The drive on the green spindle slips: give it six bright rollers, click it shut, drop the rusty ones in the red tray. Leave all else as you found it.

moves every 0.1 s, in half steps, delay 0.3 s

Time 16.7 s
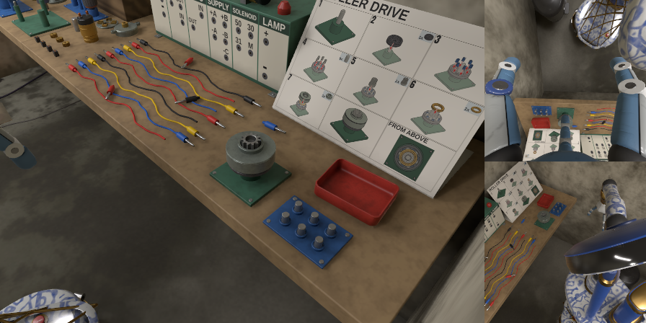C543 R431559300500600500472500596142t500418647i571541647m429541647e357476328

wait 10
B503499501
B512498504
B523497507
B531496509
B535495510
B535495510
B530496509
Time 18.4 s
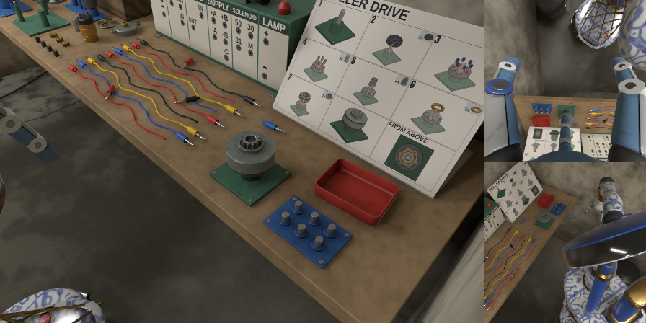C543 R438559303501600500471500596142t500418647i571541647m429541647e362476329

B522497507
B511498504
B508498503
B515497504
B526495507
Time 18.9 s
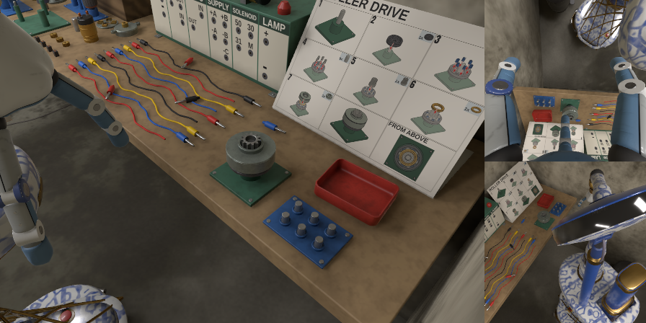C543 R454559308500600500468500595142t500418647i571541647m429541647e378476333

B533494510
B535493511
B533494510
B528495508
B518496506
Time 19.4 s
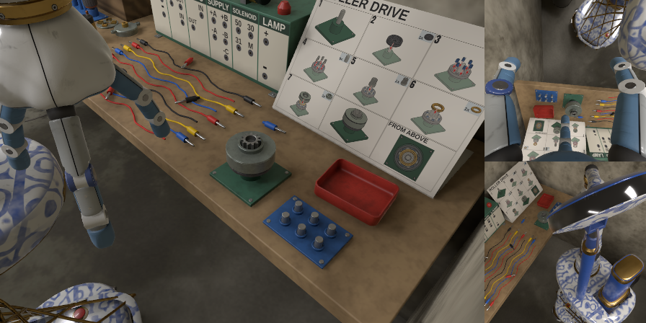C543 R466559312500600500465500594142t500418647i571541647m429541647e389476335

B509498503
B510498503
B518496505
B528493508
B534492510
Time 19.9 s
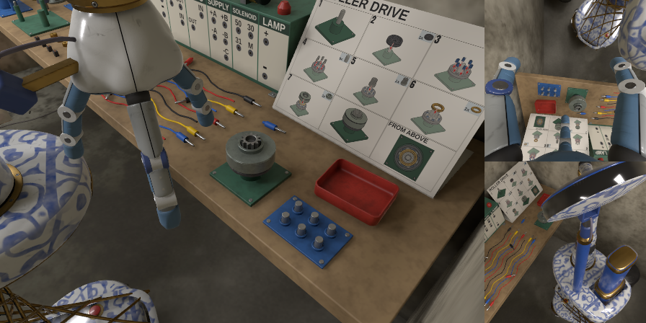C543 R477559316500600500463500593142t500418647i571541647m429541647e401476337

B535491511
B531492510
B524494508
B514497505
hold
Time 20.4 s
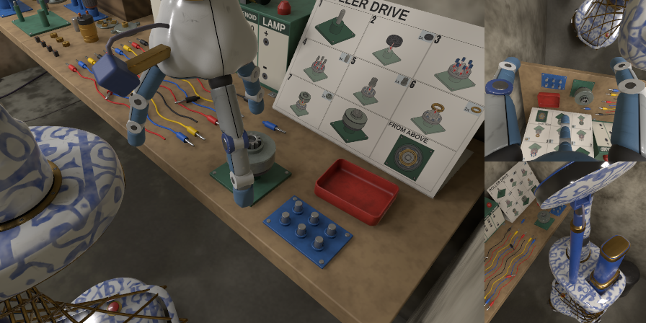C543 R494559322500600500460500592142t500418647i571541647m429541647e415476340

hold
hold
hold
R501512521500490500500t500503500i497498500m503499500
R504524542500480500500t500509500i492496500m507496500
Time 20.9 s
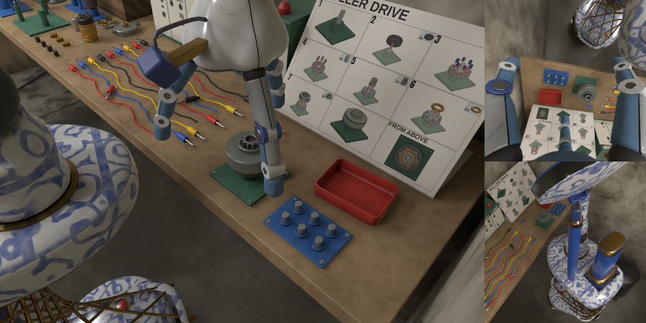C543 R499559324500600500459500591142t500418647i571541647m429541647e422476341

R507540564500470500500t500512500i490494500m510494500
R508552576500464500500t500510500i491495500m509494500
R509560582500462500500t500508500i492495500m508495500
R509568582500462500500t500506500i497498500m503498500
R509572582502462500500i497498500m503498500
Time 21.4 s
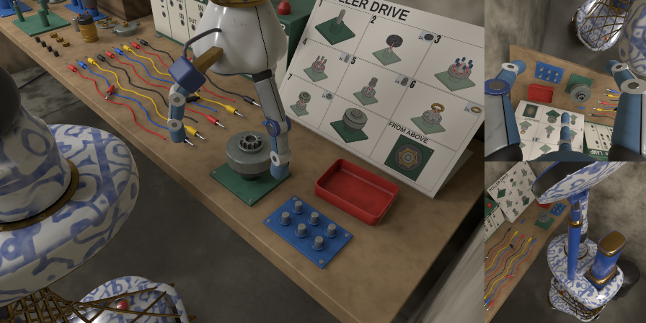C543 R500566334500600500445500583127t500428647i562536647m438536647e423476342

R509574582502460499500t500502501i490494501m511494501
R509572582500460498500t500496500i499500500m501500500
R507570582500462498500t500500499i500500499m500500499
R509562582502462500500t500514500i485492499m515492499
R510554579502462500500t500502499i502501499m498501499
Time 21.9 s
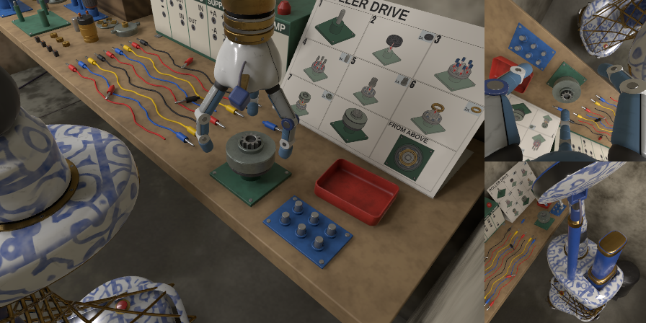C543 R502585356500600500419500558108t500436647i553530647m447530648e433478346

R507538564502470499500
R504524544500480498500
R503510521500490498500
R502504507
hold
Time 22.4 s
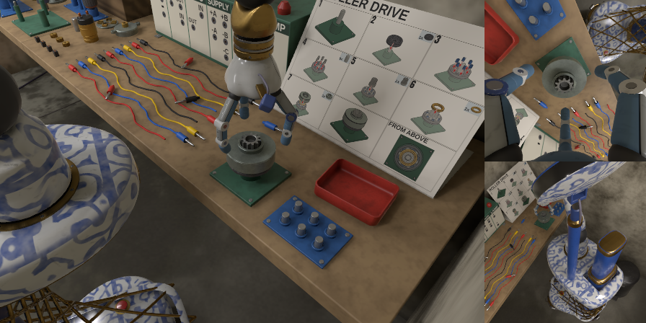C543 R504599375499600500405499531107t500437646i553531647m447531647e447482352

hold
hold
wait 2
R498518501t500504501i496498501m504498501
R498536501t500512501i486492501m514492501
R498542501t500504501i495497501m505497501
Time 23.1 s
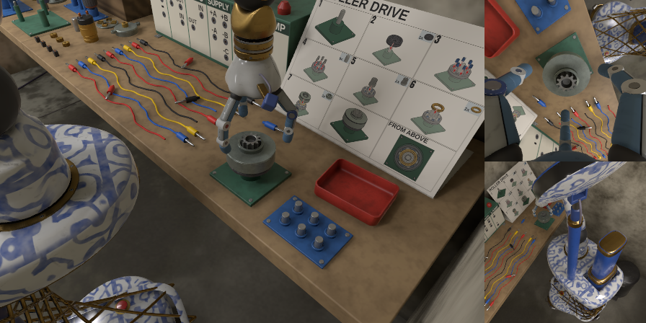C543 R504600377500600500404500528112t500436646i555532646m445532646e448483353

R498538500t500511500i486492500m514492500
R498532500t500498499i500500499m500500499
R500524500t500504499i502501499m499501499
Rt500503500i490494499m510494499
R500504500t500519498i471483494m528483494
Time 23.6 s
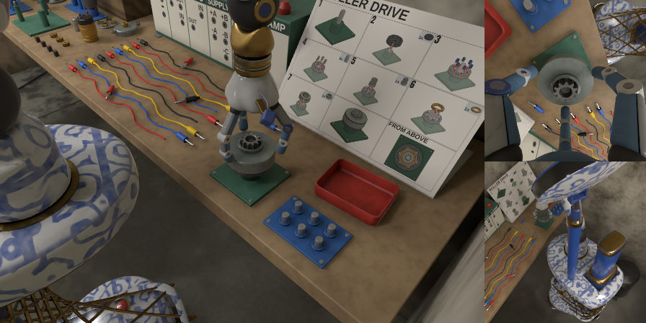C543 R504608377500600500404500528093t500444647i547527647m453527648e453486355

Rt500531494i456474485m543475485
Rt500533493i456475483m544475483
Ri457475484
hold
R502498500
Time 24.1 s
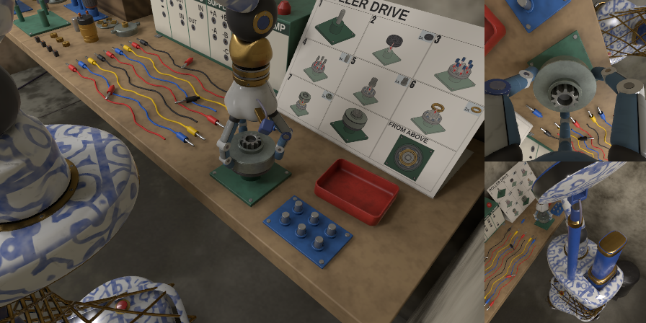C543 R503611378500600500404500528088t500446646i545526646m456525647e455487355

R502488500
R502476500
R502456500
R507444504
R527446515
R549458528
R570480542
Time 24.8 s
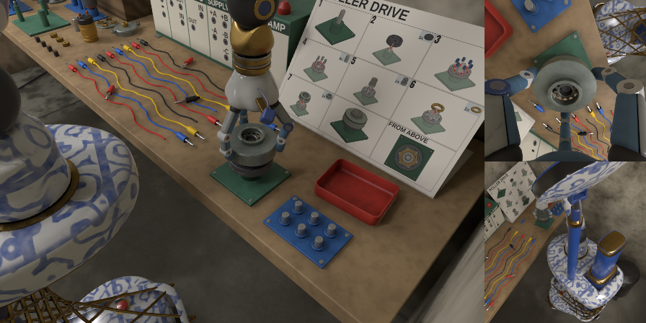C543 R504604378500600500404500528088t500447646i545526646m456525646e452485354

R581504549
R584530551
R582550551
R572566542
R559576535
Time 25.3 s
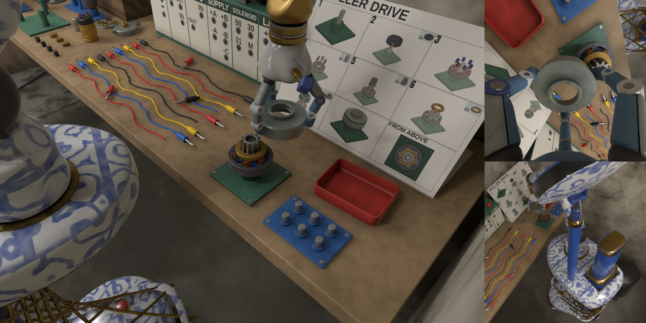C543 R520599387499600500404499528088t500447646i545526646m456525646e458489357

R536580521
R516576510e530544522
R503556503
R498534501500498498500t500524497i467480491m533481491
R499516498t500508500i488493499m512493499
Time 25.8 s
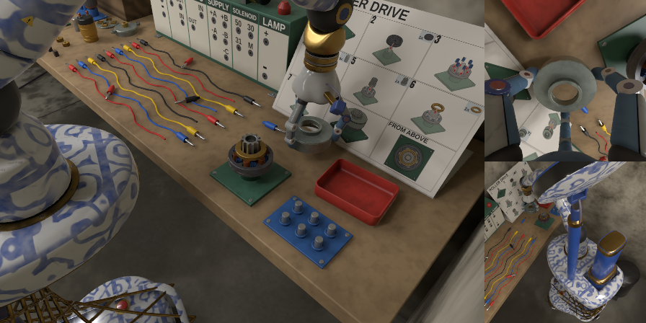C543 R535617396499600500404499528088t500447646i545526646m456525646e476506365

Rt500499500i501500500m499500500
R500502500t500499500i501501500m499501500
Rt500499500i501501500m499501500
Rt500498500i501501500m499501500
Rt500495500i504502500m495503500
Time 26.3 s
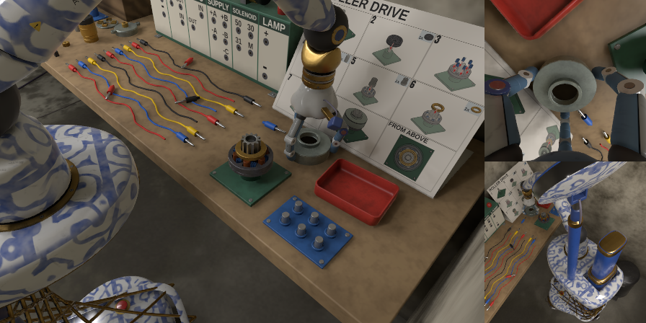C543 R535624396500600500404500527092t500445646i547527646m454526647e478510367

Rt500492500i507504500m492505500
Rt500495500i506503500m494504500
R500494500t500498500i503502500
R500476500
R498456500t500509500i496498500m503498500
R493440496t500514500i492495500m508495500
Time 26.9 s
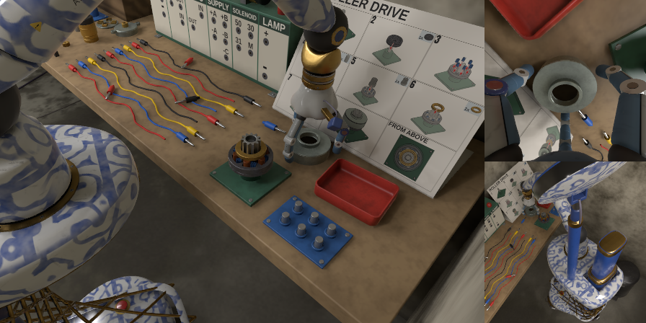C543 R535624396500600500404500527107t500437647i553531647m447530647e479511367

R486432490t500513500i490494500m510494500
R470432480t500507500i490494500m510494500
R455436473i489494498m510494498
R441444465t500502500i490494495m510494495
R432458459t500505500i490494491m510494491
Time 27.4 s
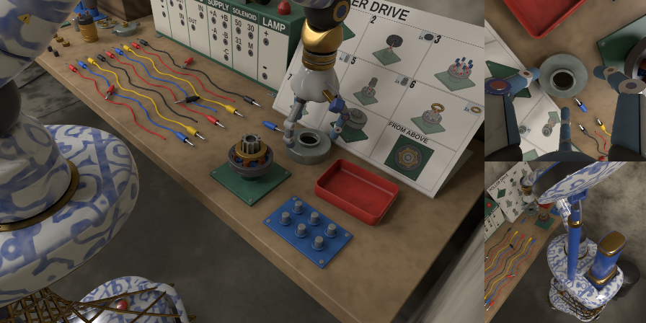C543 R534612396500600500404500527090t500450647i547527647m453527647e474504364

R426474455t500509494i489494488m511494488
R426490455t500512489i496498494m504498494
R430504458t500512487i496498495m504498495
R441512465t500511494i496497497m505497497
R455516473t500497504i500500499m500500499
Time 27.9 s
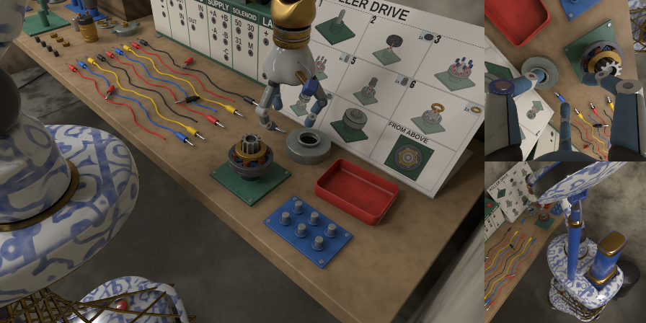C543 R518600386501600500404501527061t500456646i531518638m469518638e458489357

R469514482t500497502i499499499m501500499
R485508492t500499497
Rt500504494
Rt500507496i491495496m508495496
Rt500499501i500500499m500499500
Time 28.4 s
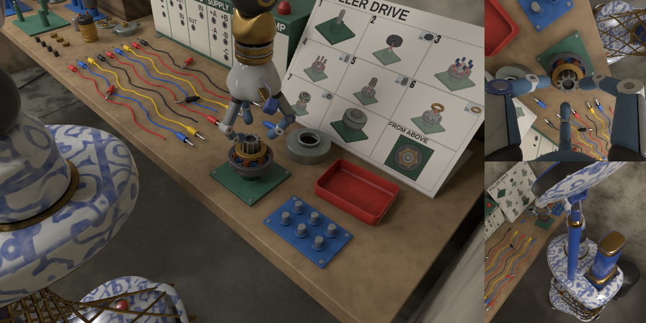C543 R504602378500600500404500527049t500465639i527516633m473516633e450484353

Rt500498500i501501500m499500500
Rt500499500
Rt500501498
Rt500501499
hold
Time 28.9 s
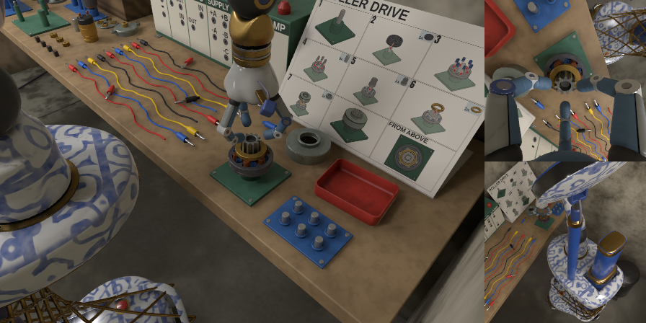C543 R504603377500600500404500527043t500468634i525514631m475514632e450484353

hold
R500516498
R500530498t500502500i498499500m502499500
R500532498t500507500i493496500m507496500
R500526500t500510500i490494500m510495500
R500514500t500506500i494497500m506497500
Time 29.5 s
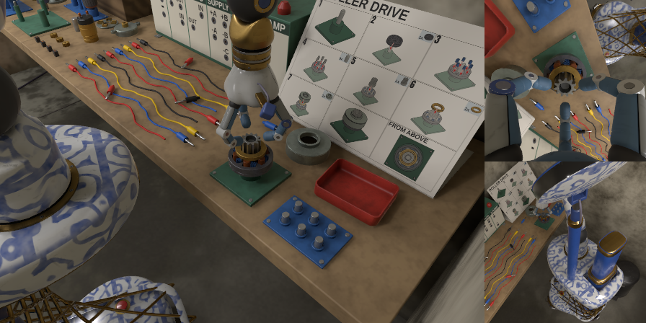C543 R504605377500600500404500527045t500469633i526515632m474515632e450484353

Rt500499500i500499500m501500500
Rt500506496i490494493m510494493
Rt500514491i480488485m519489485
Rt500519487i474485478m525485478
Rt500518488i476486480m524486480
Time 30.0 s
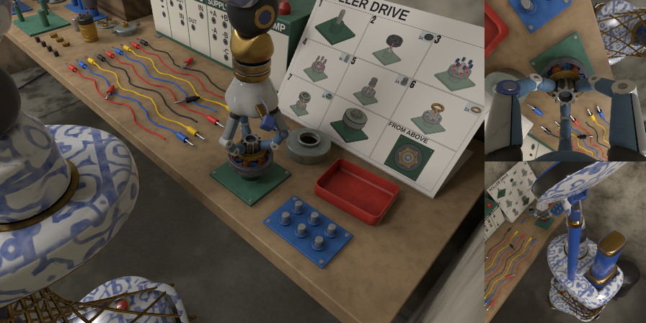C543 R504609377500600500404500527034t500474633i522513633m479513633e454486354

Rt500518489m524486481
Ri476486481
hold
hold
R500498500
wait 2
R500486500
R500472500
R500450498
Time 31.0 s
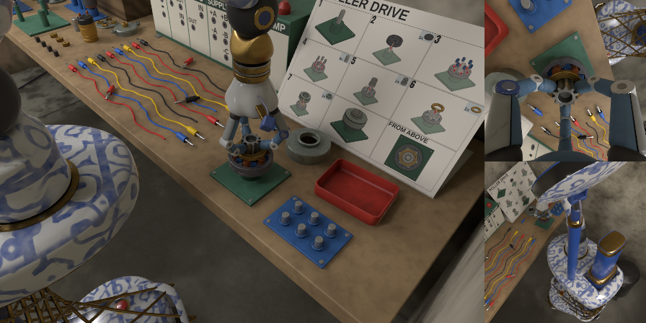C543 R504609377500600500404500527031t500476632i520512632m480512631e454486354

R500436500
R500442510
R500462527
R499490553
R498514578
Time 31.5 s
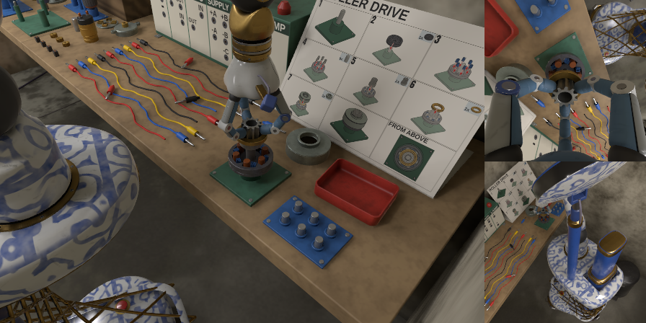C543 R504599377500600500404500527031t500476632i520512631m479511632e448483352

R496532594e533522549
R495544598
R494556591
R496566575
R497572547
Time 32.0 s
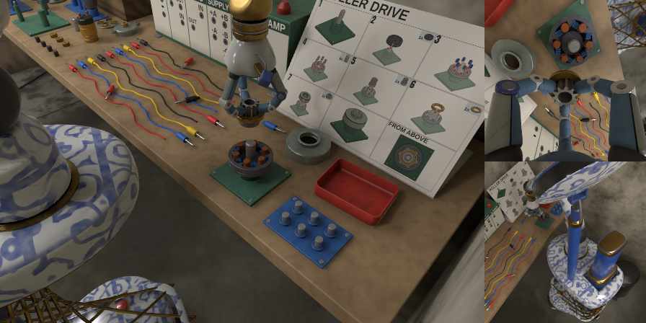C543 R503601395499600499404500527031t500476632i520512631m479511632e450485358

R499572520
R499554504t500518488i477485481
R500534498t500514491i482488486m520490486
R499514498t500505497i493495496m508496496
R500504498t500499500i500500501m500500501
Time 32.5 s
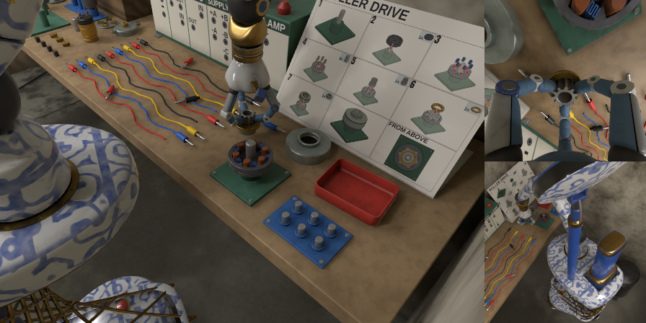C543 R502619409499600499404499527031t500476632i519512631m479511632e461495371

Rt500498500i501501500m499500500
Rt500498500i501501500m498501500
Rt500498500i501501499m498501499
Rt500495500i504502500m495503500
Ri506502500m495503500
Rm497503500
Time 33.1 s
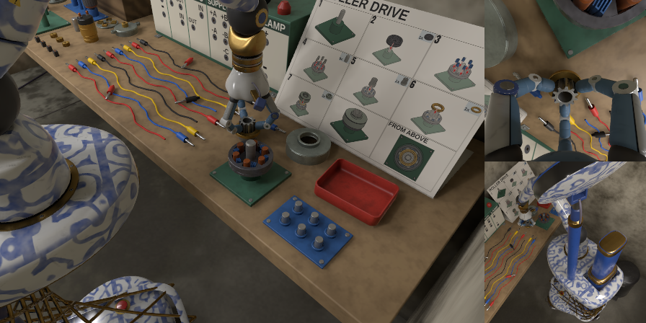C543 R502622409500600500404500527035t500474632i521514632m478512632e463498373

Ri503501500m499501500
R498488500
R498468500t500499500
R499448494500502500500t500505500i495497500m505497500
R502434484500504500500t500510500i490494500m510495500
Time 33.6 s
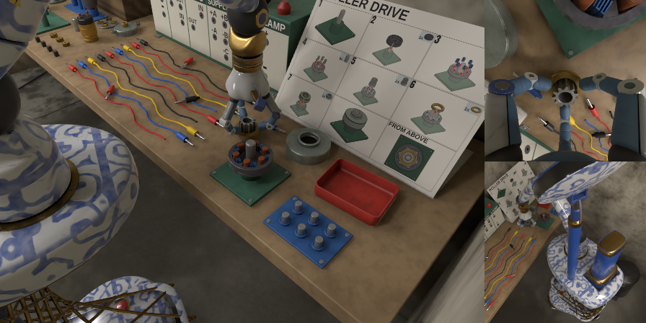C543 R502622409500600500404500527046t500469632i527516632m473515632e463498373

R506440460500510500500t500510500i490494500m510494500
R510456434500516500500t500504500i496498500m504498500
R514474419500520500500t500505498i494496496m506496496
R513486415500522502500t500499500i498499500m502499500
R510496426500518502500t500502501i497498501m502499501
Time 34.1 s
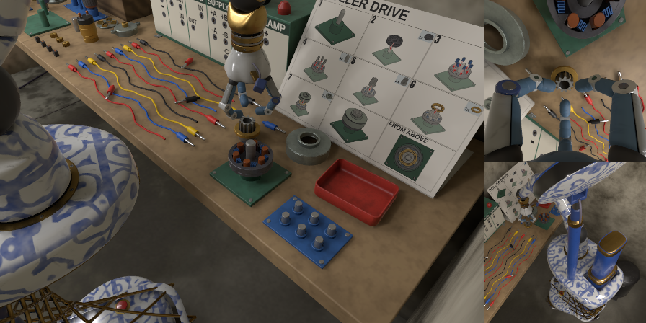C543 R503609405500600500405500531030t500477632i520512632m480511632e457491366

R506500448500512502500t500502501
R503500472498508500500t500502500i497498499m503498499
R503500488t500510494i487492490m514492490
R500500498500500500500t500502500i500501500m501500500
Rt500504499i495498498m504498498
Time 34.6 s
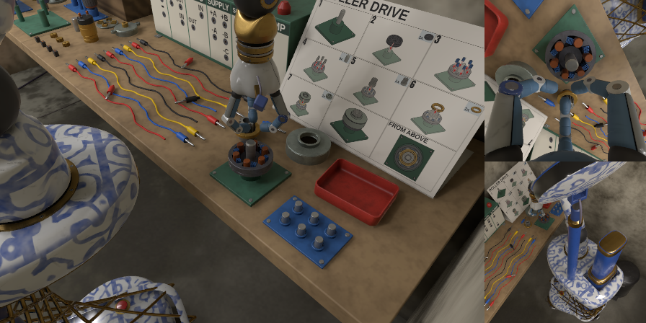C543 R505606386500600501411499546021t500480632i516509633m484509632e454487357

Rt500496503i507504505m493504505
hold
hold
Rt500499501
hold
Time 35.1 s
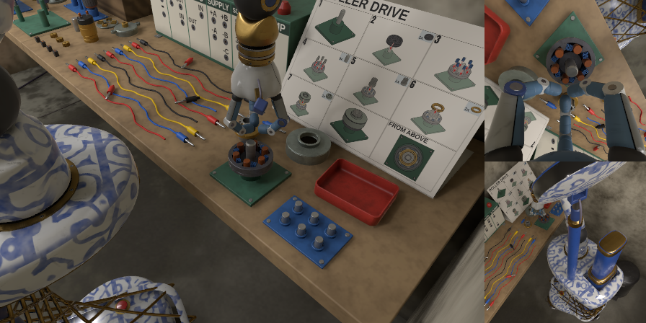C543 R506606384500600500412500547010t500485631i510506630m490506630e454486357

hold
R500516500
R499530498e515512514
R499536498
R500530500t500503500i498499500m502499500
R500518500t500506500i496498500m504498500
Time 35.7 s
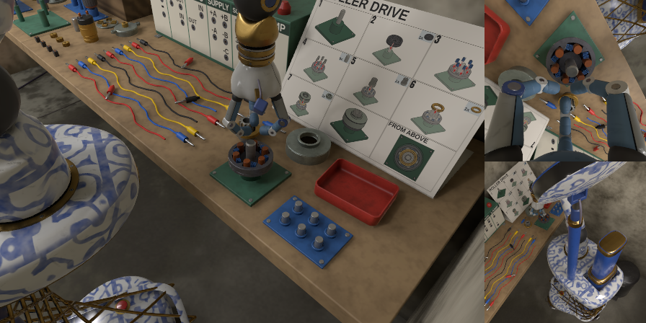C543 R506607384500600500412500547018t500482633i515509632m485508632e454487357

hold
Rt500505500i496498500m504498500
R500500500t500505500i496498500m504498500
Ri496498500m504498500
Rt500500499i499499499m501499499
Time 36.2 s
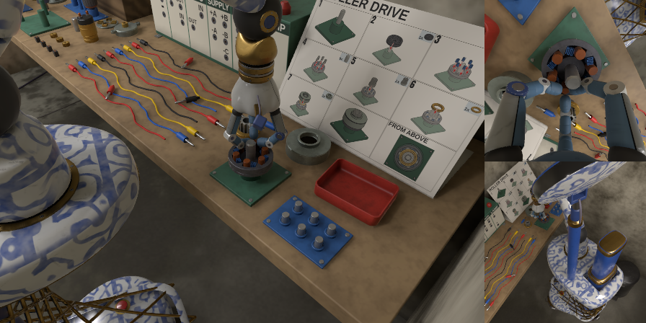C543 R506613384500600500412500547011t500487633i512507632m488507632e458489359

R500498500t500502498i496498497m503498497
R500490500t500503497i495497496m505497496
R500478500
R500468500
R502466499
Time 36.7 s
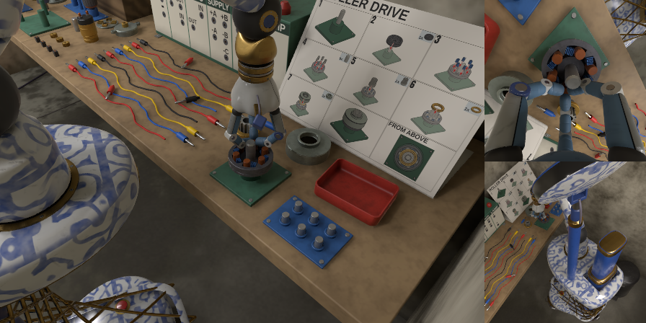C543 R506613384500600500412500547007t500489633i511506633m490506633e458489359

R520472493
R543484486
R565496477
R581504472
R594510469
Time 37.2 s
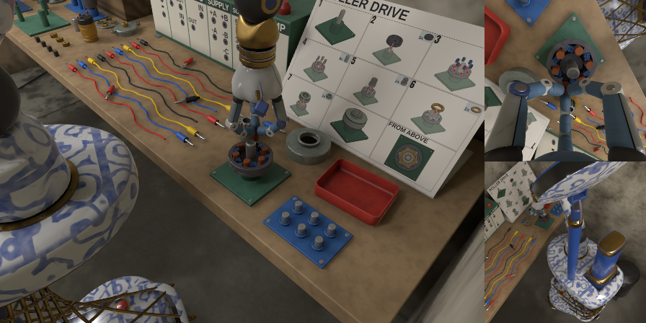C543 R507606384500600500412500547007t500489633i511506633m490506633e454487357

R601516467
R601520465
R599522465
R590524468
R578528474
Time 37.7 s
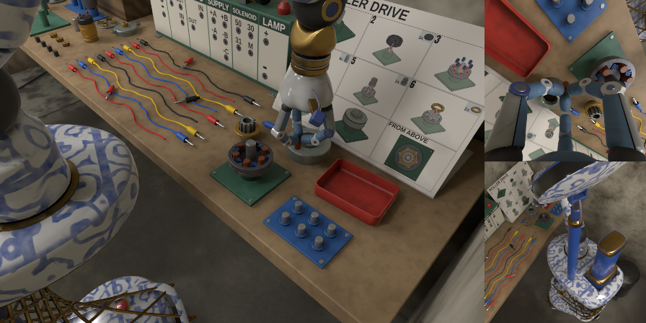C543 R529607377499600500412499547007t500489633i511506633m490506633e468495355

R559530479
R540528487499500498500
R520518493
hold
hold
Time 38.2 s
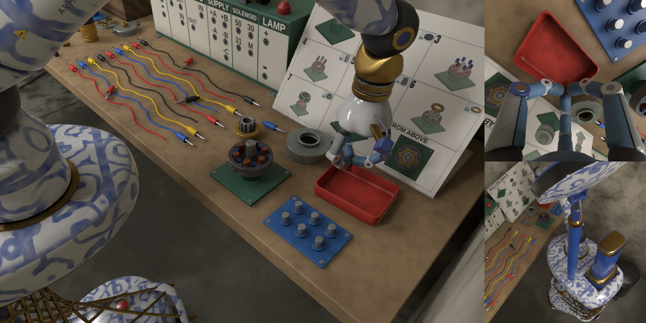C543 R551614369499600500412499547007t500489633i511506633m490506633e482511353

hold
R501516502
R500530500t500502498i496498497m503498497
R500526500t500501499i499499499m501499499
Rt500499500i501500500m499500500
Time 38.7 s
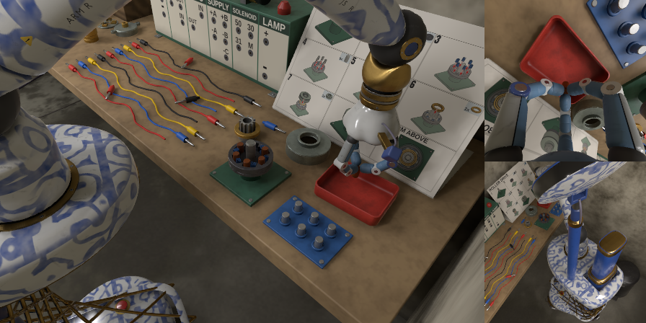C543 R554616368500600500412500547007t500489633i511506633m490506633e484514353

R500494500t500499500i501501500m499501500
R497488497t500498500i502501500m498501500
R484490490t500494500i505503500m495503500
R466496479i504502500
R441500465m497502500
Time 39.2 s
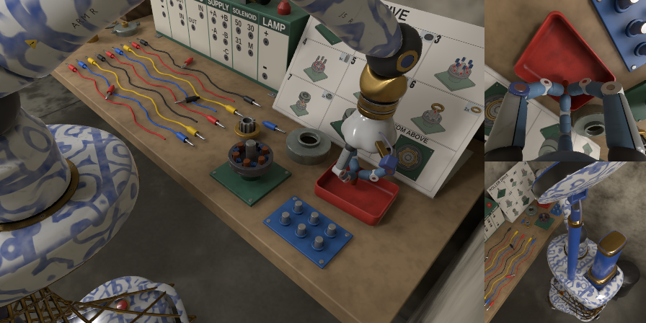C543 R554620368500600500412500547008t500488633i511506633m489506633e486516353

R421502452e460446480
R410500445e454444478
R407500444e453448474
R408502445e457454473
R417502451e463462476
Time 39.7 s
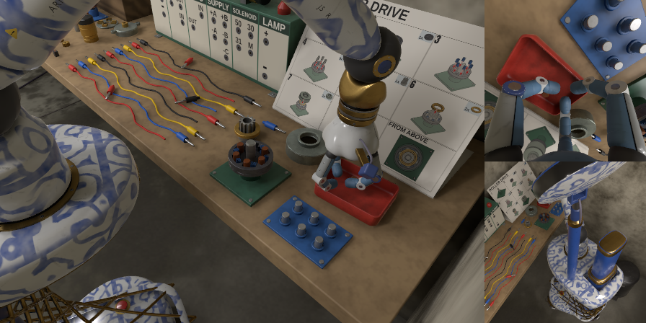C543 R542620361500600500412500547018t500483633i515508633m485509632e479506349

R441500465e473476483
R463500476e482486489
R482500489e493496496
Re498500500
hold
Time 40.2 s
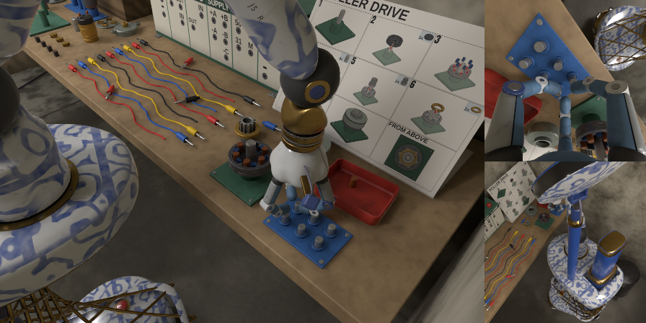C543 R521620348501600500412501547019t500482633i515508633m485509633e468495343

R500500500
hold
hold
hold
R502512499
R502522499t500503500i497499500m502499500
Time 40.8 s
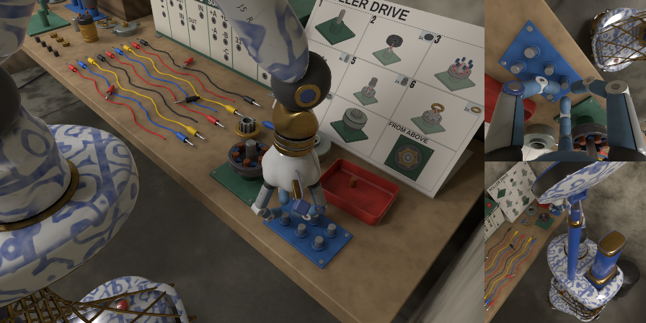C543 R518620346500600500412500547019t500482633i515508633m485509633e467494342

R502518500t500505500i495498500m504498500
R500508500t500505500
Rt500505500i495497500m504497500
Rt500505500i495497500m504497500
Rt500505500m504497500
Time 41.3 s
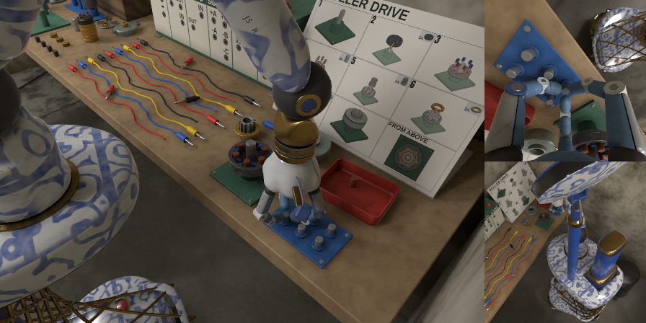C543 R519623346500600500412500547013t500486633i512507633m487508633e469496342

Rt500501499i498499499m502499499
R500498500t500503497i496497496m504497496
R500490500t500503496i495497495m505497495
R500476502
R496456507
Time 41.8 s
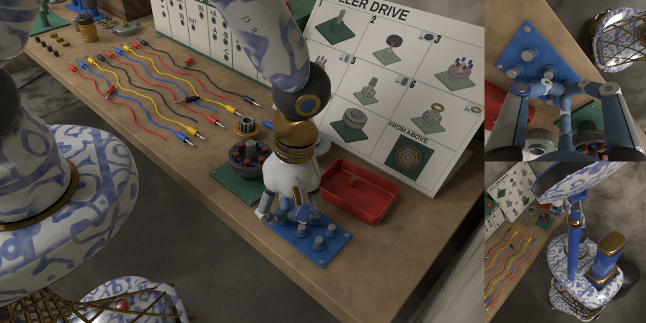C543 R519623346500600500412500547007t500489634i509506634m489506634e469496342

R493440519
R486430542
R478430565
R471436584
R471444592
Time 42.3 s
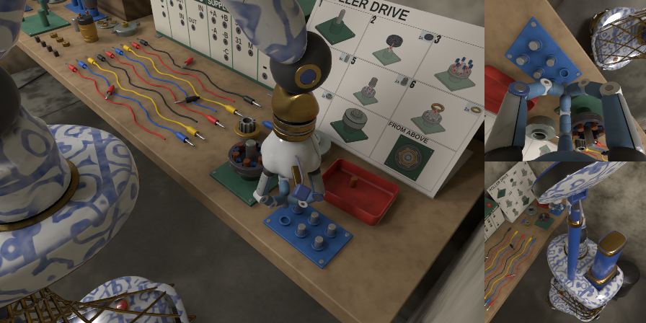C543 R518613349500600500412501547007t500489633i509506633m489506633e463491343

R471460594
R471480592
R474510582
R478534567
R486540540
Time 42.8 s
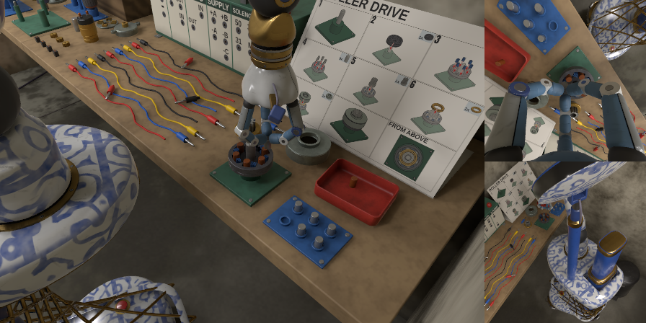C543 R510599372500600499412501547007t500489633i509506633m489506633e451484350

R493532519502500500500
R497518505
hold
hold
hold
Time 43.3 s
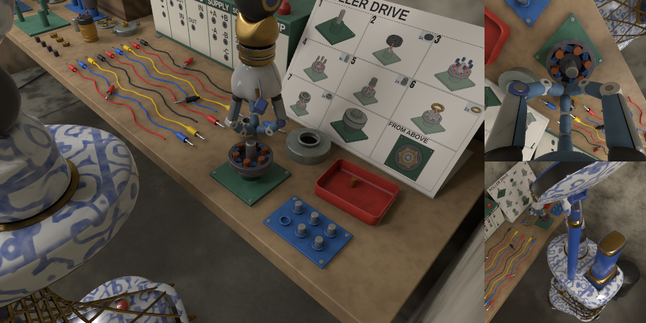C543 R506606384500600500412500547007t500489633i509506633m489506633e454487356

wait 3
R500508498
R499516496
R499518498
R500516500
R500514502
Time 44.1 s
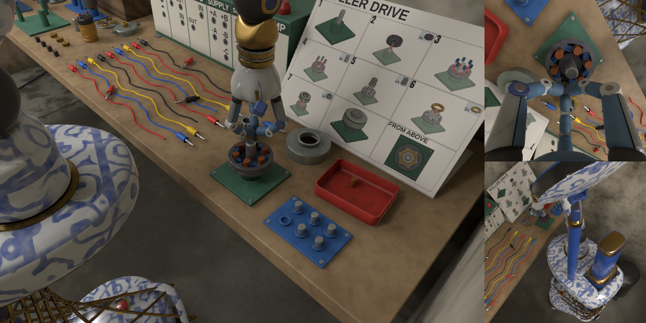C543 R506607384500600500412500547007t500489633i509506633m489506633e455487356

R501512504
R501510502
R500510500
R499508498
hold
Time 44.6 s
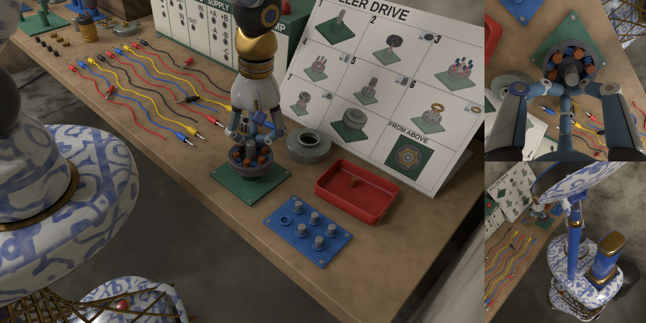C543 R506611384500600500412500547007t500489633i509506633m489506633e457489357

hold
hold
Rt500502499i497499498m502498498
R500500500t500500501i499500500m501500500
Rt500499500i501500500m499501500
R500496500t500498500i502501500m498501500
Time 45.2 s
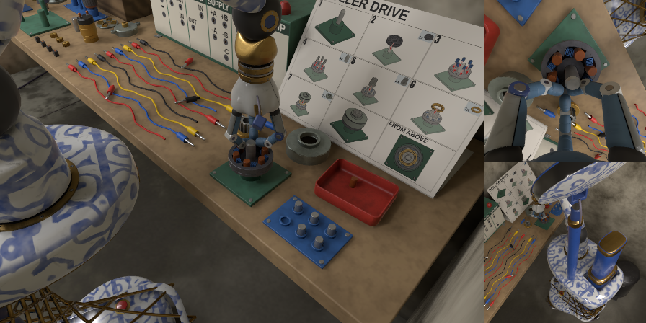C543 R505613384500600500412500547007t500489633i509506633m489506633e458489358

R500484500t500497500i503501500m497502500
R500472500t500495500i505503500m496502500
R500464500
R497466497
R479474478
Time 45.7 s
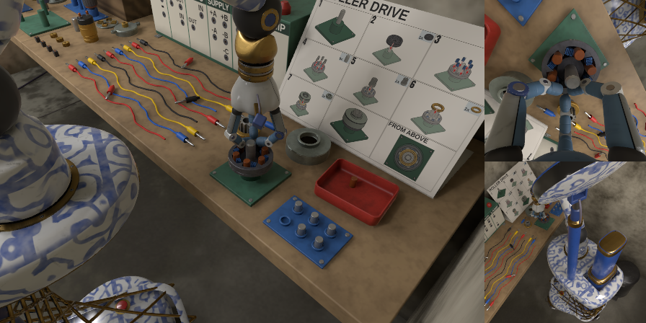C543 R506612384500600500412500547010t500487633i511506633m488507633e458489357

R458484461
R455496458
R465508467
R482524481
R495534495e519510513
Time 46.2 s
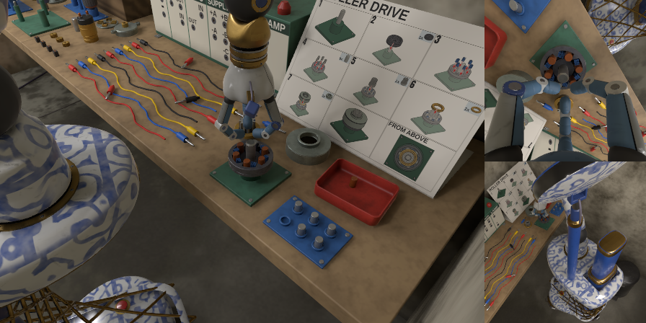C543 R501604380500600500412500547018t500483633i515509633m485509633e450484353

R500536500
R500530502t500504500i497498500m503499500
R500518500t500506500i495497500m505498500
R500508500
Rt500505500i495497500m505497500
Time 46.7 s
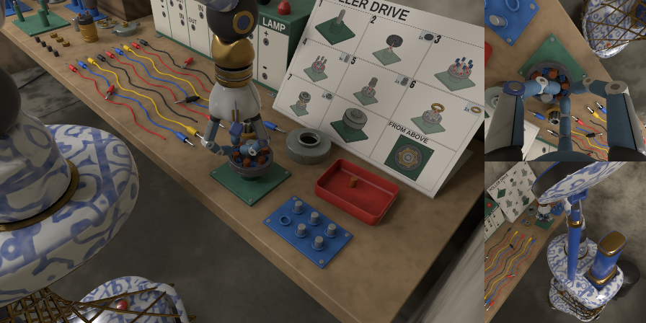C543 R497611375500600500412500547018t500483633i515509633m485509633e450484354

Rt500505500i495497500m504497500
Rt500500499i499499499m500499499
Rt500502498i496498497m503498497
R500500500t500503496i495497494m505497495
R500488500i495497496
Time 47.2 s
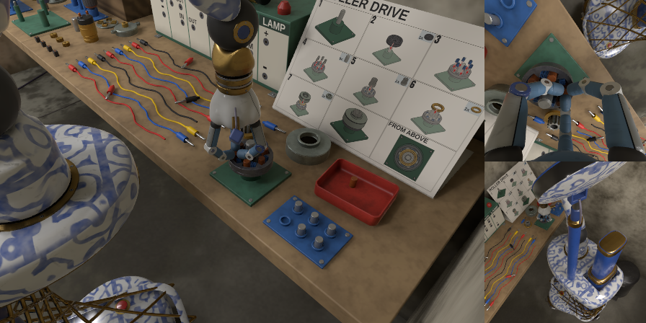C543 R497613375500600500412500547007t500489634i510506634m489507634e452485354

R500474500
R504448499m505497497
R511430498
R532438494
R559462488
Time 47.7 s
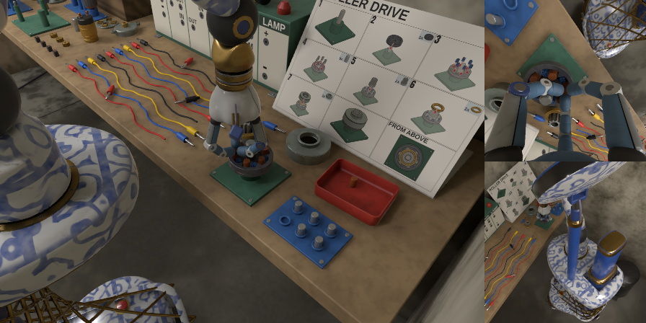C543 R497611375500600500412500547007t500489633i510506633m489506633e450484354

R584490484
R597510481
R604524480
R606532480
R604540478
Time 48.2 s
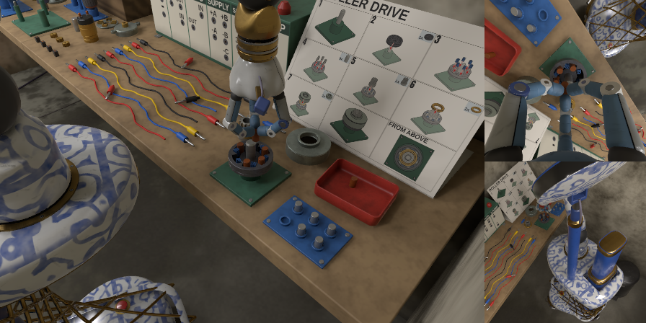C543 R508598373500600500412500547007t500489632i510506633m489506633e450484351

R602544480
R595546480
R584546484
R565540487
R546530491
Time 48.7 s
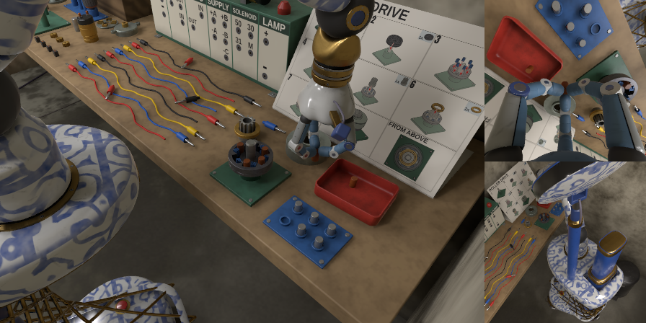C543 R536607368499600500412499547007t500489632i510506633m489506633e471498351

R524516495
hold
R500500500
hold
R500502500
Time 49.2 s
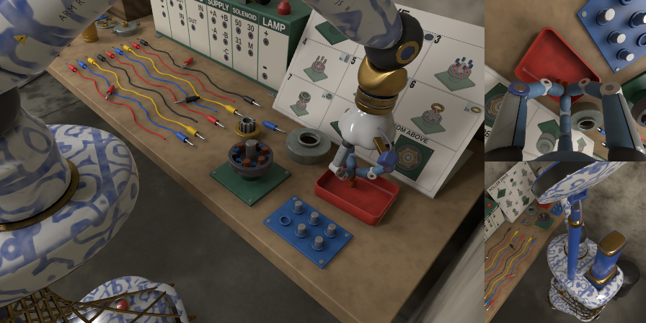C543 R551616365499600500412499547007t500489632i510506633m489506633e483511350

R500516500
R500528500t500502499i496498498m504498497
R500524500t500501499i499499499m501499499
Rt500499500i501500500m499500500
R498496500t500498500i501501500m499501500
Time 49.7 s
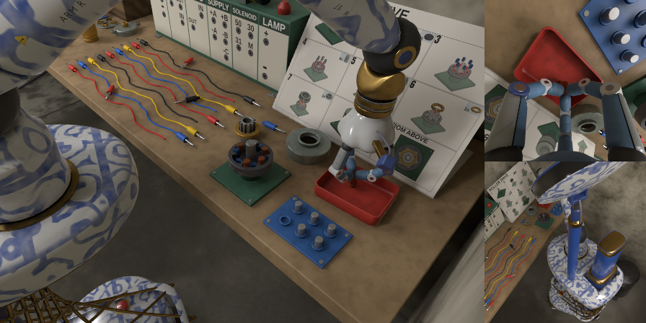C543 R551618365500600500412500547007t500489632i510506633m489506633e483512350

R496488499t500497500i502501500m498501500
R483490492t500495500i505503500m495503500
R463496483m496502500
R439500471t500497500
R422502465e462452489
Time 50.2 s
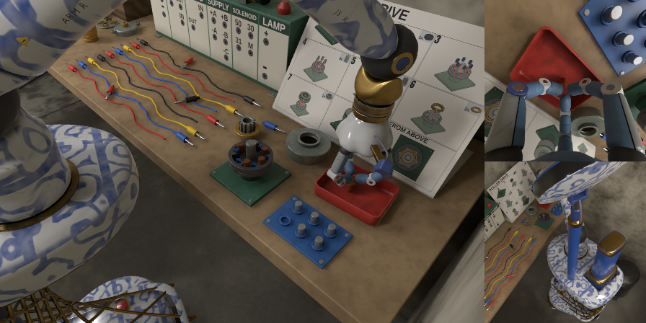C543 R550619365500600500412500547010t500486633i511506633m488507633e484512350

R415502461
R418502464
R437502470
R460502480
R482502491
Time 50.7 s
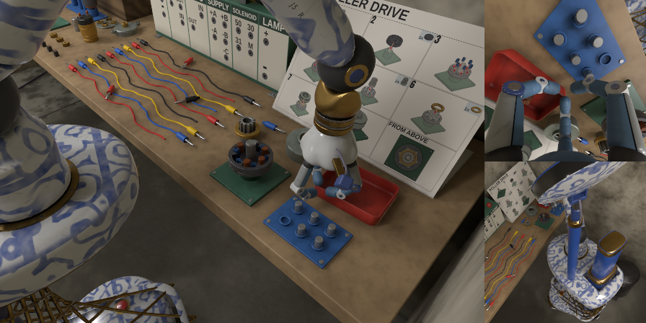C543 R532620356501600500412500547019t500483632i515508633m485509633e475502347

R495500497
hold
hold
hold
hold
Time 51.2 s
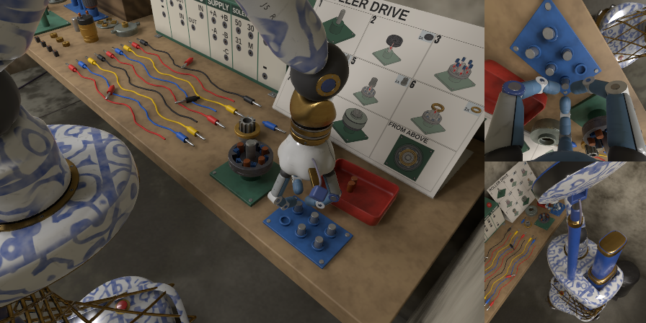C543 R525620353500600500412500547019t500483632i515509633m485509633e471497344

hold
R500512500
R500522502t500503500i497499500m503499500
R500518502t500505500i495497500m505497500
Rt500505500
Rt500504500i495497499m505497499
R500500500t500504500i495497499m505497499
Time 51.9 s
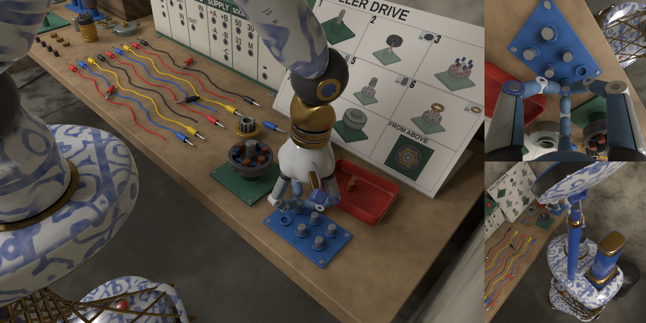C543 R525622353500600500412500547018t500483632i515508633m485509633e472498344

Rt500504500i495497500m505497500
Rt500501499i498499498m502499498
R500500500t500503497i495497496m505497496
R500490500i495497495m505497495
R498474500
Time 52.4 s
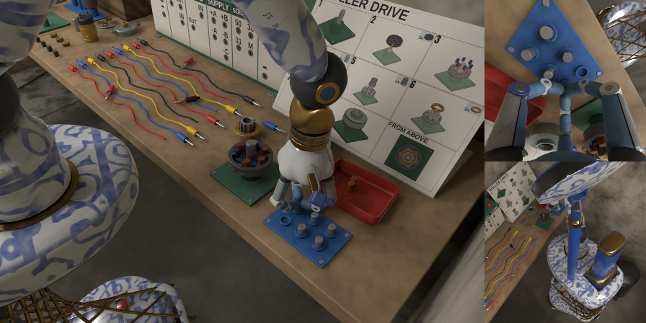C543 R525623353500600500412500547007t500488634i510506634m490506634e472499345

R490448508
R477428519
R458432535
R441450547
R428470559
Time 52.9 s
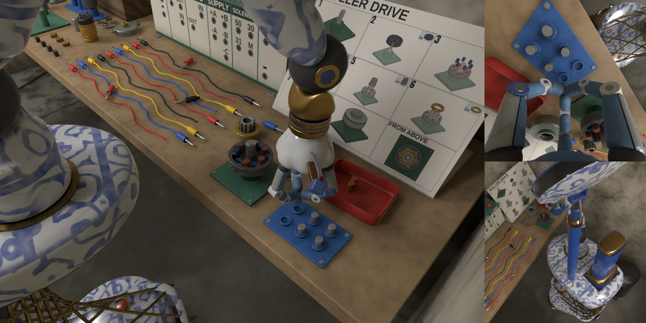C543 R524615354500600500412500547007t500488633i510505633m490505633e469495344

R421482563
R424494560
R433500554
R451504540
R469506527
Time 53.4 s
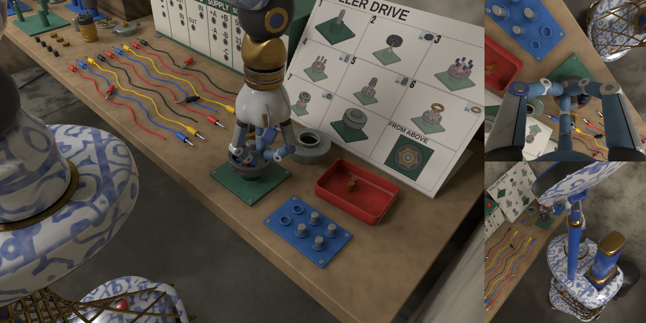C543 R506605368501600500412501547007t500488633i510505633m490505633e453485349

R485506513
hold
hold
hold
hold
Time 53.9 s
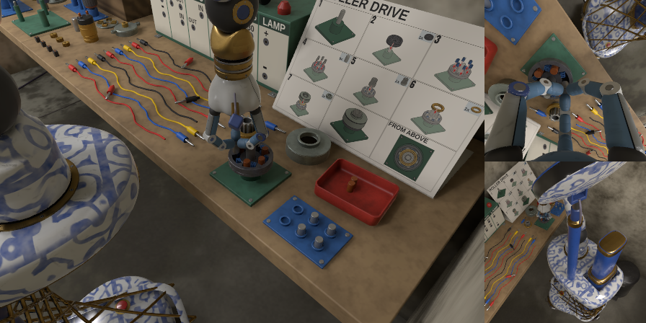C543 R497607376500600500412500547007t500488633i510505633m490505633e448483352

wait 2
R501506502
R501514502
R502516500
R500516498
R498514500
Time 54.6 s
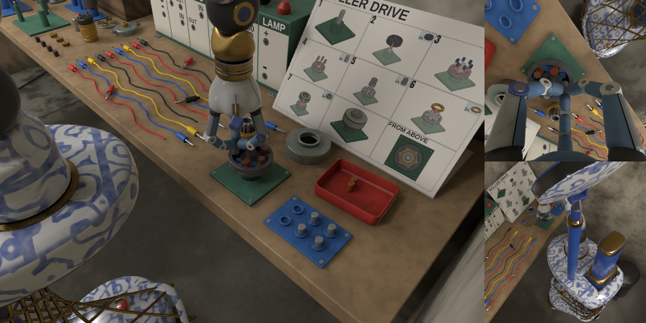C543 R497608376500600500412500547007t500488633i510505633m490505633e448483352

R496512499
R498512500
R500512500
hold
hold
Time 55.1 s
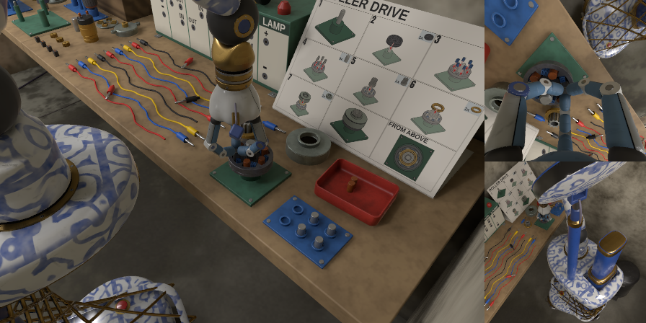C543 R497612376500600500412500547007t500488633i510505633m490505633e451485353

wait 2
R500502500t500503498i496498497m504498497
Rt500501499i499499499m501499499
Rt500499500i501500500m499500500
R500496500t500498500i501501500m499501500
R500484500t500497500i502501500m498501500
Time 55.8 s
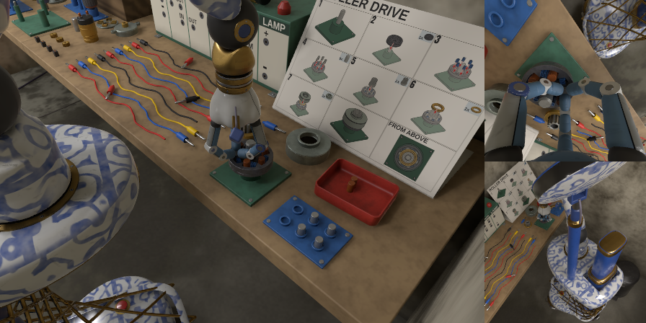C543 R497613376500600500412500547007t500488633i510505633m490505633e453485354

R500470500t500495500i505503500m496503500
R500464498m496503500
R507466498
R529476491
R551486484
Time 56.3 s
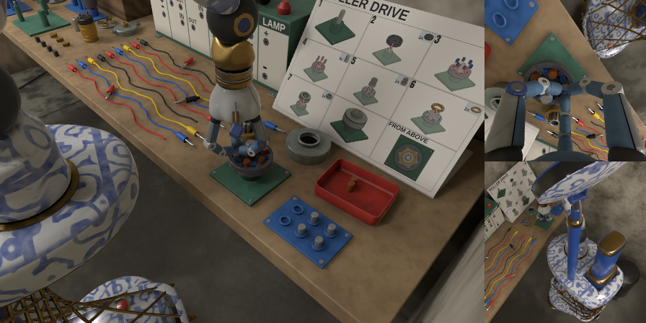C543 R497610376500600500412500547012t500485633i512506633m488506633e450484353

R558498481
R549508485e532516506
R527522492
R509534498
R500536500
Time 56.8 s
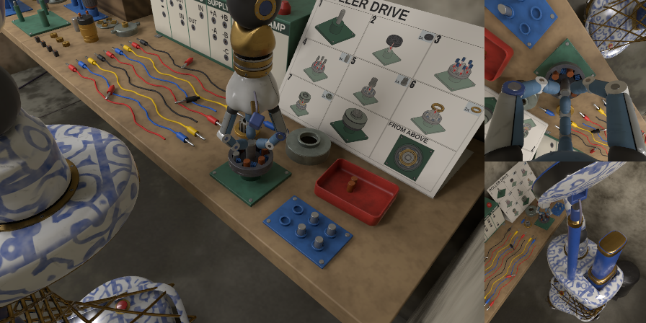C543 R505604373500600500412500547019t500482633i515508633m485509633e452485351

R498530500t500503500i497499500m503498500
R498518500t500506500i495497500m505497500
R498508500
Rt500505500i495497500m505497500
Rt500505500i495497500m505497500
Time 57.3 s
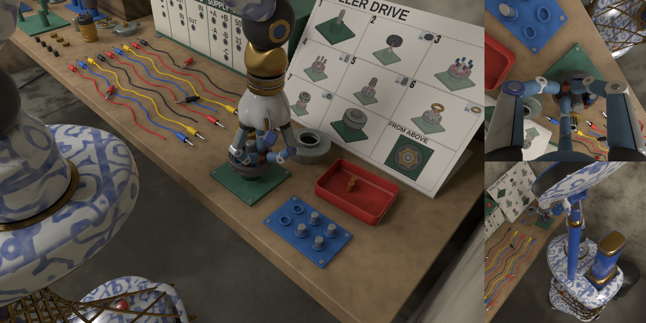C543 R509612372500600500412500547018t500483633i515508633m485509633e458488353

Rt500500499i495497499m501500499
Rt500501498i497498497m503498497
R500500500t500503496i495497494m506497494
R500490500t500503498i497499497m504497497
R500476500
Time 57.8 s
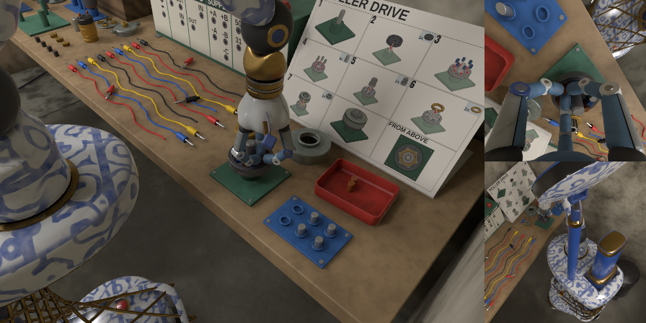C543 R509613372500600500412500547007t500488634i510505634m490506634e459489353

R502468499
R507468498
R527478492
R550490488
R572504483
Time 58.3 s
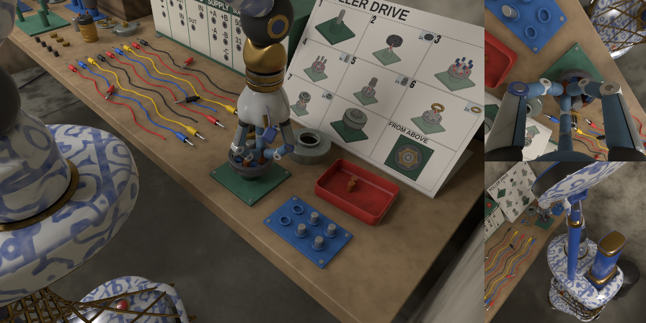C543 R509609372500600500412500547007t500488633i510505633m490506633e456487352

R588512478i497498497
R594518476i496498497m505496496
R595522474t500504498
R590524477
R581528479
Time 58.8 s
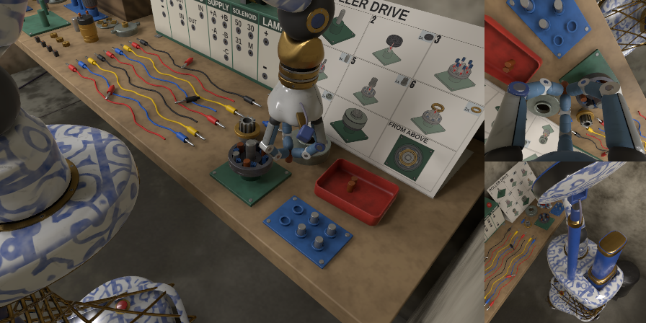C543 R523607368499600500412499547007t500488633i509505633m490506633e464492351

R562530482
R542526488
R522516495
hold
R500500500
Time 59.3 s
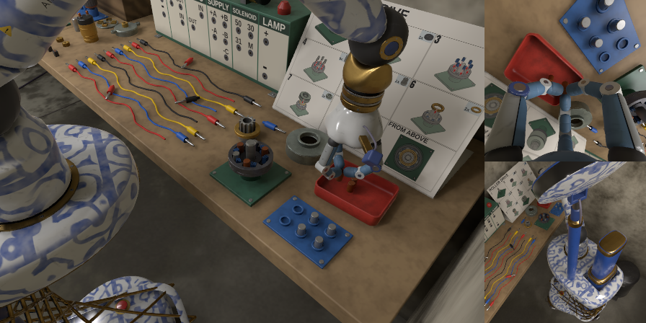C543 R545614362499600500412499547007t500488633i509505633m490506633e479506348

hold
R500502500
R500516500
R500528500t500503498i497498498m504497497
R500524500t500501499i499499499m501499499
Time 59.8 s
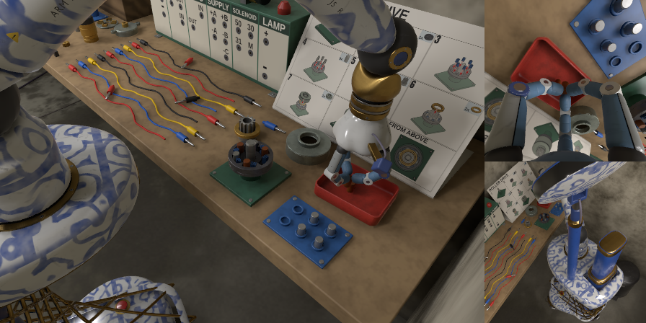C543 R548616362500600500412500547007t500488633i509505633m490506633e481509348

Rt500499500i501500500m499500500
R498496500t500498500i501501500m499501500
R497488497t500497500i502501500m498501500
R485490486t500495500i505503500m495503500
R470496472i505503500
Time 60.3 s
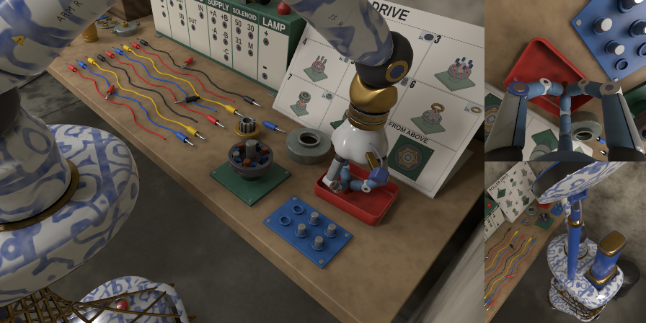C543 R548621362500600500412500547007t500488633i510505633m490506633e483511348

R446500450
R429502435
R421502427
R422502430e462462472
R442502449
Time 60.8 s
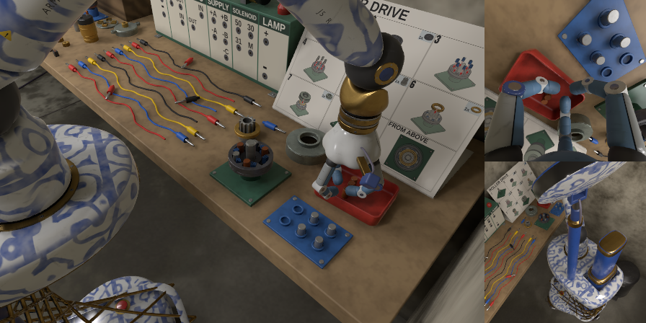C543 R542619356500600500412500547018t500482633i515508633m485509633e479505345

R464502469
R485500484
R495500495
hold
hold
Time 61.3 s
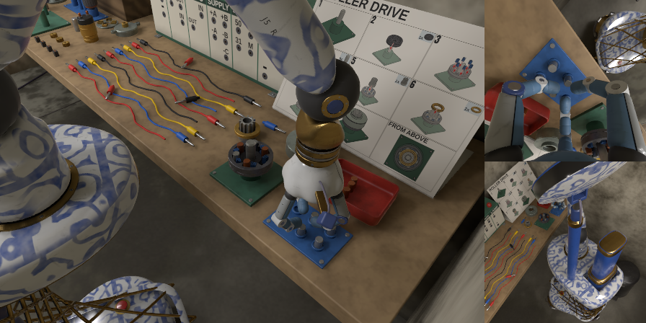C543 R525620341501600500412500547019t500482633i515509633m484509633e470497338

hold
hold
hold
R502510500
R502522500t500504500i497499500m503498500
R502518500t500506500i495498500m505497500
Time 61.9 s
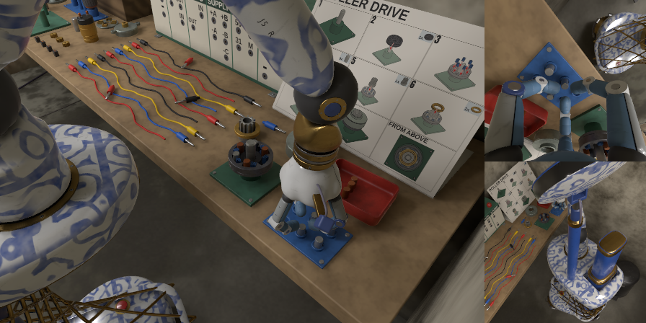C543 R525620340500600500412500547019t500482633i515509633m484509633e470497338

R500508500
Rt500505500i495497500m505497500
Rt500505500i495497500m505497499
Rt500500499i498498500m501499499
Rt500501498i497498497m504498497
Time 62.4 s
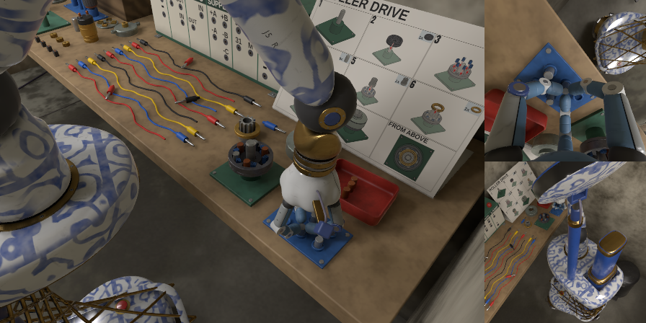C543 R525624340500600500412500547009t500488633i511507633m489506633e472499338

R500500500t500503496i495497495m506497495
R500488500m505498496
R500474500
R496458507t500503498
R491446518
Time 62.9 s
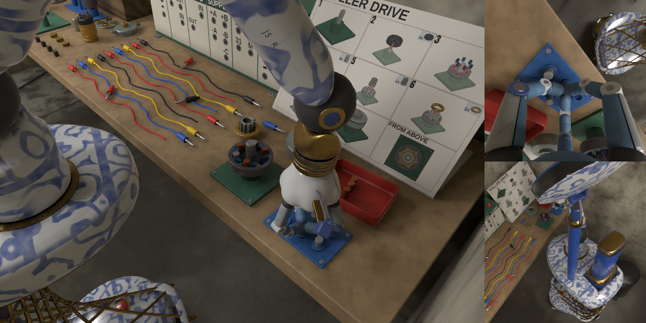C543 R525623340500600500412500547007t500488632i510506633m490505633e472499338

R479448542
R466460564
R460470581
R455478590
R455484590
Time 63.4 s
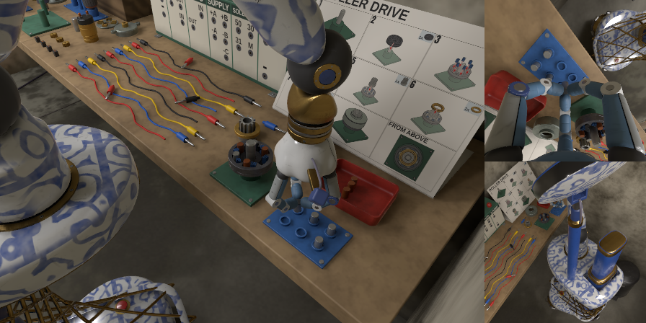C543 R522612346500600500412500547007t500488632i510506633m490506633e465492340

R457488582
R469492558
R481496536
R493498519
hold
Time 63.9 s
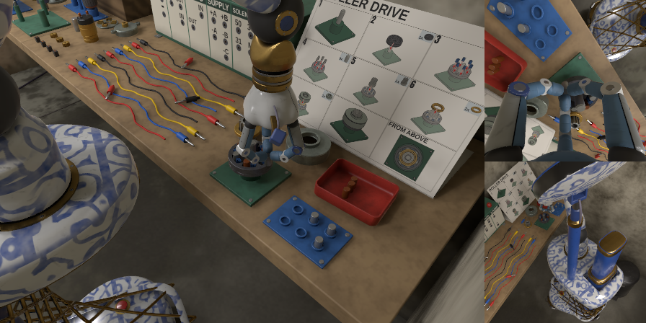C543 R510607368500600500412500547007t500488632i510506633m490506633e456487349

R500500500
hold
hold
hold
hold
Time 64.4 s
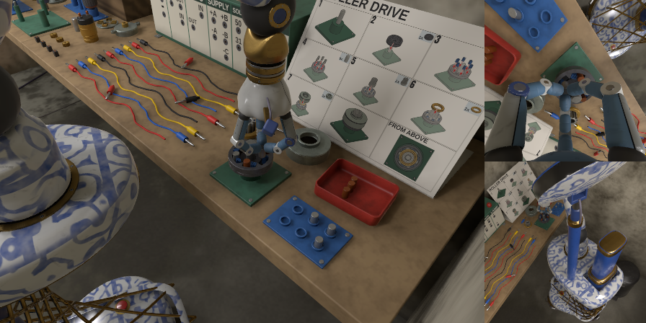C543 R509606372500600500412500547007t500488632i510506633m490506633e455486351

R498508501
R498516501
R500518502
R502516500
R502514499
R503512497
R500510498
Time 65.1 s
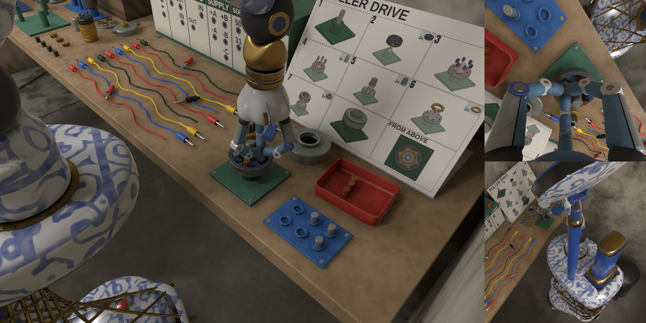C543 R509610372500600500412500547007t500488632i510506633m490506633e457487351

R498510500
R498508501
hold
hold
hold
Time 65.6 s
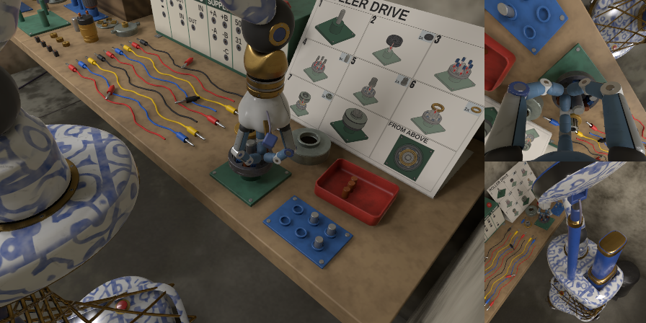C543 R509613372500600500412500547007t500488632i510506633m490506633e459489352

Rt500501500i497498498m502499499
R500502500t500501500i499500500m501500500
R500500500t500499500i501501500m499501500
R500494498t500498500i502501500m498501500
R500478498t500497500i503502500m497501500
R500458500t500495500i505502500m495503500
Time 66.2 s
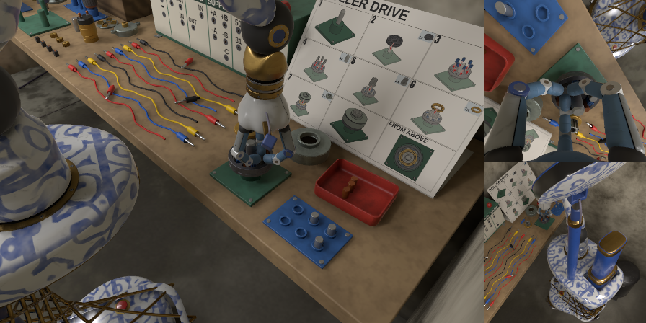C543 R509613372500600500412500547007t500488633i510506633m490506633e459489352

R492450500500488500500
R484452496500474500500m498502500
R481468495500466502500i501501500
R479484495500462502500
R479504495500460500500
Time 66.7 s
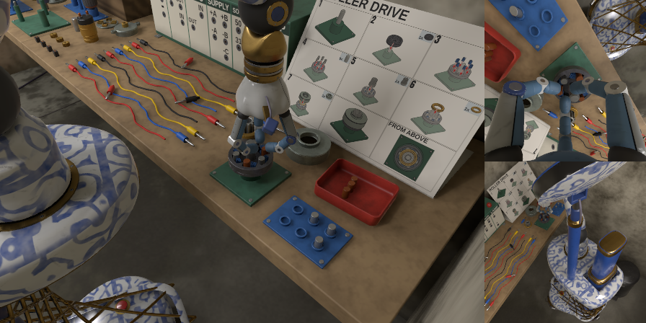C543 R508605372500600500409500542018t500483633i515508633m485508633e454486350

R477520494500464500500
R484536496500476500500
R494546499500488502500
R498544500e530516511
R500534500t500503500i497498500m503498500
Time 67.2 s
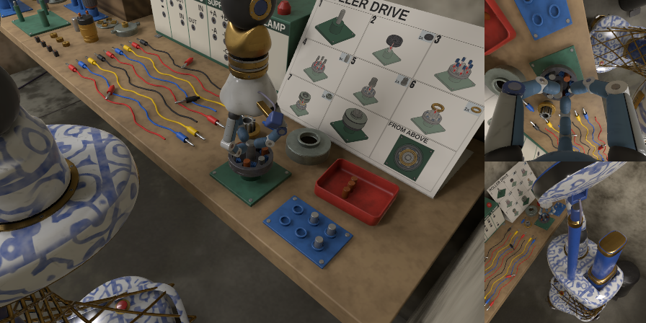C543 R502604370500600500400500510019t500483633i515509633m485509633e449483348

R500518500t500505500i495497500m505497500
R500506500t500505500
Rt500505500i495497500m505497500
R500500500t500504500i495497500m505497500
Rt500504500i495497500m505497500
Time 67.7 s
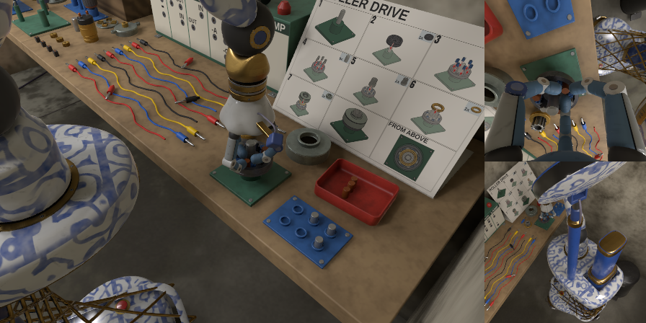C543 R502613370499600500400499507012t500486633i512507633m488507633e456487350

Rt500501498i497498497m503498497
R500500500t500503497i495497495m505497495
R500490500
R500476500
R500464500
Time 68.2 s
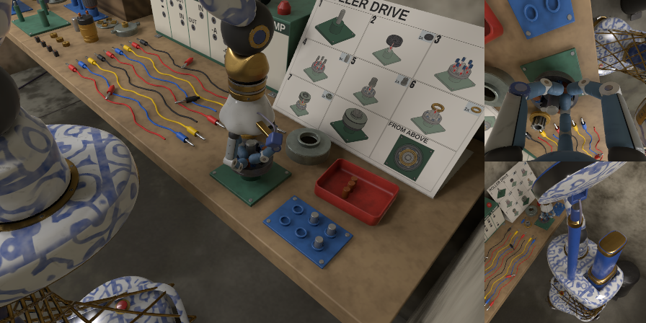C543 R502613370499600500400499507007t500488633i510506634m490506634e456486350

R506462499
R537470501
R572484501
R597502501
R607516501
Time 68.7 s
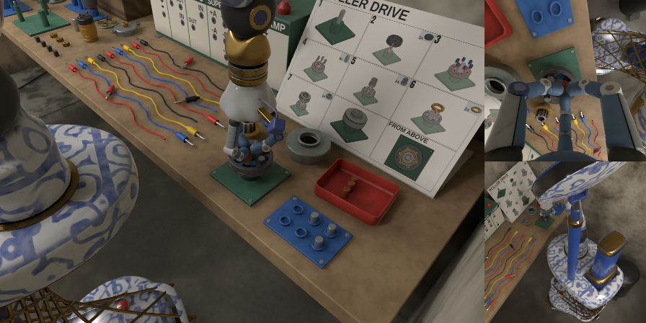C543 R503606370500600500400500507007t500488633i510506633m490506633e451484348

R609524502500500498500
R609528502
R609532502
R605534501
R580534501
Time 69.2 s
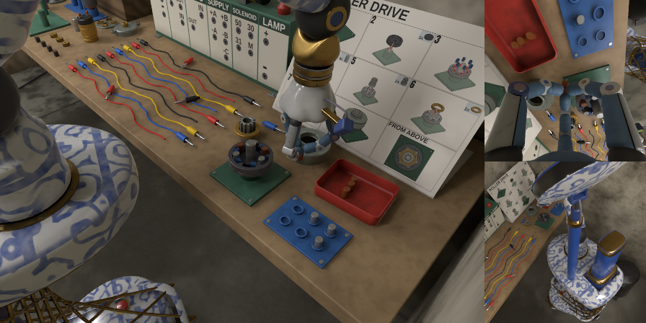C543 R529608371499600500400499507007t500488633i510506633m490506633e467494349

R551528500
R524516502
hold
hold
hold
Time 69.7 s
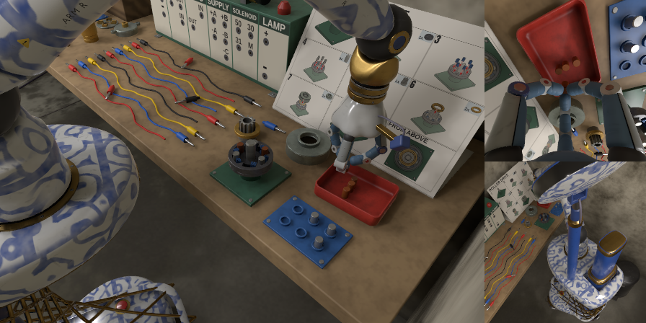C543 R550616371499600500400499507007t500488633i510506633m490505633e483511350

R500516500
R500530500t500503498i496498497m504498497
R500526500t500501499i499499499m501499499
R500510500t500499500i501500500m499500500
R500496500t500498500i501501500m499501500
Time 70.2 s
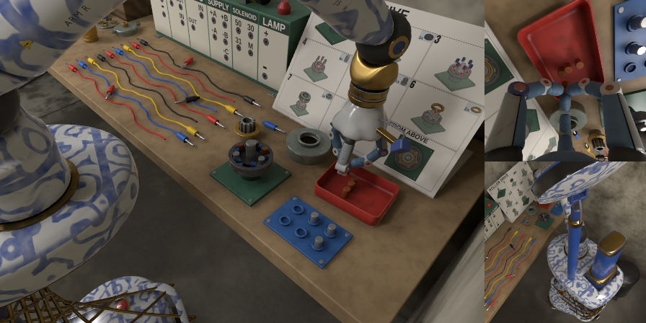C543 R550618371500600500400500507007t500488633i510506633m490505633e484512350

R499488498t500497500i502501500m498501500
R487490485t500495500i505503500m495503500e488482497
R473496467
R456498442
R443500422
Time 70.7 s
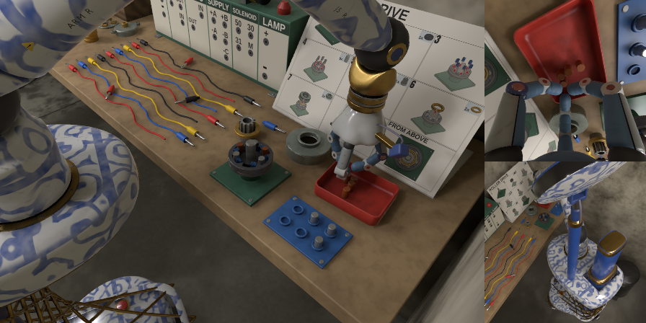C543 R550619371500600500400500507010t500486633i511506633m489506633e484513350

R436502415e468462439
R441504422e470470431
R455502440e478482447
R472502462e486490466
R485502484
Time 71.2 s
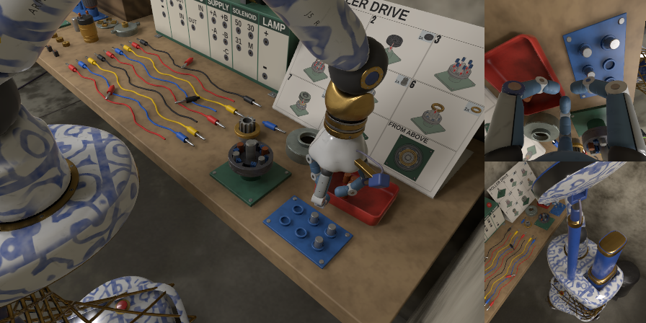C543 R537620353501600500400501507019t500482633i515508633m485508633e478504341

hold
R500500500
hold
hold
hold
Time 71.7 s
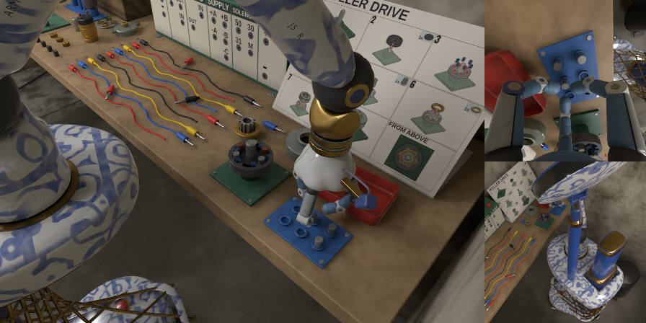C543 R531620346500600500400500507019t500482633i515509633m485509633e474501332

hold
R500512500
R500522500t500504499i497498499m503498499
R500518500t500506500i495497500m505497500
R500508500
Rt500504500i495498500m505498500
Rt500505500i495497500m505497500
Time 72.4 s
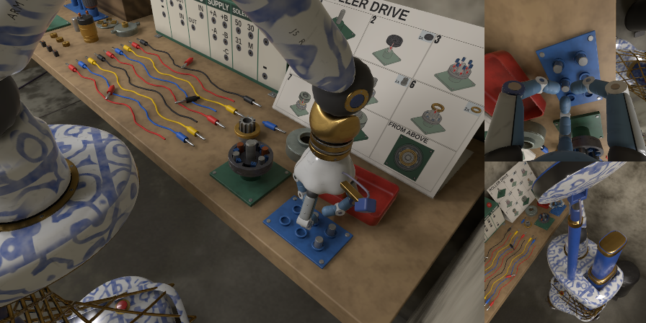C543 R531623346500600500400500507018t500483633i515508633m485508633e475502332

Rt500501499i497499498m503499498
Rt500502497i495497495m505497495
R500500500
R500488500m504497496
R498470501i496498497m504498497
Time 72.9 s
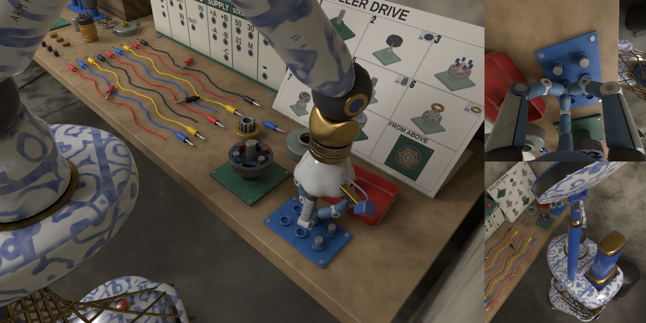C543 R531623346500600500400500507007t500489634i511506634m490506634e476503332

R487440509
R475418519
R457426535
R438450553
R425474564
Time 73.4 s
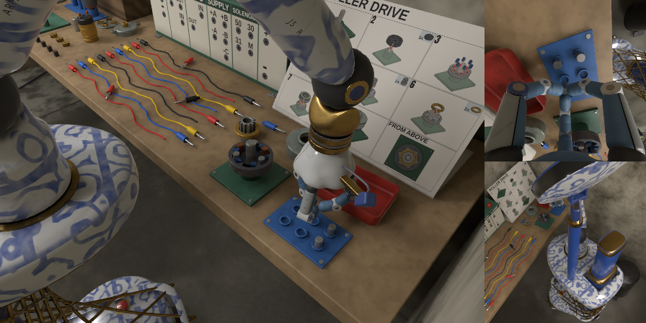C543 R530617347500600500400500507007t500488632i510505632m490505632e472499333

R418488566
R421500563
R429504557
R448506543
R467506527
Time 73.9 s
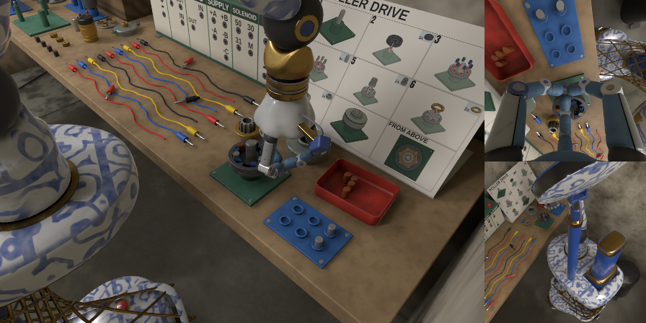C543 R514605360501600500400501507007t500488632i510505632m490505632e457487339

R485504513
hold
hold
hold
hold
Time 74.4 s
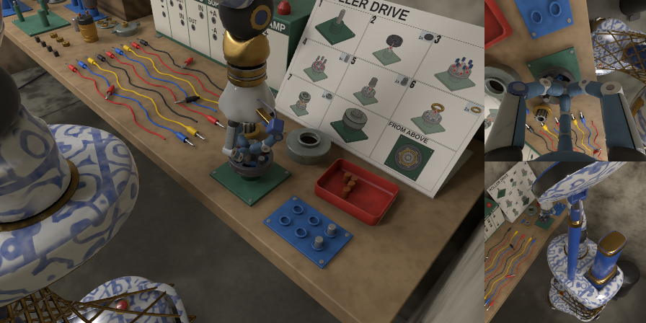C543 R502607370500600500400500507007t500488632i510505632m490505632e452484344

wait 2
R500506502
R500514502
R502518500
R502516499
R500514498
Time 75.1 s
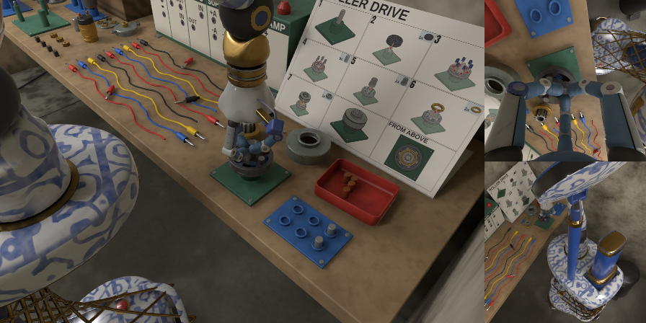C543 R502607370500600500400500507007t500488632i510505632m490505632e453485344

R499512498
R499512498t500503498i497497498m503497498
R500512500
hold
hold
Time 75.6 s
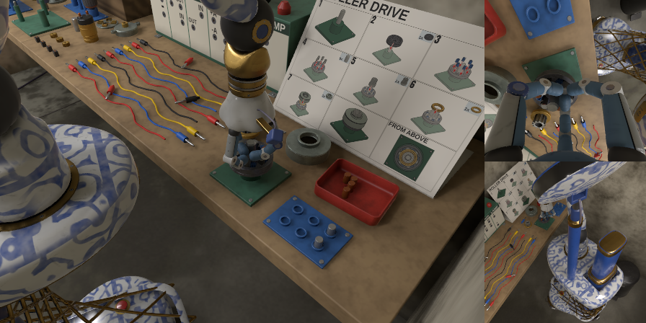C543 R502611370500600500400500507007t500488632i510505632m490505632e456486344

hold
hold
R500502500t500502499i498498499m502498499
Rt500501500i499500500m501500500
R500500500t500499500i501500500m499500500
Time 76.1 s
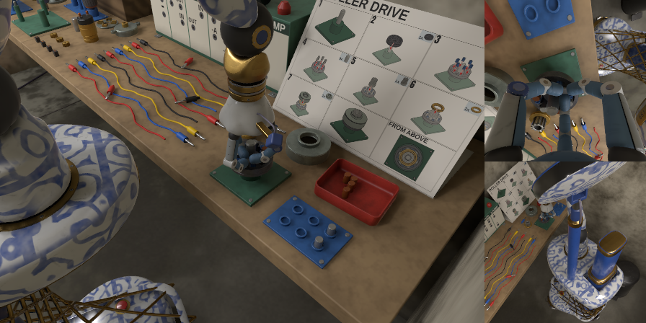C543 R502613370500600500400500507007t500488632i511505633m490505632e457487344

R500494500t500498500i502501500m498501500
R500476500t500497500
R500458500t500496500i504503500m495503500
R503452503m496503500
R512456511i503503500
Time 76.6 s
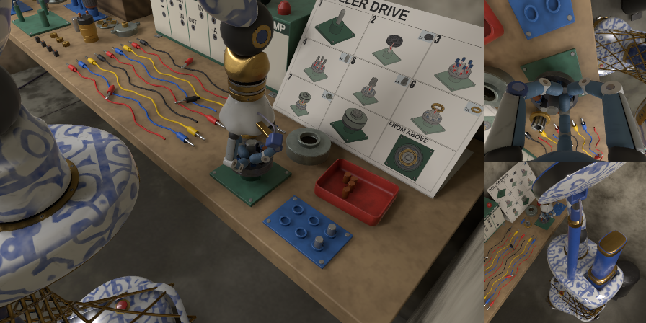C543 R502612370500600500400500507009t500486632i511505633m489505633e457487344

R532474530t500499500
R548498547m500501500
R542528539
R523548522
R508546508
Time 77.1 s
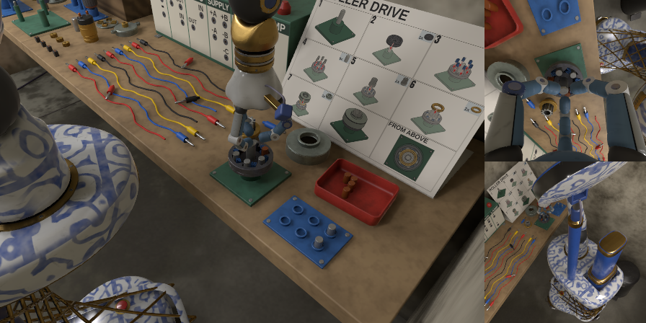C543 R506602375500600500400500507018t500483632i515509633m485508633e452484344

R501536502t500503500i497499500m502499500
R500520500t500505500i496498500m504497500
R498508500i496498500
Rt500504500i496497500m504497500
Rt500504500i496497500m505498500
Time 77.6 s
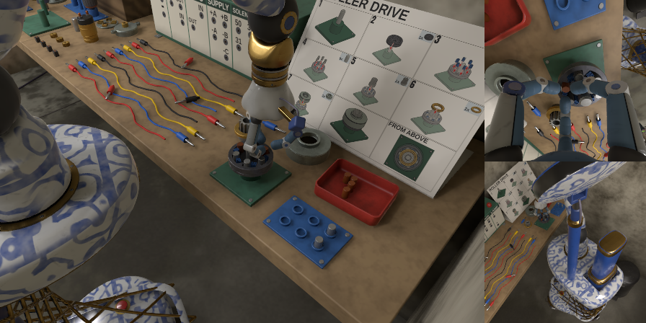C543 R511613379499600500400499507017t500484632i514508633m486508633e463491347

Rt500504500i496497500m505498500
Rt500499500i499500500m501500500
R500500500t500502498i496498497m504498497
R500490500t500503497i494497495m505497495
R500478500i495497496
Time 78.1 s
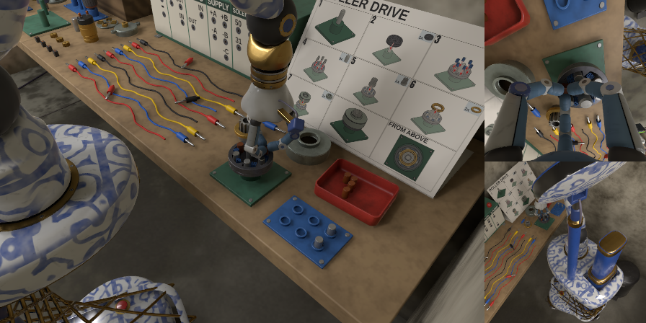C543 R511613379500600500400500507007t500489633i510506634m490506634e464491347

R502470499
R507470496
R527478492
R546490487m505498497
R569502480
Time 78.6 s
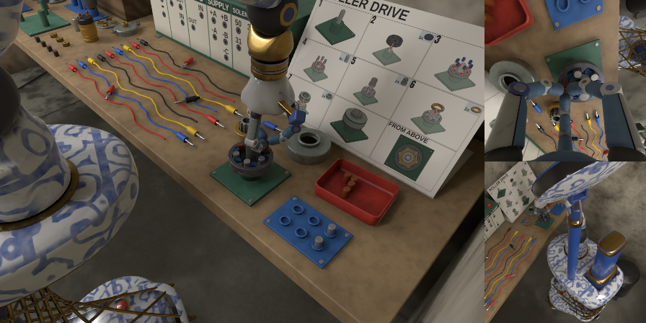C543 R511608379500600500400500507007t500489633i510506633m490505633e461490347

R582508475
R589514472
R589520474
R582526475
R574528477
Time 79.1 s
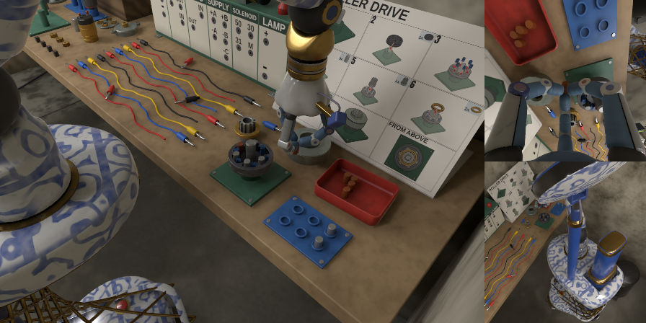C543 R527607374499600500400499507007t500489633i510506633m490506633e468495344

R556530483
R538530489
R518520494
hold
R500500500
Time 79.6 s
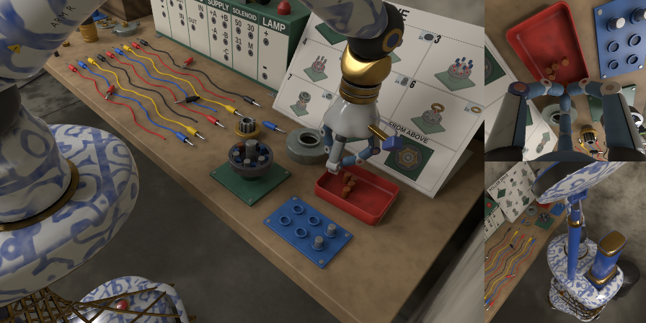C543 R546615368499600500400499507007t500489633i510506633m490506633e481508342

hold
R500502502
R500514502
R500528500t500502498i496498497m503498498
R500524500t500501499i499499499m501499499
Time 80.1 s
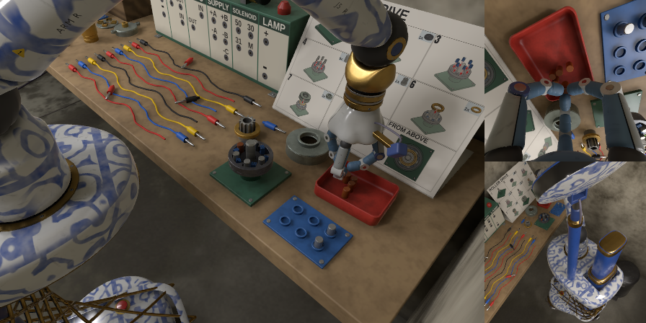C543 R547616368500600500400500507007t500489633i510506633m490506633e483511342

R500512500t500499500i501500500m499500500
R500496500t500499500i501501500m499501500
R499488496t500497500i502501500m498502500
R490488481t500494500i505503500m495503500
R482496465t500495500
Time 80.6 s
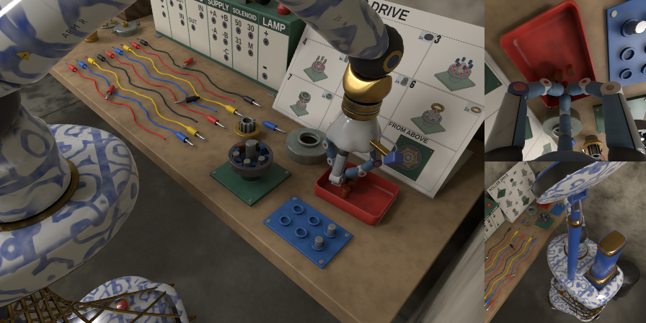C543 R547621368500600500400500507007t500488632i511506633m490505633e485513342

R473500442
R465500426i501501500
R459502416e472472462
R458502411i500500499
R459502414
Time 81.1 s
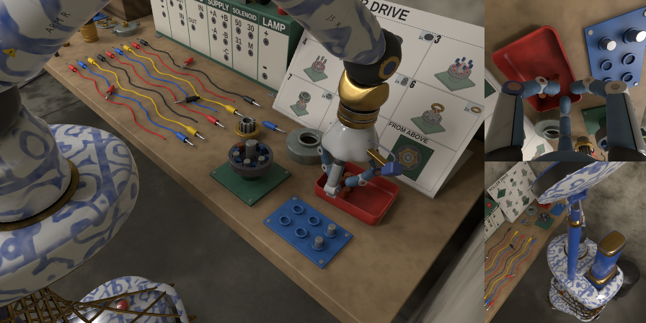C543 R543619359500600500400500507019t500482632i515508633m485508633e482509338

R464502421e476488445
R471504441e482496446
R483502461e488500458
R492500482
hold
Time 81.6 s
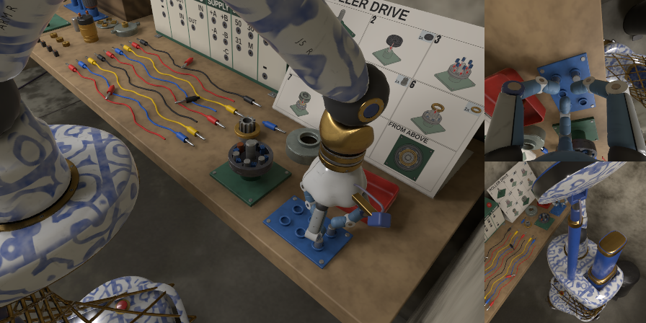C543 R533620337500600500400500507019t500482632i515509632m485508633e474503326

hold
R500500500
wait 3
R500510500
R500520498t500503500i498499500m503499499
R500516498t500505500i496498500m505498499
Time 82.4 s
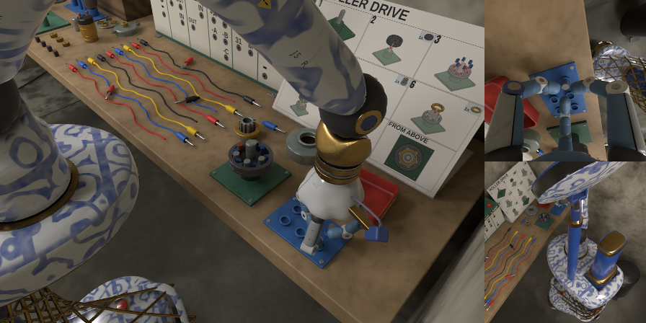C543 R531620333500600500400500507019t500482632i515509632m485508633e472503321

R500506500
Rt500504500i496498500m504498500
Rt500504500i496498500m504498500
R500500500t500504500i496498500m504498500
Rt500499500i496498500m500499500
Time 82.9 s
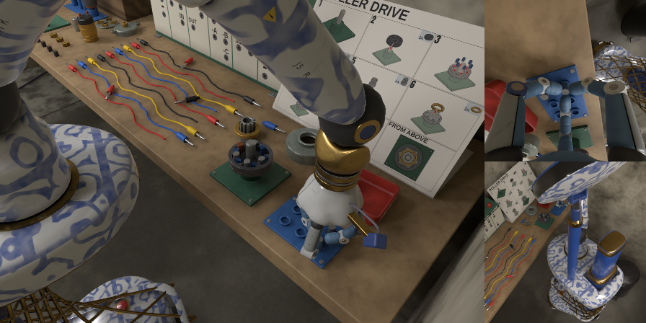C543 R531623333500600500400500507012t500486632i513507632m488507632e474504320

R500500500t500501499i498499498m502498498
R500490500t500503497i495497496m505497496
R500474502i497498497
R493444513t500503498i498499498m504498497
R488426526
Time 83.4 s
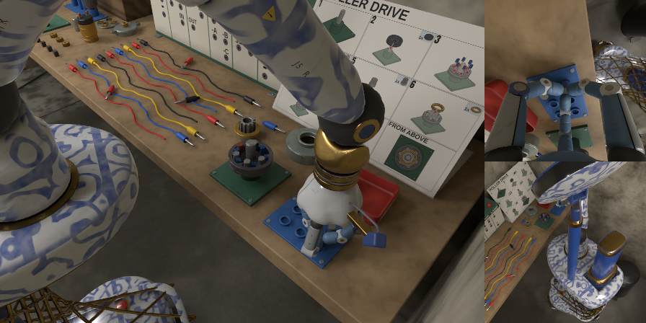C543 R531623333500600500400500507007t500488633i510505633m489506633e474504321

R477432550i497498497
R468452571m504497497
R462470589t500503498i496498497m505497497
R457484599
R454494602m505497496
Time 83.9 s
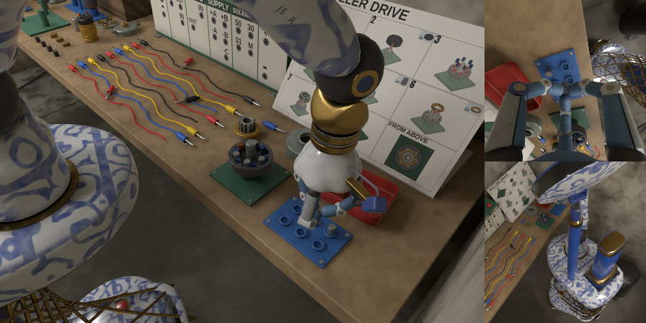C543 R528610339501600500400501507007t500488633i510506633m490506633e466496324

R454500602
R458502595
R466504582
R473504559
R483504537
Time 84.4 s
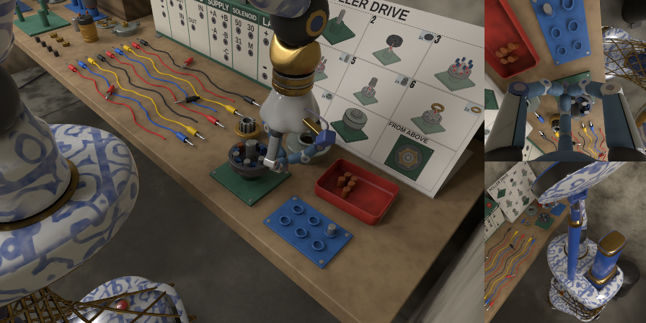C543 R517605365500600500400500507007t500488633i510506632m490506633e462490336

R491502518
hold
hold
hold
hold
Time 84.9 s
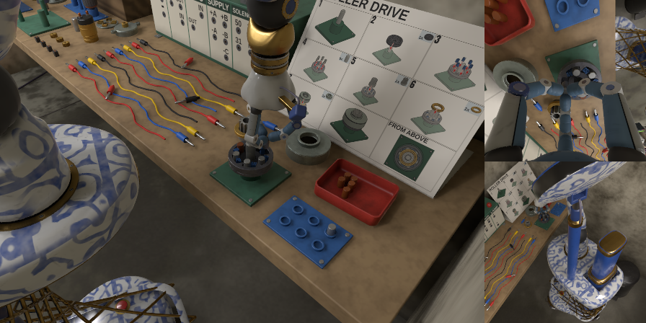C543 R511607379500600500400500507007t500488633i510506632m490506633e462490342

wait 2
R500508500
R500514500
R500518500
R500516502
R500514502
R502512500
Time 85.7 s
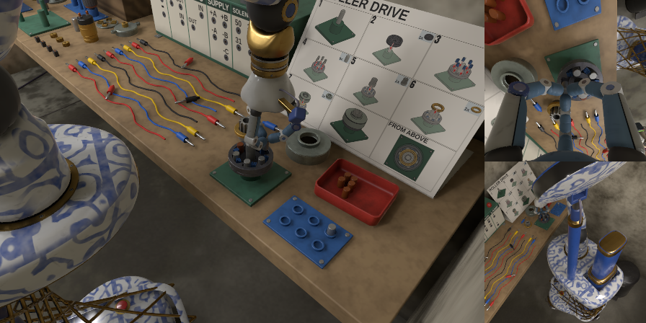C543 R511608379500600500400500507007t500488633i510506632m490506633e463491343

R502512499
R500512500
hold
hold
hold
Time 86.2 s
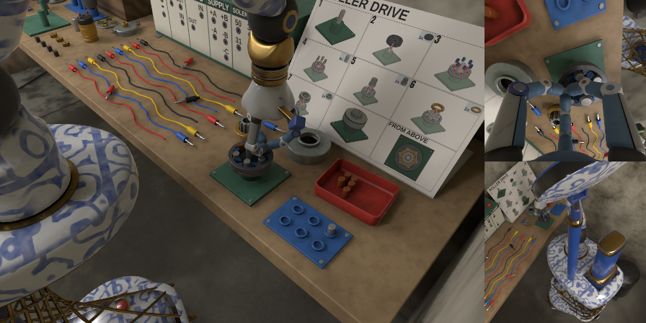C543 R511612379500600500400500507007t500488633i510506632m490506633e465492343

R500502500t500502499i498499499m502498498
Rt500500499i499500500m501500500
R500500498t500499500i501500500m499500500
R500496498t500498500i502501500m498501500
R500478500t500497500i503501500m497502500
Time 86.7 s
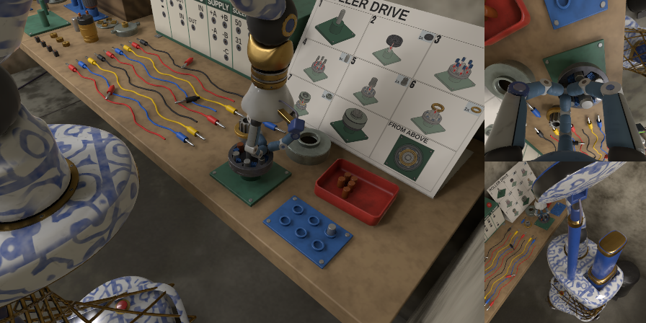C543 R511613379500600500400500507007t500488633i510506632m490506633e466493343

R498458501t500495500i504503500m495503500
R487446503
R473448508
R449472514m499500500
R436502517
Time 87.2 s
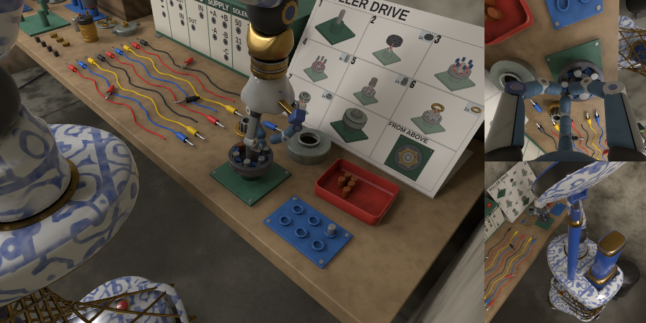C543 R510607379500600500400500507015t500484632i513507632m486508633e463491343

R454532513
R480550505
R496548501
R500536500t500503500i498498500m503499500
R500520500t500505500i496497500m504498500
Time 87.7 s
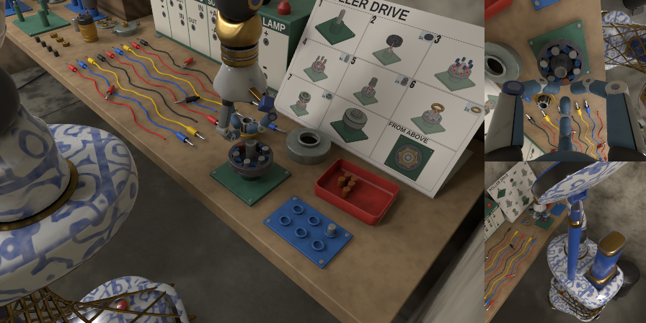C543 R499606382500600500400500507019t500482632i515509633m485509633e454485344

Rm504498500
Rt500504500i496498500m504497500
Rt500504500i496498500m504497500
R500500500t500504500i496498500m504497500
Rt500499500i499500499m501500499
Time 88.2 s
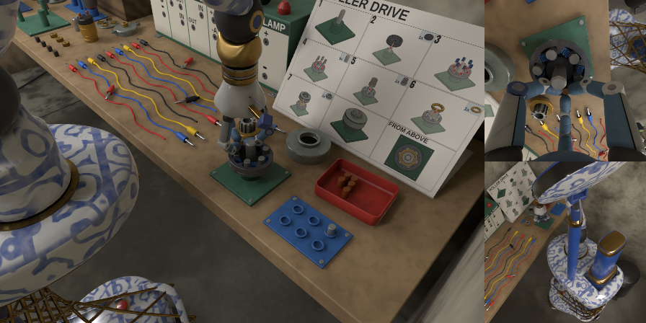C543 R499613382500600500400500507010t500487632i511506633m488507633e460489346

R500500500t500502498i496498497m504498497
R500490500t500503497i495497495m505497495
R500474500i495497496m505497496
R502452499
R509436496500502500500
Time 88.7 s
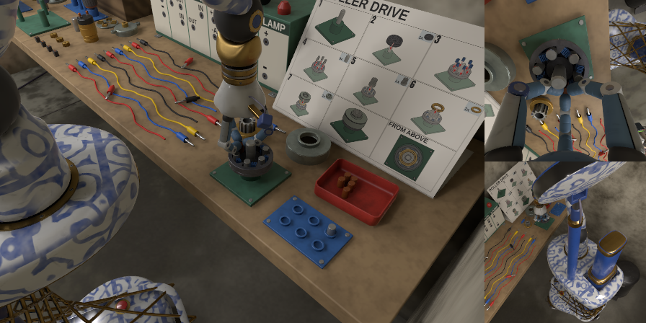C543 R499613382500600500400500507007t500488633i510506633m490506633e460489346

R527440490
R545456482
R566480475
R577502469
R588522468
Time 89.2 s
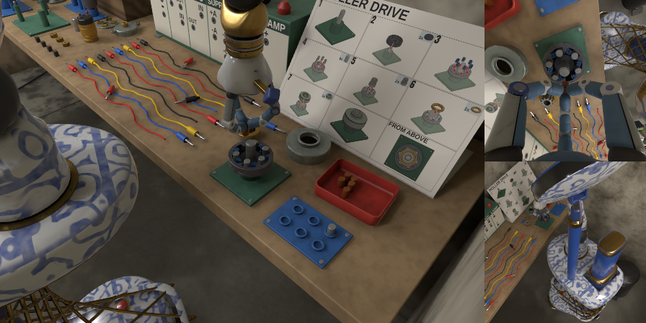C543 R502600381500600500400500508007t500488633i510506633m490506633e453484343

R593534465
R593542463
R589544464
R582546468
R571546472
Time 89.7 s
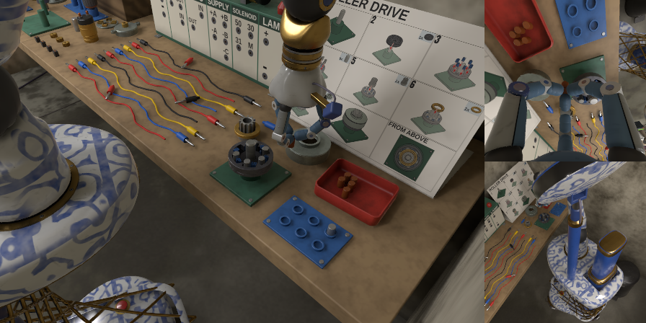C543 R525603373499600500400499508007t500488633i510506633m490506633e465493339

R554542480
R536534486
R518520494
hold
R500500500
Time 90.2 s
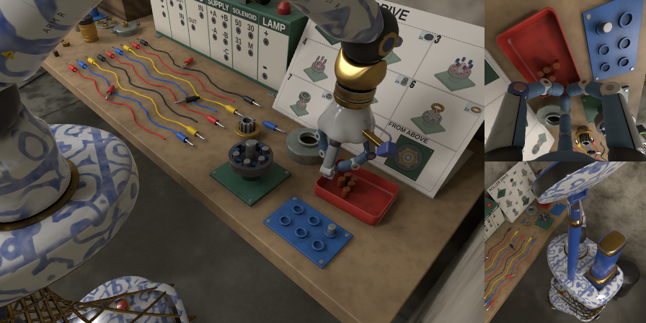C543 R543615365499600500400499508007t500488633i510506633m490506633e480507336

hold
R500502500
R500516500
R500528500t500503498i497498498m503498498
R500524500t500501499i499499499m501499499
R500510500t500499500i501500500m499500500
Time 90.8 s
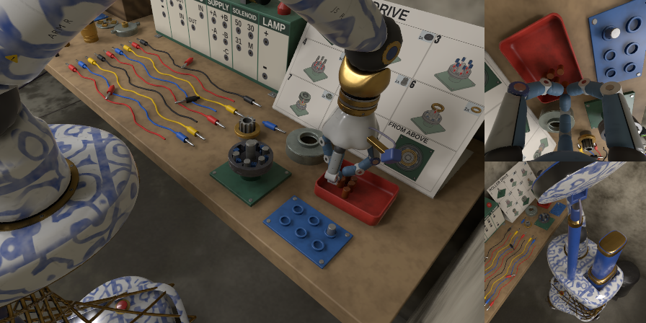C543 R544616365500600500400500508007t500488633i510506633m490506633e482510336

R500496500t500498500i501501500m499501500
R499488498t500497500i502501500m498501500
R494490482t500495500i505503500m495503500
R489496462
R484500440m497502500
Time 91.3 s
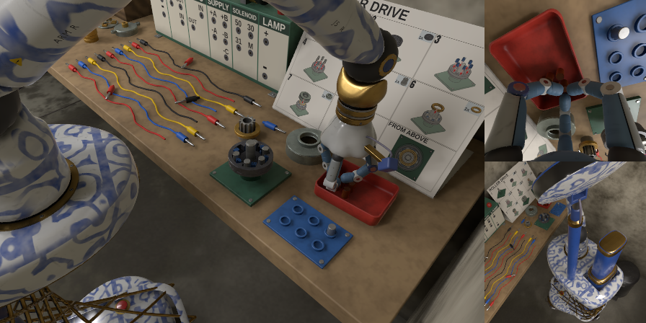C543 R544620365500600500400500508008t500487633i510506633m489506633e483512336

R481502425
R478504421
R480502423
R484502440
R487502460
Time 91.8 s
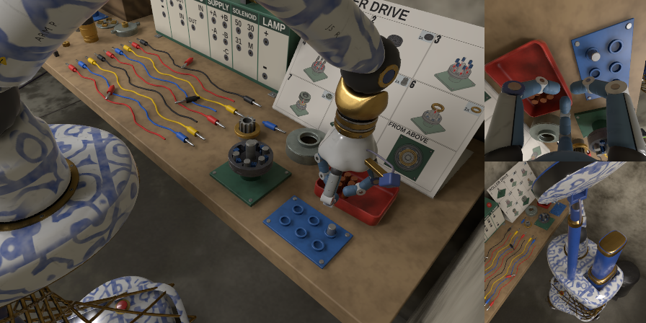C543 R541619353500600500400500508018t500483633i515508633m485509633e480508330

R495500480
hold
R500500500
hold
hold
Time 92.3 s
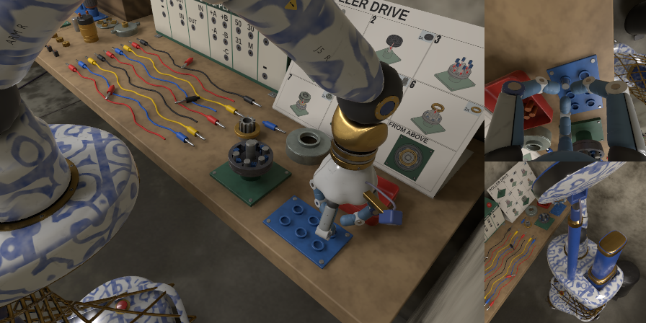C543 R538620340500600500400500508019t500482633i515509633m485509633e476506323

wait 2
R500510500
R498520501t500503500i497499500m503499500
R498518501t500505500i495498500m505497500
R500508500t500505500
R500502500t500505500i495497500m505497500
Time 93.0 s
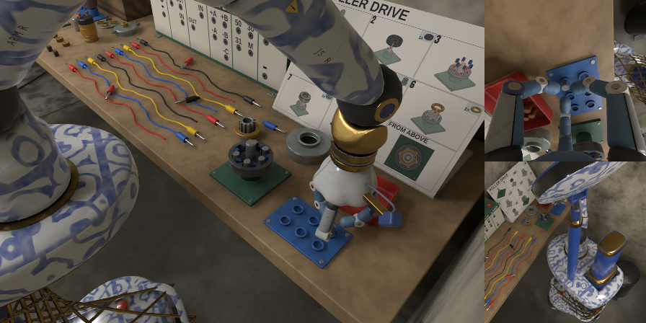C543 R538622340500600500400500508019t500482633i515509633m485509633e477507323

Rt500504500i495497500m505497500
Rt500499500m501500500
Rt500501499i498498498m502498498
R500500500t500503497i495497495m505497495
R500490500i497498496m505497496
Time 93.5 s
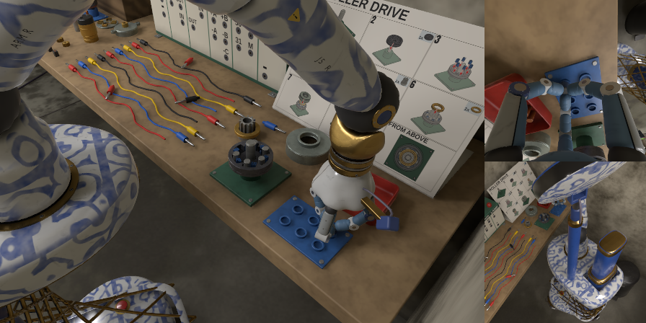C543 R537623340500600500400500508007t500488633i510506634m490506634e478508323

R500472502t500503498i497499497m504498497
R488444514
R474422529
R456420547m504497497
R444432562i496498497
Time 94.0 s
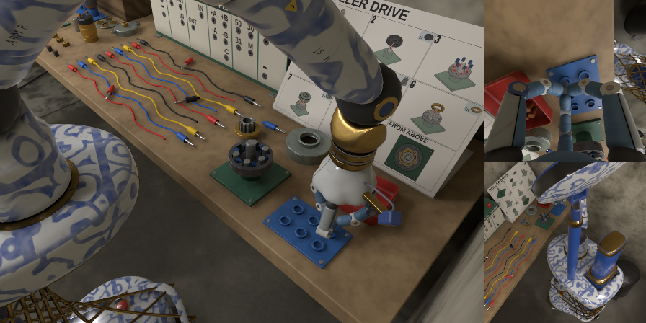C543 R537619340500600500400500508007t500488633i510506633m490506633e476506323

R435444573t500503498m505496496
R432452576t500504498
R429460579
R427468581
R424482582
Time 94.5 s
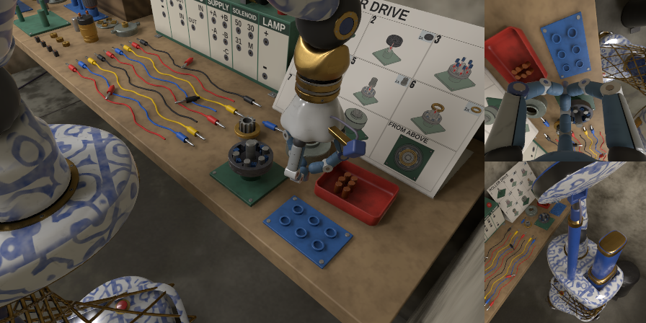C543 R524601355501600500400501508007t500488633i510506633m490506633e463492330

R426498583
R434528575
R446550561
R469552536
R489538512
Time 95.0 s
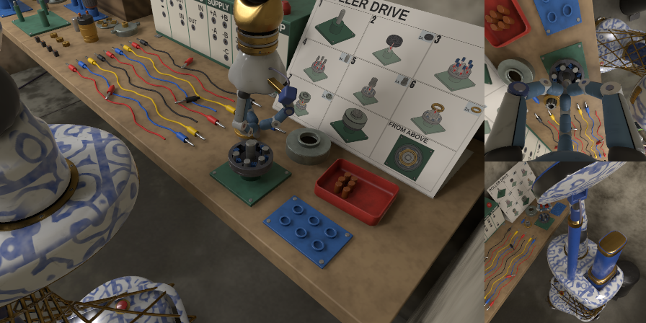C543 R505597376501600500400501508007t500488633i510506633m490506633e451484340

R498520500
R500506500
hold
hold
hold
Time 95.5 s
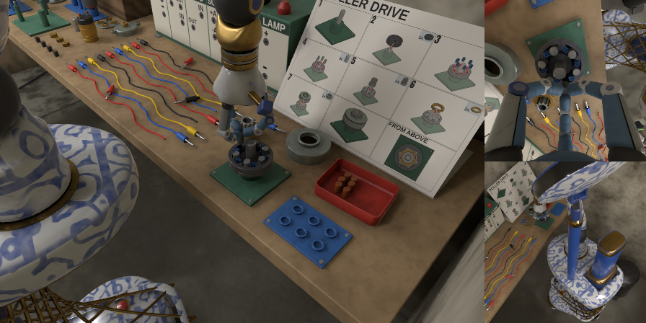C543 R499607382500600500400500508007t500488633i510506633m490506633e456486344

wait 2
R500506500
R500514500
R500518500
R500516498
R498514500
R498512501
R500512502
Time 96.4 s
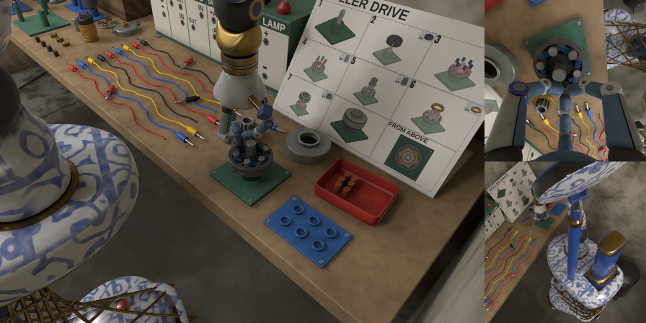C543 R499609383500600500400500508007t500488633i510506633m490506633e458487344

R500510500
R500506500
hold
hold
R500502498t500503498i497499499m504496497
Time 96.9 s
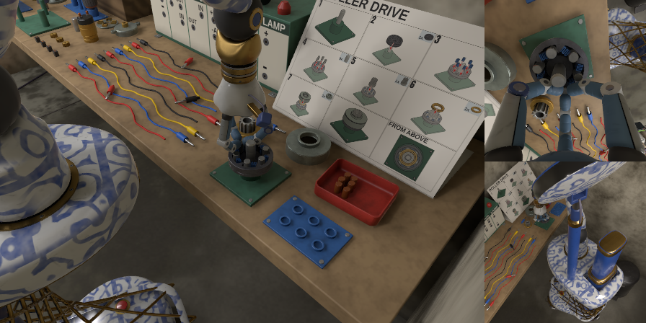C543 R499613383500600500400500508007t500488633i510506633m490506633e460489345

Rt500501499i499499499m501499499
R500500500t500499500i501500500m499500500
R500496500t500498500i501501500m499501500
R500488500t500497500i502501500m498501500
R501482504t500497500i503502500m497502500
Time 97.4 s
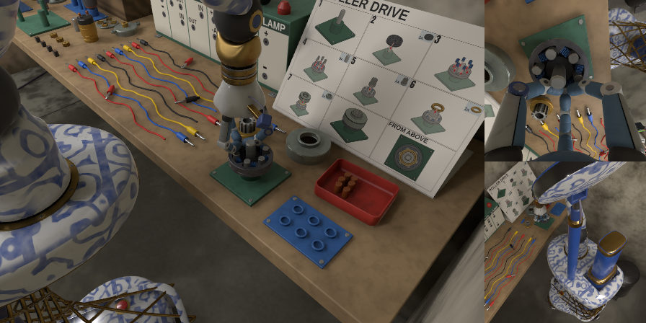C543 R499613383500600500400500508007t500488633i510506633m490506633e460489345

R504488526500504500500t500496500i504502500m495503500
R507498547500510500500i504502500m496502500
R509508566500514500500
R511512575500518500500
R512516577500518500500
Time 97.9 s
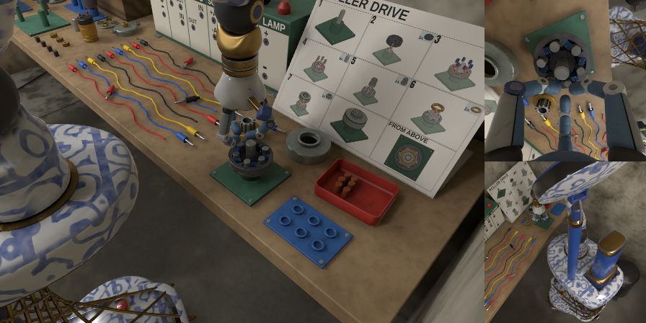C543 R499610386500600500400500510016t500483633i513508633m486508633e459488346

R511516573500516498500t500498500i502501500m498501500
R507514557500512498500t500492500i507504500m493504500
R505510538502510499500t500487500i511507500m489507500
R504506519i510506500
hold
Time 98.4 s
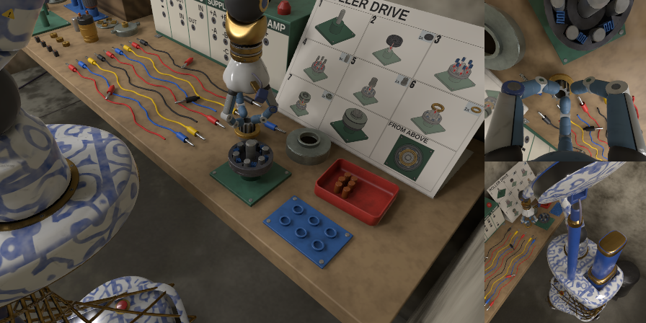C543 R502614405500600499403500524021t500481633i516509633m484509633e466495357

R498498500500500500500
hold
R500500500
hold
hold
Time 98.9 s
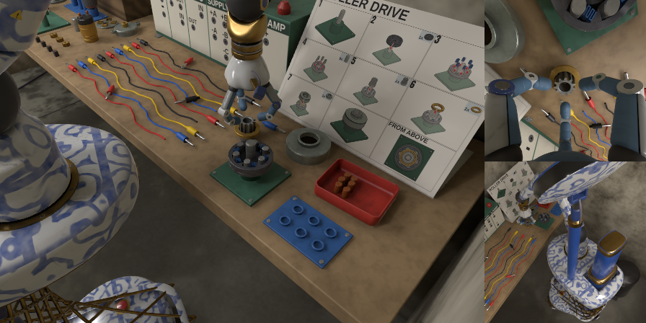C543 R502615409500600500404500528045t500469633i527516633m474516633e468497360

hold
R500514500
R500530502t500501500i498498500m503498500
R500534502t500507500i493496500m508495500
R500526500t500510500i490494500m510494500
R500514498t500506500i495498500m505497499
R500504500t500499500i499500500m501499499
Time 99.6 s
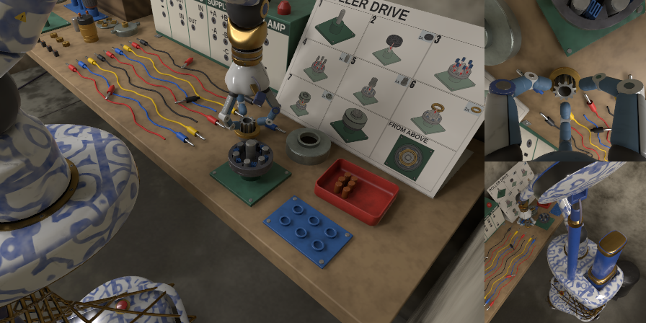C543 R502619409499600500404499528044t500469633i526515633m475515633e469498361

Rt500506495i490494493m511493492
Rt500514491i480489485m521487484
Rt500520487i474485478m526484477
Ri476486480m525485479
R500496500t500519488
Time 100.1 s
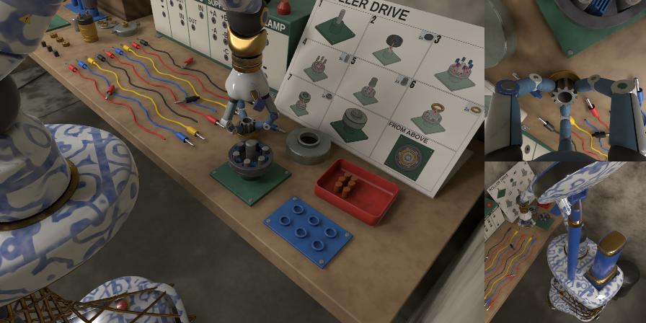C543 R502622409500600500404500528031t500475632i520512632m480512632e471500363

R500484500i477486481
R500468500m527486479
R499450494i478485481
R500440484
R501434469
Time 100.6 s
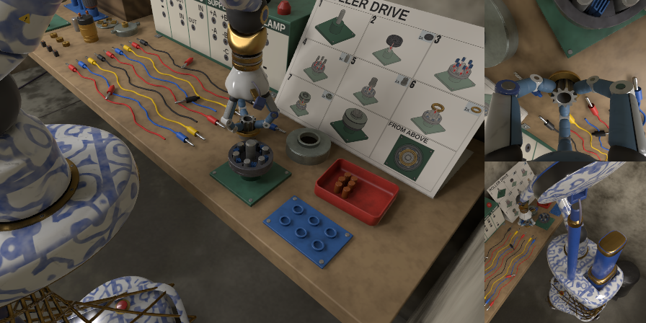C543 R502620409500600500404500528030t500476632i519512632m479510632e470500362

R503436453
R502442433
R502450416
R503460402
R504474398
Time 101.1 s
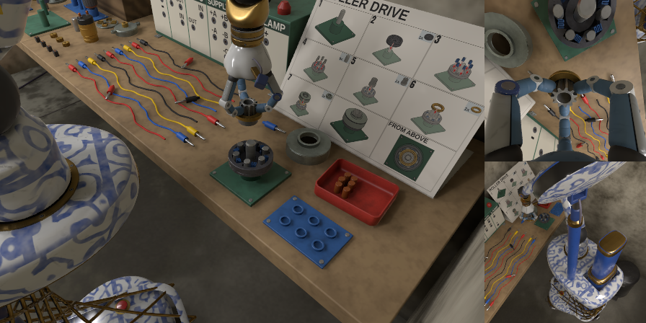C543 R502605401500600500404500528030t500476632i519512632m479510633e462491355

R504488423
R503496453
R501500480m527487478
R500498492
hold
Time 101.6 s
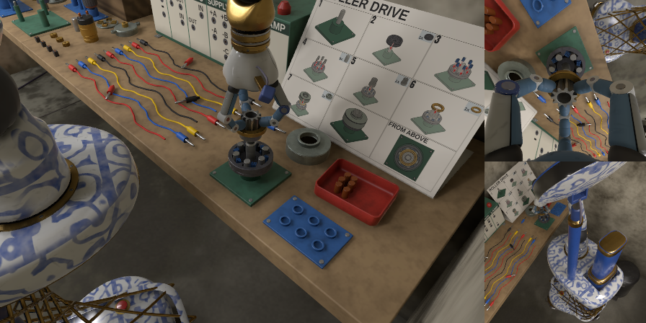C543 R503598379500600501404500528030t500476632i519512632m479510633e451484343

hold
hold
hold
Ri478484481m527488478
hold
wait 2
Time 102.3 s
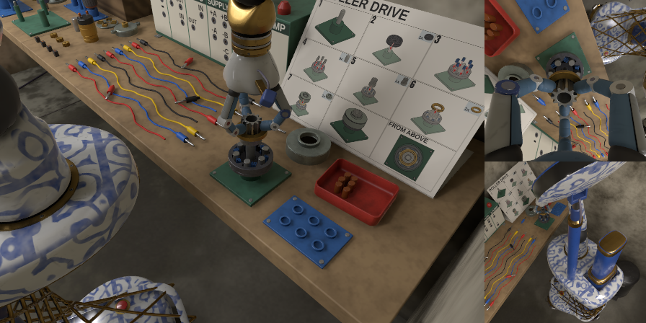C543 R503598377500600500404500528030t500476632i519512632m479511633e451484342

R500504502500500498500
R500512502501500496500
R500518500
R498520500
R498520500
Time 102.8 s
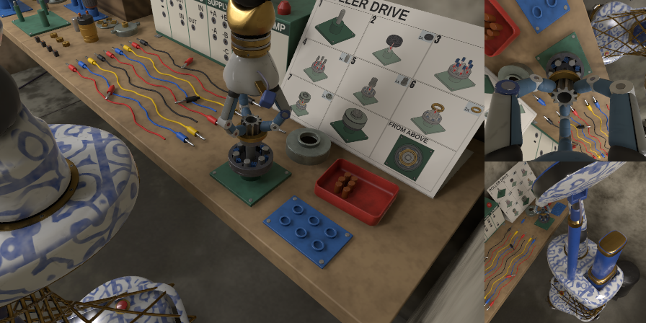C543 R504599377501600500404501528030t500476632i520511632m480511633e451484342

R500520500
R500518500
R500518500
R500518500
R500518500
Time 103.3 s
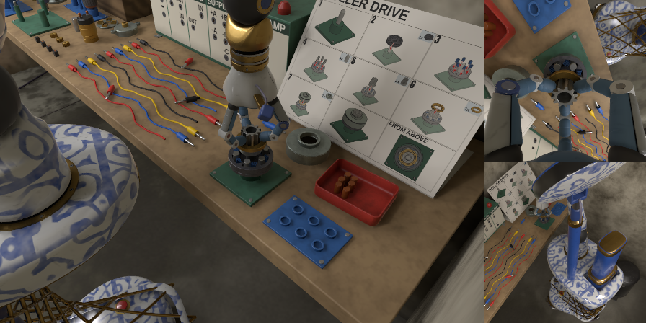C543 R503605377501600500404501528030t500476632i520511632m480511633e454485343

R498512500
hold
hold
hold
hold
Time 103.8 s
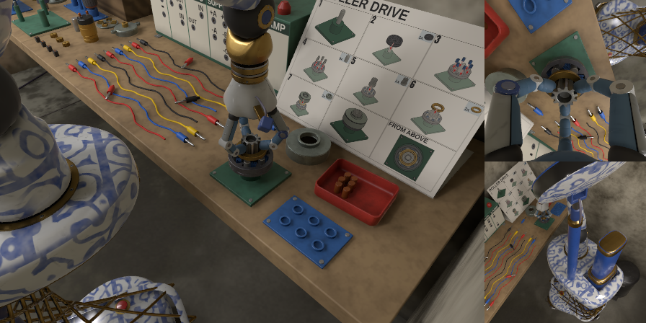C543 R503609377501600500404501528030t500476632i520511632m480511633e458487343

R500500500t500510494i487491492m515493491
Rt500500501i499500500m501500500
Rt500499500i501500500m499500500
Rt500498500i501501500m499501500
R500498500t500498499i501501500m498501500
R502494500t500497500i502501500m498501500
R502478500t500494500i506503500m494504500
R507462504t500498500i504502500m498502500
R525454514t500496502i506504502m494504502
R549456528t500494506i509505508m491505508
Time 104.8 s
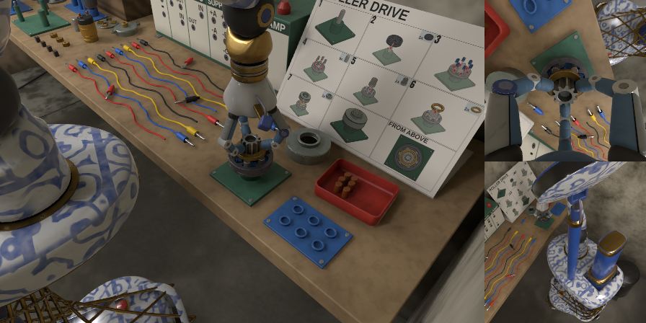C543 R504608377502600500404501528037t500472632i523513633m477513633e457487343

R569472539500500502500t500485514i510506512m488507513
R581492549t500482512i513508511m485509511
R585520549500500502500t500481507i515509507m485509506
R581542549t500482502i517510503m484509502
R570560542i514508500m487507500
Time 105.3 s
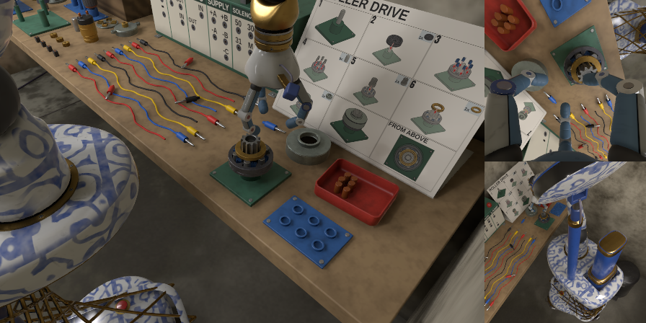C543 R515599384501600500404501528065t500459643i535520642m464521643e459488344

R557566535t500491500i509505500m491505500
R537556524
R521538513500500498500t500498500
R509520504
hold
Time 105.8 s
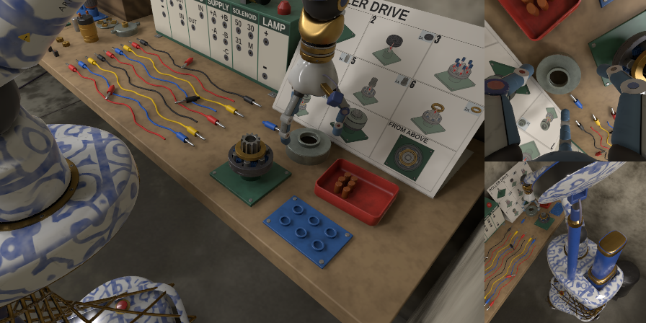C543 R533611395499600500404499528109t500437647i554531647m446531647e478505351

hold
hold
hold
hold
hold
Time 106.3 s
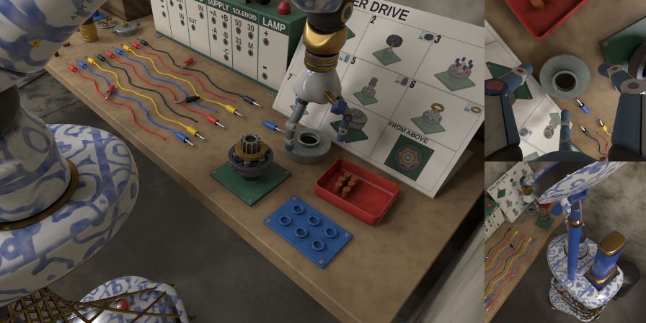C543 R535615396500600500404500528112t500436647i555532647m445532647e481509353

R500514500t500502500
R500528500t500510500i490494501m510494501
R500532500t500503500i499499500m501499500
R498528500t500504500i494497500m506497500
R498524500t500514499i482490499m518490499
R500518500t500501499i497498499m503498499
R500510500t500494499i497498499
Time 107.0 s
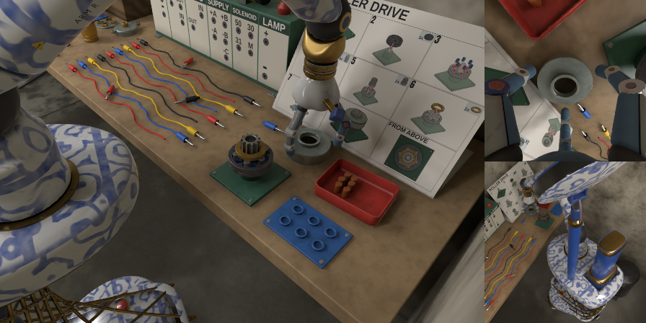C543 R535620396500600500404500528100t500442647i550529647m449529647e483511354

Rt500508500i485491498m515491498
Rt500524497i467481492m533481492
Rt500537493i457475483m545474483
hold
hold
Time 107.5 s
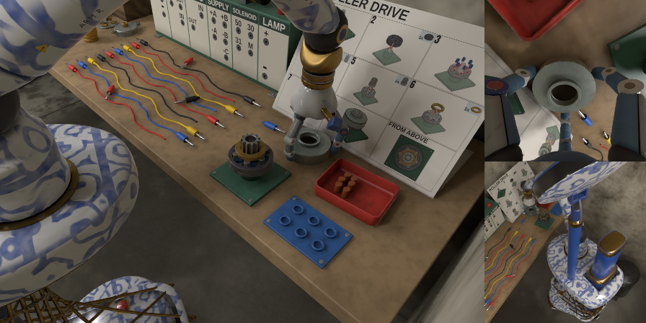C543 R535624396500600500404500528092t500442646i545526646m454527646e484513354

R500484500
R500466500
R493442494
R484426490
R467420482
R453426472
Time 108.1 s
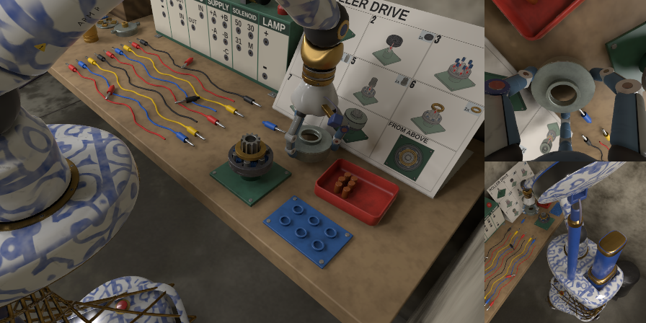C543 R535621396500600500404500528088t500445646i543525646m456526646e483512354

R439436463
R428446456
R421462454
R419482451
R426506457i458477483m542474483
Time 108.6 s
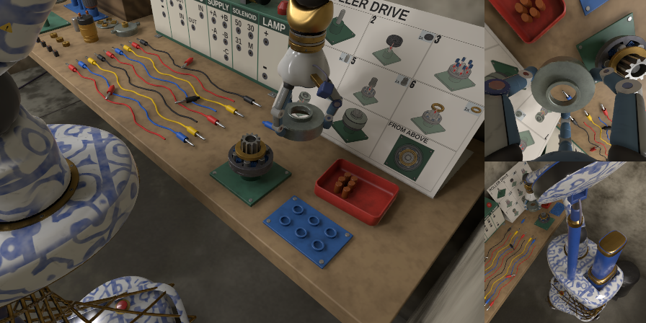C543 R525602390501600500404501528088t500445646i543525646m456526646e470496348

R439524464
R461532476
R481528487
R493518496
hold
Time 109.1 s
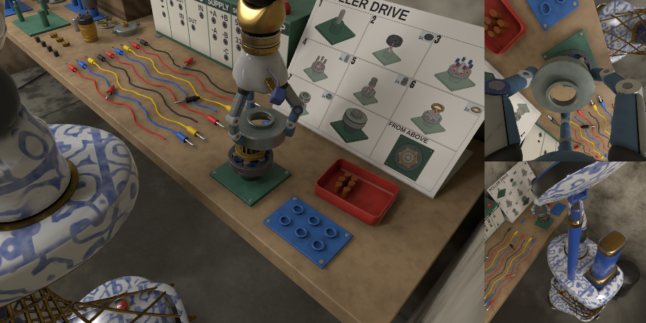C543 R506600379501600500404501528088t500445646i543525646m456526646e454485343

hold
hold
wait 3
R498508500
R496516499498500501500
R496522499
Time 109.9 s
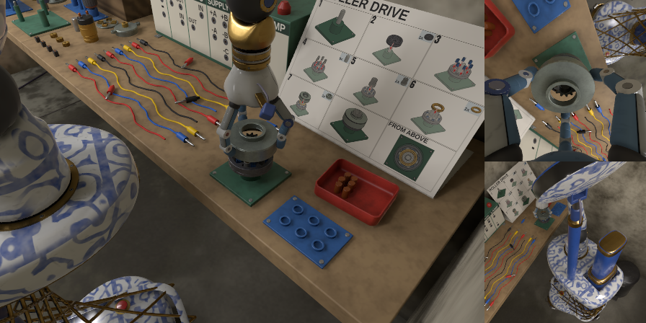C543 R504604377500600500404500528088t500445646i543525646m456526646e455486342

R498522500
R500522500
R500520500
R500518500
R500518500
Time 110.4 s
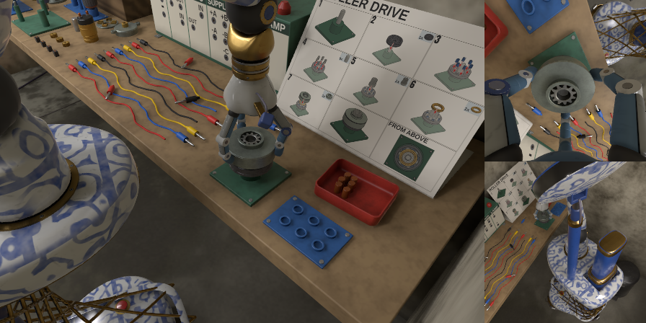C543 R503609377499600499404499528088t500445646i543525646m456526646e458487343

R500522500
R500526500
R500526500
Ri459476484m542475484
hold
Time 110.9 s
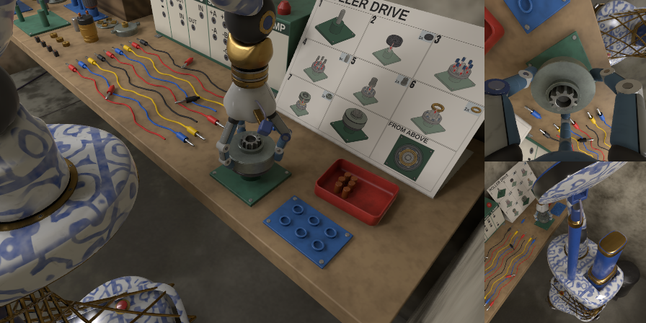C543 R503611377500600499404500528088t500445646i543525646m456526646e460489344

hold
R500506500
R500492500
R500492500
R500492500
hold
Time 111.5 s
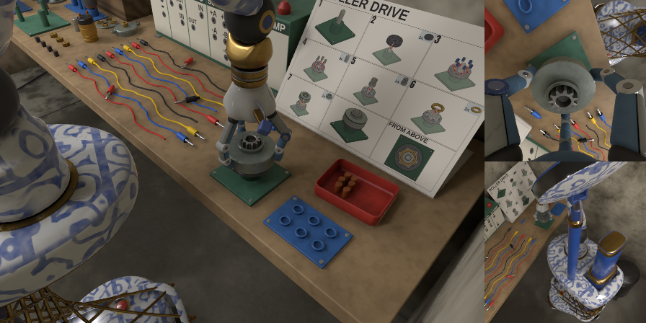C543 R503611377500600499404500528088t500445646i543525646m456526646e460489344

hold
R500496500t500518499i478487496m523486496
R500500500t500499500i500500501m500500501
Ri501500500m499500500
R500498498t500498500i501500500m499500500
R500498498t500499500i501500500m499500500
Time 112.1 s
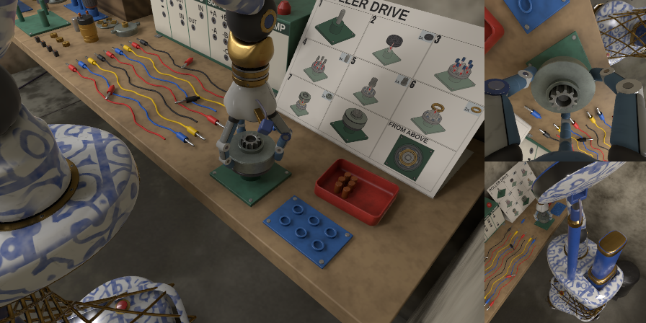C543 R503611377499600499404500528089t500445646i544525646m456527646e460489344

R500492500t500498500i501501500m499501500
R500474500t500493500i509506500m492504500
R500454500t500494500i508505500m491504500
R498436500t500497500m494503500
R500422500t500501500m498500500
R500416500
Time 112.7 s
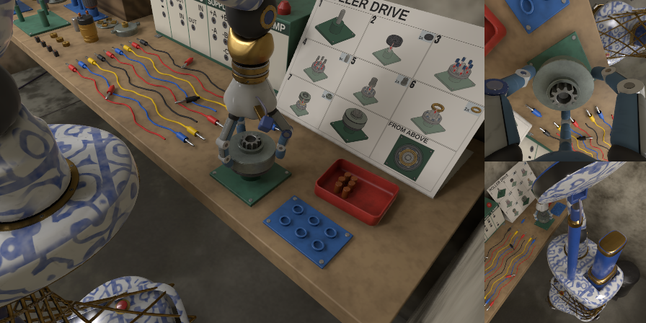C543 R503608377499600499404500528097t500440646i547527647m452529646e458487343

R500418500
R500432500
R500450500
R500472500
hold
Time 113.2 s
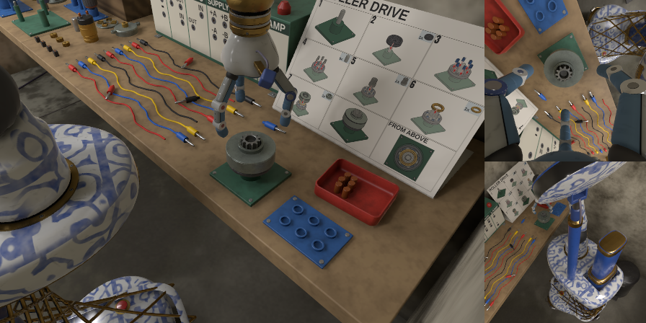C543 R503588377500600499404500528108t500438646i554531647m446531647e445481342

hold
hold
hold
hold
R500502500
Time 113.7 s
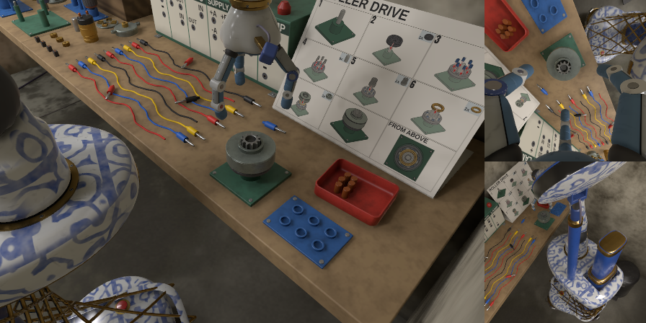C543 R503581377499600499404500527108t500438646i554531647m446531647e441480343

hold
hold
hold
hold
hold
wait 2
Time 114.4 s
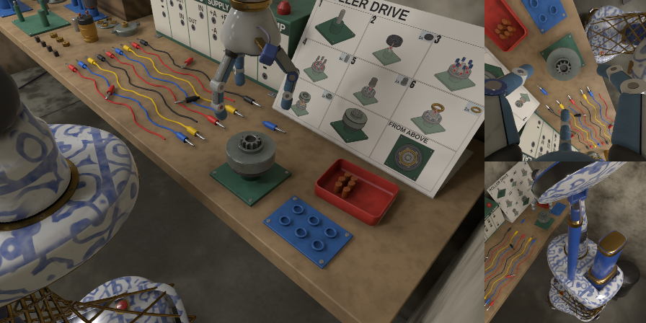C543 R503582377499600499404500528108t500438646i554531647m446531647e441480343

hold
hold
hold
hold
hold
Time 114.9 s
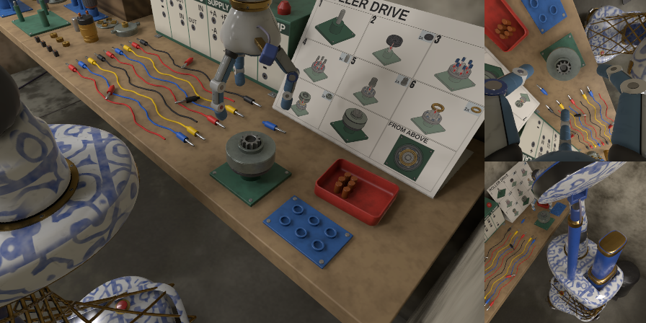C543 R503582377499600499404500528108t500438646i554531647m446531647e441480343

done
